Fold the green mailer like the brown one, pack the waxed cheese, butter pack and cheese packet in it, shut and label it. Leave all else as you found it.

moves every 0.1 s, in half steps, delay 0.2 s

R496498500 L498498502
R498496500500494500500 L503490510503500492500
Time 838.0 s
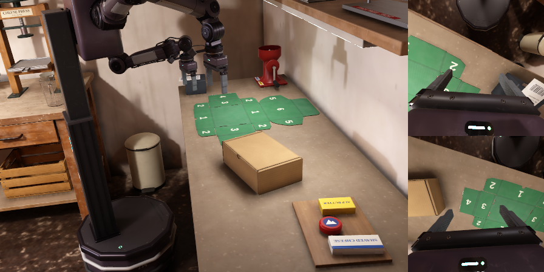C526 R503629610500600500457500590110e442528578 L469662720500600500457500590110e383627738

R500496498498482500500 L514474525509500483500
R500496498496474500500 L521464538514502475500
R500494498496470500500 L525458546516508471500
R502494496496470498500 L521462548518516475500
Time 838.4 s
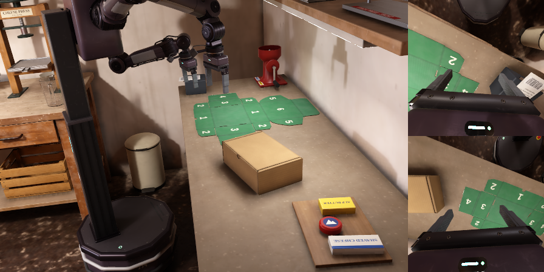C526 R503629609500600498444501583110e443527579 L473656726514599508458499591110e381628743

R502496496496470498500 L513470543519524481500
R500496494496468500500 L507476541519528485500
R502494494496468500500 L505480538519530487500
R502494496496470500500 L505482538519530489500
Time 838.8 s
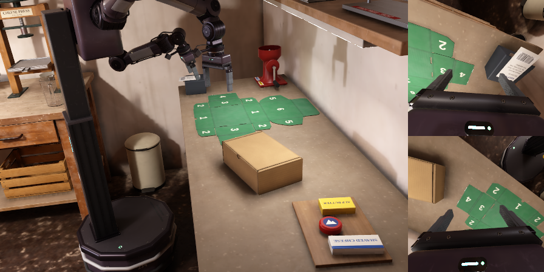C526 R504628608501600496427504569110e444525580 L476650735529594517472491596110e379627753

R500496498496470500500 L505484538519530491500
R502494498496470500500 L503484538519530491500
R502494496496470500500 L503482538519530491500
R502494496496470500500e507484515 L503482536519530491500
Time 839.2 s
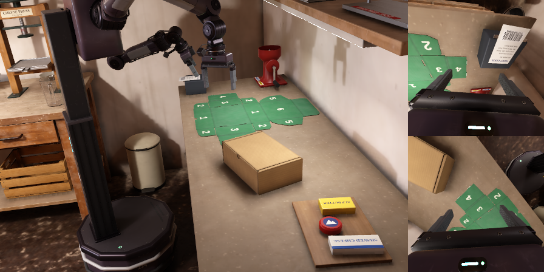C526 R506628607502600493413505550110e445522582 L478646743540589522494478597110e374627759

R500496496496470500500 L505480536519530489500
R502496496496470498500 L505480536521532490500
R502494496496470498500 L503482536521532490500
R502494496496468500500 L503482534519530489500
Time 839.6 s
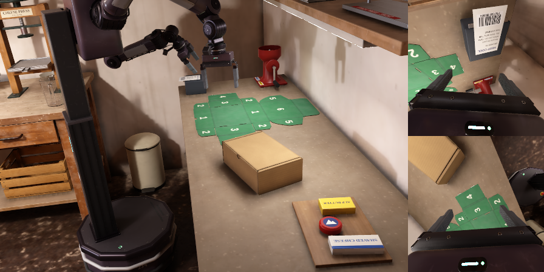C526 R507627606505599491403507525110e445519585 L480642752553581524518461590110e369626764

R502496496496468500500 L503482534519530491500
R504496496496470500500 L505482535519530491500
R504494498496470500500 L503482534519530489500
R502494496496470500500 L503480534519530489500
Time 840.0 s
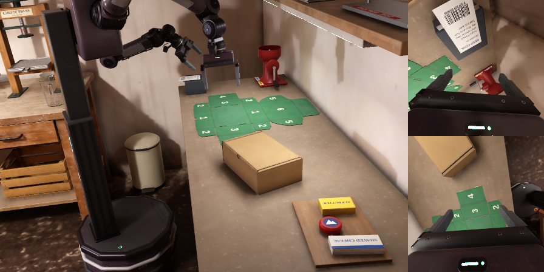C526 R508626605507599489400507503110e445517586 L481639759563574522533449579110e362626766

R500494496496470500500 L503480534519530491500
R502496498496470498500 L502482530519530491500
R504496498496470498500e503488514 L502482528521530492500
R502494496496470500500 L502482526521530494500
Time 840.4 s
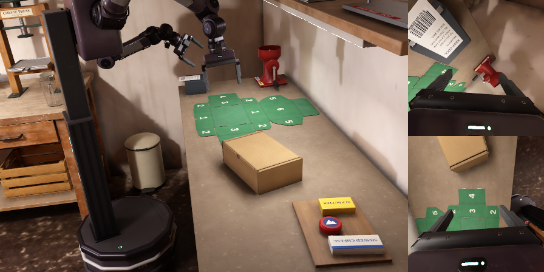C526 R510626605511599488403508476110e445515587 L482634767574566515547434558110e358626766

R502494496494470502494 L500484524520530496500
R504494498494470502500 L499482520520530496500
R502496498494470500487 L499482518520530496500
R502496496494470502500 L497484516520530498500
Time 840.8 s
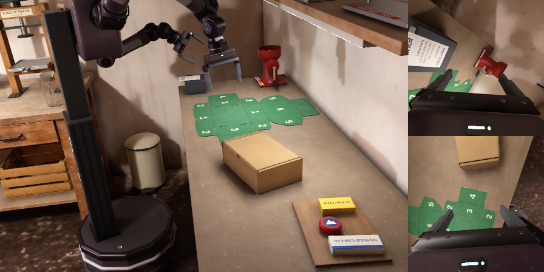C526 R511625604512598487410505457110e445512590 L483631771578562509555425537110e357625770

R502494496494470504483 L495484514520530498500
R502494496494470502500 L495484512522530500500
R502494496492470501492 L495484510522530502500
R500494496492470503500 L494484506522530502500e514484525
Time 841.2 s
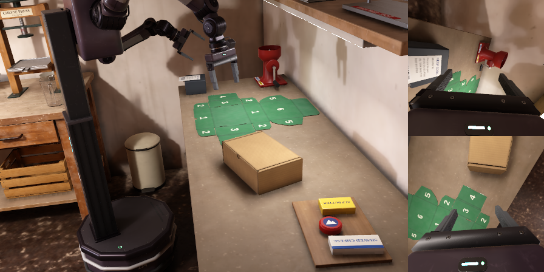C526 R512624603514598485425501434082e445510593 L482627775580560499560420507110e357621777

R502496496492470503491e508504503 L492486503522530502500
R502496496492472503500 L492486501524530502500
R502494496494472504492 L492486497524528502500
R502494496492470503500e506502502 L490488495524528504500
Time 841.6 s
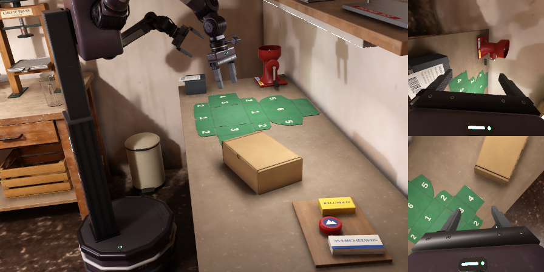C526 R513624602515597482439495421072e446510594 L482624775578562492560422482110e360617783

R502496496492470503492e505510492 L488488495524528506500
R502496496492470503500 L490486495524526506500
R502494496492470501492 L490486493526526504500
R502494498492470501500e502502502 L490486493526528504500e515460539
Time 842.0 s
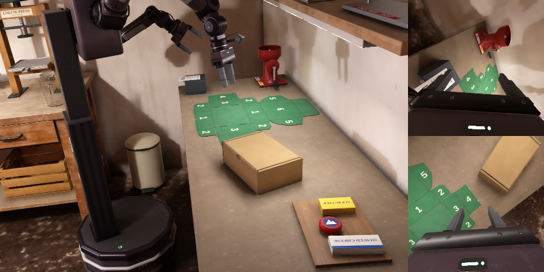C526 R515623601517596480463487408049e446510594 L480621774573567488555431452110e363612789

R502494498494472504491e503512492 L488486493524528506493e512442551
R502494496494472504500 L486486497523526508500e512438549
R502496496492470503492 L484488501525526510474e517438541
R502496496492470503500e505496508 L477490506525522512500e521438536
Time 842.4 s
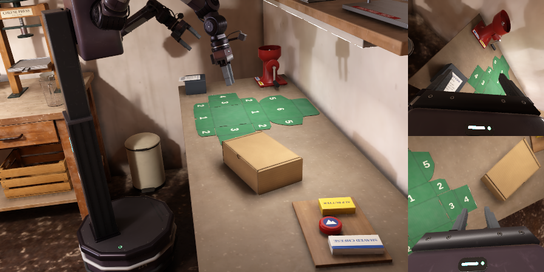C526 R516622600519596479482482403039e446510593 L478619772568572487547443432110e366600799

R502494498492470503492 L473490512525518516460e526436532
R502494496492470503500e504500502 L471492514525514520464e530440524
R502494496492470503492e503508492 L469492518522510522460e531440520
R504496496492472501500 L468494520520506522471e524426522
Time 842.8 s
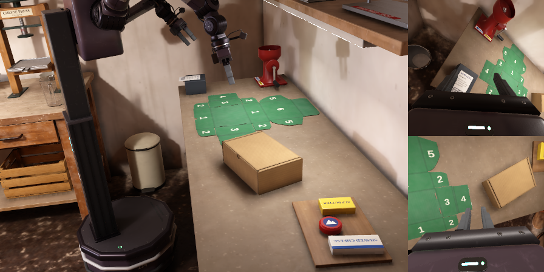C526 R517622599521595477509475404016e446509595 L472617775555583494541467415063e370587806

R502496496492472501493 L468494520519502519464e518412521
R502494496492470503500 L470494522517502519500e519406515
R502494496492470503494e502504498 L468496524516502521473e519408509
R502496498494472504500 L468494524517500519500e520412503
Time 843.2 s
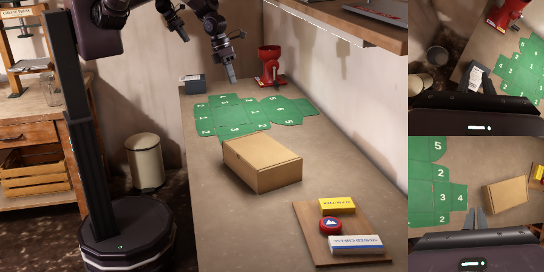C526 R518621599524594477528470409006e445508595 L467616779543590504543483411019e374568810

R502496498494474504500 L470494522517500517500e520422496
R500496498496482502500 L479496516511500513500e517444493
L489498507506500506500
hold
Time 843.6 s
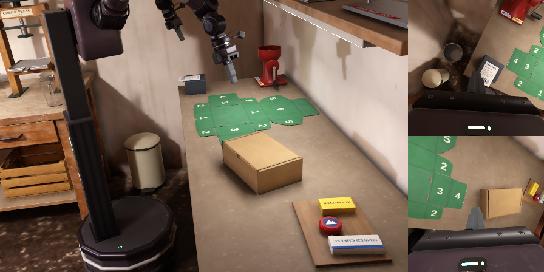C526 R520621598527594477545467417000e445508594 L461615783531594514544499410000e377551811

hold
hold
hold
R496496500
R494496500 L496498500
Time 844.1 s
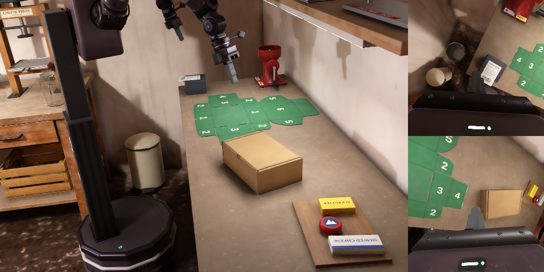C526 R519621598527594477546467417000e445508594 L461616784531594515544500410000e377551810

R494496500
L496498502
L496498502
hold
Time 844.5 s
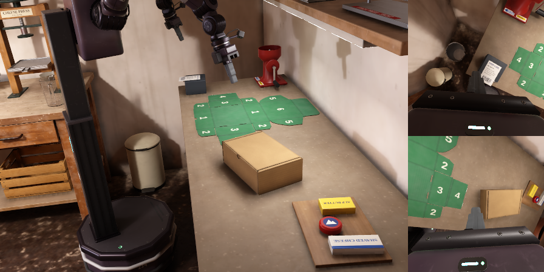C526 R519620598527594477546467417000e444508594 L461615784531594515544500410000e377551810

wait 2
R496498500502502498500
R494498498504504498500
R490500497506506498500e495510484
R490502497510508499500e492514477
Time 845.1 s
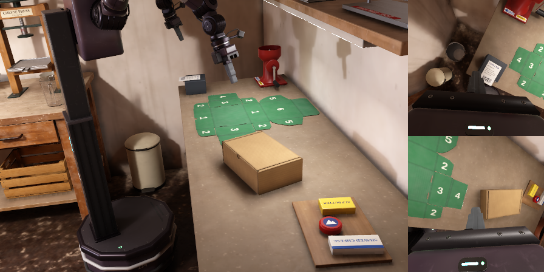C526 R519620598527594478544468416000e443508593 L461615784531594515544500410000e377551810

R488502497512510497500e490516475
R488504499514512497500e486518473
R486506505516514497500e486522471
R485508509518514497500e484526469
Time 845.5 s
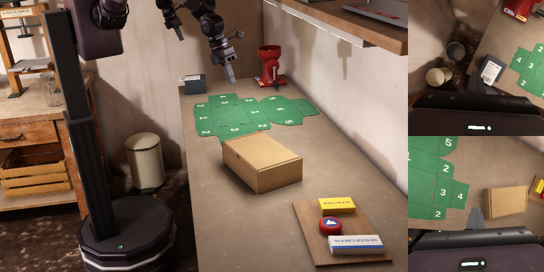C526 R517621597527595485537475410000e440511587 L461615784531594515544500410000e377551810

R487512515520514498500e482530467
R486516521524514498500e483536465
R486516529526514498500e483542463
R487516541528514498500e485546465
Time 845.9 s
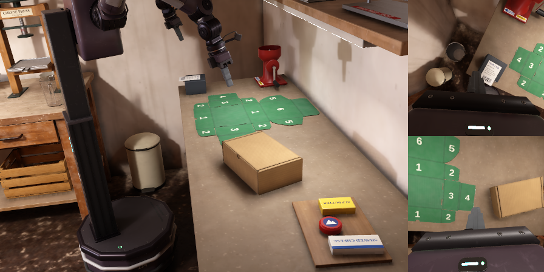C526 R514625601528596500525493403000e435518579 L461615784531594515544500410000e377551810

R488518553530512500500e488552467
R489518565530510500500e494558469
R490514577532508500500e496562472
R491510590534506503500e502566476
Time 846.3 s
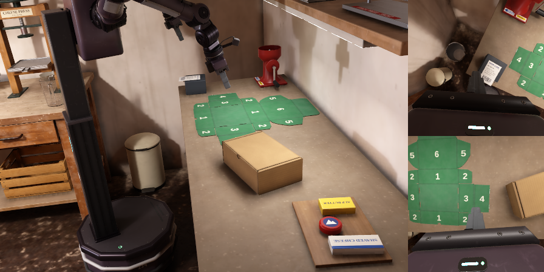C526 R513629612528594517517512402000e431528572 L461615784531594515544500410000e377551810

R493504598534502503500e511568485
R490504602532500504500e517570489
R488506601526500506500e526570496
R485506599521498508500e532566502
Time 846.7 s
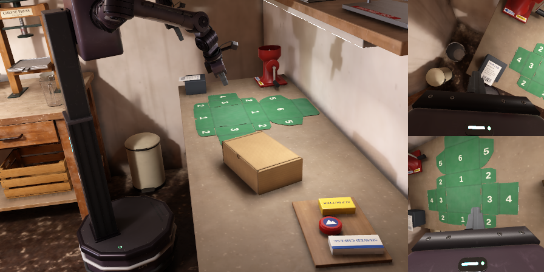C526 R511631636526587542513540409000e432543568 L461615784531594515544500410000e377551810

R482502601517496509500e541560513
R480500601513494509500e549554520
R479498597509492509500e552548526
R477496593504488506500
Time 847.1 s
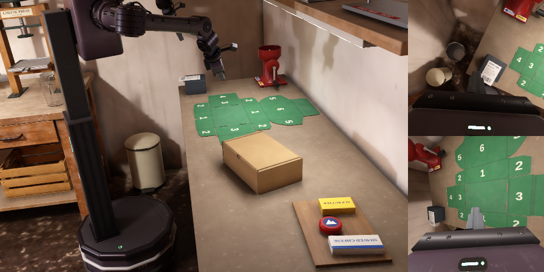C526 R508632655519583552513550415000e440555570 L461615784531594515544500410000e377551810

R477494589500486504500e559534539
R476492580496486504500e561512543
R479486571492486501500e557498544
R479484563488486497500e558494550
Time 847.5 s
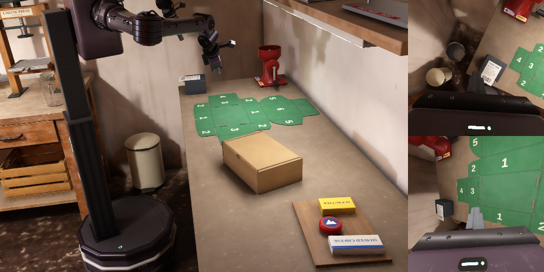C526 R503631677510584553520551416000e452562578 L461616784531594515544500410000e377551810

R482484555486486495500e552486550
R487484543484488493500e548476550
R491480533483488491500e544470549
R496480526483490489500e536468549
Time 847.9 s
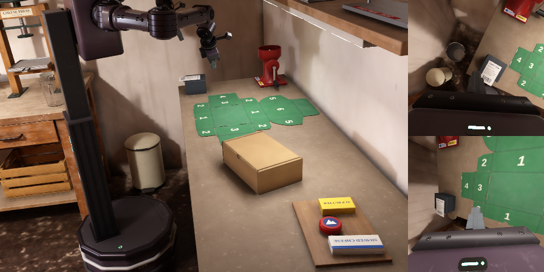C526 R500628688508589544531540414000e463558588 L461615784531594515544500410000e377551810

R501480518483492489500e531462544
R503480510481492487500e527460544
R508478505481494485500e521460540
R510478501483496487500e515458535
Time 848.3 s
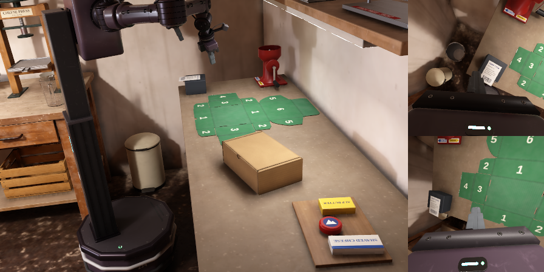C526 R501624692515594532540524411000e470550598 L461615784531594515544500410000e377551810

R510478497485496487500e511462535
R512478495485498487500e510466531
R513478493487500487500e506468527
R511480493489500489500e504472522
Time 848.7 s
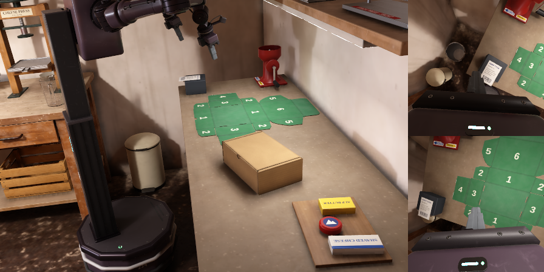C526 R504620691523595522543511410000e472542604 L461615784531594515544500410000e377551810

R509484493491500491500e503478518
R506488494494500494500e501480516
R504492494496500496500e501488512
hold
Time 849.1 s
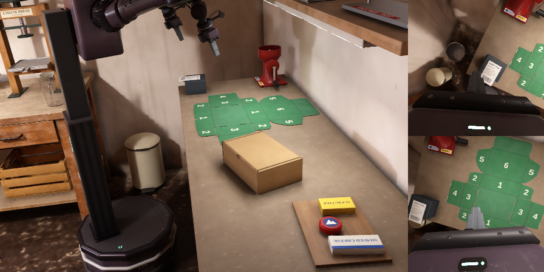C526 R506616690529594516543502410000e472536608 L461616784531594515544500410000e377551810

R498496498498500498500
hold
R498498500
hold
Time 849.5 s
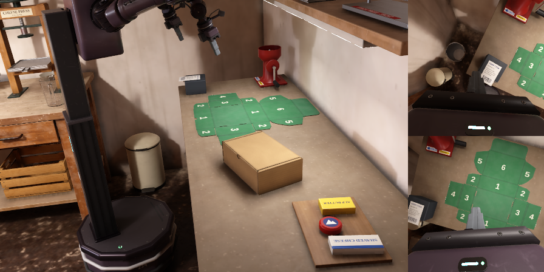C526 R507615690531594515543500410000e472535608 L461615784531594515544500410000e377551810

hold
hold
R498500498
R498500496
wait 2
R498498500
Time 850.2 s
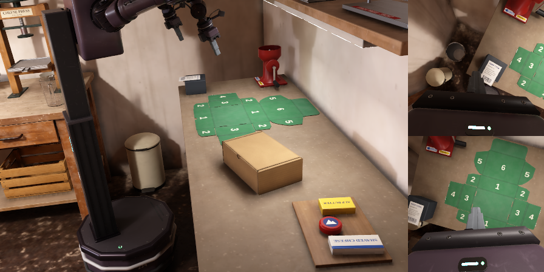C526 R507616689531594515543500410000e472535608 L461615784531594515544500410000e377551810

B500496496
B501486485
B501473471
B501462458
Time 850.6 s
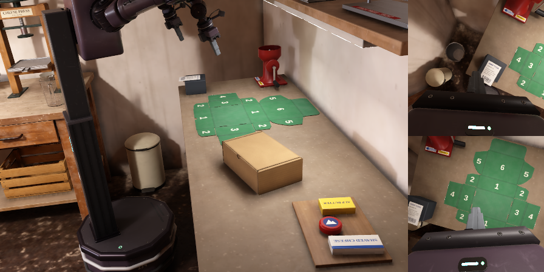C526 R507615686531594513542499409000e472535604 L463616781531594514542500409000e381551808

B501453449
B502448445
B501448444
B501452448
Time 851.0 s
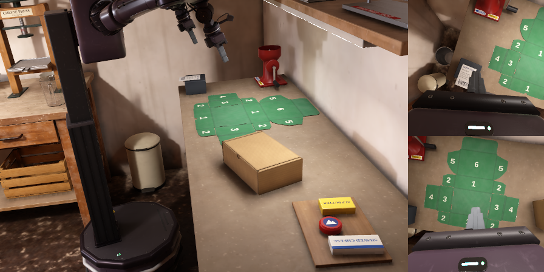C526 R517616638533594509525500403000e468536571 L490615740533594509526501403000e409551786

B501459455
B501468465
B500481478
B500493492
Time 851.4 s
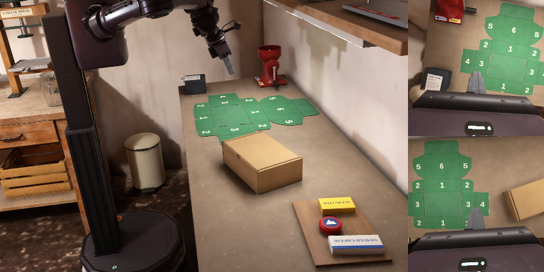C526 R518616607534594505514500401000e460535541 L503615710534594505514501401000e431551763

hold
hold
hold
hold
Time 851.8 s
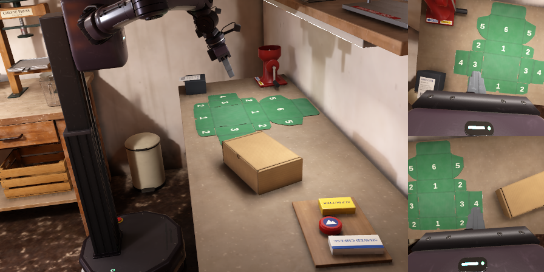C526 R517615605534594504513499401000e459535539 L504616709534594504513500401000e432551760

hold
hold
hold
hold
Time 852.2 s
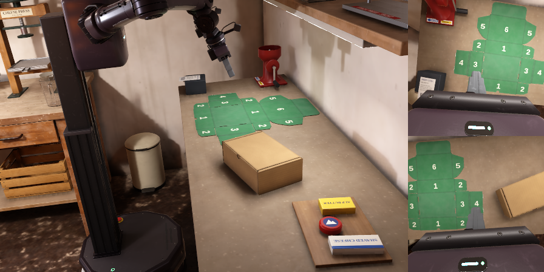C526 R518616603534594504512500401000e459535538 L504615707534594505513500401000e433551760

hold
R498504502 L498504502
R498516498e504518504 L498516498e504518498
R498532498e502534502 L498532498e504534498
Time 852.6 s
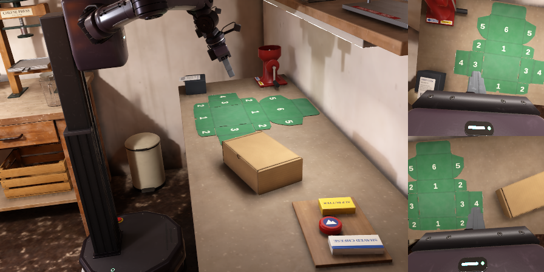C526 R518617604534594504512500401000e459536538 L504616708534594504513500401000e433551760

R498544498e504544502 L498544500e504544498
R498544500e506542504 L498544500e502542498
R498542500e504540504 L496542500e502540498
R496540500e504542504 L496540500e502542498
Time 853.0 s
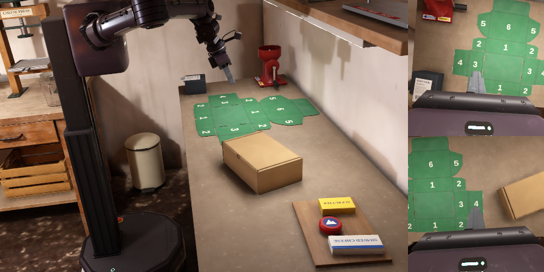C526 R518627604534594504512500401000e459544538 L504626708534594505513500401000e433559760

R496536502e504542504 L496538500e504542498
R498536500e504540504 L498536500e504542498
R498536500e504540504 L498536500e504540498
R498530500e502536504 L498530500e504536496
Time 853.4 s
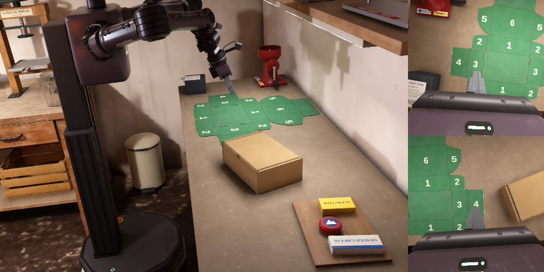C526 R518635604534594504512500401000e459553538 L504635708534594505513500401000e433569760

R498514500e500522504 L498514500e506524498
Re502508502
hold
hold
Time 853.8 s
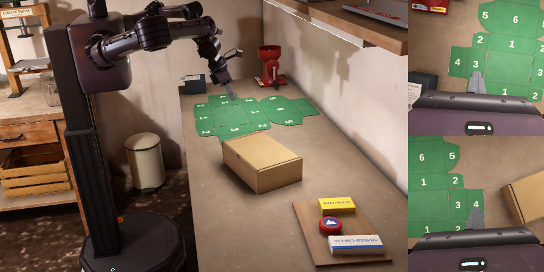C526 R518638604534594504512500401000e459558538 L504638708534594505513500401000e433574760

hold
R512514505 L514514507e509494493
R527530512500502502500 L531530514500502502500e513494491
R545546519500502504500 L551544522500502504500e521490484
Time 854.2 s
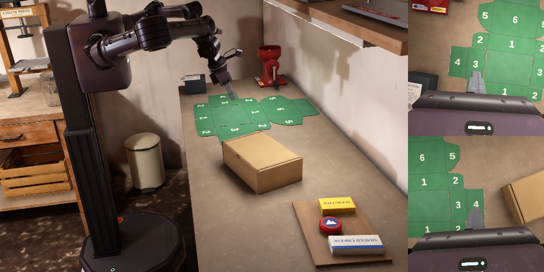C526 R519640605534594504512500401000e460559539 L506640709534594505512500401000e433573760

R556558524500502504500 L564556529500502504500e528496478
R560564527500502504500 L570558531500502502500
R562560527500502502500 L568558529500502502500
R560560527500502502500 L566558529500504502500
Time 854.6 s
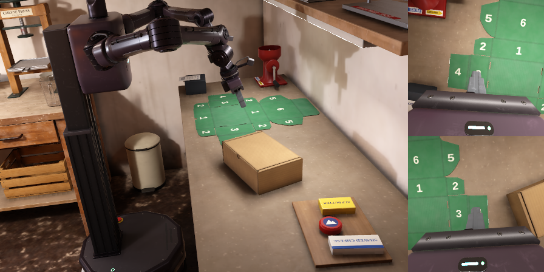C526 R531652609530595503511500401000e468563549 L519651714531595504511500401000e439573755

R558562526500502502500 L566560529498504504500
R552562524500502502500 L562562527
R543560519500502502500 L555560522500502502500
R525556512 L533558513
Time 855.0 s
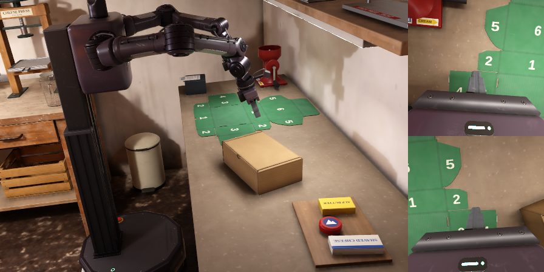C526 R544666615528596502509499400000e476571564 L534665721528596502509500400000e448579747

R508550505e510530533 L514554503
R498542500e506524523 L500548498
R496534500 L496540498e511532481
R498528498 L496530500e509528485
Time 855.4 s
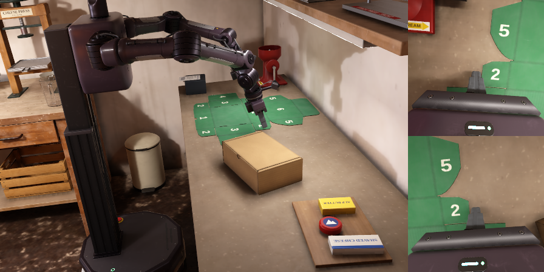C526 R548678617527596502509499400000e479578571 L540678723527596502508500400000e452585741

R498520500 L496520498
R500512500 L500510498
hold
hold
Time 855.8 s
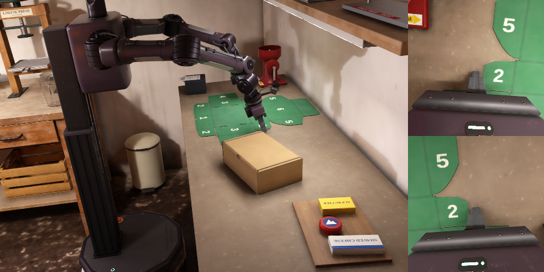C526 R548681617528596502508500400000e479580572 L539681723528596502508500400000e453588740

R500508504 L500506494
R499506508 L501504490
R499504512 L501502486
R499504516502500500500 L501502482
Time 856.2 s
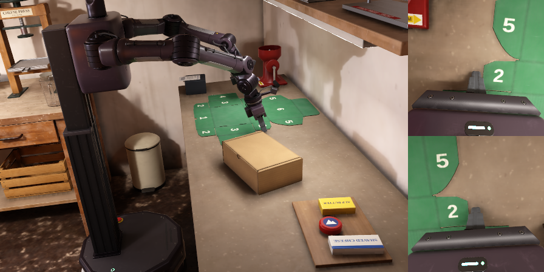C526 R548681617528596501508499400000e479580572 L539681723527596503509501400000e453588739

R499504520 L499502480
R499504520 L499502482
R499500518 L499498486
R497494516 L499492488
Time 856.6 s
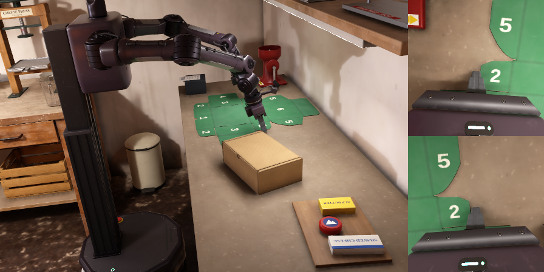C526 R548681619527596501508498400000e479581574 L539681721527596503509501400000e454588739

R497486516 L499486488
R495478514 L499478484
R495472516 L498470480
R493470519 L498468478
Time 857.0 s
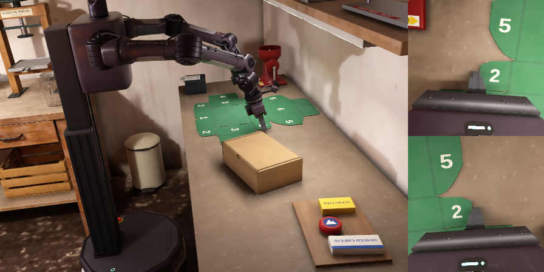C526 R548679620527596500508498400000e479579574 L540679721527596504509502400000e453587739

R494468524 L498470474
R494468528 L498468470
R494468532 L501468466
R493470536 L501470462
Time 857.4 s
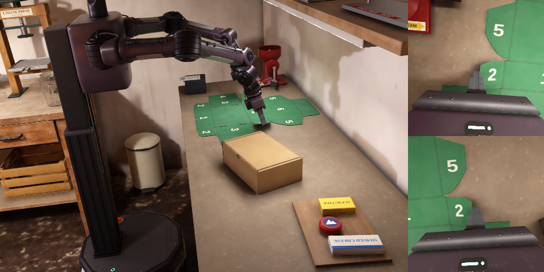C526 R548673622528596500508498400000e479576574 L540673719528596504509502400000e453584740

R493472542 L501474456
R493478546 L501480454
R492486550508498503500 L502488450492502499500
R497486544510500501500 L501486456490500499500
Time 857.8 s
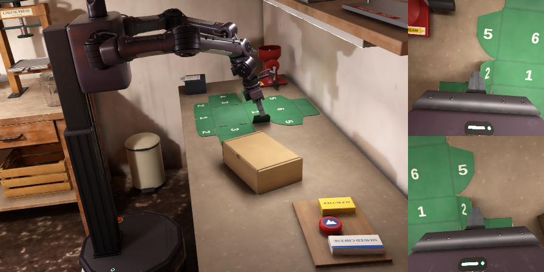C526 R547666630527596502508500400000e480574578 L540666710527596502508500400000e455581737

R493488544514500501500 L499486456486500499500
R491492543518500501500e501506508 L497492454484500499500
R491502541518500501500e502512506 L499500456482500499500
R493510542518500499500e502520504 L501508456482500499500
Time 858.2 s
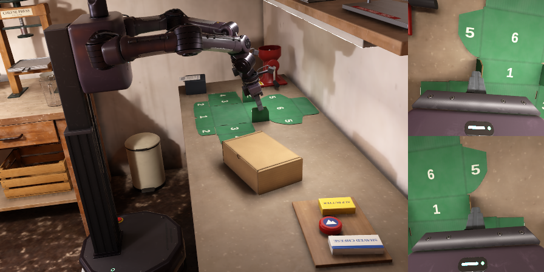C526 R547665639526596511508509401000e480574579 L541665702528596494508491401000e455582736

R495518538518500501500e502524506 L501516460484500499500
R496524532516500501500 L501524462484500499500
R496530526514500501500 L498530470486500499500
R495534518512500501500 L499534480488500497500
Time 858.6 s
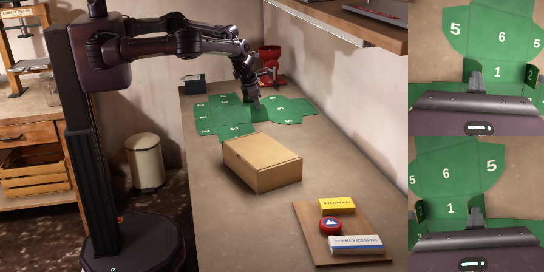C526 R546669649525594524508523403000e480578579 L542669692529594480508477403000e456586736

R495534508 L499534490492500497500
R498532500502500500500 L496532498
R498526500 L496526500
R496522498 L496522502
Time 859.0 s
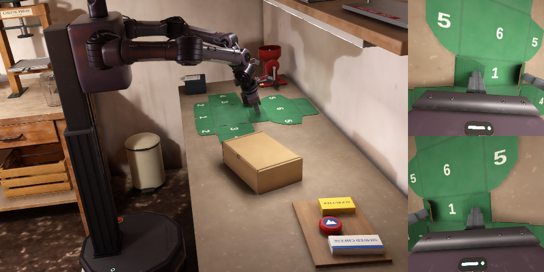C526 R546676651525593528508527404000e480583580 L542676690530592476508472404000e455591736

R498512498 L498512500
R498506496 L498506500
R498504496
hold
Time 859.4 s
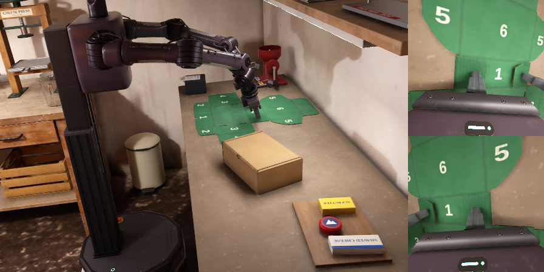C526 R545679651525592529508528404000e480585580 L542679690530592476508472404000e455592735

R498504496500500500500
hold
hold
R499482492494500500500 L497486516504500502500
R499460484488502499500 L496468532510500501500
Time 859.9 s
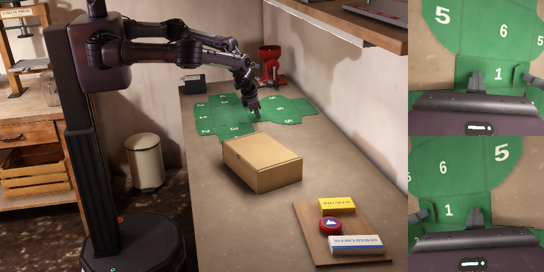C526 R545679651525592529508528404000e480586580 L542679690530592476508472404000e455592735

R501448464482502499500 L494452548518500501500
R496452444476500498500 L488450557524500502500
R477470434476498500500 L471464562524500504500
R453488436482498505500 L451484561519500507500
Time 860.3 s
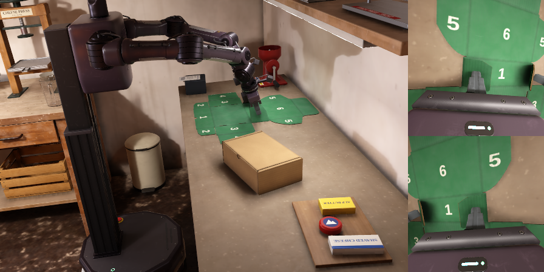C526 R546671645526595519507517402000e480578579 L542671698529595485508482402000e455586738

R428500444487500509500 L426498547511500511500
R409506455493500514500 L403506531505500512500e467492546
R401508460495500514500e489492455 L392508524503500514500e460492547
R399508460495500514500e487492457 L392508522503502514500
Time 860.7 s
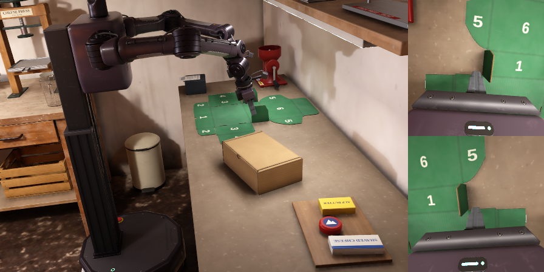C526 R531669631520598507508505400000e478574569 L526669711521598497509495401000e448583747

R399508460495500514500 L392508520503502514500
R401510460497500516500 L394510522503500516500
R403508461497500516500 L394508522501500516500
R403510461495500514500 L396510520501500514500
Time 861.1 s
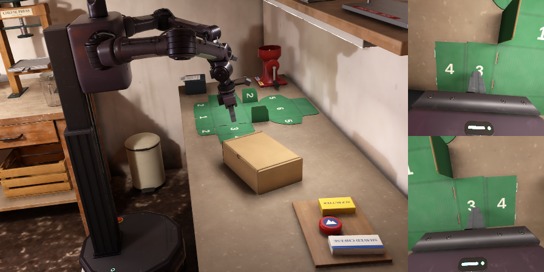C526 R512671623512599503508503400000e474573557 L505671715512599498508497400000e437582757

R410518467495498512500 L406516517503500512500
R426526472497498510500e491512483 L421524514503500512500
R459534485498500506500e500512498 L453534509
R486538497e507520513 L484540501
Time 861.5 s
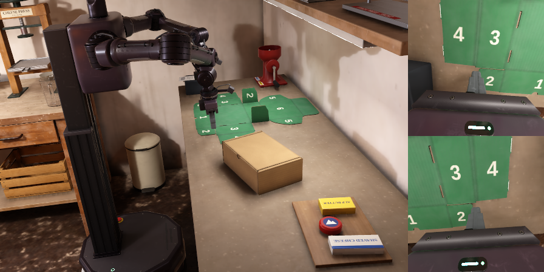C526 R490675615501600500508500400000e471575550 L482675720501600500508500400000e427584764

R498532504500500502500e509518517 L498532494
R499520508 L501520490
R497506508 L501506490500500500500
R495504510 L499502488
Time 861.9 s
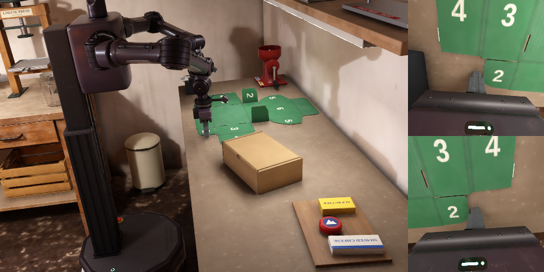C526 R489682615500600499508499400000e472578552 L480682720500600500508500400000e427586763

R495504512 L499502484
R495504516 L499502486
R497498516 L499498488
R497494514 L499492490
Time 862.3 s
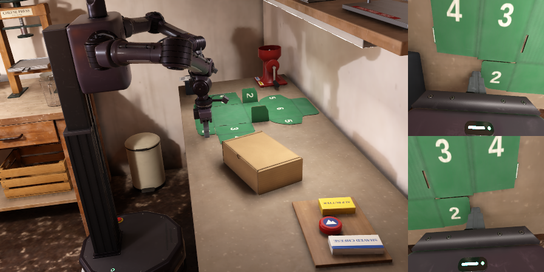C526 R488682616500600499508499400000e473578554 L480682718500600501508501400000e429586762

R497486516 L499486488e506492496
R497478516 L499478486e506490496
R497474518 L499474482e506492496
R497472518 L500472478e508488497
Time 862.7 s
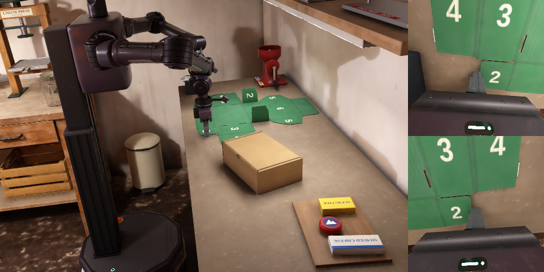C526 R488680617500600498508498400000e473577554 L480680718500600502509502400000e429585762

R497470520 L502470476e508480497
R496468524 L502468472e515474493
R498468530e504496506 L503468466e519470489
R497472534e507490517 L503472462e519474487
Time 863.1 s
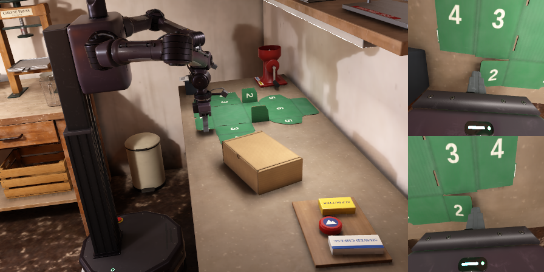C526 R488674619500600498508498400000e473574555 L480674716500600502509502400000e430580762

R497474540e510484527 L503476456e521472486
R497478544e510480531 L503480454494502500500e523472484
R496486548508500501500e508478529 L504488450492502499500e521476482
R497486542510502501500e505484518 L503486456490500499500e513476487
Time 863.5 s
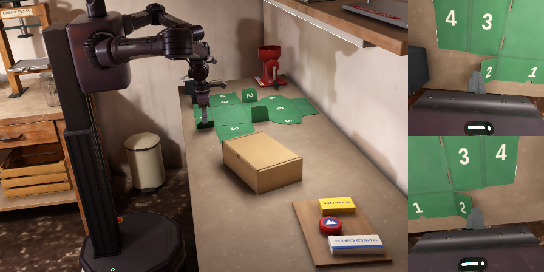C526 R487667626500600499508499400000e475570560 L481667708500600500508500400000e435574759

R493488542514500499500 L499486456486500497500e504486494
R491494543518500499500 L497492454484500497500
R493502544520500501500 L501502454482500499500
R495510542518500501500 L503510456482500499500
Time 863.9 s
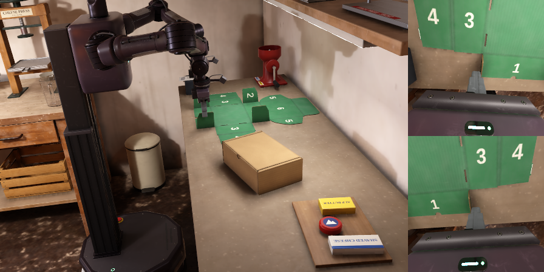C526 R487665635500600507508507401000e475569562 L482665700501600493508493401000e436571757

R497518538516500501500 L503518460484500499500
R497524534516500501500 L503522464484500499500e502532502
R496528526514500501500 L500528472484500499500e500530500
R497532518512500501500e499538492 L498534480488500497500e502526504
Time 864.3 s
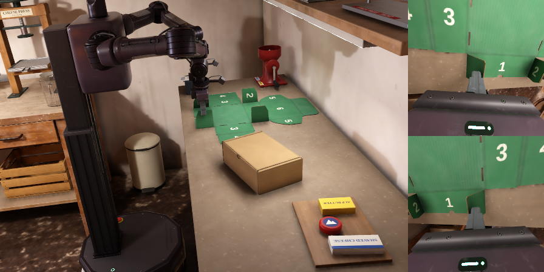C526 R486668644498598520508520402000e476574562 L482668691501598480508480402000e436576758

R497536508508500501500e498538494 L497536490492500497500e502520500
R496536500 L498534496e506518496
R498526498 L500526500500500500500e511514493
R498520498 L498520502
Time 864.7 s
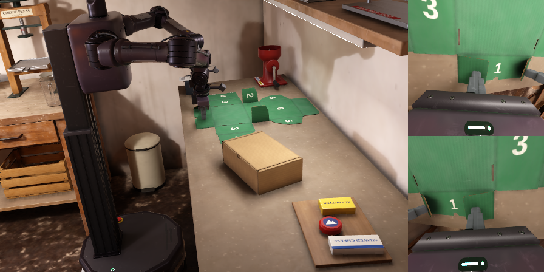C526 R486677648497596527508527404000e476581561 L483677687502596472508472404000e436580758

R498512498 L498512500
R498508498 L496508500
hold
R498506498500500500500
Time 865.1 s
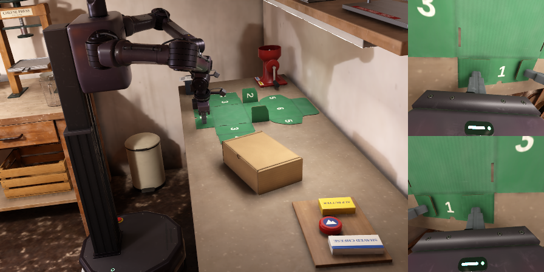C526 R486679648498596527508528404000e476582561 L483679687502596472508472404000e437582757

hold
hold
R498496494498500500500 L497482510504500502500
R499484488496500500500 L496462524510500503500
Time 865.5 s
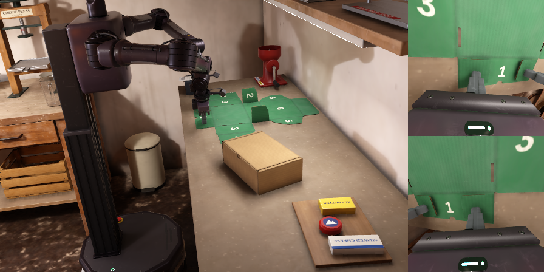C526 R486679648498596528508528404000e476582561 L483679687503596472508472404000e437582757

R501472482492500499500 L495450542518500501500
R500462478490500499500 L496452556526500500500
R498460472486500499500 L521468548526500496500
R501462466484500499500 L548488528525498492510
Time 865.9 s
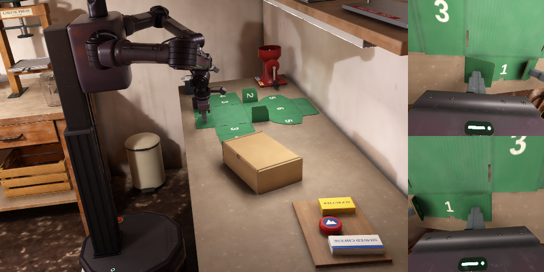C526 R486674644498597523508523403000e476578561 L482670696502599485508485401000e435576759

R503460466484500499500 L572500497519498487509
R502460468484500499510 L585506468513500483529e563494439
R500464476486500497507 L570508455509500485500
R497472486488500495517 L545508455505500488540
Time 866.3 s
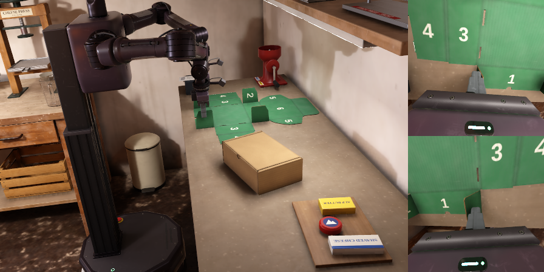C526 R487667638499599512508512401000e476572561 L495670698509600498508497400000e445574749

R496480498491500491500e504474524 L527510458501500490540
R496488506493500489527e504472528 L523510460501500490540
R495498510495500488500 L521512461501500490540
R497506510495500488519 L521514461501500492540
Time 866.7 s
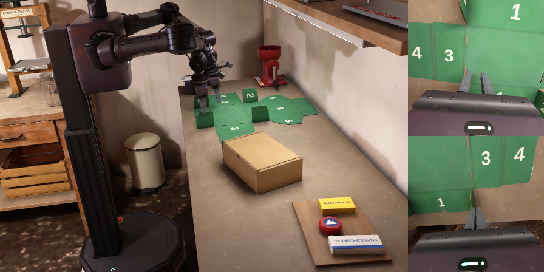C526 R487661636505600503508503400005e476566565 L506672687518598502508500400044e453575741

R498516506497500492500 L521516463501500492531
R498526502498500496492 L516522467500500494500
R498530500500500496500 L507530481
R498528500500500496497 L501534492
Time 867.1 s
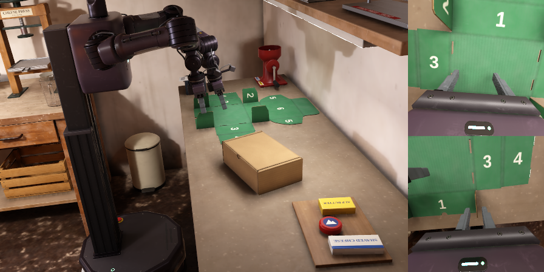C526 R487665637511599501508500400019e477567569 L510677679523597502508501400089e457578734

R498524500 L498530500
R498520500500500498500 L498522502
R500512500 L498524502500500500500
hold
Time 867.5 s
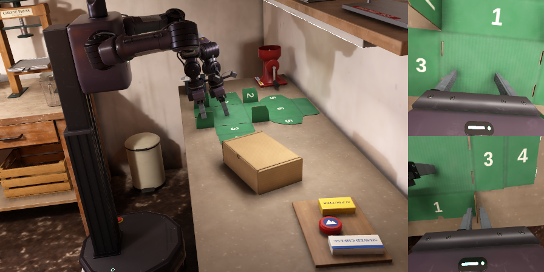C526 R486670637513599501508500400016e478570571 L511680678524597502508500400088e458581732

hold
hold
hold
hold
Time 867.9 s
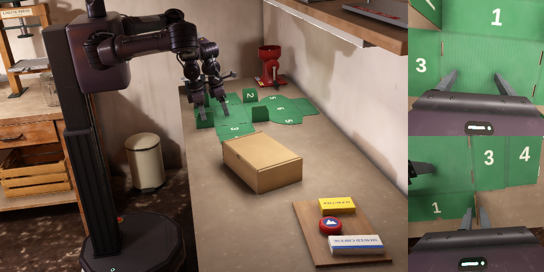C526 R486671637514599501508500400016e478571571 L511681678524597502508500400088e458581732

R502500500
R504500500
hold
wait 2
R502500498500500500496
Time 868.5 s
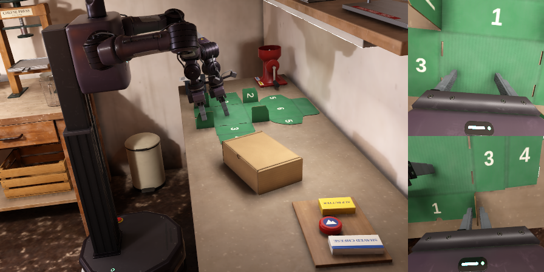C526 R487671637514599501508500400016e478571571 L511681678524597502508500400088e458581732

hold
hold
hold
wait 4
R500500500500500500497
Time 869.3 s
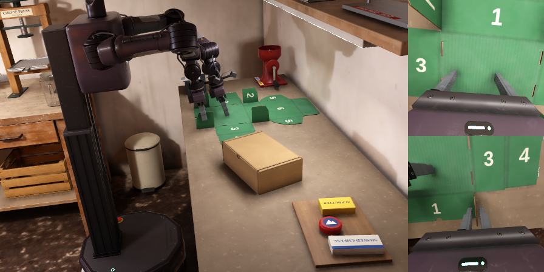C526 R487671637514599501508500400013e478571571 L511681678524597502508500400088e458581732

hold
R500500500500500500497
hold
R500500500500500500497
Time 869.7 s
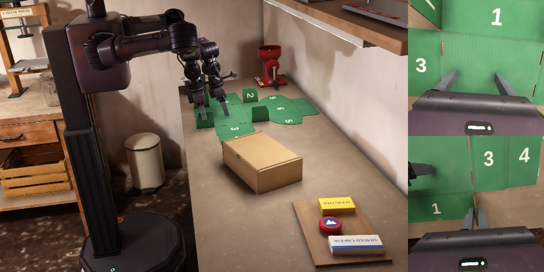C526 R487671637514599501508500400003e478571571 L511681678524597502508500400088e458581732

hold
R508494501
R522488502500500498506
R536480503501500492500
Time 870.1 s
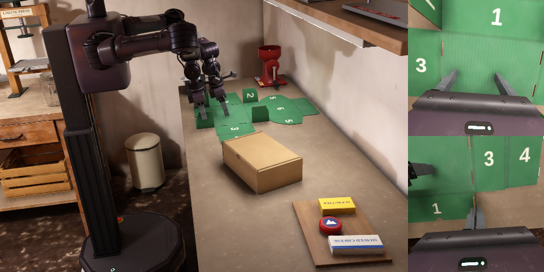C526 R487671637513599501508500400002e478571570 L511680678524597502509500400089e458581732

R546476505501502488500
R549476510503504486500
R551482510503506484500
R551490510503504486506e500490504
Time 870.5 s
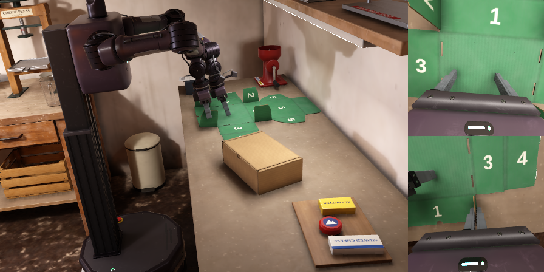C526 R494668637515599501509499400004e478569571 L512680678525597502510500400089e458581732

R553498510503502486500 L486526503
R551508510503502488500
R550516508503504488500
R548524508501502488500
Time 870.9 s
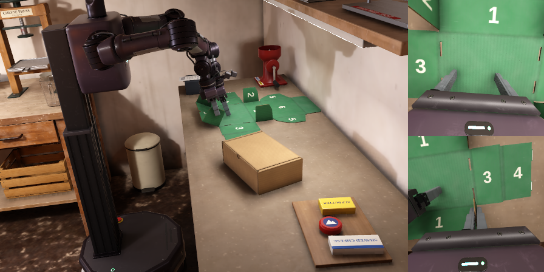C526 R505668638522597502509500400004e478568572 L512680678526596502510500400089e458581732

R542532505501502490500
R536536505501504490500
R530536502501504492500
R528536502498502494500
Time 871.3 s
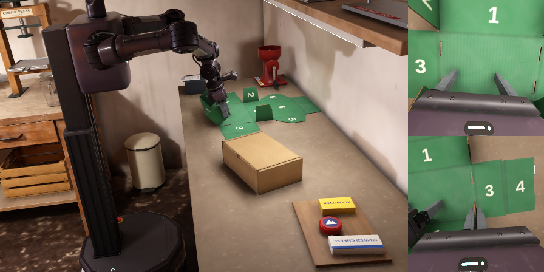C526 R513672639528596503509501400004e479571574 L512680678526597502510500400089e458581732

R526532502
R524530502
R524532502
R522532504
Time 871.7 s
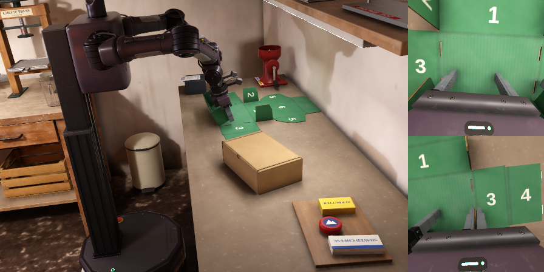C526 R518678640528596504510501400003e479574575 L512680678526597502510500400089e458581732

R518530503
R516530503
R512528501
hold
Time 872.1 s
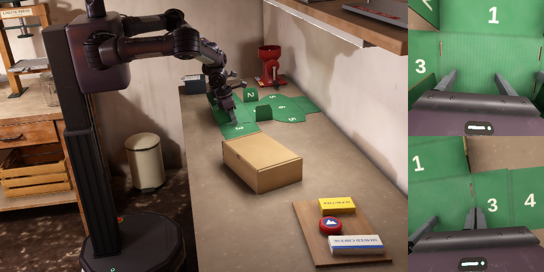C526 R520680640525597503509501400003e480577577 L512680678526596502510500400089e458581732

hold
R506522500499502490518
hold
hold
hold
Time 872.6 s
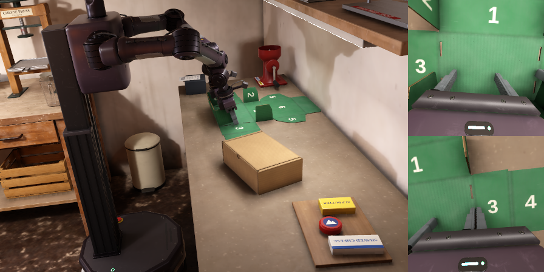C526 R520680640525597503509501400003e480577578 L512680678526596502510500400089e458581732

hold
hold
R494520502499502492522
R496522502
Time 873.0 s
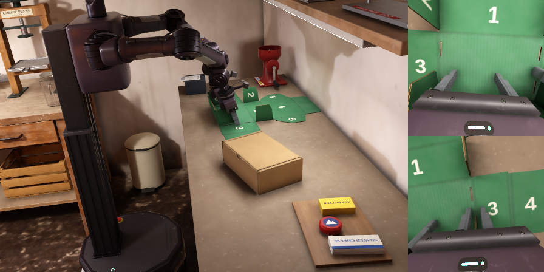C526 R522680640526596503509501400021e480577578 L512680678526597502510500400089e458581732

R498522502499500492529
R502524502499498492500
R506526502499498492528 L488522505
R510526501499496492500 L490504505
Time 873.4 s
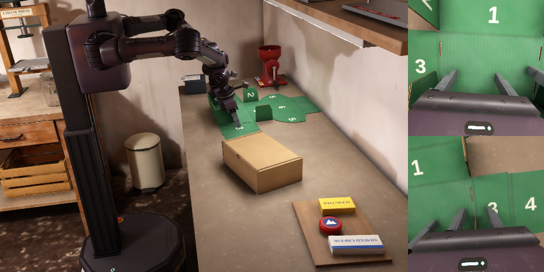C526 R522680640527596503510501400064e480577578 L512680678526597502510500400089e458581732

R512528499499496492528 L495484508500502504484
R518530495501496492500 L527462514500498500500
R516532497 L556448522500494496467
R514532495501498492500 L561450537500494496500
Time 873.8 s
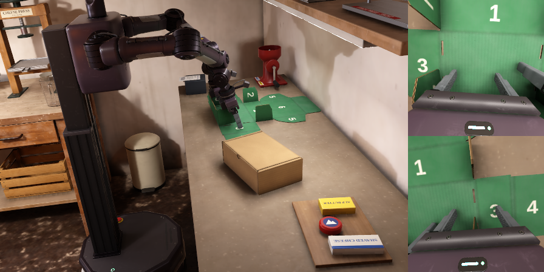C526 R523680641527596504513500401105e480577579 L514676680525597503510500400089e457579733

L552458550500494496470
R513532493500498494500 L533464565e482474529
L515468571500500498491
L511478567
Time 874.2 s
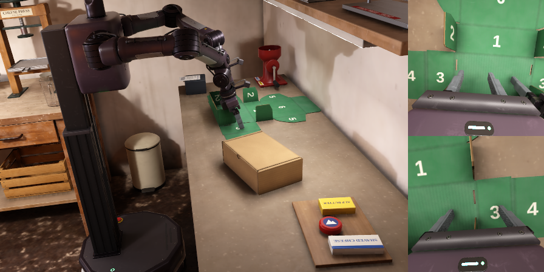C526 R524680641527596504513500401106e480577580 L524666691528596504514500401048e455574736

L520490556500500498496
L538506533
L549520514502500500495
L554528502502500500500
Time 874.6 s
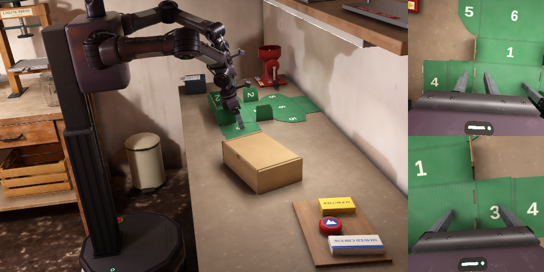C526 R524680641527596504513500401106e480577580 L527663703529596503514499401036e452573741

L556526502500500498496
L554526504
L552526504500500498497
L546526503
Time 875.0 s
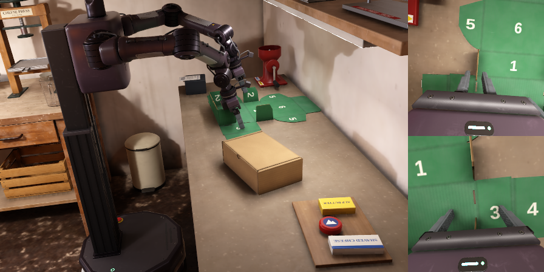C526 R524680641527596504513500401106e480577580 L540669705530595504514500401027e458577732

L540520503
L524510500
L508504499
hold
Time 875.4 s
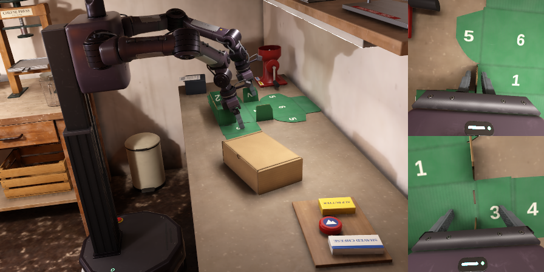C526 R524680641527596504513500401106e480577580 L548673706530595504513499401024e461581724

hold
hold
hold
L504502498
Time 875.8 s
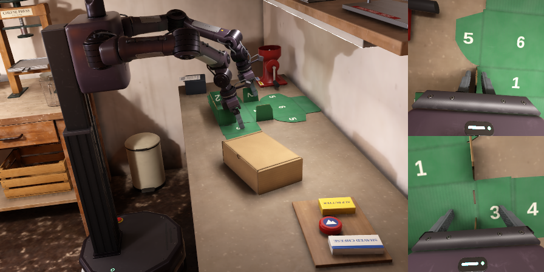C526 R524680641527596504513500401106e480577580 L548673706530595504513500401024e461581725

L506504496
L506506494
L504504496
hold
hold
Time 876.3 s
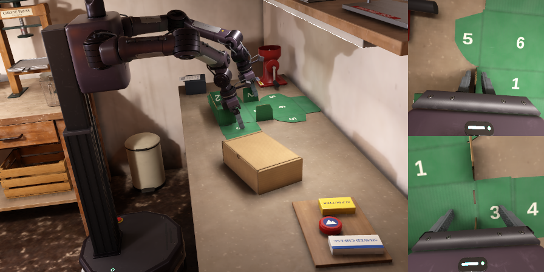C526 R524680641527596504513500401106e480577580 L549674705530595504513500401024e462582723

L502502498502500500495
hold
hold
hold
L502500500500500500495
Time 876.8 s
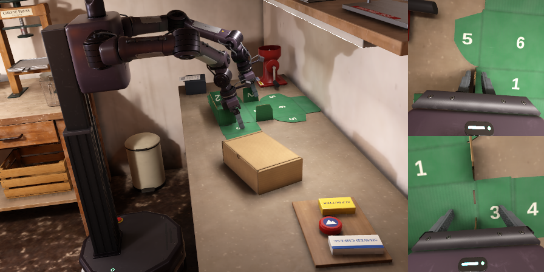C526 R524680641527596504513500401106e480577580 L549674705530595504513500401023e462582723

hold
L502502498500500500495
hold
L502502498500500500497
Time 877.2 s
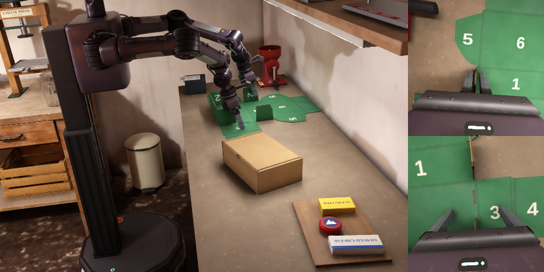C526 R524680641527596504513500401106e480577580 L549673705531595504513500401008e462582723

hold
L500498498500500500497
L494486496500498498500
L488476493500498496500
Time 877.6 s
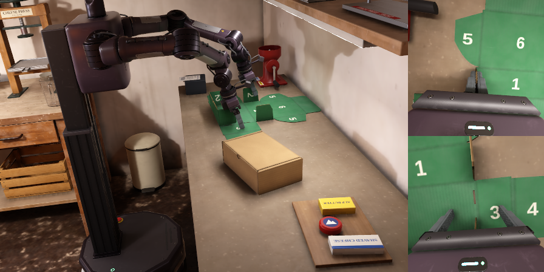C526 R524680641527596504513500401106e480577580 L549673705531595504514500401002e462582724

L477474490500500496505
L467478489498502498500
L461486485498502502500
L457492483498504504500
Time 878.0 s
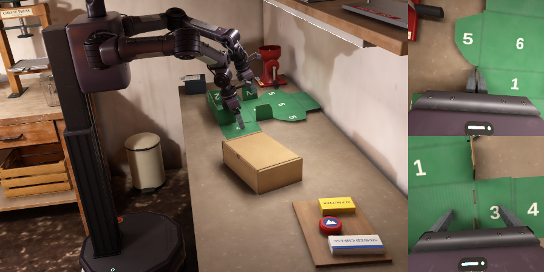C526 R524680642527596506515502401106e480577578 L547669705537592507516501401002e458578732

L457494481498504502500e484484525
L457498479496506502500
L457502479498506502500
L457504479498506500500
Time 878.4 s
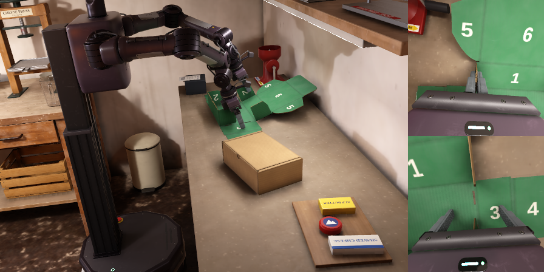C526 R525680642527596505515501401105e480577579 L538668705540591508517501402003e454575738

L455506479498506500500
L455512479498506502505
L457518479498506502500
L457522481498508502500
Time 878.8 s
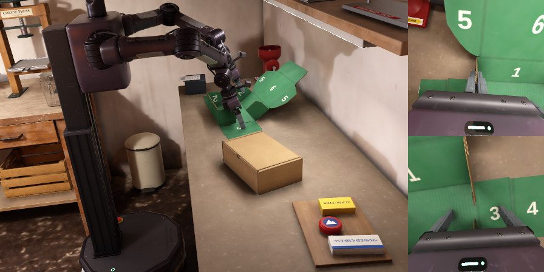C526 R525680642528596504515500401106e480577579 L531667704545589509518501402003e451575743

L457528481498508502500
L461532481498506504500
L467534484498506504500
L473536486
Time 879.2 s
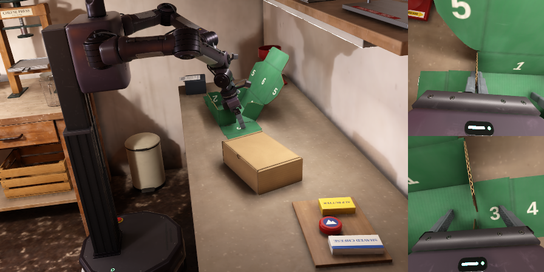C526 R525680642528596504515500401106e480577579 L524669702548587509517501401003e448576747

L481540487
L487538487
L495522488
L499510490
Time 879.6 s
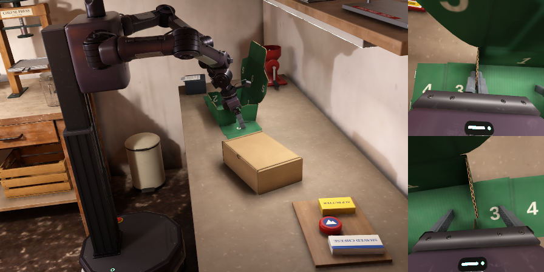C526 R525680642528596504515500401106e480577580 L520673702548587508516500401003e447578748

L501508490500504504505
hold
hold
hold
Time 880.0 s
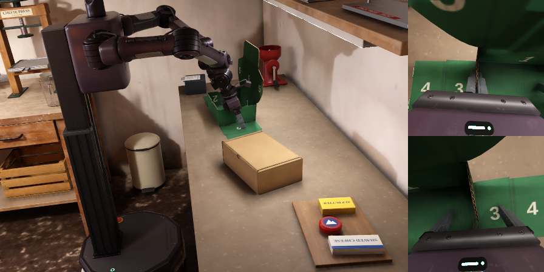C526 R525680642528596504515500401106e480577580 L520674701548588508516501401003e447578748

hold
L499510490
L497514490
L495516490
L493518489498504504500
hold
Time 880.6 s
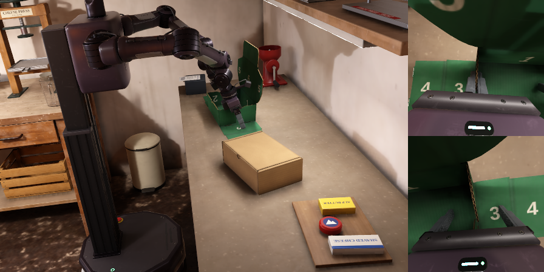C526 R525680642528596504515500401106e480577580 L520674701549587509516501401003e447578748

hold
hold
R505532492500502496460 L497514490498504506490
R505532492500502496460
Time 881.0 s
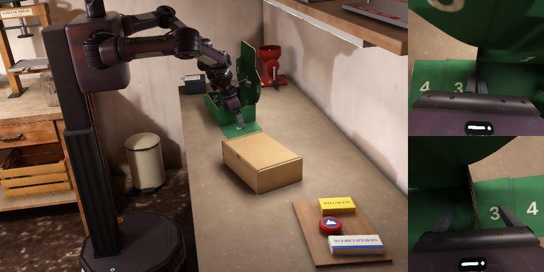C526 R525680641528596504515500401106e480577580 L519674701549587508516500401003e447579748

R505532492500502496460 L499512490
L499512490
hold
R500532494500500496460
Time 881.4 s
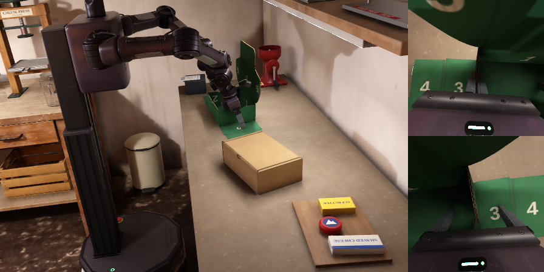C526 R525680641528596504514500401089e480577580 L519674701548587508516500401002e447579748

R498532498500500496460
R498532498500500496460
R496532498500500498460
R496532498500500498460
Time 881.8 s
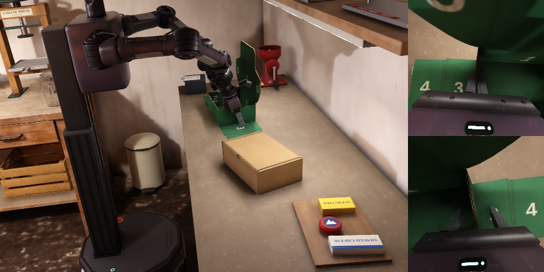C526 R526680641529596504514500401050e480577579 L519674701548587508516500401002e447579748

R496532496500500496465
hold
hold
hold
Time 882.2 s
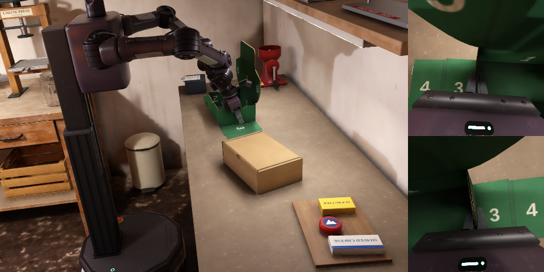C526 R526680641529596504514500401003e480577579 L519674701548587508516500401002e446579749

L501510492500504504518
L502504496
L504502496
hold
L496488498
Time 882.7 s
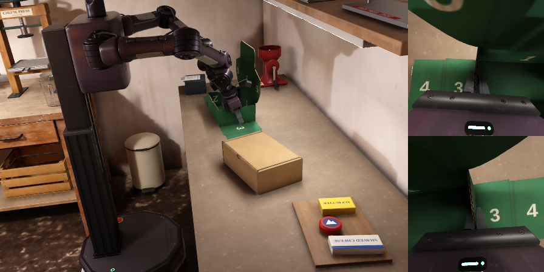C526 R526680641529596504515500401003e480577579 L520675701548588508515500401020e447579748

L486468497
L476452496e485474513
L470442496e485466513
L469446516497498508492
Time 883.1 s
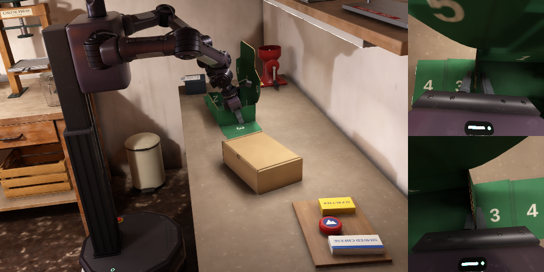C526 R526680641529596505515500401003e480577579 L517668701547588507515500401020e445575750

L466466548497496520500
L466486576496496530486
L467498590493494534500
L469512594496496532481
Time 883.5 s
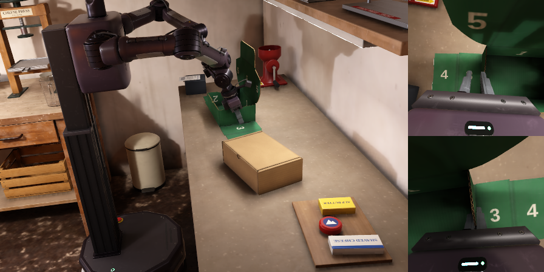C526 R526680641529596505515500401003e480577579 L509660710535593506517500401019e437570757

L475526592498502526500
L479538593499506520500
L483546591499508516500e487510509
L486552577499510514500e498510502
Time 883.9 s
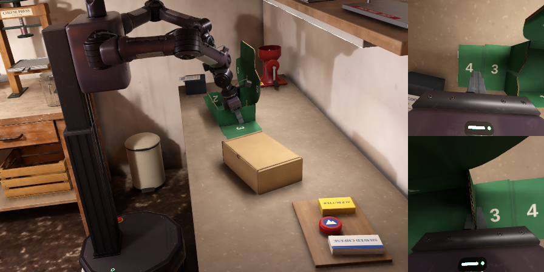C526 R526680641529596505515500401003e480577579 L503665732516599503516500401000e431572761

Re501514508 L492554556499508512500
L496554532499508512500
L499548512501506510500
L500534500502504504500
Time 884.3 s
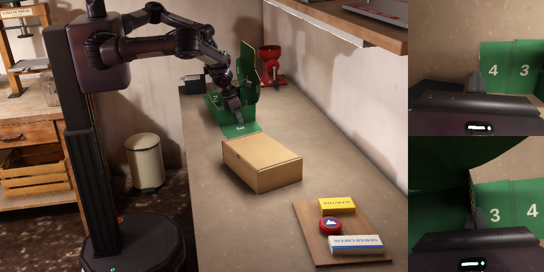C526 R526680641529596505515500401003e480576579 L500678745505600500509500400000e432575760

L500514496
L500502498500500500500
L500500498
hold
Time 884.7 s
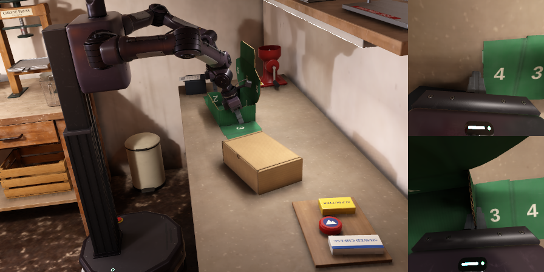C526 R526680641529596505515500401003e480576579 L500681745504600501508500400000e435577759

hold
hold
L500498498
hold
L500498498
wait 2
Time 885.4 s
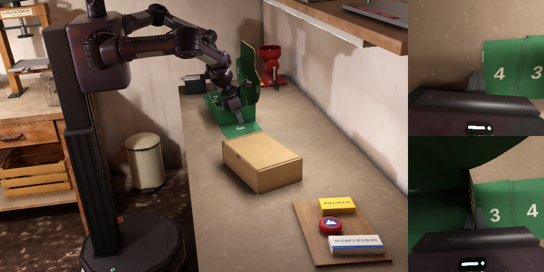C526 R526680641529596505515500401003e480576579 L500681745504600501508500400000e434577759

L502504494
L503506488
L503504488
L503504486
L503504484
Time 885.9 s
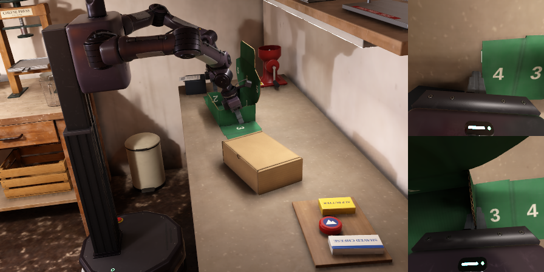C526 R526680641529596505515500401003e480576580 L501682744504600501508501400000e435577759

L503504482
L503500486501500492500
L503494486501500484500
L503488486502500476500
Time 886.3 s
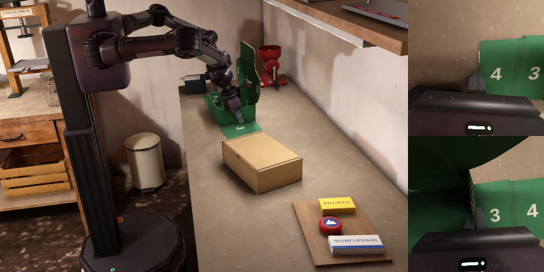C526 R526680642529596505515500401003e480576579 L501682743506600502508502400000e435577759

L503482484502498470500
L503476480500488472500
L504472476494480475500
L504472474479484482500
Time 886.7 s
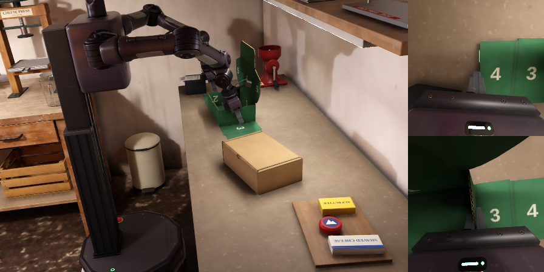C526 R526680641529596505515500401003e480576579 L501678742526596507517503401000e424577765

L506470470465494489500
L507470466460498493500
L509468463460502493512
L509464463462506493500
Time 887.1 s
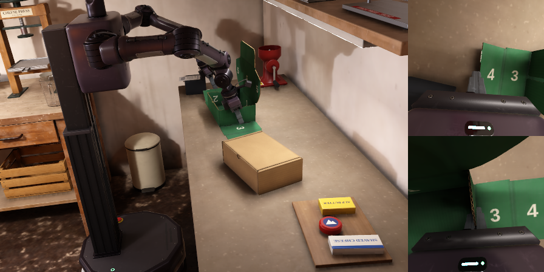C526 R526680641529596505515500401003e480576579 L501671739534593487523479405000e414578769

L509462465462506495532
L508462469464504493500
L509466467465502491540
L507476462462500493540
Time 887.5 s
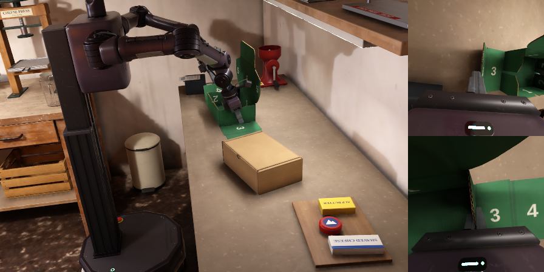C526 R526680641529596505515500401003e480576579 L503663733537586464518456412012e408578771

L509484455462500493540
L510492449464500493529
L512500443466502493520
L513506437466502493500
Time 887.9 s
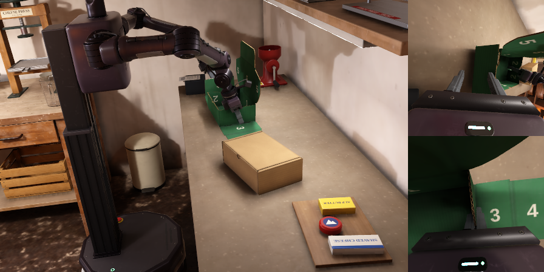C526 R526680641529596505515500401003e480576579 L505660724542570442515432428069e405581771

L513508435470500494500
L511508437484500497500e527512494
L510508441496500498495e531500492
L512508447510500501500e531500492
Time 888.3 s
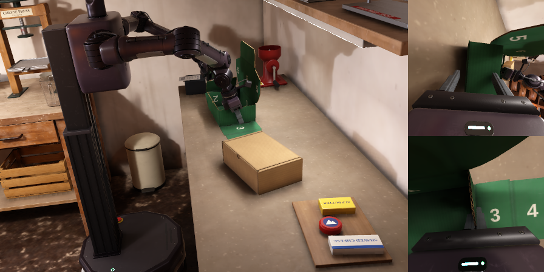C526 R526680641529596505515500401003e480576579 L507661710544555429512418444075e409585770

L510508453520500505488e533494490
L509506461528500506500e537486489
L506504468534500507482e537480487
L504504476538500507500e539484485
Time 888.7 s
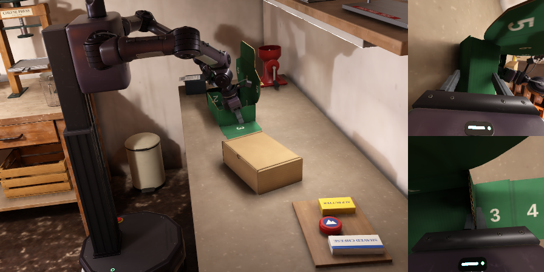C526 R526680641529596505515500401003e480576580 L510662700543564436514426434068e416583768

L506502478540502507495e548482479
L503504482537502509500e554476474
L505504486537500509496
L507510490538498507500
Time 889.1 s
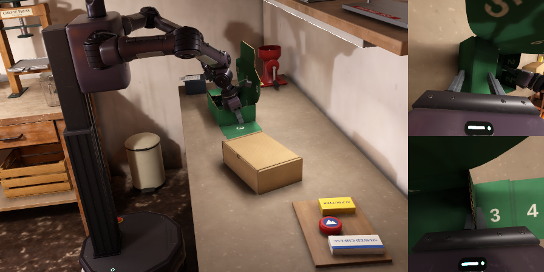C526 R526680641529596505515500401003e480577580 L510663695538582457517448416053e426578764

L510516495538498505500
L510526495536500507500
L506534496534500507494
L502540498532500506496
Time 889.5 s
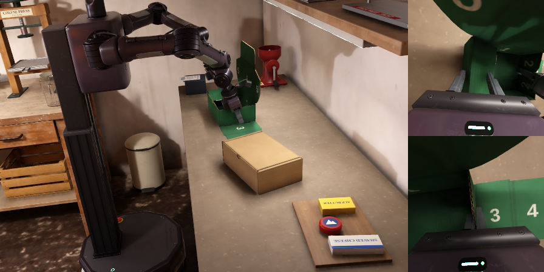C526 R526680641529596504514500401003e480577580 L512666695533593487520479404045e439574755

L500546498528500506494
L500546500520500505500
L498540504512500503490
L498524506506500500482
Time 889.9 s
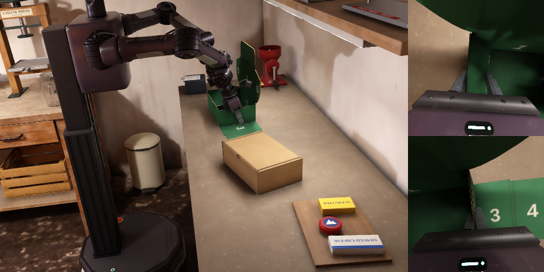C526 R526680641529596504514500401003e480576580 L512674695530595503520497402046e450575744

L498518502500500500490
L498516500500500500490
L498512500500500500490
L498510500498500500490
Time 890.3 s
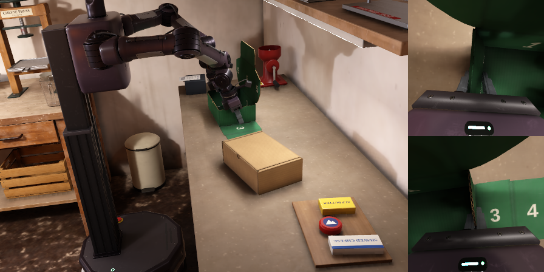C526 R526680641529596504514500401003e480577580 L511676698530595507520501402024e450576744

L498508500498500500490
L498508500500500502491
L498506500500500502493
L498506498500500500494
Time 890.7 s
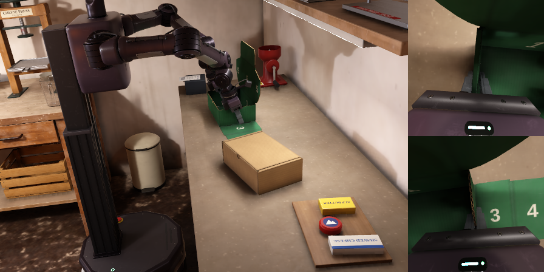C526 R526680641529596504514500401003e480577579 L511677699531595506519500402011e449576745

L500504496500500500495
L500504494500500502495
hold
hold
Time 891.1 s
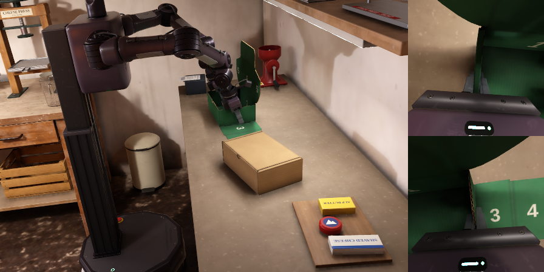C526 R526680641529596504514500401003e480577580 L511677699531595506519500402008e449576746

hold
hold
R500500498500500500500
hold
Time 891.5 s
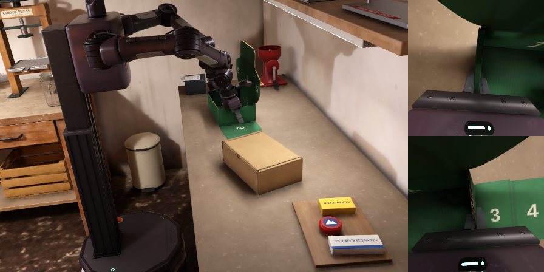C526 R526680641529596504514500401003e480577580 L511677699531595506519500402008e449576745

L498504496
hold
hold
R496498498
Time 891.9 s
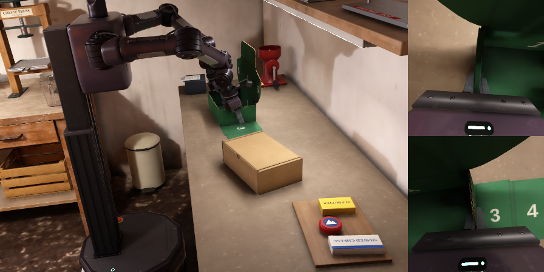C526 R527680641529596504515500401003e480576579 L512677699531595506519500402008e449576746

hold
R498498500
hold
R498498500500500500519 L496504498500498500510
L496506498500498502507
R498498500 L496506500502500502500
L496508502506500502500
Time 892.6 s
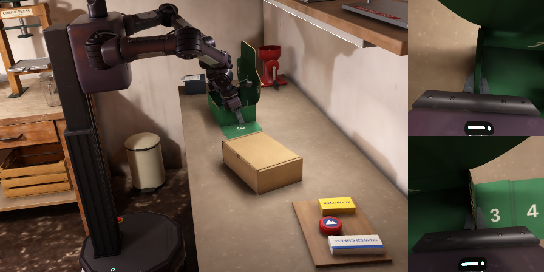C526 R526680641529596504515500401003e480576579 L511677699531595506519500402008e449576746

L498504504508498501500
L498506504508498501500
L498508504508500501497
L498512504506500500500
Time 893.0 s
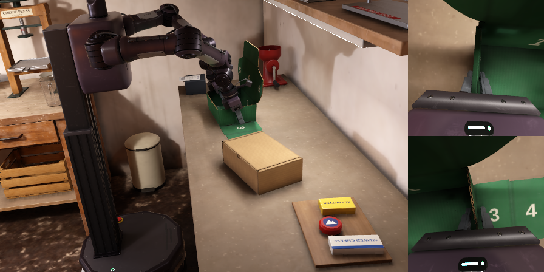C526 R526680641529596504515500401022e480576579 L511678699529595510519504402016e451576743

L498518502506500500500
L498524502506498500500
L496528502506500500500
L496532500506500500500
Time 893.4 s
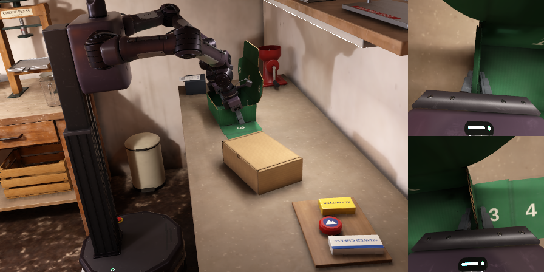C526 R526680641529596504515500401022e480576579 L511678700529595513519508402015e452576742

L496536500506500500500
L496536500506502498496
L498536500506502496508
hold
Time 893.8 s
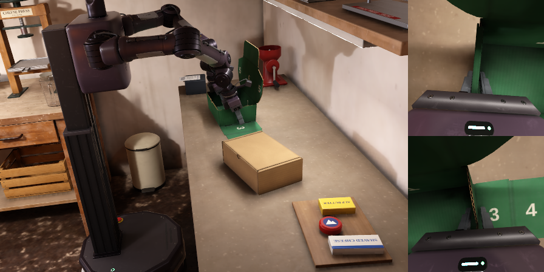C526 R526680641529596504515500401022e480576580 L511679700526595515520510402016e453577740

hold
hold
hold
hold
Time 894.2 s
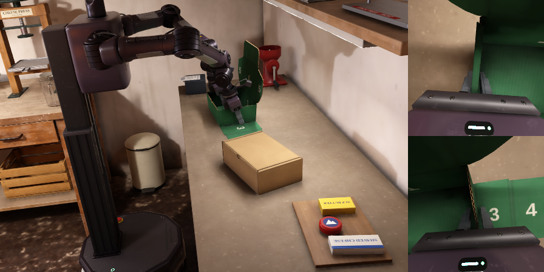C526 R526680641529596504515500401022e480576580 L510680700526595515520510402016e453577740

hold
hold
hold
R500508498500500498504 L502530496498502494490
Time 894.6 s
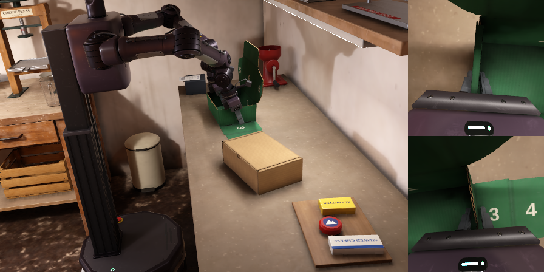C526 R526680641529596504515500401022e480576580 L510680700525595515520510402016e453577740

R500512498500502498508 L504528494491502491500
R500504498 L508526495489502489500
R500492500 L510524495489504489486
R500478500 L508524499497504490500
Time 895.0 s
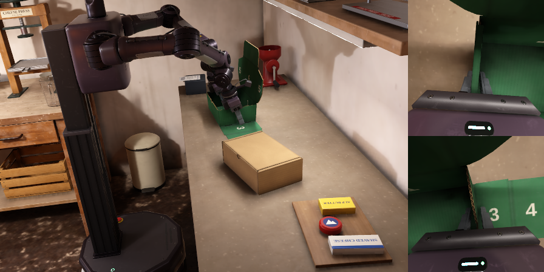C526 R526680641529596504514500401030e480577580 L511680699526596508520502402010e451577743

R498464498
R488446497
R478428494
R477420492
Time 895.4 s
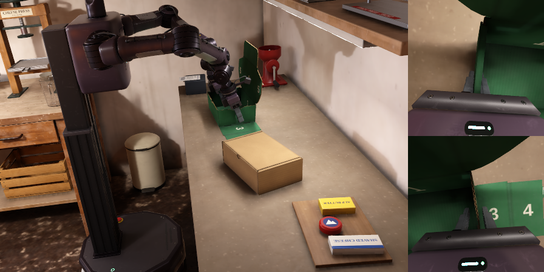C526 R525674641529595504514500401030e479572577 L511680699526596505519500402009e450578744

R477424484500500502487
R491450453499498508500
R508480418497496512477e480482442
R520502399497494516500e478490440
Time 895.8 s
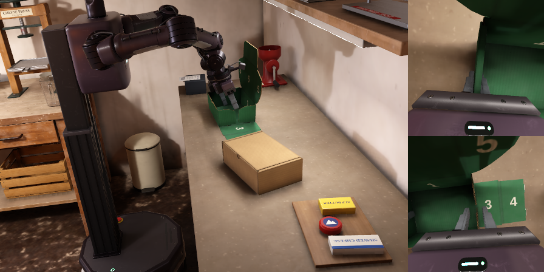C526 R520656635528596504514500401030e476564568 L511680699526596505519500402009e450578744

R524512399497494516470
R525528404497492514500
R525544410497492512500
R527554414497492510500
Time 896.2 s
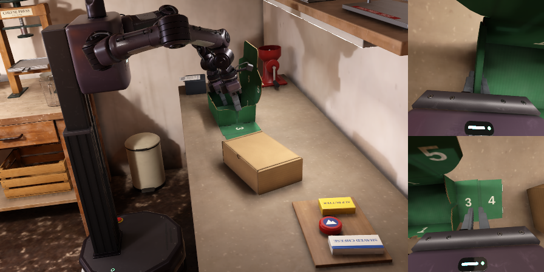C526 R525659613517599503520500402000e472564556 L511680699526596505518501402009e450578744

R528560420497490510500
R521562439495490510500
R515560461495492510500
R507554482497494508500e513538517
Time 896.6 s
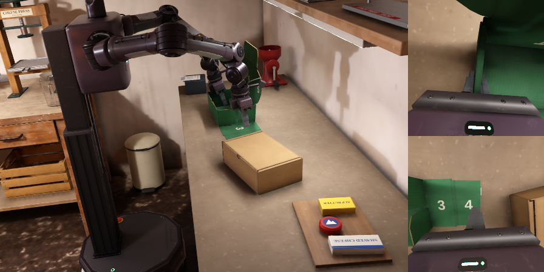C526 R530670597510600502526500403000e472570553 L511680699526596505518501402009e450578745

R502546496498494506500
R500526500
R502506502500500502500
hold
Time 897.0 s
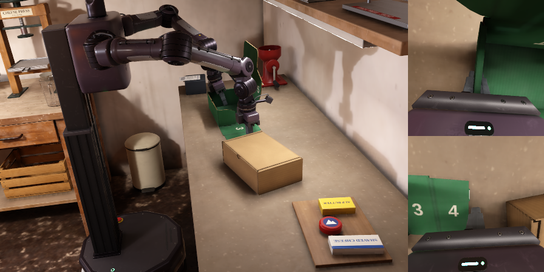C526 R531681593504600500531499405000e474576557 L511680699527596505518501402009e450577744

R500500502
hold
hold
R500502502
hold
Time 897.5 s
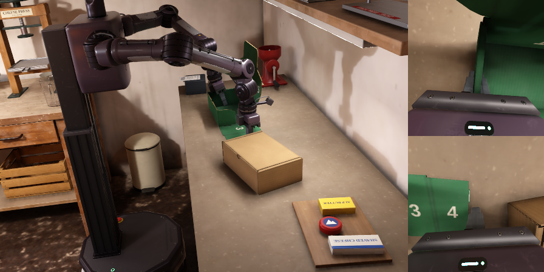C526 R531681593503600501530500405000e474576557 L511680699527596505518501402009e450577744

hold
hold
R492504503500502500500
R486508505500504500500
R490506505500504500500
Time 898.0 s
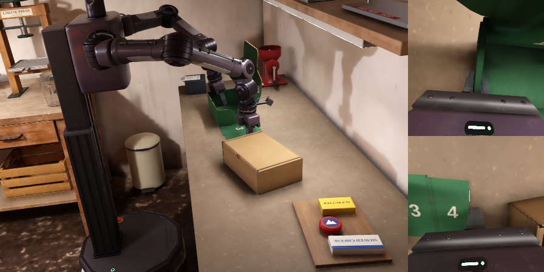C526 R530682594503600501530500405000e474576557 L511680699527596505518501402009e450577744

R493506508
R495506512
R495504516500500500500
R495500516502500494500
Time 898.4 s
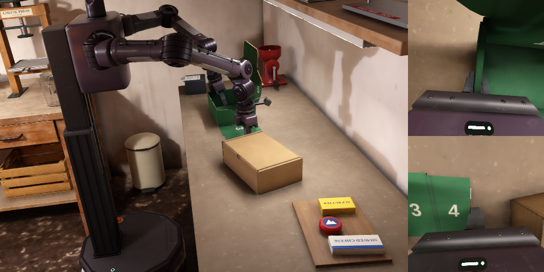C526 R529682595504600500528499404000e474576556 L511680699527596505518501402009e450577744

R497496510503500484500
R499490510506500476500
R499484512506504470500
R499478516510512473500
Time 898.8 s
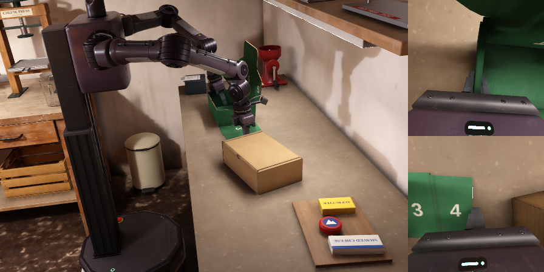C526 R528680595518598502526497404000e471575550 L511680699527596505518501402009e450577744

R497472520515518481500
R496470524525516492500
R496472528534508503500
R496472532538502507500
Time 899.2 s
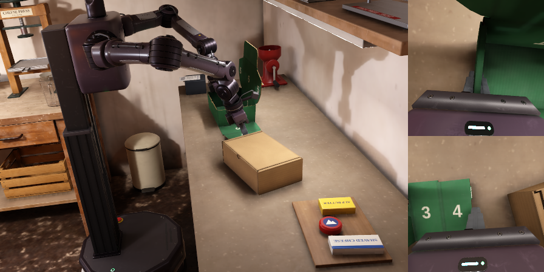C526 R528675597530595509515504401000e465575541 L511680699527596505518501402009e450577744

R495470536540500507512
R497464536538496507500
R497460534536492507532
R497462534538494507500
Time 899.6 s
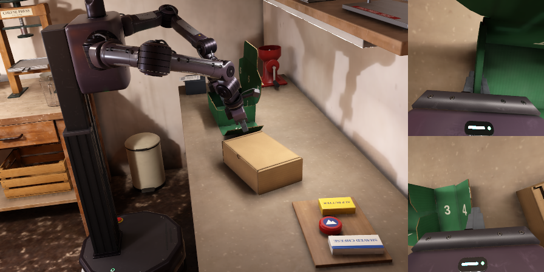C526 R527667602524590537514535407002e458576533 L511680699527596505518501402009e450577745

R497466536538498507540
R495476538536500507529
R495484546536500505532
R494494552536500505500
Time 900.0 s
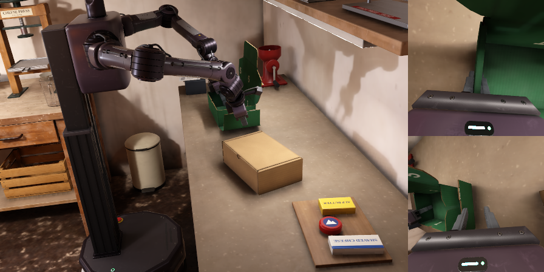C526 R526661609520579558513557419052e454579529 L511680699527596505518501402009e450577744

R492502556536500507509
R491506562534500507500e507528509
R491508566530500504500e517530515
R491508566518500503500e519522519
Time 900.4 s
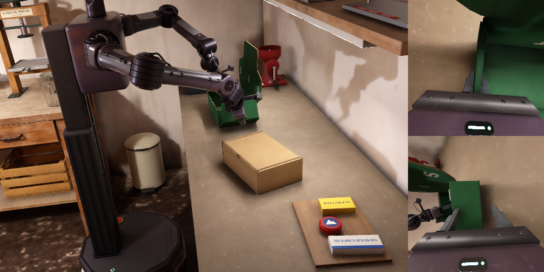C526 R524661623517559579510579439075e454585529 L511680699527596505518501402009e450578745

R491508562504500500495
R492510554490500497500
R492508548480500497488
R493506540470500496500
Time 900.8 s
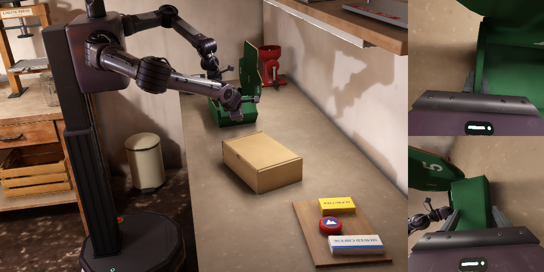C526 R522662634517557581510580441075e458588533 L511680699527596505518501402009e450577744

R494506532464500495493
R496506526462500495500
R496506522462500495495
R499506516462498495500
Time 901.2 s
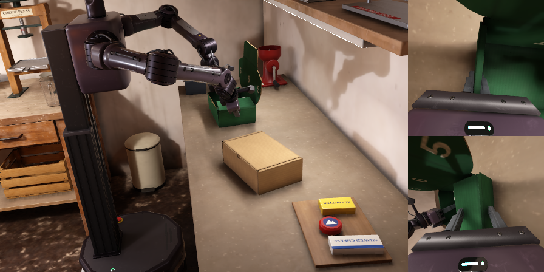C526 R521663641520576562513560421054e465583541 L511680699527596505518501402009e450577744

R499504512462498495496
R505510508462500493500e535466567
R509518509463502491500
R508526505462502493500
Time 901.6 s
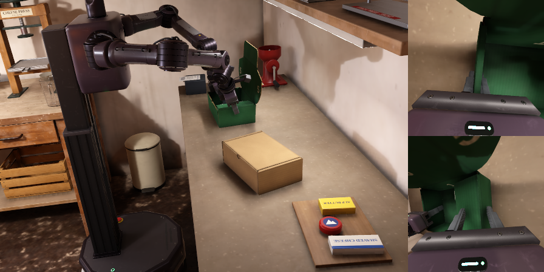C526 R521664644523588541515539409050e473576553 L511680699527596505518501402009e450578744

R504532500464500495496
R502536498466500495500
R502542498470500496490
R502540494478500496492
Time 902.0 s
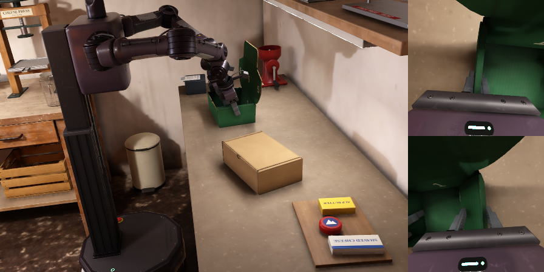C526 R522670644528595516516512402046e478574570 L511680699527596505518501402009e450578744

R500538498488500497491
R500528496
R498518494500500500483
R501510490
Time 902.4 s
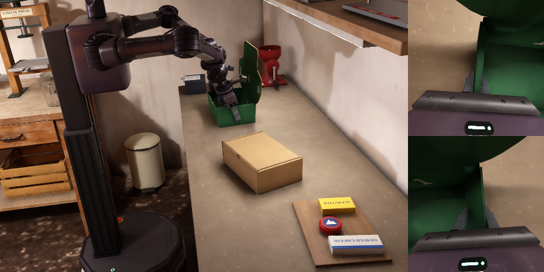C526 R522677643530595505516500401038e480576578 L511680699527596505518500402009e450578744

R503504486500500500473
R503502486
R502502498502500500491
R502502498500500500493
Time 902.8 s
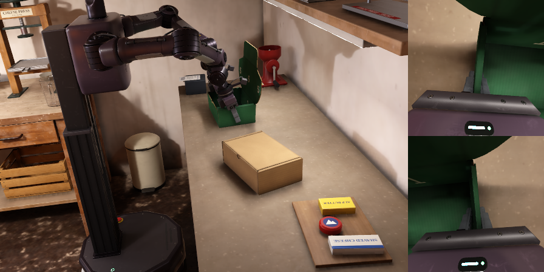C526 R522677640530595505516500401015e479576576 L511680699527596505518501402009e450578745

R502502498500500500494
R502502500500500500495
R500502500500500500495
hold
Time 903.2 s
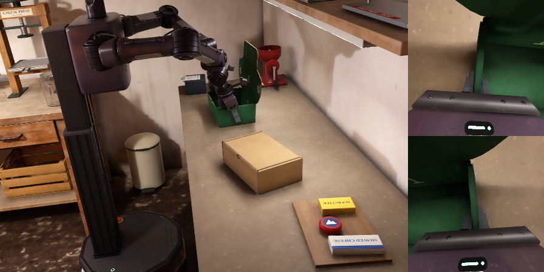C526 R522677640530595505517500401009e479576575 L511680699527596505518501402009e450578744

hold
hold
hold
R502502500500502500510
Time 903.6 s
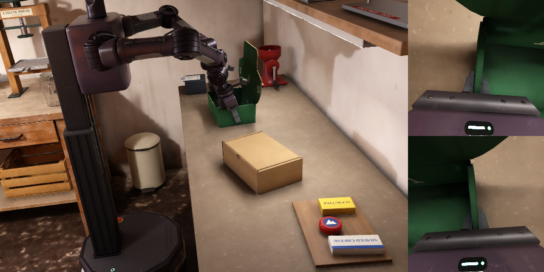C526 R522677640530595505517500401008e479576575 L511680699527596505518501402009e450578744

R502504498498502498507
R502506496494500498500
R502508494492500499500
R502506496492502499500
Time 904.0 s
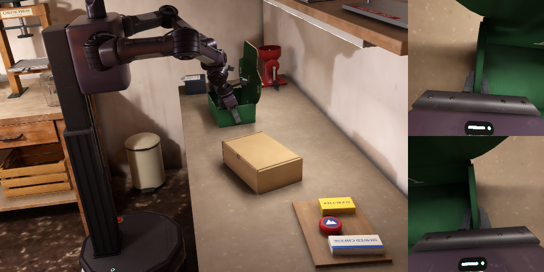C526 R522678639531595503517497401018e479576576 L511680699527596505518500402009e450578744

R502508494492502497500
R502514494492500497500
R500518494
R500522496494502498500
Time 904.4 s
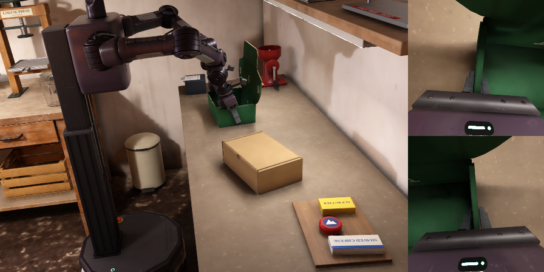C526 R522678639531595498517493402016e480576579 L511680699527596505518500402009e450578744

R500526494
R500530496496500496500
R500532494494500496500
R500534494
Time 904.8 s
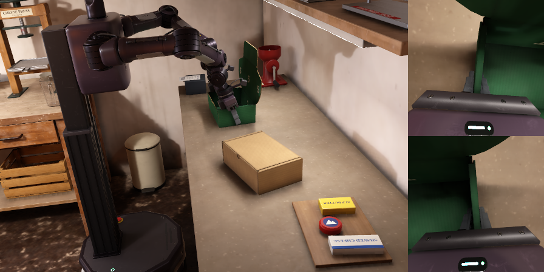C526 R522679639530595496517491402016e480577581 L511680699527596505518500402009e450578744

R500534494494502494500
R502534494496502494497
hold
hold
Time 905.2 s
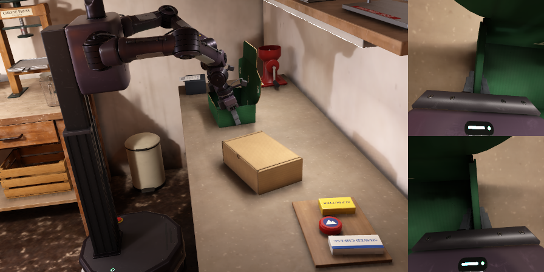C526 R522680639529596495517490402016e480578582 L511680699527596505518500402009e450578744

R502532494497502492496
R502532494495502490509
R502532494495500490490
hold
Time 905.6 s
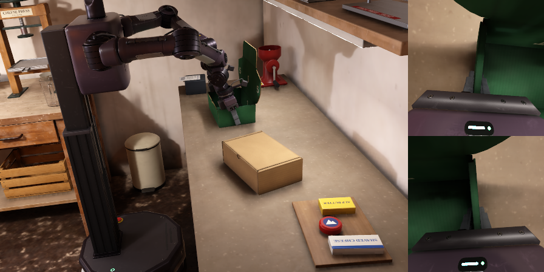C526 R522680639528596496517491402015e480578582 L511680699527596505518500402009e450578744

hold
R502516500509500493500 L508512499501502492500
R500502504515500493493 L508500497501504492500
R500498502507498490495 L508498495
R500498502501496490495
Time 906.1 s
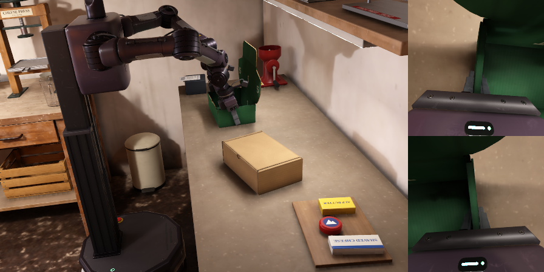C526 R522680639526596504515500401009e479578575 L512679699527596505517500401009e450578744

R498500498501496492495 L497500492
R497502492 L497500486
R495502482e497494486 L494502475e511496485
R494504471500496496500e496492480 L493502465
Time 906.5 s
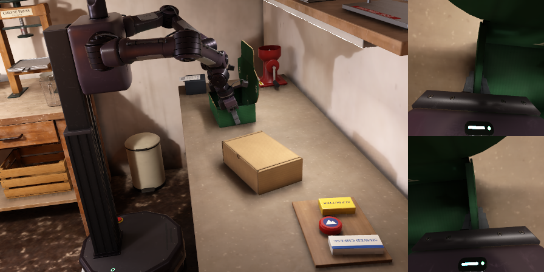C526 R522679639529596504515500401009e479577574 L512679698530595505517501401009e450578745

R495504460 L491502453498498498500
R494504451500494496500 L488502445
R492504445 L489502439500498498500
R490504441 L487504433
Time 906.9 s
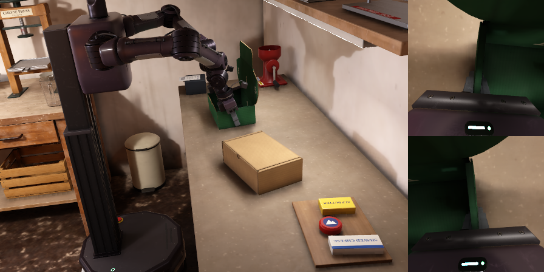C526 R521679631529596505516500401009e478575567 L511679690530595506518500402009e453577740

R491504437502494498500 L485504429498498498500
R491504433 L485504427
R491504433500496496500 L486502425500498498500
R491504433500494496500e472494448 L483502427500498498500
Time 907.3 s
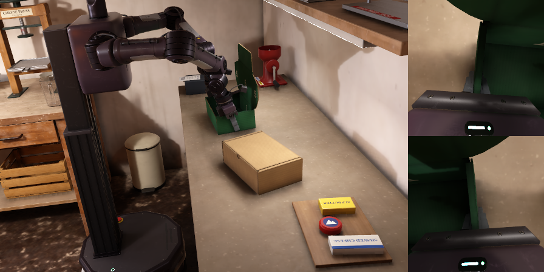C526 R519679617529596506519500402009e473574554 L508679676529595506520501402009e459579731

R491504437e470498450 L485504431498498498500
R490504441500496498500e466514447 L487504433498498498500
R492504445e468522451 L487504439
R493504453500496496500e471508462 L488502445498498498500
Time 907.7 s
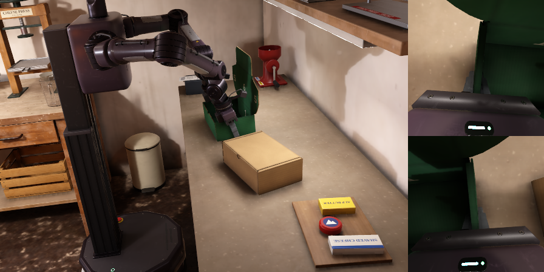C526 R518679604529596506521500402009e466574542 L505679663529595507521501402009e463581719

R493504461e476500472 L489502453
R494504469e482506479 L491502463
R496504480 L494502473
R497504488 L495502482498500498500
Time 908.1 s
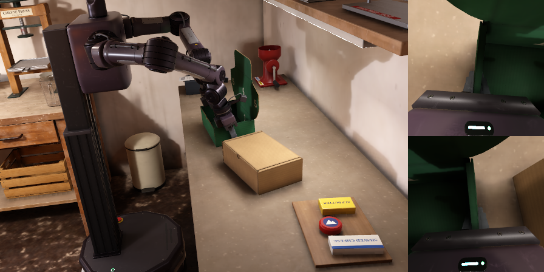C526 R517679593529596506522500403009e460575535 L503679652529595508523501403009e465583711

R498504496500498498500 L497504490
hold
hold
R498498502500500500500 L498498502500500500500
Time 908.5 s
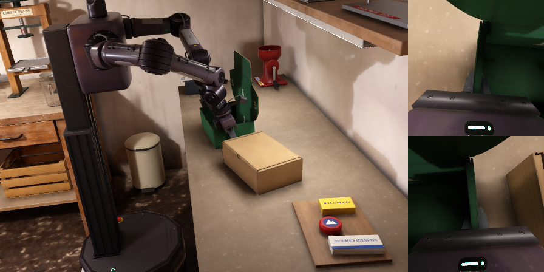C526 R516679591529596506522500403009e459575534 L503679650529595507523501403009e465583710

hold
hold
R498498502 L498498502
hold
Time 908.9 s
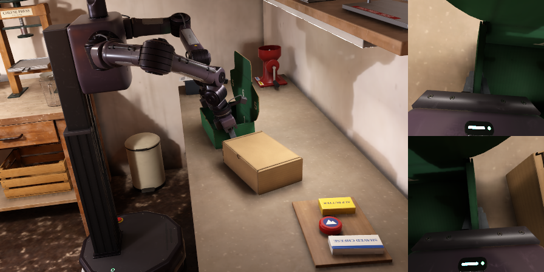C526 R516679591528596506522500403009e459575534 L503679650529596507523501403009e465583710

R498498502500500498512 L498500500500500500513
R498500502 L498502498500500498500
R500502502500498496500 L498502496
hold
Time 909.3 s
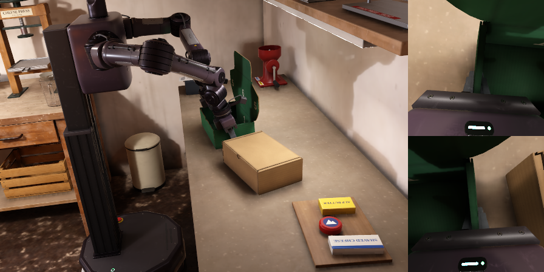C526 R516679591529596506522500402009e459575534 L503679650529595507523501403009e465583710

L498504498
hold
R496502500500500498509 L496500500500500498508
R492490499 L492488499
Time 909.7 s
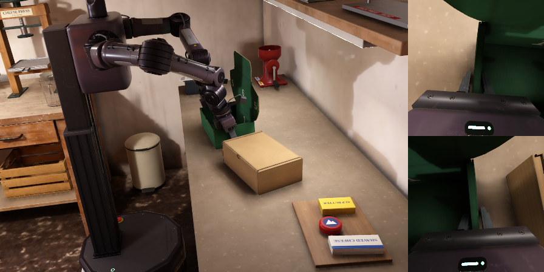C526 R517679592529595507523500403021e459575534 L503679649529595507523500403022e465583710

R488472497500500498500 L486468497
R482444497 L482440497e500454496
R476426498 L476422498e496416494
R474418498 L472416498e493412489
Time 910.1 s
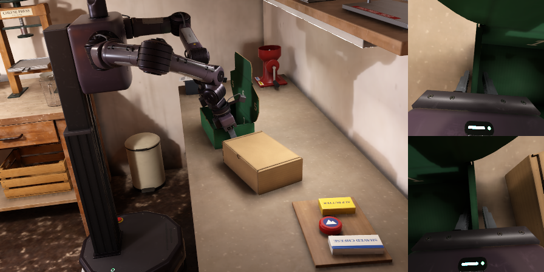C526 R515675591529595507523500403030e456573531 L501674649530595507523500403030e465578710

R481424489500502500509 L473424510e486420503
R505442462502508498500 L478446547500504498500e479442543
R527464436504516496520 L482470581500508496500e472468580
R540480421504520496500 L483482599500510496500
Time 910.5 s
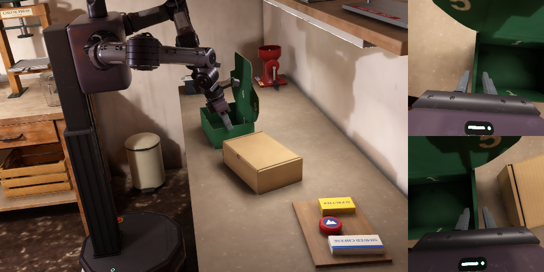C526 R512657586531595507521501402030e448569525 L495656652531595507521500402030e462560714

R544488415504520496531 L484488605500512496500
R547490411504522494500 L484490603500512496500
R547490411504522494519 L484490603500512496500
R547490411504522494500 L482490601500512496500e423502595
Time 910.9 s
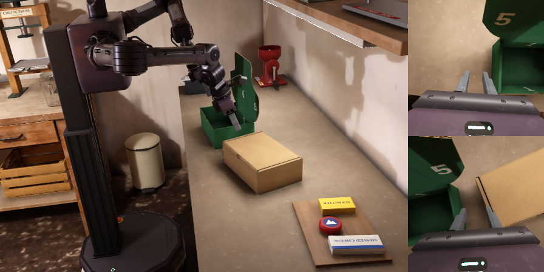C526 R521654570534594506507504400060e440572520 L493653672534594504514499401030e451557737

R542490419504520494505e498498500 L482490603502510494500e413504590
R533492438504516496500 L484488603502510494500e403516585
R523492460502510496500 L484488603500510496500e392528580
R509496481500504498500 L484490603500512496500e384544572
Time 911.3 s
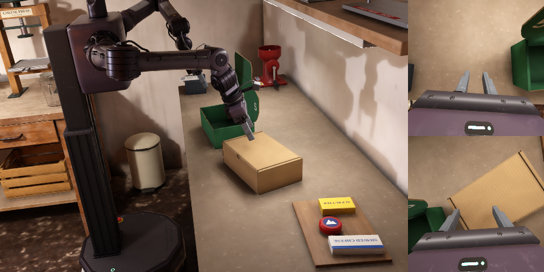C526 R532652550539592504490509401077e438572519 L489650697539592501504500400030e431559758

R500498496498502500500 L485492595500510496500e387556558
L486492577500508496500
L490496553502506498500
L496498524
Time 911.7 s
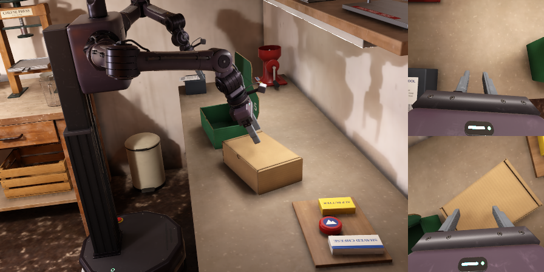C526 R533652548539592503488508401077e438572519 L486649717542591498496499400030e406570771

hold
hold
L498498500
hold
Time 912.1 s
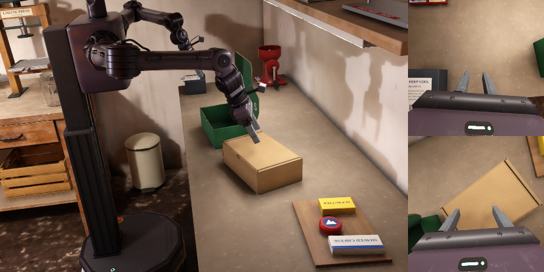C526 R534652547539592503488508401077e438572519 L486648720542591498495500400030e403571771

hold
R496496502 L496498504
R494496502 L494498506
hold
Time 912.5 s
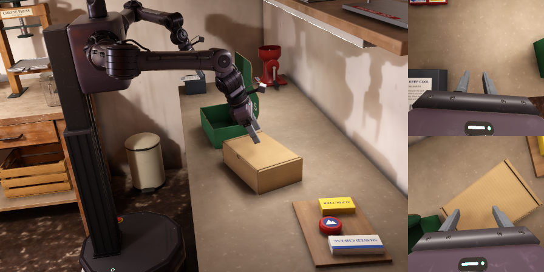C526 R533652547539592503488508401077e438572519 L485648721542591498495500400030e403571772

hold
L498498500
hold
hold
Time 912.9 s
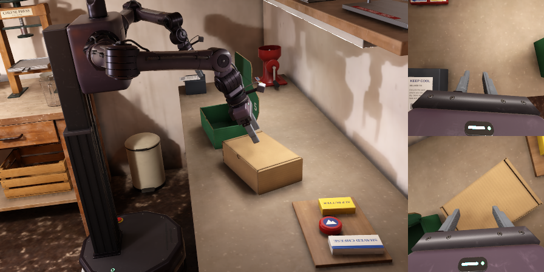C526 R533651548539592503488508401077e438572519 L485648721542591498495500400030e402572772

B499496502
B498488507
R496498498 B496479513
B495471518
B494463522
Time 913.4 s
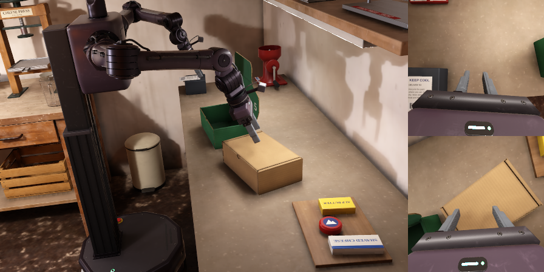C526 R534651547539592503489508401077e440572515 L484648720542591498497500400030e399572767

B493456526
B492451529
B491446532
B491443535
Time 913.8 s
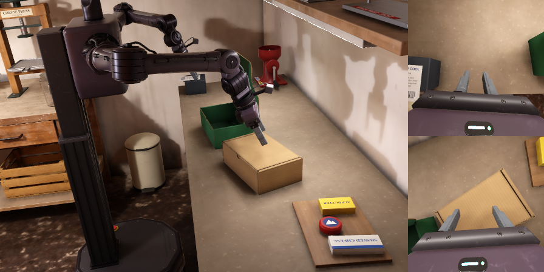C526 R541651539539592507498508400077e449572501 L476648707542591502505500400030e389572749

B491440536
B491440536
B491440536
B491442535
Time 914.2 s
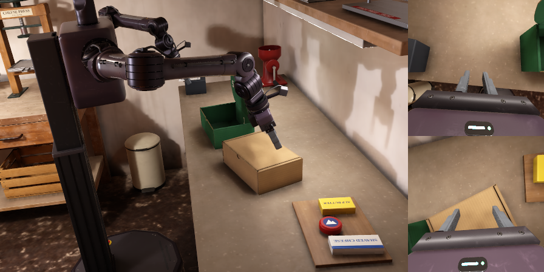C526 R551651531538592511509508401077e464572483 L468648690541591507516500401030e376572722

B491445533
B492449531
B493454528
B493461523
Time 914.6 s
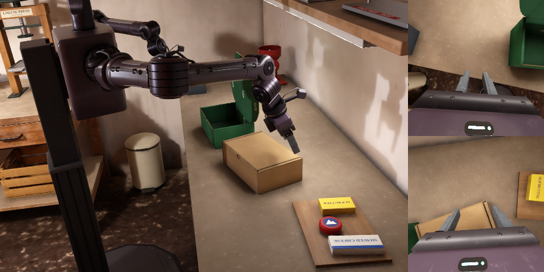C526 R561651523536592515519508402077e480572467 L462648673540591511527500404030e368572696

B494469519
B496476515
B498484510
B499493504
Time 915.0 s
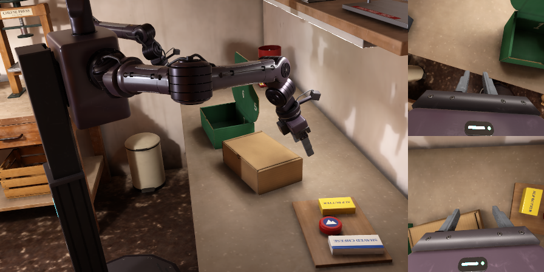C526 R568652520535592517525508404077e490572458 L459648663539591514533500405030e363572680

hold
hold
hold
L498498498500500498500
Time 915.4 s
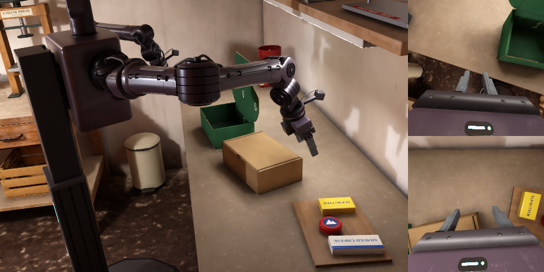C526 R569651520535592517526508404077e491572457 L459648663539591514533500406030e363572678

hold
L498498498
hold
hold
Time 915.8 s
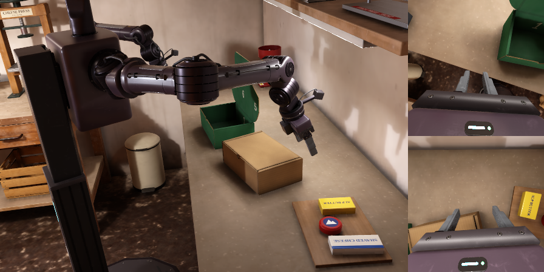C526 R568651520535592517526508404077e491572457 L459648663540591514533500406030e363572678

R502498476498504502500
R508500446496510506500
R514500419495516510500
R518500399495520512500
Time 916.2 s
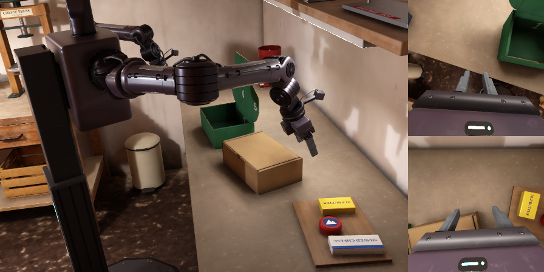C526 R570652514534593515522507403077e490572457 L459648663540591514533500406030e363572678

R518500391493520512500
R518504393493520512500
R521518401493520512500
R522532415491518509500
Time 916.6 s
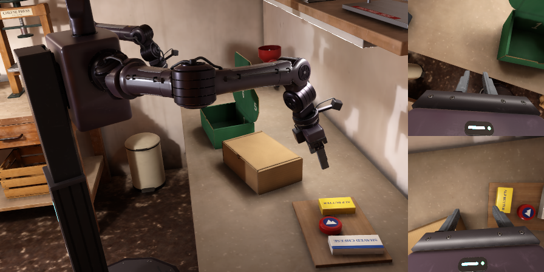C526 R574652494528596507509505401077e489573455 L459648662540591514533500406030e363572678

R520540441493512508500
R515538467496508504500
R507522488
hold
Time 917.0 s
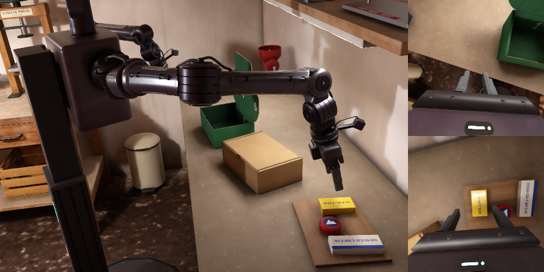C526 R579660477521598500497501400077e494574461 L459648662540591514533500406030e363572678

hold
R496496500500500500500
hold
hold
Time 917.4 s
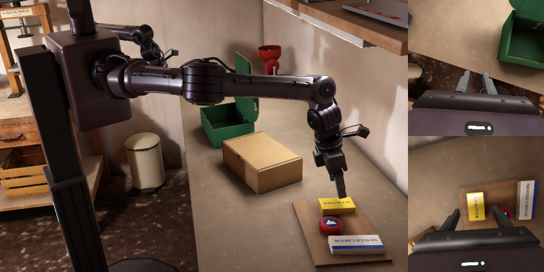C526 R579662477521598499496500400077e495574461 L459648662540591514533500406030e363572678

hold
hold
R498518502500500500497
R498540502500500500496
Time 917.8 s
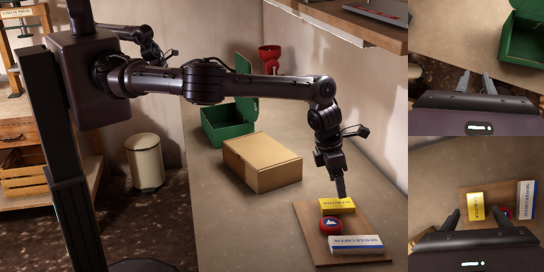C526 R580662477521598499496500400077e495574461 L459648663540591514533500406030e363572678

R498552502
R498554500500500498497
R498548500
R496536500500498500497
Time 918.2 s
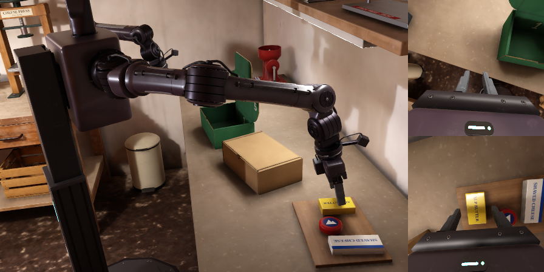C526 R580671477521598499496500400070e496578464 L459648663540591514533500406030e363572678

R496516502
R496502502500500500497
hold
R498498500500500498497
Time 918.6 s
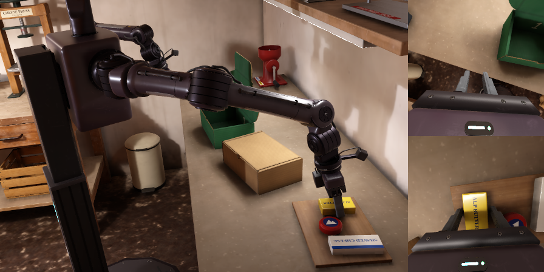C526 R580678477521598499497500400064e497580465 L459648662540591514533500406030e363572678

hold
R496498500500500500497
hold
R498496500500500500497
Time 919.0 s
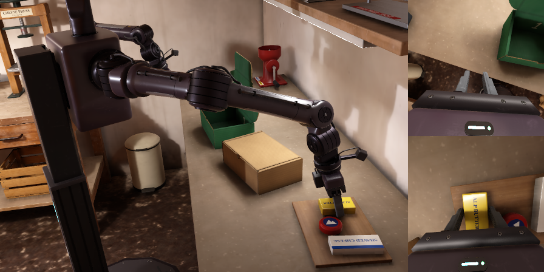C526 R580678477521598499497500400058e497580465 L459648662540591514533500406030e363572678

hold
R498496500500500500497
hold
R496498502500500500497
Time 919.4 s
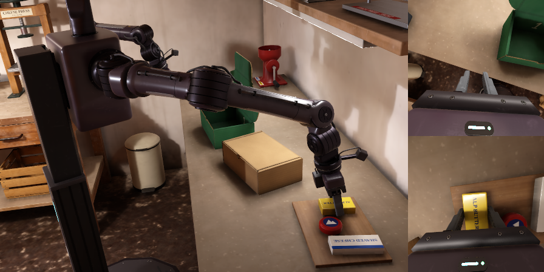C526 R580678477521598499497500400052e497580465 L459648663540591514533500406030e363572678

hold
hold
hold
R498474500
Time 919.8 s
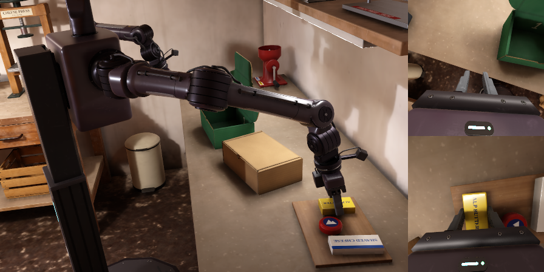C526 R580678477521598499497500400051e497580465 L459648662540591514533500406030e363572678

R496448502
R493426508500498498500
R487412515502496498500
R480412531502494496500
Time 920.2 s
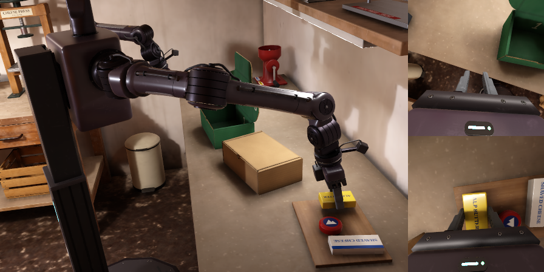C526 R579666478522598500498500400051e495577462 L459648662540591514533500406030e363572678

R476422548502492494500
R478450575505488492500
R479476595505486492500e500488502
R480490605505484492500
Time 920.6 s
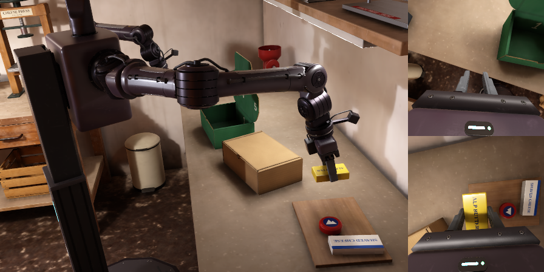C526 R575653491526596505506503400051e490574456 L459648662540591514533500406030e363572678

R480494607507484490500
R474498604507486490500
R470496602505488492500
R462496599504488494500
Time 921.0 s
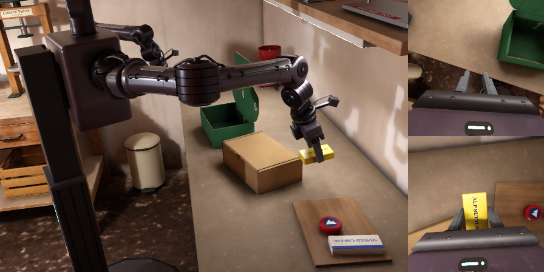C526 R570652515532594511517506402051e492573458 L459648663540591514533500406030e363572678

R455498595502490496500
R447498590500492498500e524488534
R437498586500494500500e523484536
R430498577500496502500e522490534
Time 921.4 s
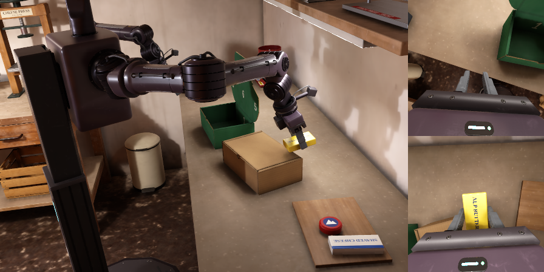C526 R561652533533593514524507403051e496571464 L459648663540591514533500406030e363572678

R422500572e523490540
R419502566498500504500
R417500564496500506500
R415500562496500506500
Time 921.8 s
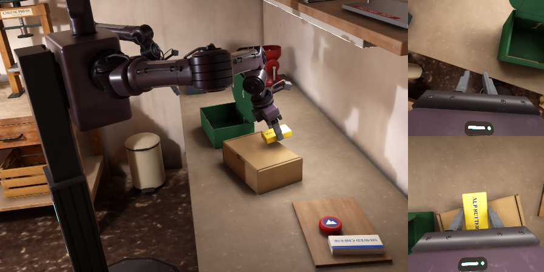C526 R545652550531594514525506403051e501569472 L459648663540591514533500406030e363572678

R415502562496502506500
R417502562496502506500e524482576
R419500564496500506500e522482588
R426500573496500506500e515470599
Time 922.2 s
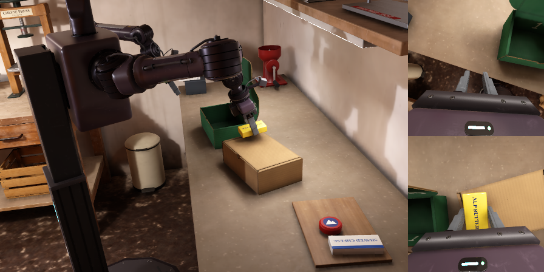C526 R526653564527596510524504403051e506566486 L459648663540591514533500406030e363572678

R438502582496502506500e510476611
R459498591496502506500e502484612
R475500596498500506500e490478614
R489502597498500504500e482486609
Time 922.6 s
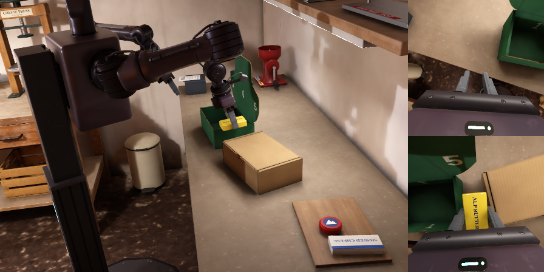C526 R512653586523597506523501403051e508561510 L459648663540591514533500406030e363572678

R493510592498500504500e480506601
R495538562
R500566528
R504580506502500500500
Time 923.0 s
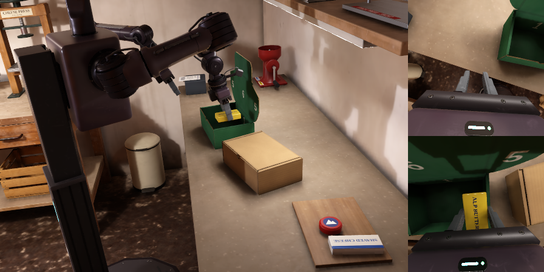C526 R511660603521598504523499403051e505561531 L459648663540591514533500406030e363572678

R504580498
R500564496
R498544498
R500532498
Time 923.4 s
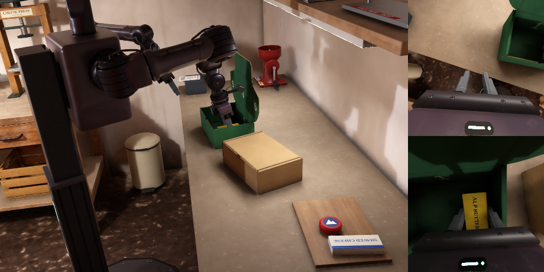C526 R512675603520598504523500403051e505572535 L459648663540591514533500406030e363572678

R498524496
R500512496
hold
hold
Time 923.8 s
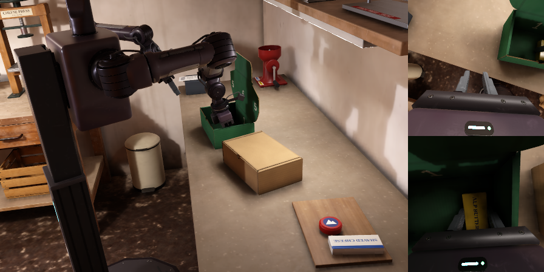C526 R512680604521598505523500403051e505575536 L459648663540591514533500406030e363572678

hold
R500498498
hold
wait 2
R498500496500500500509
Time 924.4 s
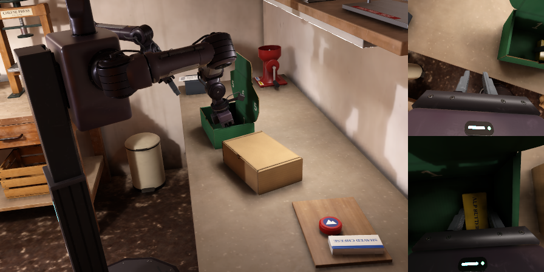C526 R512680604521598505523500403051e505575536 L459648663540591514533500406030e363572678

hold
hold
hold
R500496498
R496482498
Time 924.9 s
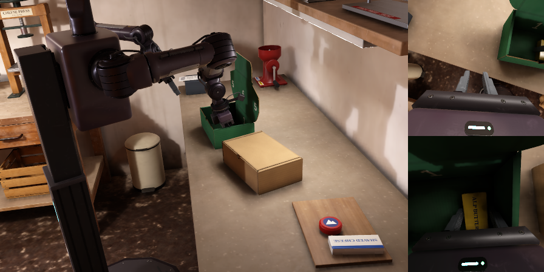C526 R512680604520598505523500403060e505575536 L459648663540591514533500406030e363572678

R494460496
R490434495
R486412495
R487406483
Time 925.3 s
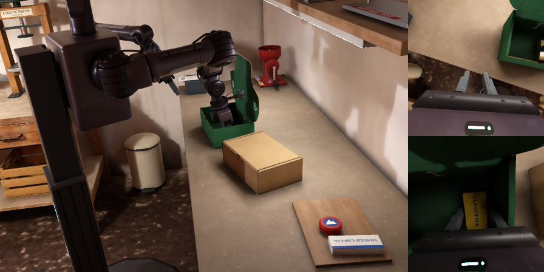C526 R511672603521598505523500403060e505570534 L459648663540591514533500406030e363572678

R492412469e499442466
R500440442502500498500e498438450
R510474415502500496500e508464422
R518494399502500496500e511488407
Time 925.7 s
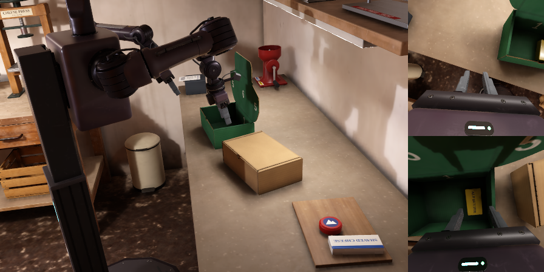C526 R509654597522597506523500403060e505557525 L459648663540591514533500406030e363572678

R528498398502500496500
R539498407504498496500
R552498416504498494500
R566498423502500494500
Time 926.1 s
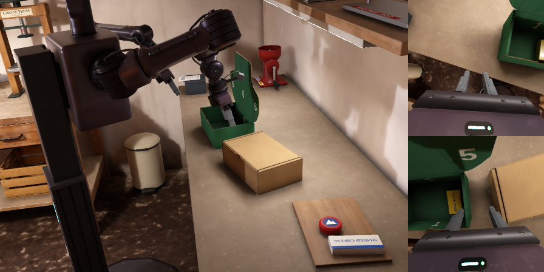C526 R516653575525597509524503403060e507556502 L459648663540591514533500406030e363572678

R575496431502500494500
R579496436504498494500
R581496436504498494500
R581494436504500494500
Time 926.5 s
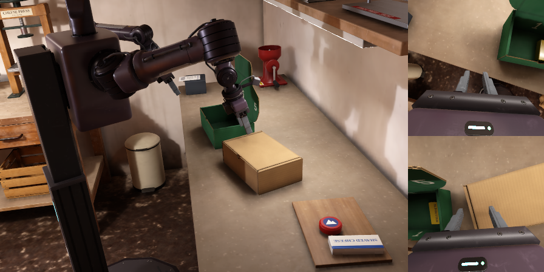C526 R532653560528595511525504403060e504560483 L459648663540591514533500406030e363572678

R577496434504500494500
R573496431504500494500e482534450
R570496427e481536454
R564498421502502496500e479524460
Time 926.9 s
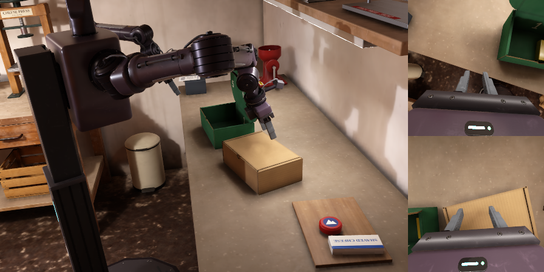C526 R548652547532594515525506403060e499566469 L459648663540591514533500406030e363572678

R558496416502504496503
R551496412500504496500
R541498409500504498500
R531498404500506500500
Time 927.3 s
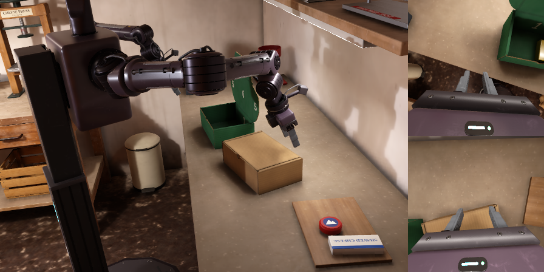C526 R562651529534593515524507403060e493570460 L459648663540591514533500406030e363572678

R525498402498508500505
R517498401498510500500
R510498398498510500500
R508498396496510502500
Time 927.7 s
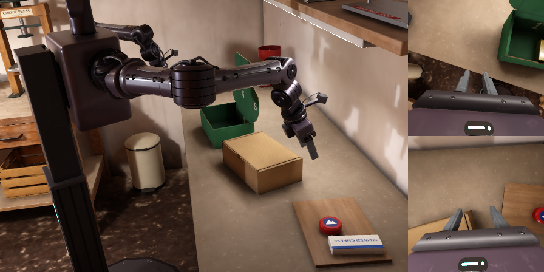C526 R570652507535593513519507402065e486574452 L459648663540591514533500406030e363572678

R508498398496510502500
R506500398498508502500
R506500396498508502504
R506498398496510502500
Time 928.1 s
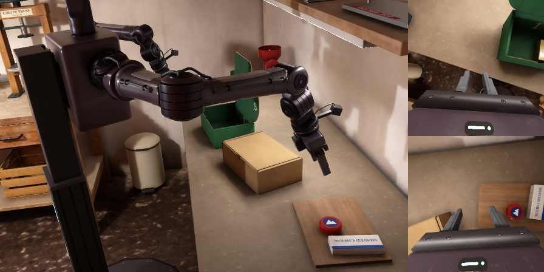C526 R572652484534593509512505401065e480578447 L459648662540591514533500406030e363572678

R506498398496510502505
R506500398496510502500
R508500398496510502500
R511510405496512502500
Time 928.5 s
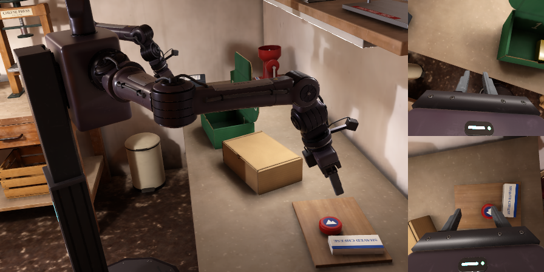C526 R574652458533594504503503400070e478579446 L459648662540591514533500406030e363572678

R514526415496512502500
R515538437496510502500
R515538463498508502500
R509526485
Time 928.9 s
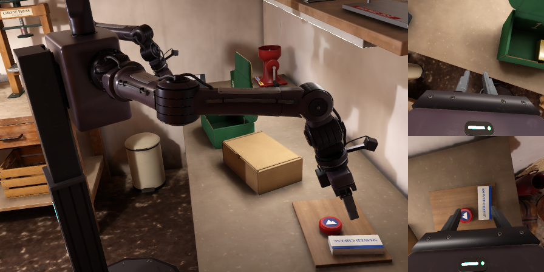C526 R577657440532595500496501400070e483578449 L459648662540591514533500406030e363572678

R500508498498502500500
hold
hold
R498518500500500498497
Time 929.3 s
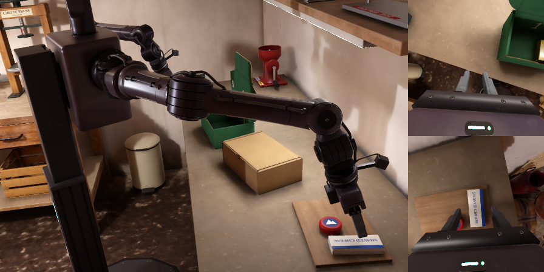C526 R579662437531595498493500400070e486578452 L459648663540591514533500406030e363572678

R498540500500502498496
R498552500
R498554502
R498546502500500500500
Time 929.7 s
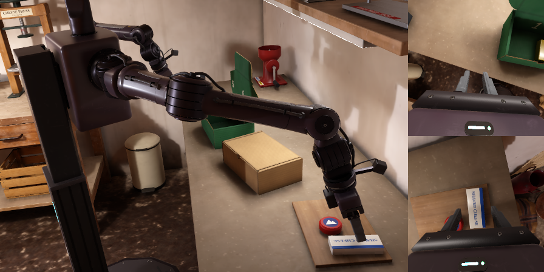C526 R579668437531595498492500400070e487580453 L459648662540591514533500406030e363572678

R496534502500500500497
R496516500
R496502502500500500497
hold
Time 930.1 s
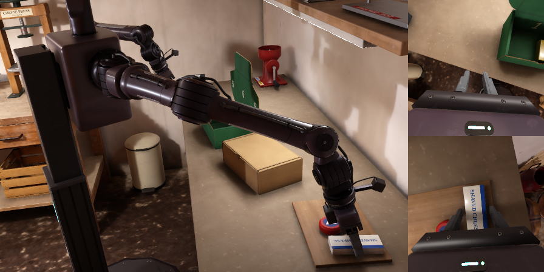C526 R579678437531595498492500400063e489582455 L459648662540591514533500406030e363572678

R498496502500500500497
hold
R498498500500500500497
R496498500
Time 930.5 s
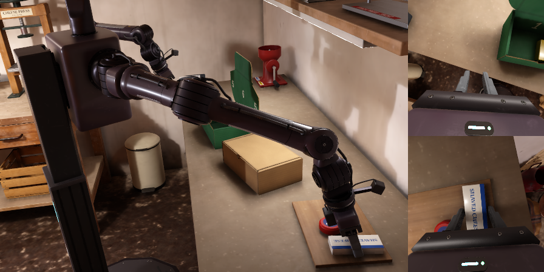C526 R579678437531595498492500400057e489582455 L459648662540591514533500406030e363572678

R496498500500500498497
hold
R496496502500500500497
hold
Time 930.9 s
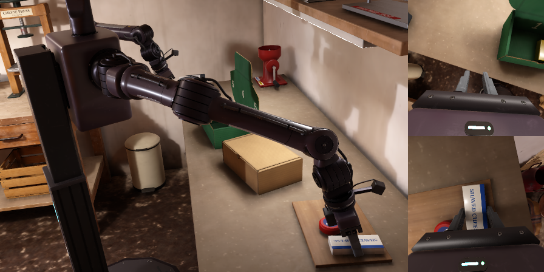C526 R579678437531595498492500400051e489583455 L459648662540591514533500406030e363572678

R498496502498500500497
hold
hold
hold
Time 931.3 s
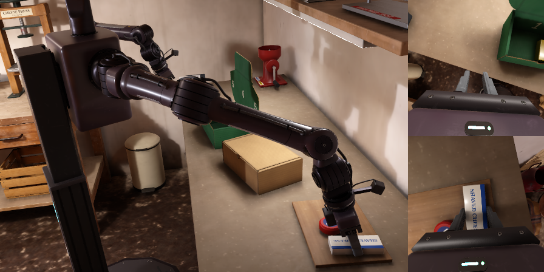C526 R579678437531595497492500400048e489582455 L459648662540591514533500406030e363572678

R498474502
R496448502
R491426507502498498500
R487416513502496498500
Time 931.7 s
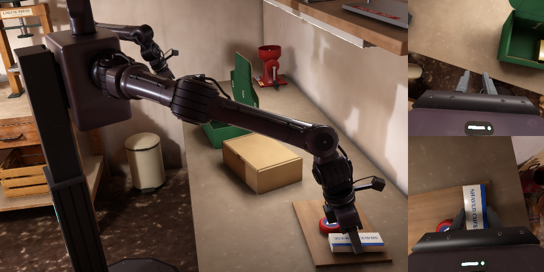C526 R579671437531595497492500400047e488581453 L459648662540591514533500406030e363572678

R482414529502494498500
R478424549502490500500
R482450575502490498500
R487476595502490498500
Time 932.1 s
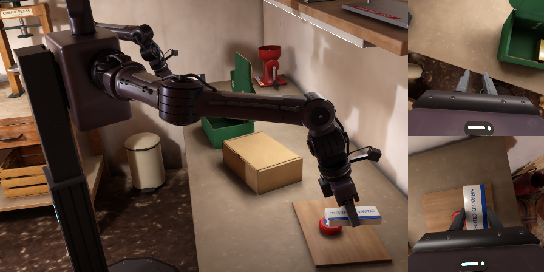C526 R576655443532595500497501400047e480579447 L459648662540591514533500406030e363572678

R486490603504490498500
R488496605504490498500
R488498603502490498500
R488496605502490498500
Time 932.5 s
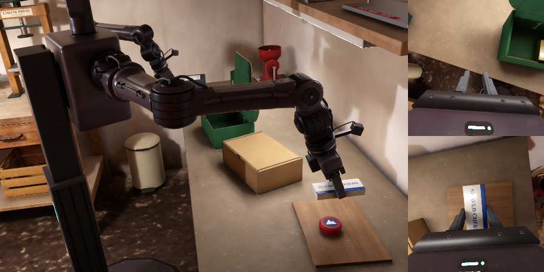C526 R574652465534594505505503400047e478579446 L459648663540591514533500406030e363572678

R488496605504490498500
R488496603504490498500
R488496605504490498500
R488496603502490498500e530486528
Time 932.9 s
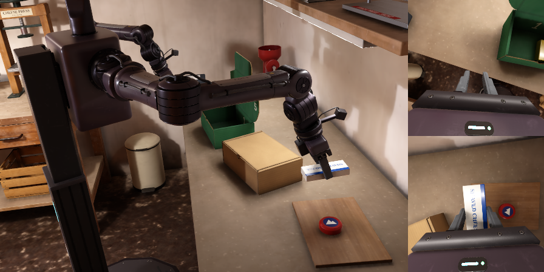C526 R572652489534593509512505401047e482578449 L459648662540591514533500406030e363572678

R484496603502490496500e530480530
R480496603502492496500e534486533
R472496600502492498500e534492535
R465498598502492500500e533492537
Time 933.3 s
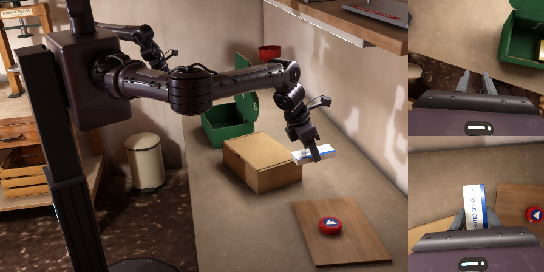C526 R568651515536593513520506402047e489575455 L459648663540591514533500406030e363572678

R459498593502494500500e529488536
R449500588500496500500
R442498584500496500500
R434498579
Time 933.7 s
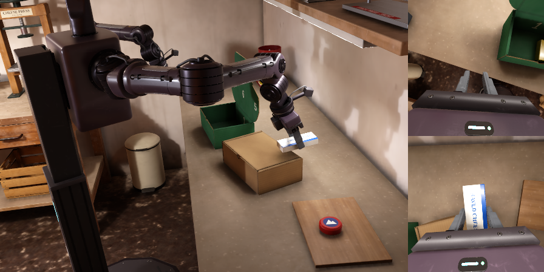C526 R558652536535592515524507403047e495573462 L459648663540591514533500406030e363573678

R428500573498498502500
R423502568496500502500
R419502564
R417500562498500502500e528484560
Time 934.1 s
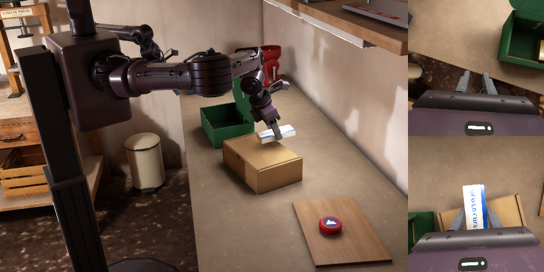C526 R544652550534593514525506403047e501572471 L459648663540591514533500406030e363572678

R417500560496502504500
R419502562
R421504566498500502500e521470594
R427500571498502502500e512444609
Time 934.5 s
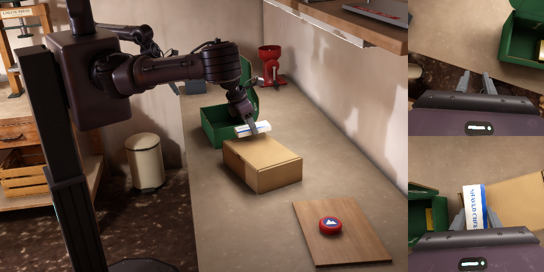C526 R524653566533594511524504403047e507569485 L459648663540591514533500406030e363572678

R438498578498502502500e505458615
R453500587498500502500e499476614
R471500594498500502500e489480618
R485498597498502502500e482490611
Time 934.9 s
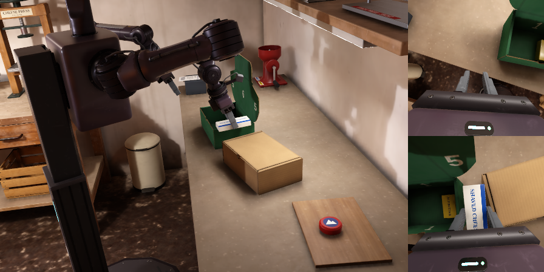C526 R512653585532594509523501403047e508560510 L459648663540591514533500406030e363572678

R489496599e478504603
R489498599500500502500e475512594
R489502597e469516592
R489510589500500500500e468530586
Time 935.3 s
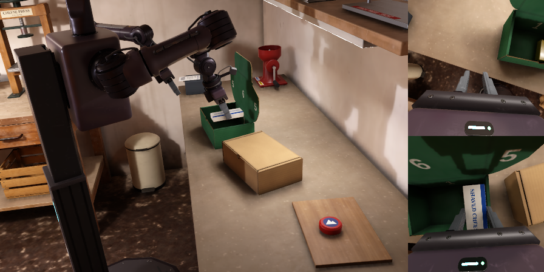C526 R509653608530595507522500402047e503559534 L459648663540591514533500406030e363572678

R493536562500500500500
R500566530
R503578508
R504578498
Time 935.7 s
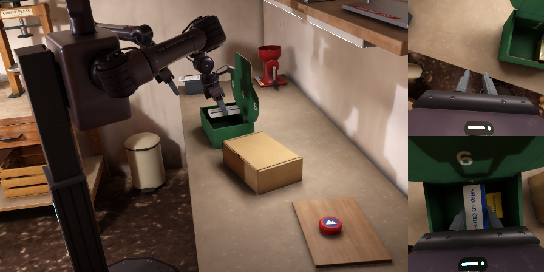C526 R508662620530595506522500402047e498567548 L459648663540591514533500406030e363572678

R502564496
R498546496
R498532498
R500524496
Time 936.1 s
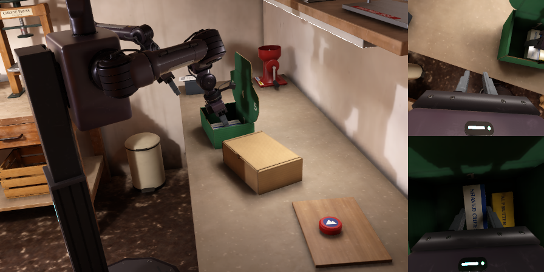C526 R509676620530595507522500402047e497576551 L459648663540591514533500406030e363572678

R498512496
R498502498
hold
hold
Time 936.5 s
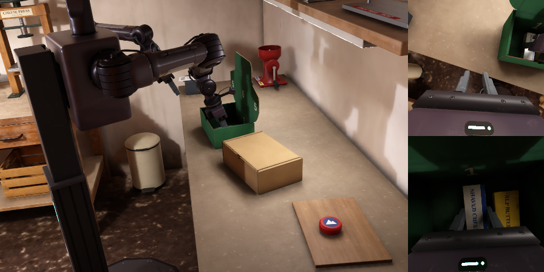C526 R509680620531595507522500402047e497578551 L459648663540591514533500406030e363572678

R500498498
hold
hold
hold
R498498498500500500508
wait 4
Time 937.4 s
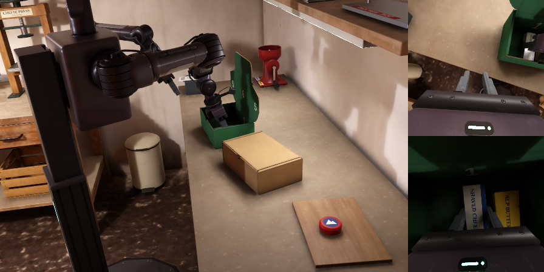C526 R509680621531595507522500402047e497578551 L459648663540591514533500406030e363572678

hold
hold
R496480496
R494456496
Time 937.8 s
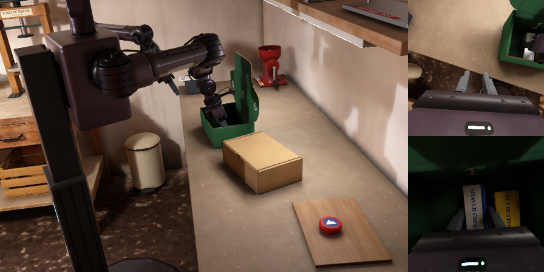C526 R509680621530595507522500402055e497578551 L459648663540591514533500406030e363572678

R490428493
R487406491
R490406477
R495420458e507434464
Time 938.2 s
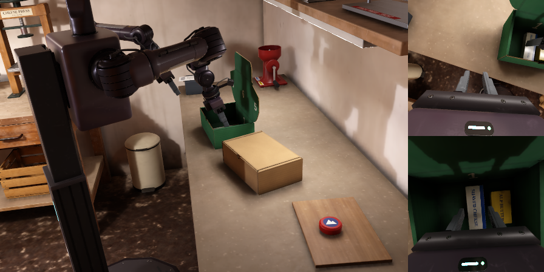C526 R507665620531595507522500403055e498570548 L459648663540591514533500406030e363572678

R503450430e516440441
R513482405500500502500e528468420
R516498393502498502500
R518498391
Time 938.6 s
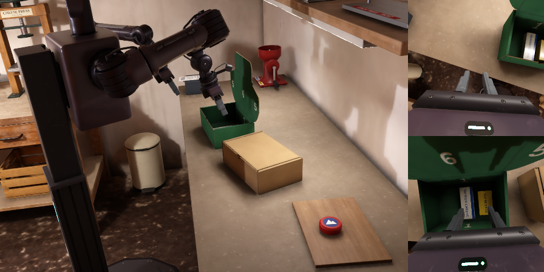C526 R508653603530595508523501403055e502558534 L459648663540591514533500406030e363572678

R520498395
R522498397502500500500
R535498402
R551498408502498500500
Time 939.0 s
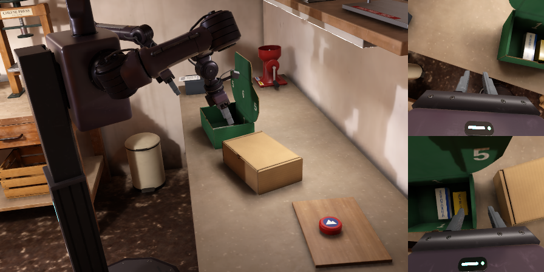C526 R513653580530595510523502403055e507557510 L459648663540591514533500406030e363572678

R566498417502498498500
R578496428502500496500
R583496432502500496500
R583496434504498496500
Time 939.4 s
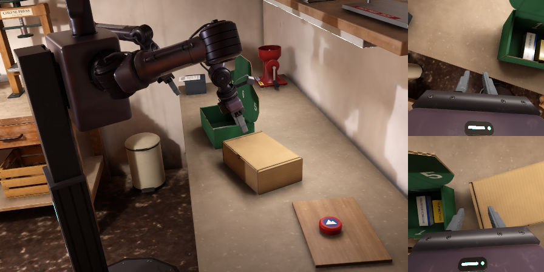C526 R527653564531594511524504403055e505560488 L459648663540591514533500406030e363572678

R581496432504498496500
R581494432
R578494428502500496500
R572496425504500496503
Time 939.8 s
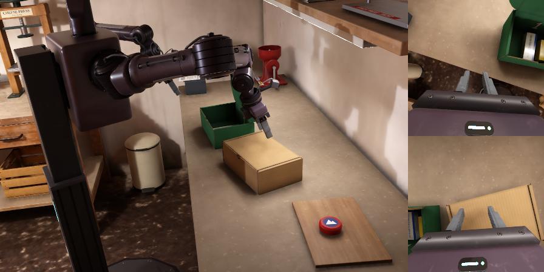C526 R546652549533593514525506403055e500565472 L459648663540591514533500406030e363572678

R562498418
R555496410500502500506
R543496403
R534498400500504502504
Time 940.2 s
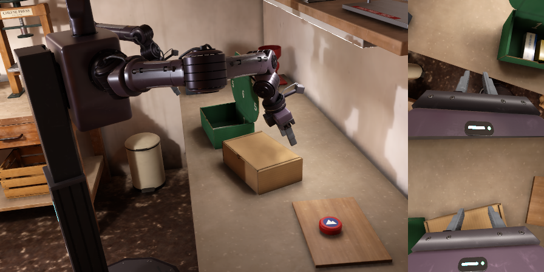C526 R561652531534593515525507403061e494569462 L459648663540591514533500406030e363572678

R524498397498506504500
R514498397496504504504
R504500394496506506500
R496500391496506506504
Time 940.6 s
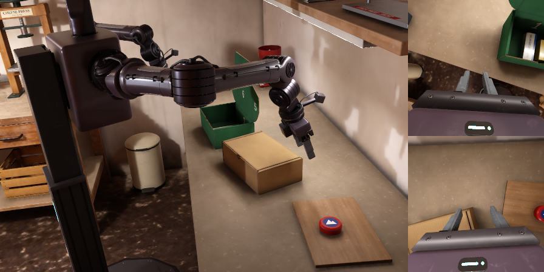C526 R567652508532594513522506403069e487574453 L459648663540591514533500406030e363572678

R494500393496506506500
R494500393496506506505
R496498393494506506500
R496500393494508506500
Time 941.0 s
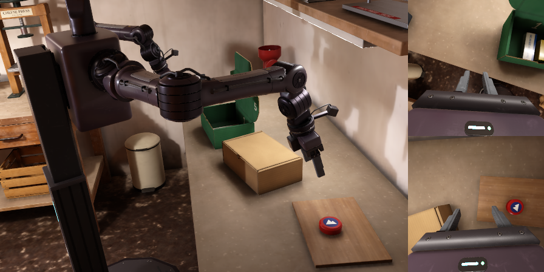C526 R566652481527596509516504401078e480578447 L459648662540591514533500406030e363572678

R499514400495508508500
R505530410495506508500
R511538437494506506500
R513540463496504504503
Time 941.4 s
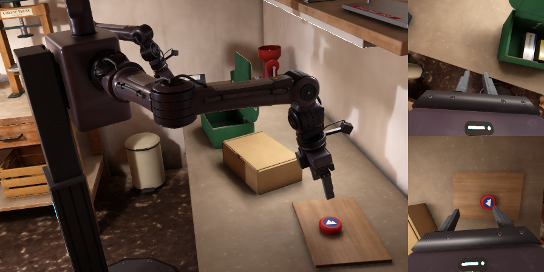C526 R567656461523597505512502401078e479579446 L459648662540591514533500406030e363572678

R509526485498502502500
hold
hold
hold
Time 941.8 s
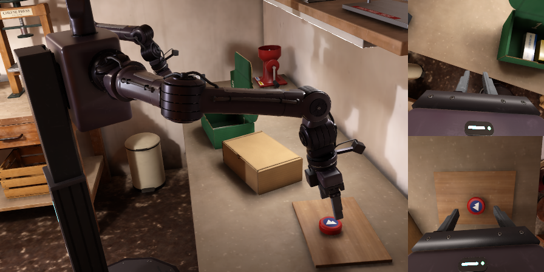C526 R569662456520598502510500400081e483578449 L459648663540591514533500406030e363572678

hold
hold
hold
R498498502
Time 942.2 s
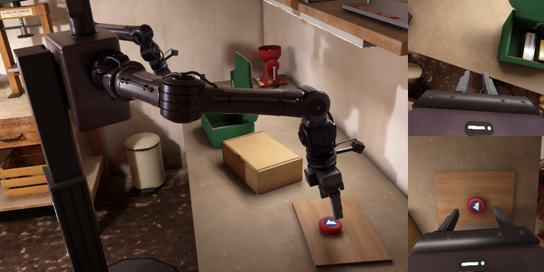C526 R569662456521598502510500400081e483578449 L459648662540591514533500406030e363572678

R498498502
R498500502
hold
hold
hold
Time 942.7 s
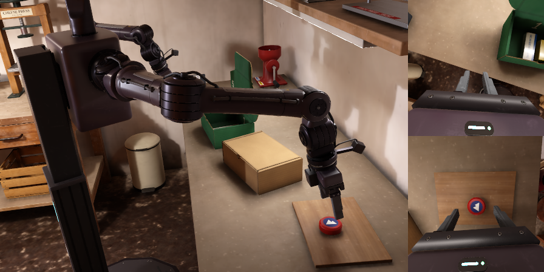C526 R570662456521598502510500400081e483578449 L459648662540591514533500406030e363572678

R498516500500500500497
R498538500
R498552500
R500554500
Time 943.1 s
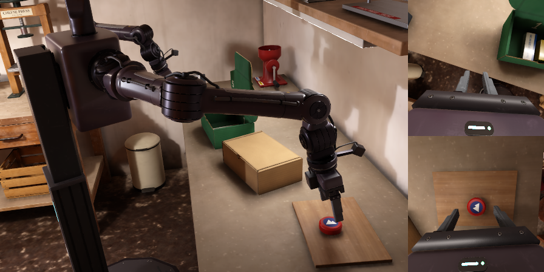C526 R570668456520598502510500400081e484578450 L459648662540591514533500406030e363572678

R498546500
R496534502500500498497
R496518502
R498504500500500500497
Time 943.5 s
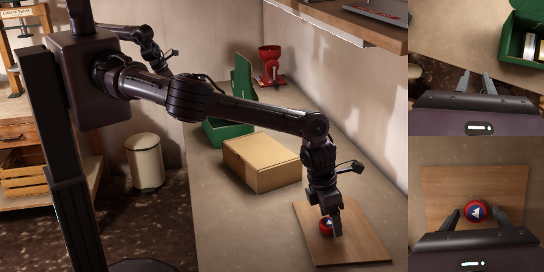C526 R570678456521598502510500400075e486580452 L459648662540591514533500406030e363572678

hold
R498496502500500500497
hold
R496496500498500498497
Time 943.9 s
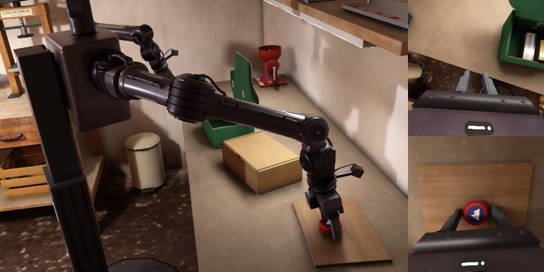C526 R570678456520598502510500400069e487580452 L459648662540591514533500406030e363572678

hold
R498498500500500500497
R498498502
R496498502500500500497
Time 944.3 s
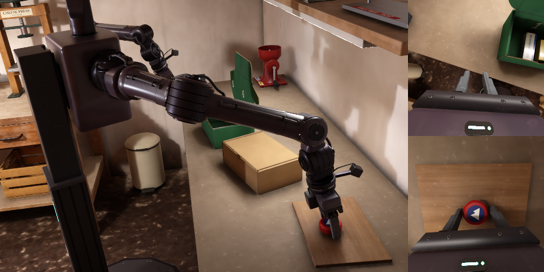C526 R570678456521598502509500400063e486580452 L459648662540591514533500406030e363572678

hold
R498496500500500500497
hold
R498498502500500500497
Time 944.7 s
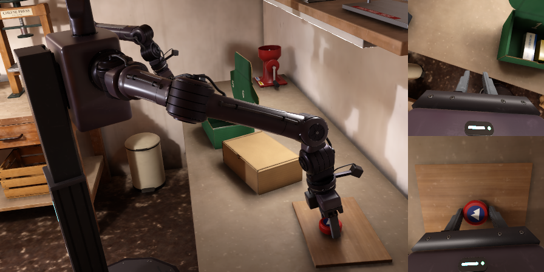C526 R570678456521598502509500400058e486580452 L459648662540591514533500406030e363572678

hold
hold
hold
R496476500
R496452502
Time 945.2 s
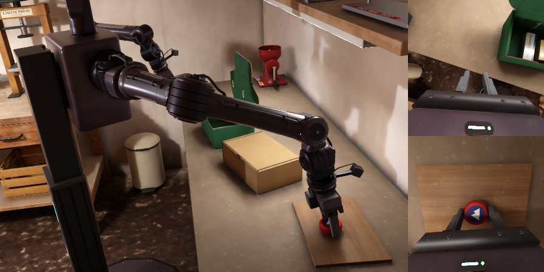C526 R570678456521598502509500400056e487580452 L459648662540591514533500406030e363572678

R494430506
R489418513502498498500
R484414527502496496500
R481422541502496496500
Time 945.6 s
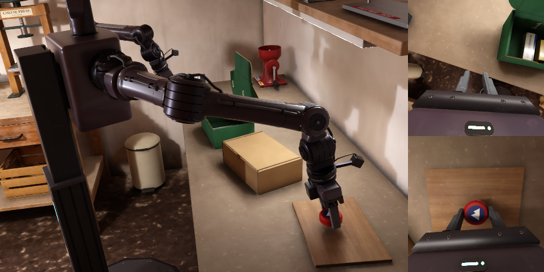C526 R569665457521598503510500401056e482579449 L459648662540591514533500406030e363572678

R487446565502496496500
R494472586502496496500
R499486598502496496500
R501494600504496496500
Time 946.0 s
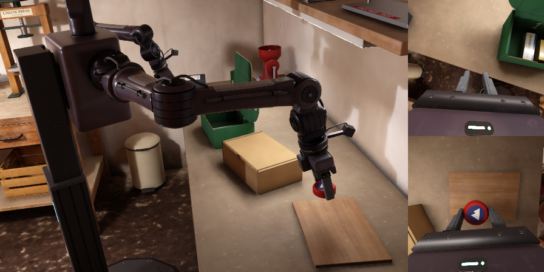C526 R567652471525597505513502401056e479579446 L459648662540591514533500406030e363572678

R501496600504496496500
R499496600502496496500e534482531
R499496600502496496500e536480533
R499494600504498496500e537482537
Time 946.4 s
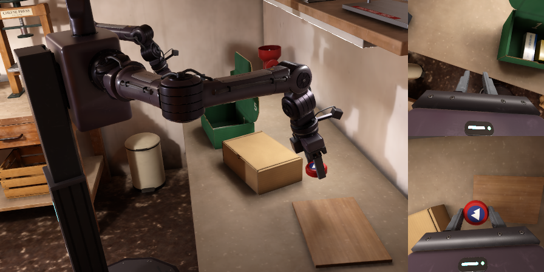C526 R567652491527596507516503401056e485576451 L459648663540591514533500406030e363572678

R499496598504498496500
R501496594502496496500
R498498576
R498496552502498498500
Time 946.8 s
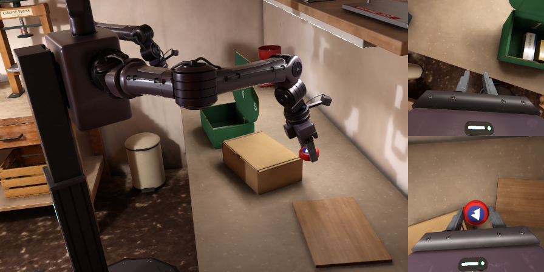C526 R567652513529595510518505402056e493573459 L459648663540591514533500406030e363572678

R498496526502498498500
hold
hold
hold
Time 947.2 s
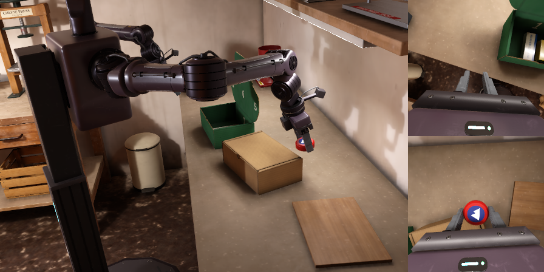C526 R568651523530595511520505402056e496572463 L459648663540591514533500406030e363572678

hold
hold
R498498498
R498498496
hold
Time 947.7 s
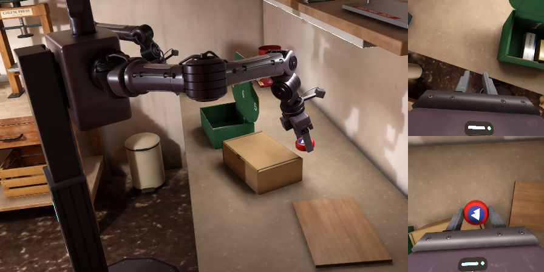C526 R568651523530595511520505402056e495572463 L459648663540591514533500406030e363572678

hold
hold
B500503498
B500511493
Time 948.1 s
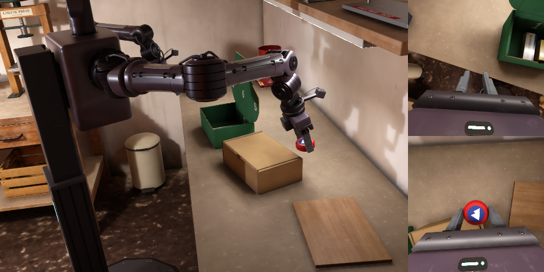C526 R568651522530595511520506402056e495572463 L459648663540591514533500406030e363572678

B500523486
B500535479
B500545473
B500552469
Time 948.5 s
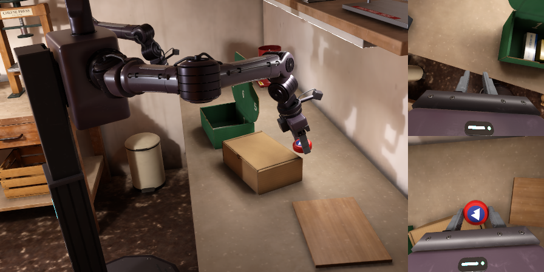C526 R561652523530595510515506401056e487572467 L459648669540591512528500404030e363572687

B500557466
B501558465
B501557465
B501552468
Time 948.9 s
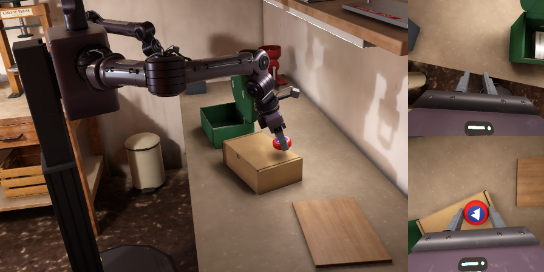C526 R545651529532595506504505400056e467572479 L460648684542591508518500402030e367572712

B501546472
B500538477
B500529482
B500517489
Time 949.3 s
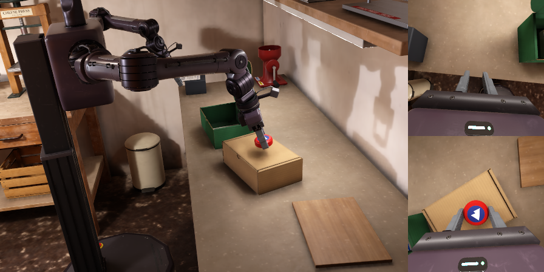C526 R534651534532595504496505400056e451572492 L462648696542591504510500400030e372572732

hold
hold
hold
hold
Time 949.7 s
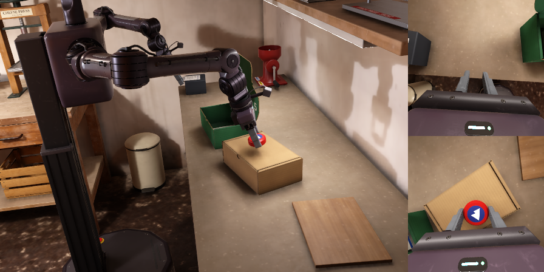C526 R533652533532595504495506400056e447572494 L462648697542591504509500400030e373571736

hold
hold
hold
hold
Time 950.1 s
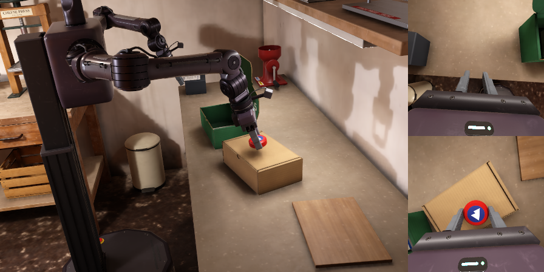C526 R532651534532595503495505400056e447572494 L462648697542591504509500400030e373572736

hold
R498496500 L498496500
R498486500e504488504 L498488500e504486500
R498470502e504474504 L498472500e506472500
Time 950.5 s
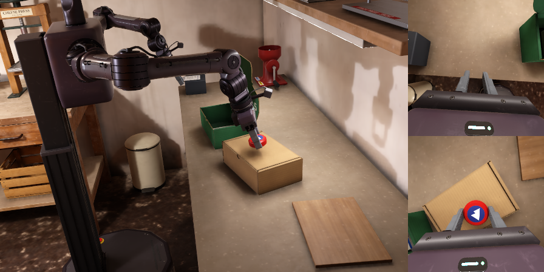C526 R533651534532595503495505400056e447572494 L462648697542591504509500400030e373572736

R496456502e504464502 L496458500e504462500
R496448500e504456502 L496450500e504456500
R498450500e506454504 L498450500e506454500
R498454500e506454504 L498454502e506454500
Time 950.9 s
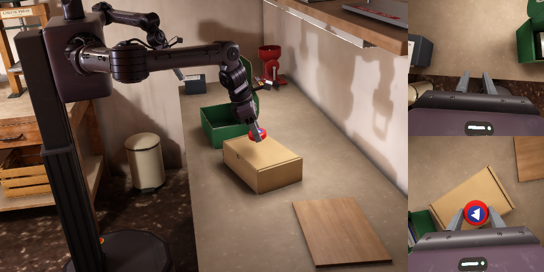C526 R533641534532595504495506400056e447565494 L462638697542591503509500400030e373564736

R498456500e504454504 L498456502e504452500
R498456500e504456504 L498456500e504454500
R496460500e504462504 L498460500e506460500
R496468500e506466504 L496472500e506464500
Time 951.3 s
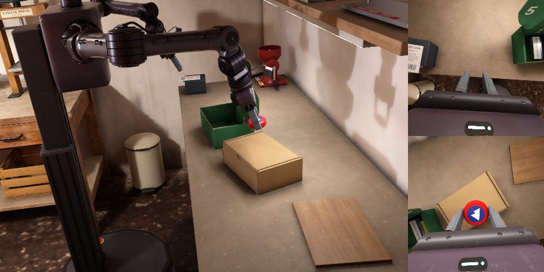C526 R533631534532595504495506400056e447555494 L462628697542591504509500400030e373554736

R498484500e506476504 L496486502e506472500
Le504490500
L498500500
hold
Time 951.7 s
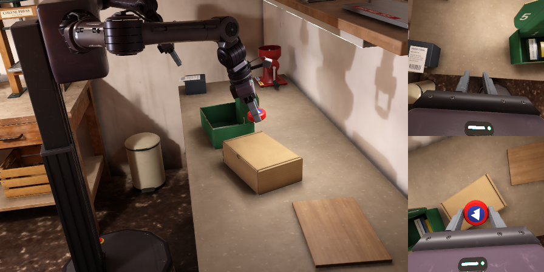C526 R533629534532595503495505400056e448550494 L462626697542591504509500400030e373549736

hold
R487508519500496500500
R475522542500492502500
R467534564498488502500
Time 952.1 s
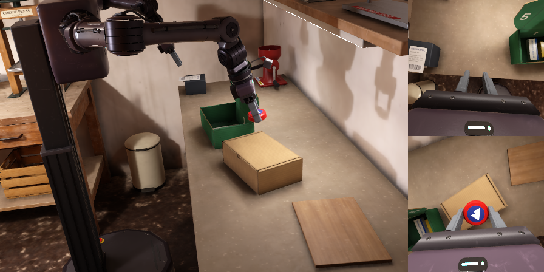C526 R531631537531595504497505400056e448550494 L462625697542591504509500400030e373549736

R462542577498484502500
R460546583498482504500
R458546585498482504500e539504537
R456546585498482504500e539500541
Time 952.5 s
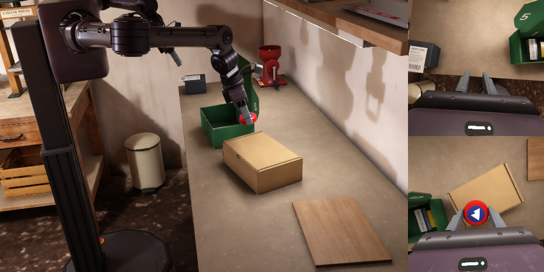C526 R523641554528596506509504400056e452552498 L462625697542591504509500400030e373549736

R458544583498484504500
R462538585498486504500
R465530594500488502500
R471520596500492502500
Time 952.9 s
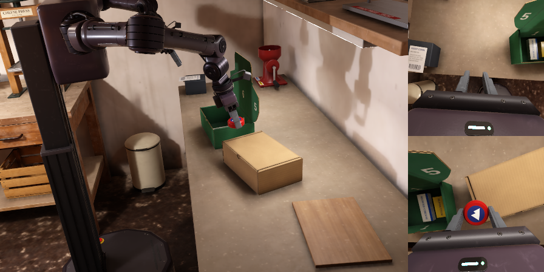C526 R514650573525597507520502402056e461553508 L462625697542591504509500400030e373550736

R477510599498496502500
R480502601498498502500
R480498601e537502591
R482498601500500502500
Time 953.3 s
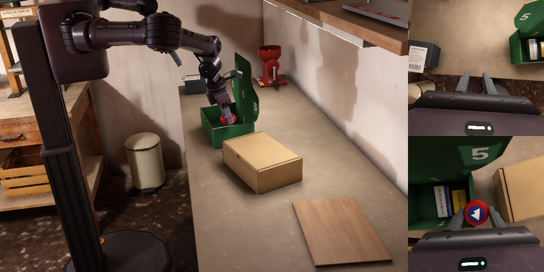C526 R510653596523597507523501403056e470556524 L462625697542591504509500400030e373550736

R483498599
R482498601500500502500
R483498599498500502500
R483502597498502502500
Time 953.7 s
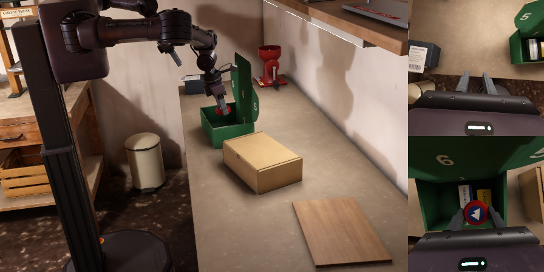C526 R507653616522597506523501403056e476557545 L462626697542591504509500400030e373550736

R483510591
R489538561
R496566528
R502580506
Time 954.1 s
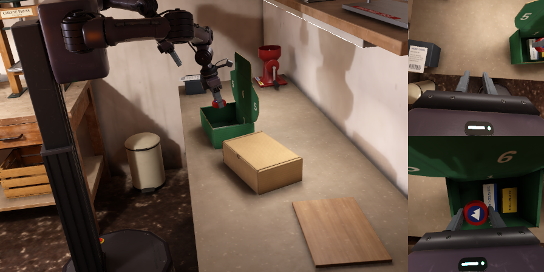C526 R504657636521598505522500403056e475562565 L462626698542591503509500400030e373549736

R502580498e488542527
R500562496
R498544498
R498532498
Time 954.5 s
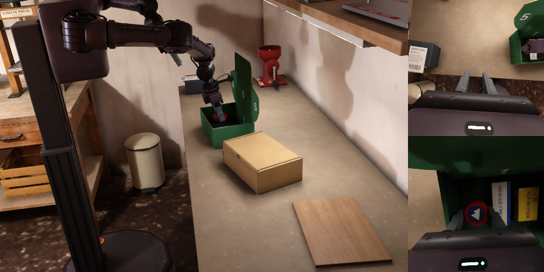C526 R504674637521598505522500403056e473570570 L462625697542591503508500400030e373549736

R498522496500500500500
R498512496
hold
hold
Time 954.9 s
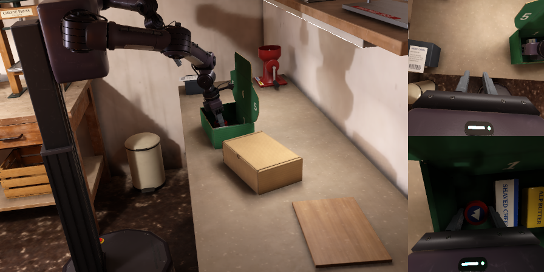C526 R504680637521598505523500403056e471574572 L462625697542591503509500400030e373549736

hold
hold
hold
R498498496
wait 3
R498498498500500500508 L517500491500512498500
R498494498 L533502482498526498500
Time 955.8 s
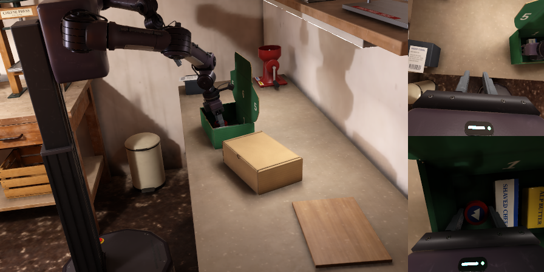C526 R504680637521598505522500403056e471574571 L462625697542591503509500400030e373549736

R496474496 L544502477498532496500
R494450496 L546502477496534496500
R488424495 L544502477496534496500
R485406491500498500500 L544500477498534496500
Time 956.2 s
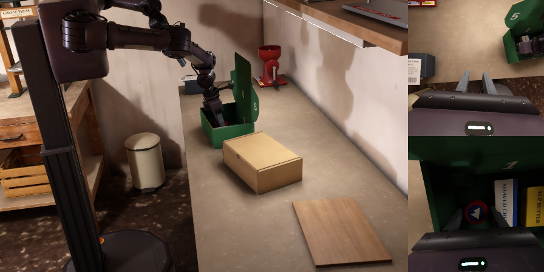C526 R504674636521598505523500403064e473571569 L471627694544590492486498401030e378548736

R490404479500494500500 L544502475498534496500
R499414462502488500497 L546502475496534496500e545490491
R513438437504476498500e508454420 L544502477496534496500e547488487
R522462417506468498500e501464402 L544500477498534496500e547490487
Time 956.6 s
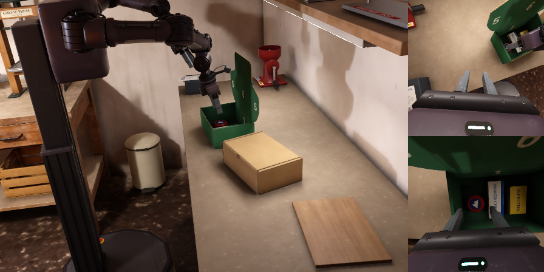C526 R502654632521598506527500404064e476559559 L482628689542588478460497408030e387546734

R525472410506466498500 L544502475498534496500e553494484
R525474408506464496500 L544504477496534496500e553494482
R525474410506464496497 L542504479496534496500
R525472412506464496500 L542502481498534496500
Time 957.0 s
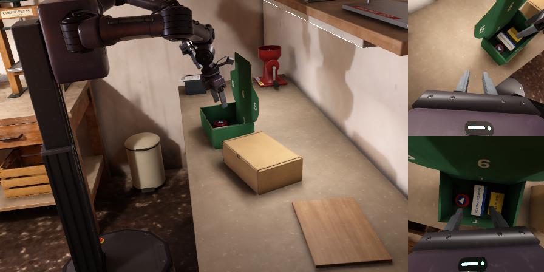C526 R508647613520597516552504414061e474552535 L492629684537586466437496422030e398544731

R523472409506464496497 L542502479498534496500
R523474409506464496500 L542504479496532496500
R525472410506464496497 L542504481496532496500
R525474410504464496500 L542504481498534496503
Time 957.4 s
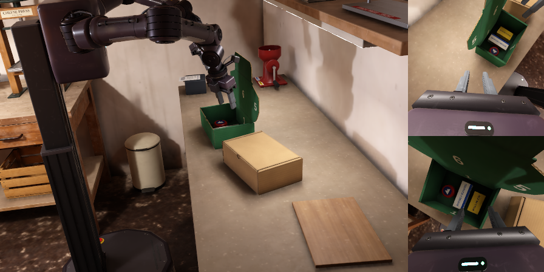C526 R514641593517595526573506432055e465550515 L502630680529584455419497442030e410544725

R524474418506464496497e467488457 L542502481498534496500
R523474430506464496500 L539504483498534496500
R526474452504466494497 L535502485496530496500
R528478474504466494500 L529502486496526496500
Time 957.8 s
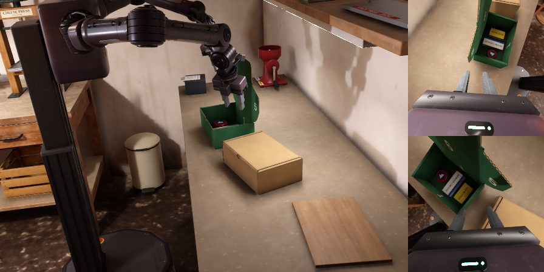C526 R519636577512593534588506452049e457547504 L511631676520583448407498462033e424545715

R531480494504464496497 L517502493500516498500
R531480508506464496500 L504498500500504498500
R531480518506464496497 L496498504
R530480522504464496500
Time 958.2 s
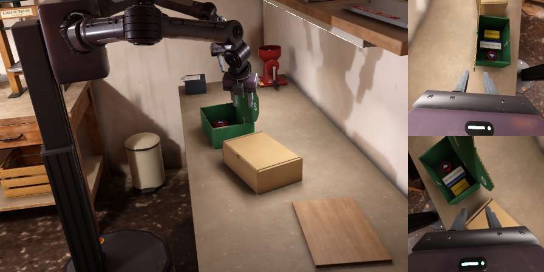C526 R526632572505591540597505478043e460545507 L517631673512582444402500478033e430546708

R530482522504464496500
R531484520506466496500
R529486518506468496500
R525486516504472496500
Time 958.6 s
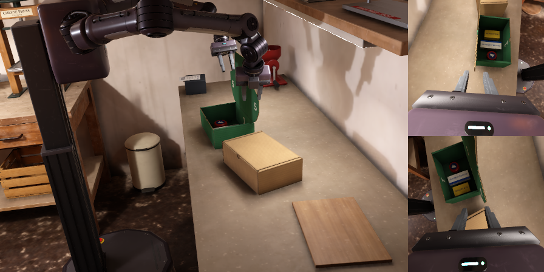C526 R534628576495589544600503506040e467543520 L517631674513582444403500477033e430546708

R513490511502484496497
R500494504500494498496
hold
hold
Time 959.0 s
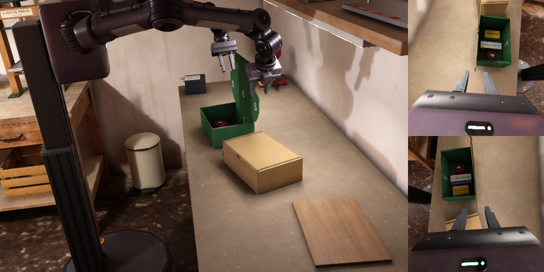C526 R539626579489588546597500523040e470542529 L517631674513582444403500477033e430546708

hold
R498500500500502500497
hold
hold
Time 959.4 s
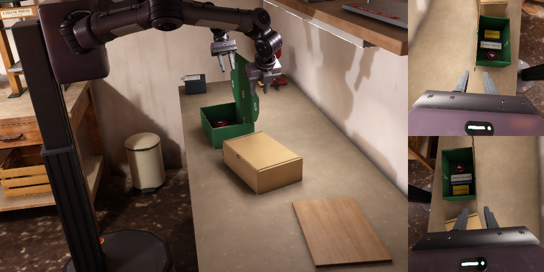C526 R539626579489588546597500523034e471542529 L517631674513582444403500477033e430546708

hold
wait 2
R494498504
hold
R494498502
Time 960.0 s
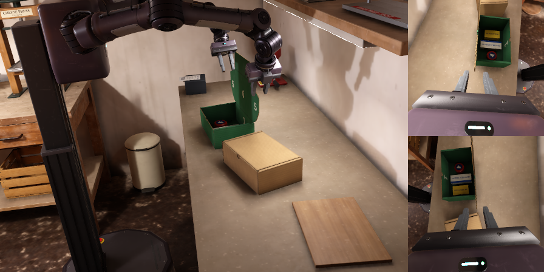C526 R539626579489588546597500522033e470542529 L517631674513582444403500477033e430546708

hold
hold
hold
R496510506 L499508492
R493520512 L501518486500500502500
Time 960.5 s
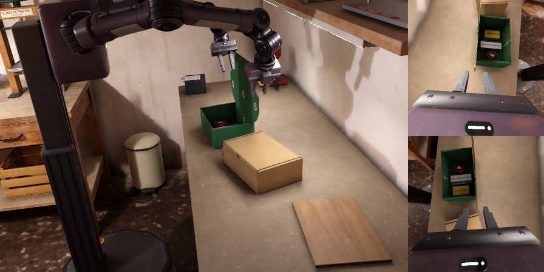C526 R538626579489588546597500522033e470542528 L517631674513582444403500477033e430546708

R493528516500500502500 L501528482
R493532518500500502494 L503530480500500502494
R493536519500500502500 L504532476
R493532518500500502494 L504528478500500502494
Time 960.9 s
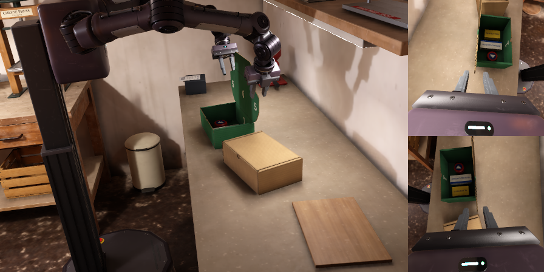C526 R538632582488588546597501522033e472546530 L518637670512582444403498478033e433550705

R493526516 L501526480
R493520512500502500494 L499518486
R493510508 L497510492500500500494
R494502502500500500494
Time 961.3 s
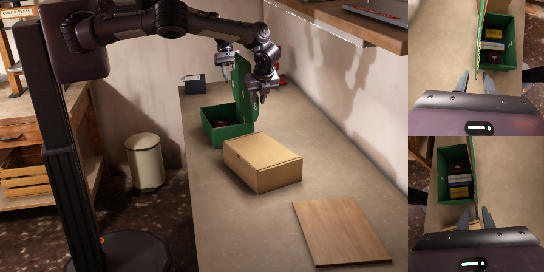C526 R537638586487588545597502522027e473549533 L519643666510582444403497478027e436554702

L496498502500500500494
R496498500500500500494
L496498500500500500494
R496498500500500500494
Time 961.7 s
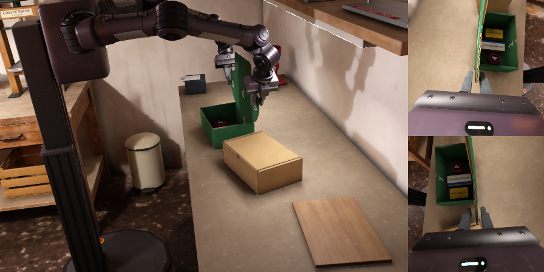C526 R537639586488588546598502522016e473550533 L519643666510582444403497478015e436554701

L496498500500500500497
R494498500498500500497
L496498500500500500497
R496498502500500500497
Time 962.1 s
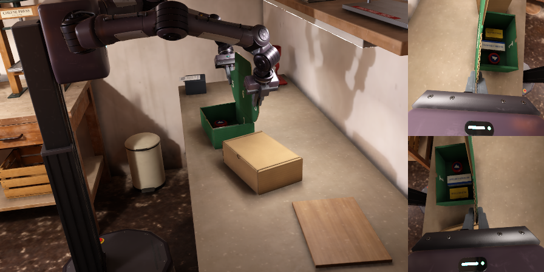C526 R537639586487588546598502522003e473550533 L520643665510582444403497478003e436554701

R496498502
R494498502500502500500 L494498500500498500504
R490498501500512498504 L488498499500488498500
R484500501500524498500 L482500497500476498500
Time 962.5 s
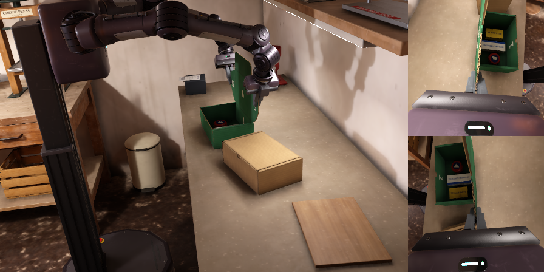C526 R537639586488588545598503522002e473550533 L520643665510582444403497478002e436554702

R478500500502530496500 L478500494500470496500
R478500500502532498500 L479500492500468496500
R480500502502534500500 L482500493498466500500
R482500503502534500500 L485500491498466500500
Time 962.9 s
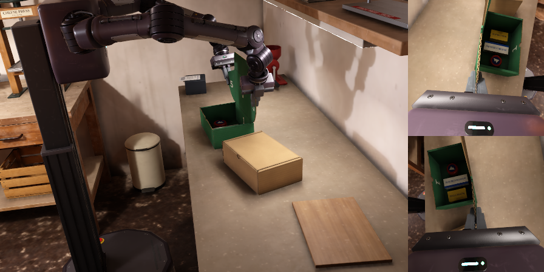C526 R534639586500589546600500500002e468551520 L516643664525582449410501457002e427554712

R484500505502534500500 L485500491498466500500
R484500505502534500500 L485500489498466500500
R483498507502534502500 L485498489498466500500
R483498507502534502500 L487498487498468502500
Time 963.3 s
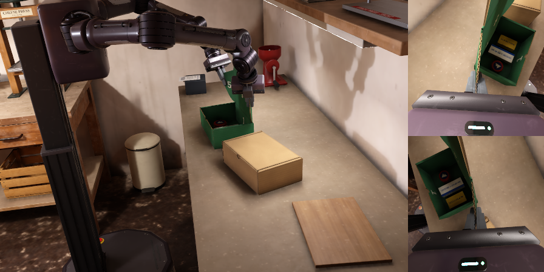C526 R531639586512588545597499477002e463553511 L513643663537582456422501437002e421555719

R483498507502534500500 L489498487498468502500
R485498509500534500500 L487498485498466500500
R485500509500534500500 L487498485498466500500
R485500509502534500500 L489498485498468500500
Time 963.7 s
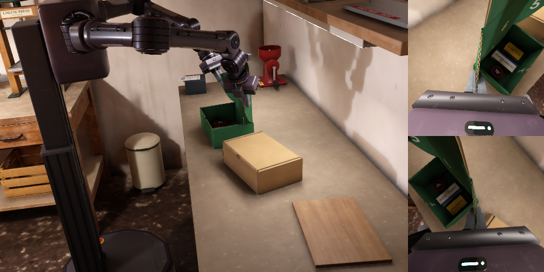C526 R528639587524588540586499449002e461555507 L510643660548582469445500417002e419557721

R485500509500532500500 L493498485498468500500
R487500511500532500500 L493498483498468500500
R487500511500532500500e513498517 L493498483500466500500
R489500513500534500500e516496523 L493498481500466500500
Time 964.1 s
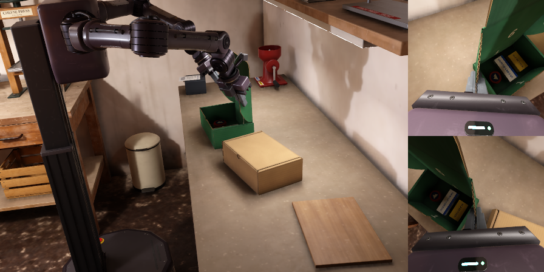C526 R525639589534588532569499428002e461556507 L509643657555582482468500405002e420559719

R489500513500534500500 L495498482498468500500e530502470
R489500513500532500500 L495500484498468500500
R489500513502532500500 L497500484500468500500
R489500513502532498500 L497500484500468498500
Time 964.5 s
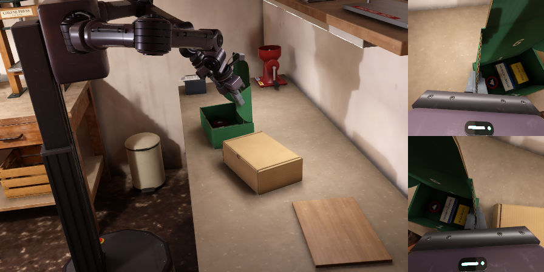C526 R523639591541588524551500414002e463555511 L508644654558582495491500400002e426560713

R489502513502532496500 L497502484500468498500
R489502513502532494500 L495502484500468494500
R483508511503524486500 L491508485501476486500
R480514504506514478500 L485512489504486476500
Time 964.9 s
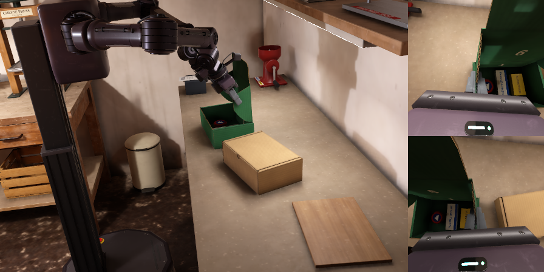C526 R522639594548587513527500404002e467556517 L508644650559580510517500401002e434563704

R474518500508506473500 L481516493506494472500
R474520498508502469500e488518479 L481520493506500468500
R476522498508500469500e487514481 L482522495507500466500
R476522500506498468500e495504492 L482522495506500468500
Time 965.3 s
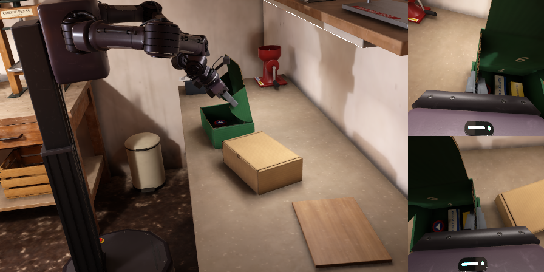C526 R517643594567573512517501401002e465560514 L505647648574565520527499404002e434567702

R478522500506498470500e509486515 L484522495506502470500
R482522501506498474500 L488520497508502473500
R488518501506498478500e532482557 L492516499506502476500
R490514501503498482500e517520537 L494512500505502482500
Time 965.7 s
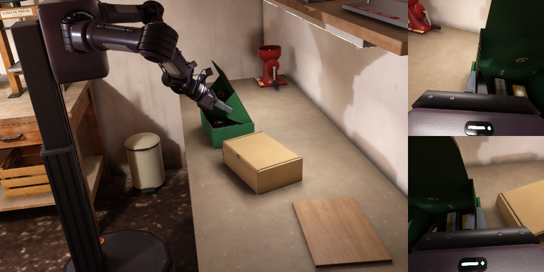C526 R513647594581557515517503401002e467557518 L502652647585547523527497404002e439566695

R490512505503496486500e505556512 L494510500505500486500
R490510501501498486500e494576504 L492510497503500486500
R492506497e490558493 L494506498503502490500
Re493522489
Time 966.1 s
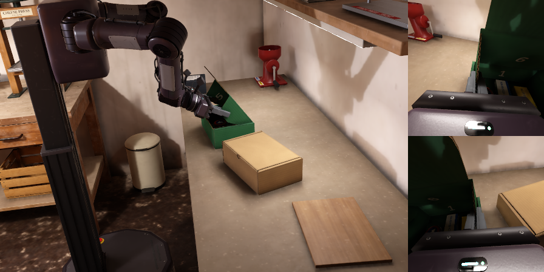C526 R511650594588543517517504402002e470566524 L501655647591532524527497404002e442567688

hold
hold
R496500502500500500516
hold
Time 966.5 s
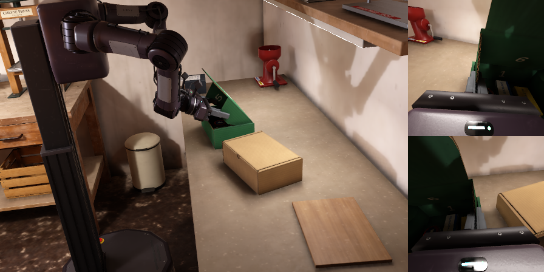C526 R511651593589543517517503402002e469568523 L501655647592531524526497404002e442567686

hold
hold
hold
R496498502
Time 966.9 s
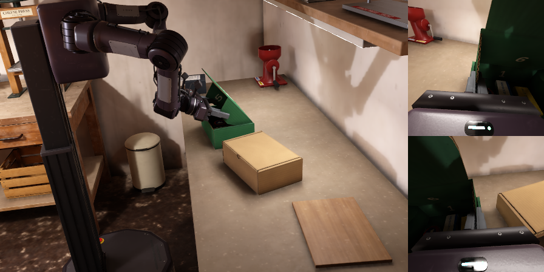C526 R511651593589543517518503402018e469568524 L501655647592531524526497403002e442567686

R494496502
R482484499e500504498
R464472495500498498500e495510492
R452464492e491518487
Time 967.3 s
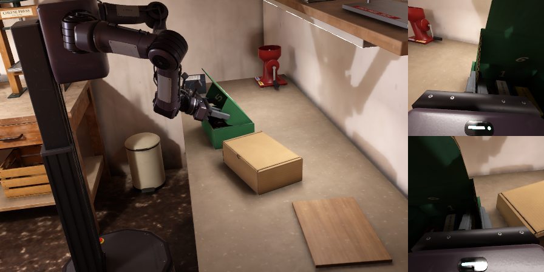C526 R510650593589543517517503402019e469568524 L501655647592531524526497403002e442567686

R451458486498498500500e489518485
R468462476490490503500e469488435
R486468467481482507500e435464383
R499472464479476506500e406462369
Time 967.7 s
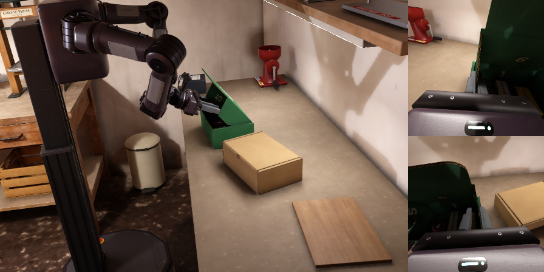C526 R501641589587545520524498403018e465569516 L501655647592531523525497403002e442567686

R503478462479474508503e389470379
R503480466477474510500e393476406
R506478470477472510507e409480433
R510476477477472510500e433480457
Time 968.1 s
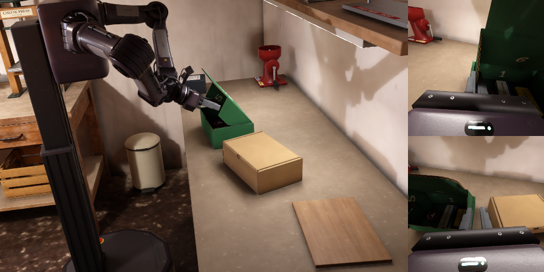C526 R502636582580553527540486409018e444562491 L501655646592531524526497403002e442567686

R511476485475472512509
R512474495475472512500
R514472501475474512508
R514472505473474510500
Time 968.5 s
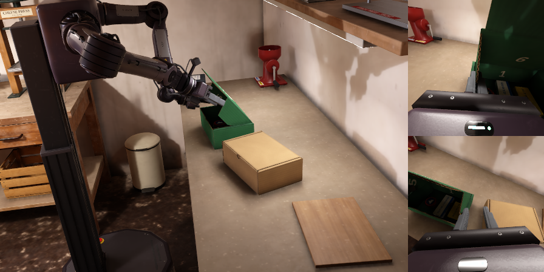C526 R505630578569564533559475423034e434558485 L501655646592531523526497403002e442567686

R515472509473472510508
R515470509475472512500
R516470507475474510508
R513470511475474510500
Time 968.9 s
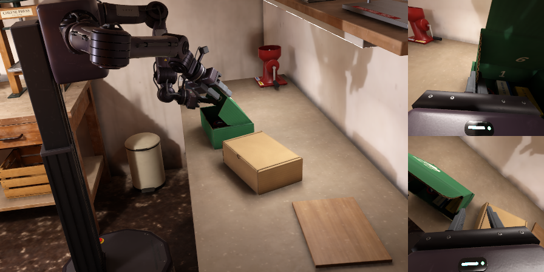C526 R510624579556576533576468443050e441554489 L501655646592531523526497403002e442567686

R513472515475472510505
R510474521475472510500
R508476529475474510500
R505482542475474510500
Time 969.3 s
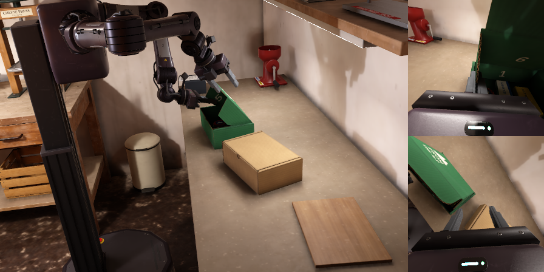C526 R513617583542587527589466470063e450548497 L501655646592531523526497403002e442567686

R500486556477474508500
R495490568477474508500e555460590
R492494576475474510503e554462604
R490494579475472510500e547466616
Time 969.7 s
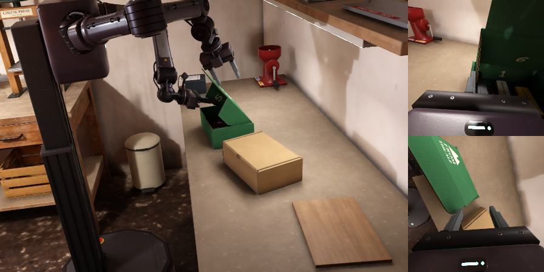C526 R514615596531593518595470495063e463540514 L501655646592531523526497403002e442567686

R490494581477472510500e533458623
R487498569479478508500e518460610
R478506551484482505503e508472585
R470516526490488505503e502484550
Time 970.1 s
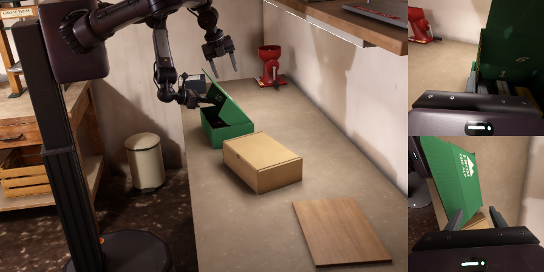C526 R511615612521597506596478518063e470531538 L501655647592531523525497403002e442567686

R466522503495496508503
R466530493499500510500
R469536492499500510500
R475540492497500510500
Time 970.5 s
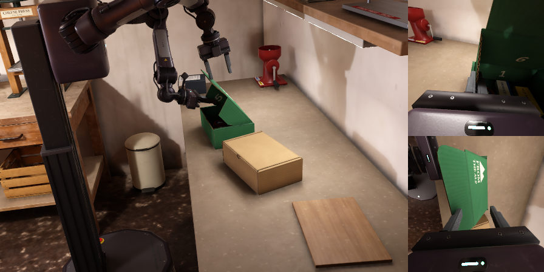C526 R506619614516599504596484522065e470530544 L501655647592530524526497403002e443567686

R480546495497500512500
R488548497497500512500
R496548498497500512500
R504546500497500512500
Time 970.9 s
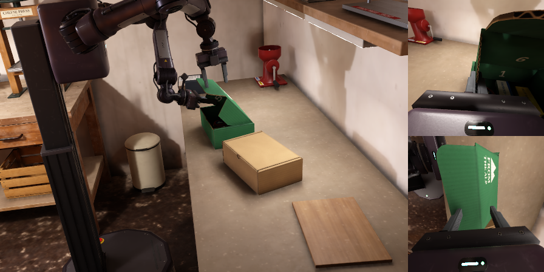C526 R502628613507600502597493522066e472534546 L501655647592530524526497403002e443567686

R512544501497500512500
R518540503497500510500
R522534504497500508500
R518524503500500506500
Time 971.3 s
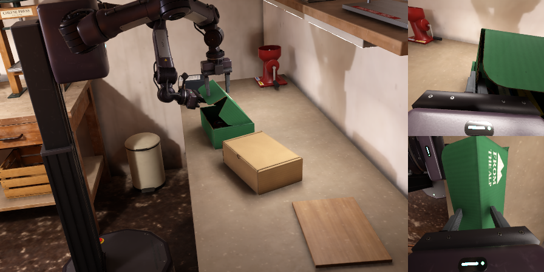C526 R504637613497600499597503522066e474540552 L501655647592531524526497403002e442567686

hold
hold
L496498500498500500516
hold
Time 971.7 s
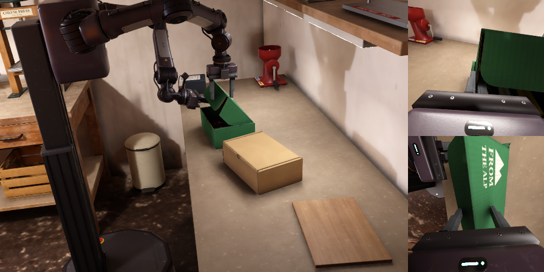C526 R507640614494600499597507522066e475542556 L501655647592531524526497403002e442567686

hold
L496498500500500500500
hold
hold
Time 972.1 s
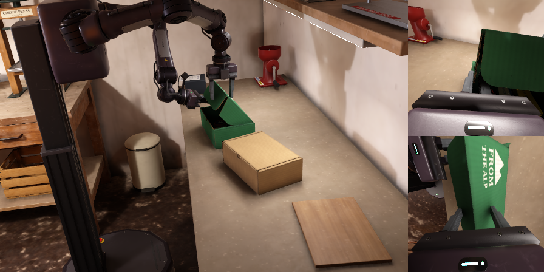C526 R506640614494600499597506522066e475542556 L501655647592531524526497403018e442567686

hold
L488494497
L469486492
L449482488
L436478491
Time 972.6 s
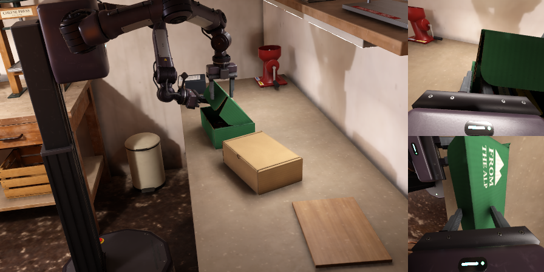C526 R506640614494600499597506522066e475542556 L498654646592531524526497403018e442567688

L446482522497498508500
L465492566494494522500
L483496593494494528500
L493496600492492525504
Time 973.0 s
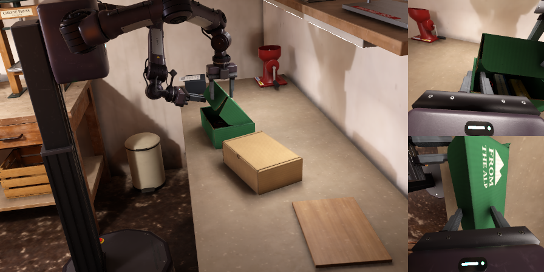C526 R506640614494600499597506522066e475542556 L487651651589539525528497404018e436566699

L515494591495490520500e455452559
R500502498500500498496 L546488578497488512506e467472542
R498508496503500490500 L548486576492486501500e476466522
R494518496506500478500 L524490582482486495500e470454526
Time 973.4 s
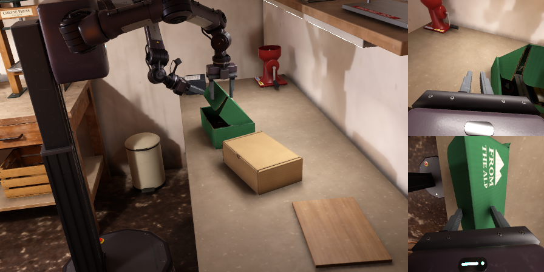C526 R506640614494600499597506523066e475542556 L489650670581552528534498406018e428555712

R490522493506502472500 L494496576477488492500e444478550
R488520493506502472500 L473500562475490492500e410520576
R486520495506500474497 L461502559475492492500e392544578
R486524495506500474500 L457500565473494490500e385540564
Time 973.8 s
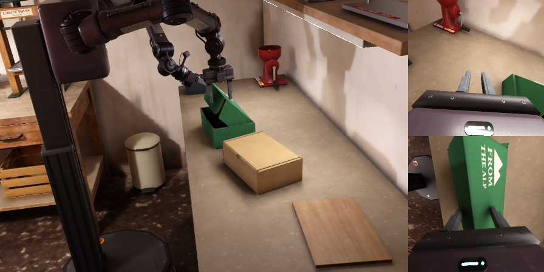C526 R505644613511599503597488522063e475543548 L492649688579554528544481412024e414551723

R486528495506500472500 L455500571471492488500e380536549
R486530495506500472500 L452500575469492488500e369538540
R488530495506500474504 L450502575467492487500e370532524
R488528495506500476500 L450502575467490487500e383520509
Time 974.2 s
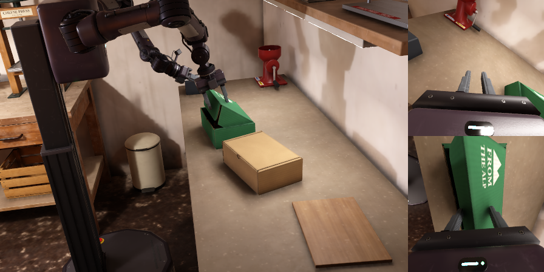C526 R502649613529595506593470521061e475545545 L483649702582554521546461420024e386560735

R486526493505500482523 L452500577469490490500e398508498
R481520493500500502500 L452500575469492490500e416498494
R477512492494500524529 L450502575467492487500e434492491
R479512492494500532500 L452502575467490487500e451490490
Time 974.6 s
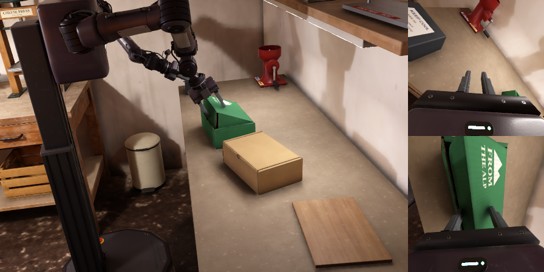C526 R499655612543590510587456520068e475548545 L472650719585551514547439436024e361562736

R481518493494500528500 L452502575469490490500e460490493
R484528493497500520500 L452500575469492490500e472490494
R488530495497500512500 L452500575469492490500e484492497
R494526496498500506500e499510512 L452498573469492490500e496496500
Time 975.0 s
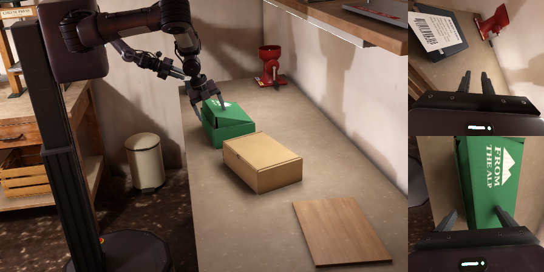C526 R495659611524597506595476522090e475549546 L460650739589545507544419461024e351559734

R496522496500500504500e501516508 L452500573467492489500
R496498496e500502502 L455514571469490490500
R498470494500502502491 L459526565471490488500
R511460489504512504500 L468530548475492490500e563534511
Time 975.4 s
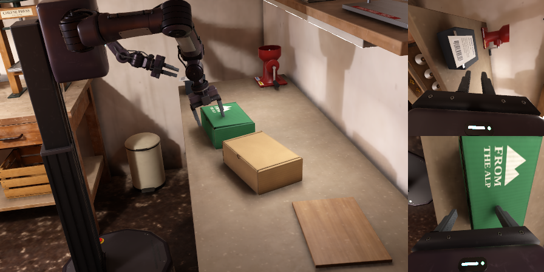C526 R494663611521598505595479522090e476551547 L451651754592540503540410482024e351560734

R519470481510524507482 L480528529481494493500e548542504
R524478476511530509500 L489516511488496495500e524532500
R524486474513534511479 L494504500
R524492474513534509500
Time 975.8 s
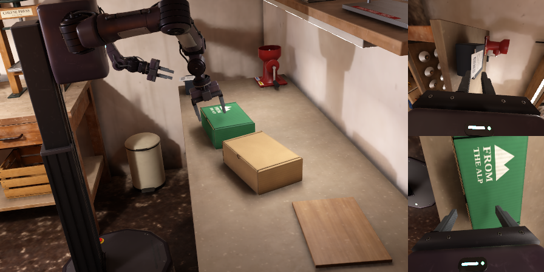C526 R497656609518598507598482509078e474549540 L445658764594534501534406500024e360567735

R526492476513534509490 L498498498
R528490476513534509500
R526490476513532509491
R526490474511532509500
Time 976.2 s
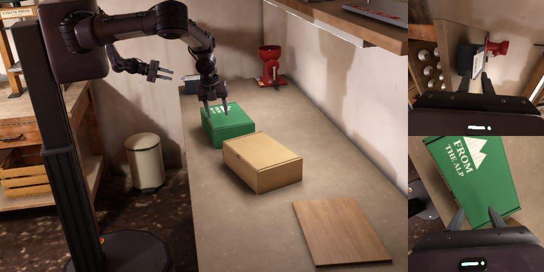C526 R504654603513598513598490481054e473550531 L445658764594534501534406501024e361567735

R526490474511534511491
R526490474513534511500
R526492474513534509490
R528490476513534509500
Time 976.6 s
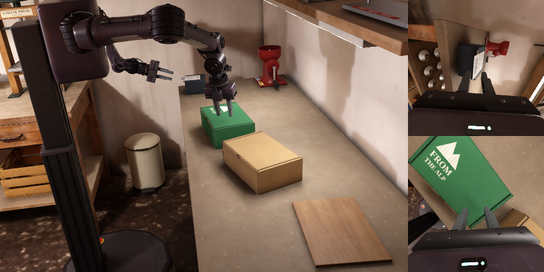C526 R510652598509598519590501456036e470552524 L445658764594534502534406501024e361567735

R528490476513532509491
R528490476513532509500
R528490476511534509492
R528490474511534509500
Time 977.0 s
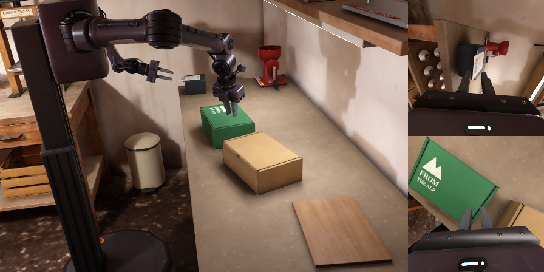C526 R517650593507596528573514433017e468555519 L445658764594534502534406501024e361567735

R526490476513532509492
R526490476513530509500
R524492478511528509500
R513496487506518504500
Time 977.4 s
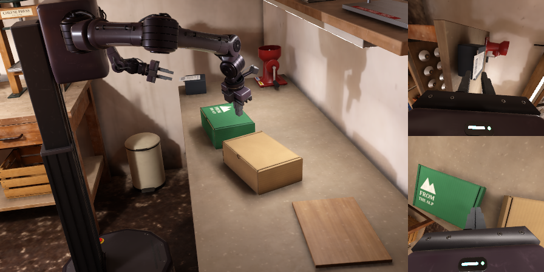C526 R523648588508594534555524420000e466557515 L445658764594534502534406501024e361567735

hold
hold
hold
hold
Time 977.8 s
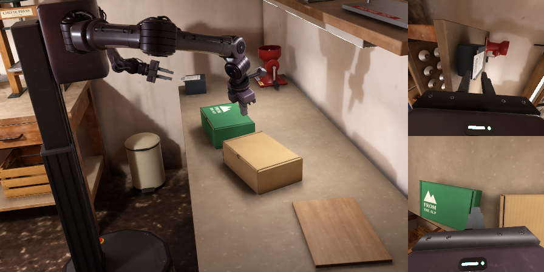C526 R526647586509593537545529416000e465557514 L445658764594534502534406501024e361567735

R498498496 L498498496
R500498494 L500498494
L500496494
hold
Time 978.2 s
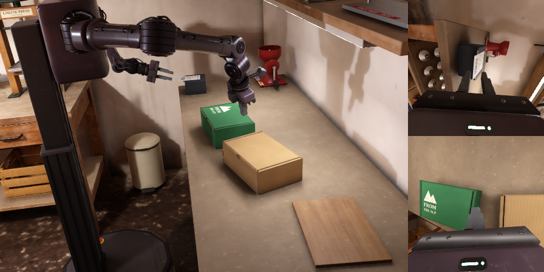C526 R526647586509593536545529416000e465557514 L445658764594534502534406501024e361567735

R498500498
hold
L504502498
L520508498
L534514499
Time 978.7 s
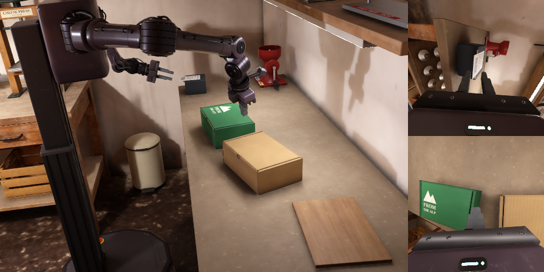C526 R526647586509593536545529416000e465557514 L445658764594534502534406501024e361567735

L538514499
L536510499
L530506498
L520502498
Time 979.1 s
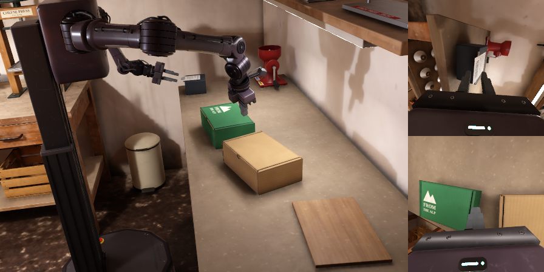C526 R526647586509593536545529416000e465557514 L454662764594534501534406501024e366572735

L508498497
hold
L498498498
L498498498500500500495
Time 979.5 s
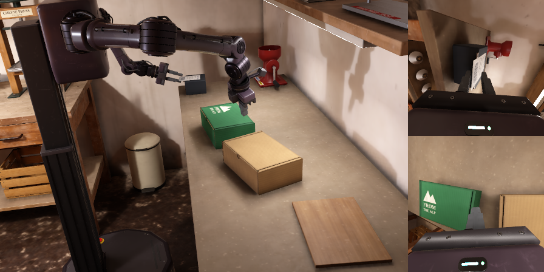C526 R526647586509593536545529416000e465557514 L456662764594534502534406501024e367573735

hold
hold
hold
L498496498500500500495
hold
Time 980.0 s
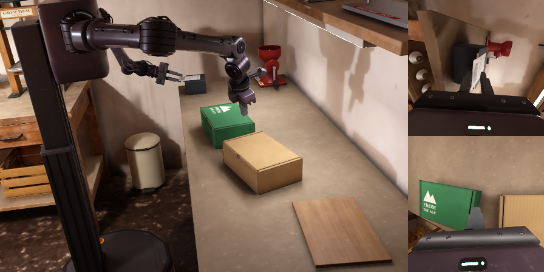C526 R526647586509593536545529416000e465557514 L456662764594534501534406501019e367573735

L500498498502500500495
hold
L498498496500500500497
hold
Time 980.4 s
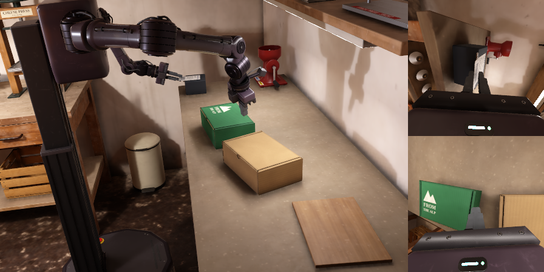C526 R526647586509593536545529416000e465557514 L457662764594534502534406500010e367573735

L498496498
L498494498
L498492498
hold
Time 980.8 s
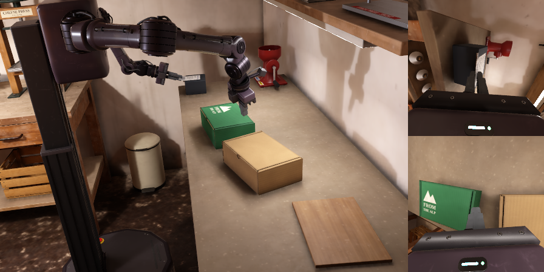C526 R526647586509593536545529416000e465557514 L456662764594534502534406501004e367572735

L500494498
L500494498500500500497
L498496498
hold
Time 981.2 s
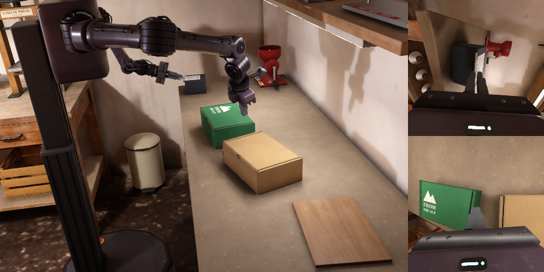C526 R526647586509593536545529416000e465557514 L457661764594534502534406501004e367571735

hold
hold
hold
hold
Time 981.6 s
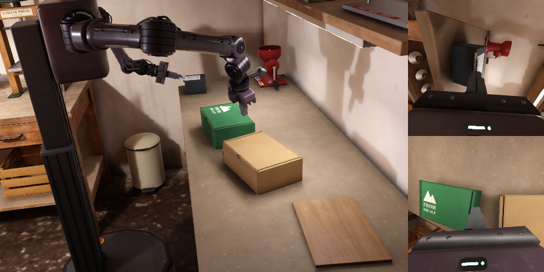C526 R526647586509593536545529416000e465557514 L456661764594534502534406501000e367571735

hold
L492480497
L484458497
L478444498
L478438496
L484430497500498502500
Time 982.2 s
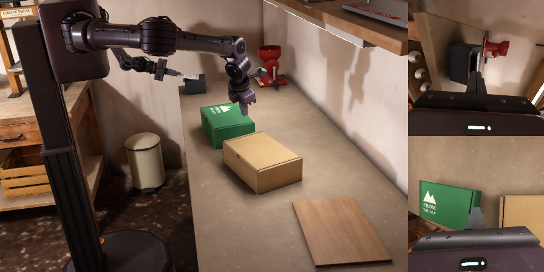C526 R526647586509593536545529416000e465557514 L454654764594534502534406501000e360565735

L493428491500496504500
L507440462500498506500
L521460433500498506500
L530480414500496504500
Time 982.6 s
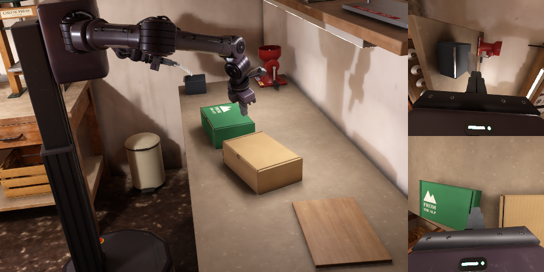C526 R526647586509593536545529416000e465557514 L453639758593537504537407502000e346555732

L535492404500496504500
L535498402500498504500
L533498402500498504500
L533498402500496504500
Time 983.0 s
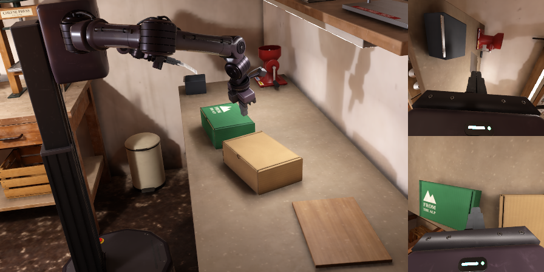C526 R526647586509593536545529416000e465557514 L460637740591540506540408503000e345553732

L533498402500496504500
L534498400498498504500
L533498402498498504500
L533498402500496504500
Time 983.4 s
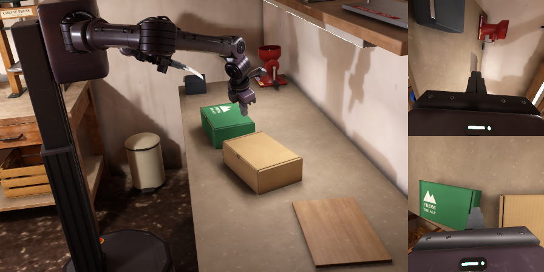C526 R526647586509593536545529416000e465557514 L468637719590543508543410505000e352558734

L533498402500496504500
L533498402500498506500e580540506
L533498402500498504500
L533496402500496504500
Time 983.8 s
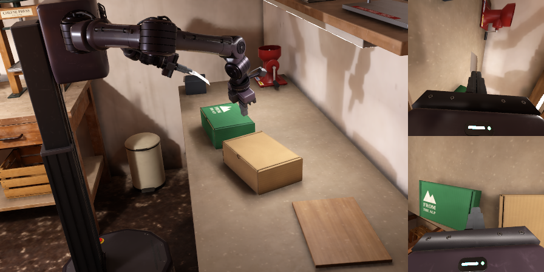C526 R526647586509593536545529416000e465557514 L478637694588547510546412506000e365566736

L531500402500496506500
L533498404500498504500e598544477
L533498404500498504500e599542469
L533498402500496504500e595544459
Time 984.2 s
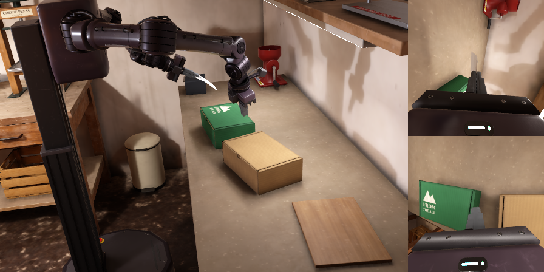C526 R526647586509593536545529416000e465557514 L485637673586550512550413508000e386576733

L531498402500496504500
L529500402500496504500
L531498402500498504500
L531498404500498504500
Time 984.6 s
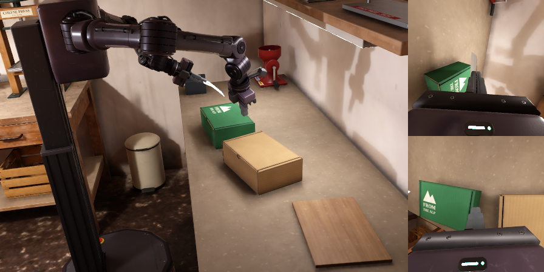C526 R526647586509593537545529416000e465557514 L493637653584553514552415509000e406586722

L531500404498496504500
L531498404498496504500
L531498404500498504500
L531498404500498504500
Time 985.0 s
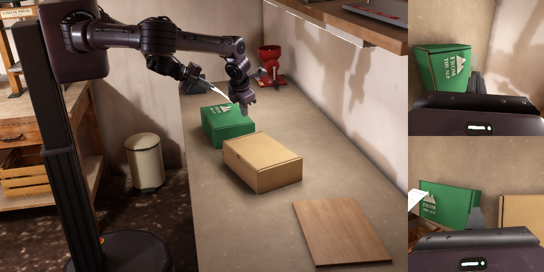C526 R526647585509593537545529416000e465557514 L501637632582556516554417511000e420596704

L531498408498498504500
L526502418500498504500
L519506433500498502500
L509514463
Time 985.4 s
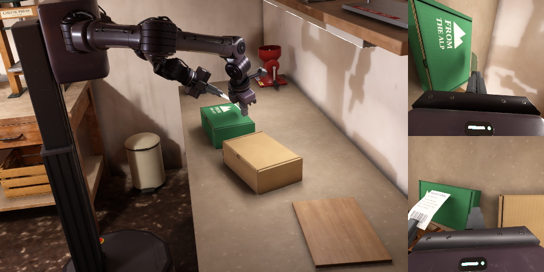C526 R526647585509593537545529416000e465557514 L508637611579558518557419513000e428602684

L501520488
L494524500
L488526501
L482524499
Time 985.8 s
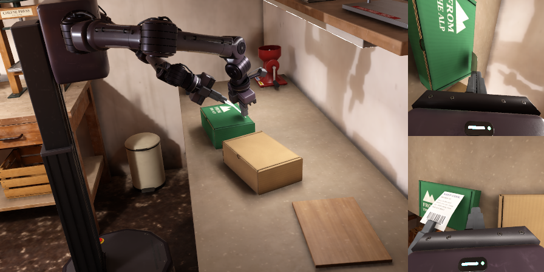C526 R526647586509593537545529416000e465557514 L509643606579559518557419513000e429602678

L476524496
L476526496
R496500504 L480528499
R494506524501506508500 L484528499
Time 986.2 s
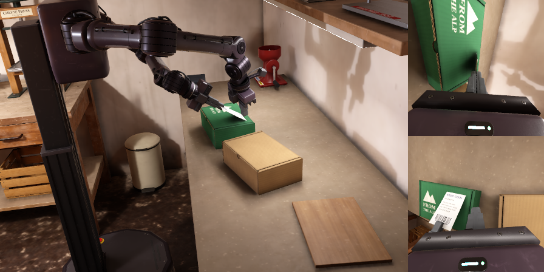C526 R526647585509593537545529416000e465557514 L505648605579558518557419513000e429603678

R492514548503510516500 L484530499
R491520568504514524500 L488530501
R488524575504518528500 L492526501
R489528571504516526500 L494514500
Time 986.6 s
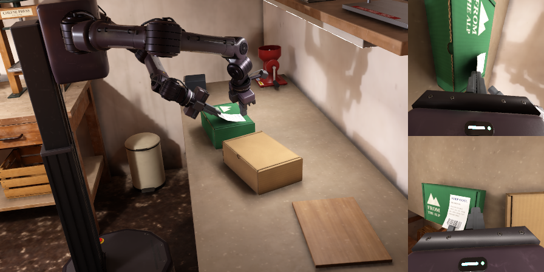C526 R525650594501592538536535414000e470560522 L503655604579558518557419513000e429603677

R490530557504514520500
R492526531503508510500
R495524510
R498522502500500500500
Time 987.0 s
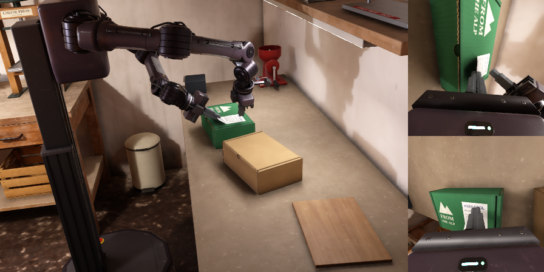C526 R524657607490591541521542412000e473566535 L502657604579559518557419513000e429604676

R496520500
R496512500
hold
hold
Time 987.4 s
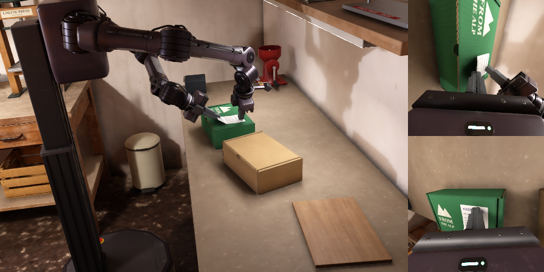C526 R524660607490590542521543412000e473567537 L502657604579558518557419513000e429603676

L496496502500500502514
L494492502
L484494499
L472498496
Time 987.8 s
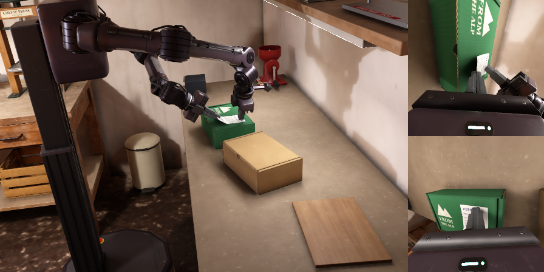C526 R524660607490590542521543412000e473567537 L502656604579559518557419513012e429604676

L472500496
L472500496500500500496
L476486496
L484474497500500500496
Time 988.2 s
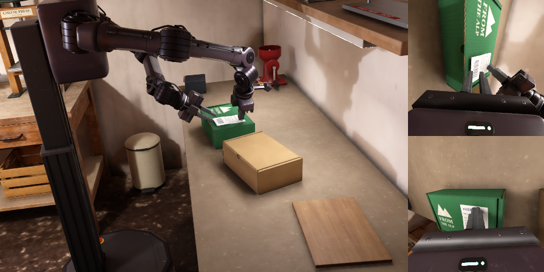C526 R524660607491590542521543412000e473568537 L496656603579559518557419513014e429603677

L510478505498500502500
L535488511498500506500
L551500514499500508497
L557510514499500508500
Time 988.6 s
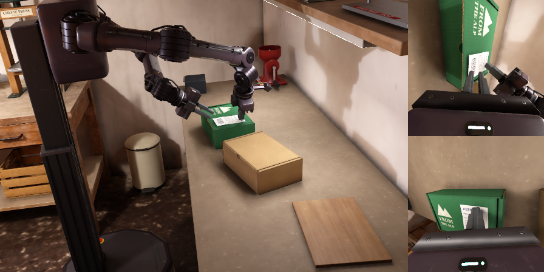C526 R524660607491590542521543412000e473568537 L498652603577561518559421514010e428604678

L557512514497500508497
L553514514497500508500
L539516511498500506500
L521520508
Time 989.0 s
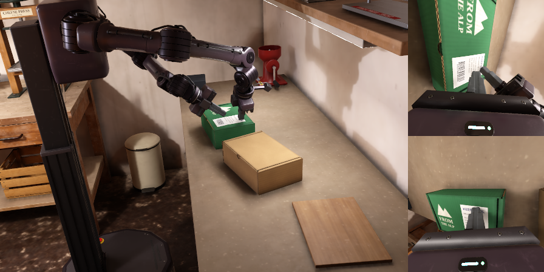C526 R524660607490590542521543412000e473568537 L511655606573566517564425514000e425609674

L506522504
L496520502
L484512499
L474504494
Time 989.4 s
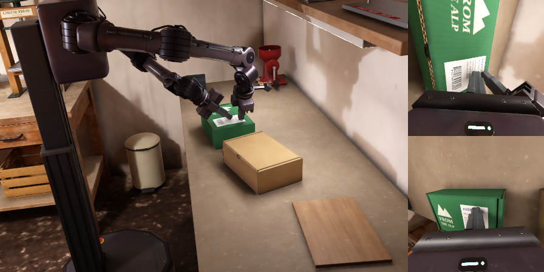C526 R524660607490590542521543412000e473567537 L514659607572567517565426515000e424610672

L466504493
L464504493
L464504493
L466504493
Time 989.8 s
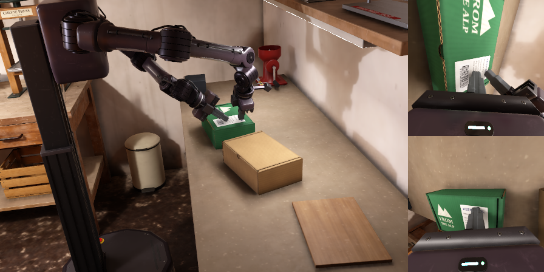C526 R524660607490590542521543412000e473567537 L508660606573566517564425515000e424609674

L466504493
L466502493
L472488496
R498506500 L480472504500500502510
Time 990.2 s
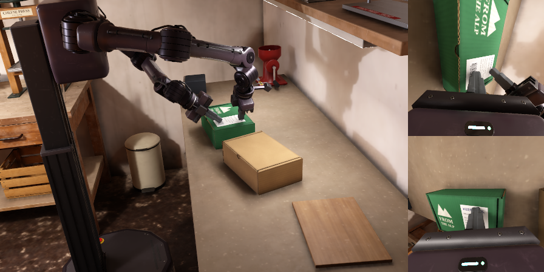C526 R524660607490590542521543412000e473567537 L502660604573566517565425515000e424609675

R498492500 L487460533498500506500
R496474498498500500510e504480498 L489458565497500508522
R491450491494502494500 L486460583497500510500
R481436483489504487530 L483458591497500510519
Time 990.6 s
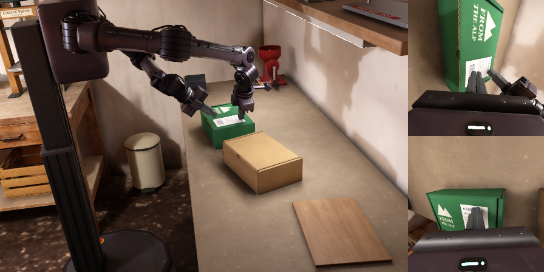C526 R524657606491591541521542411000e474566536 L499652613570570516568429516021e420610683

R472432468481504483500 L483458591497500510500
R471434462477504480524 L486462585499500510506
R476446466481504483500 L489470571499498508500
R484462475487504489500 L494480552500498504500
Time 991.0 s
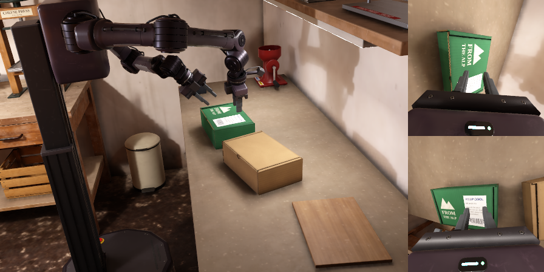C526 R518642599505596528522526406040e471556525 L495643632564576514574435516040e404617692

R491482487492502495500 L498490528
R496494498
hold
L498500500500500500500
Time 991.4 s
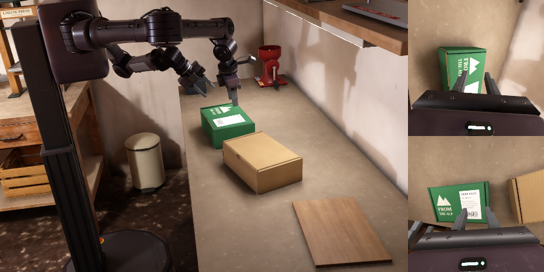C526 R517639597509597523522521405040e469553522 L495641638563577514575436517040e399620693

hold
L496498500
hold
hold
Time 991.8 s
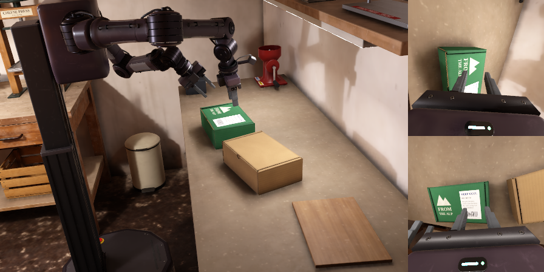C526 R517639597509597523522521405040e469553522 L495641637563577514575436517040e399620692

R498500504 L498500502
L498500504
hold
R496498502 L496500502
hold
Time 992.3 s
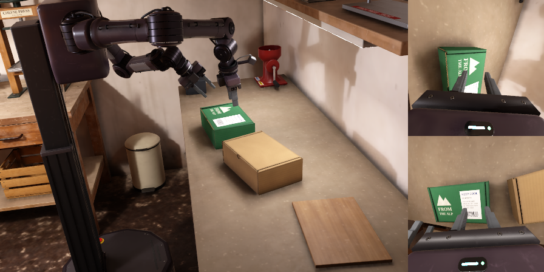C526 R517639597509597523522521405040e469553522 L495641638563577514575436517040e398620693

hold
hold
hold
hold
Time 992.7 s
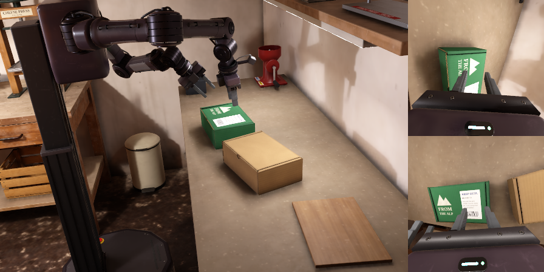C526 R517639597509597523522521405040e469553522 L495641638563577514575436517040e398620693

hold
hold
hold
hold
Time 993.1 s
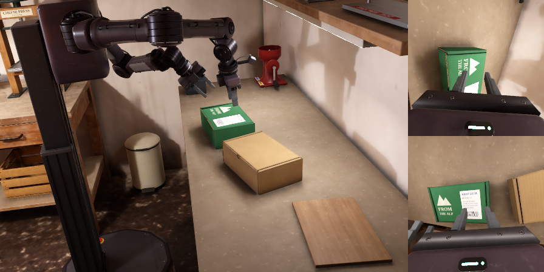C526 R517639597509597523522521405040e469553522 L495641638563577514575436517040e398620693

hold
hold
hold
hold
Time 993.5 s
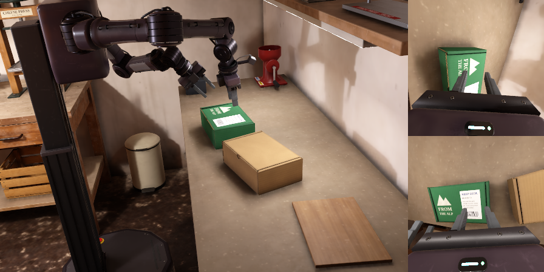C526 R517639597509597523522521405040e469553522 L495641638563577514575436517040e398620693

done
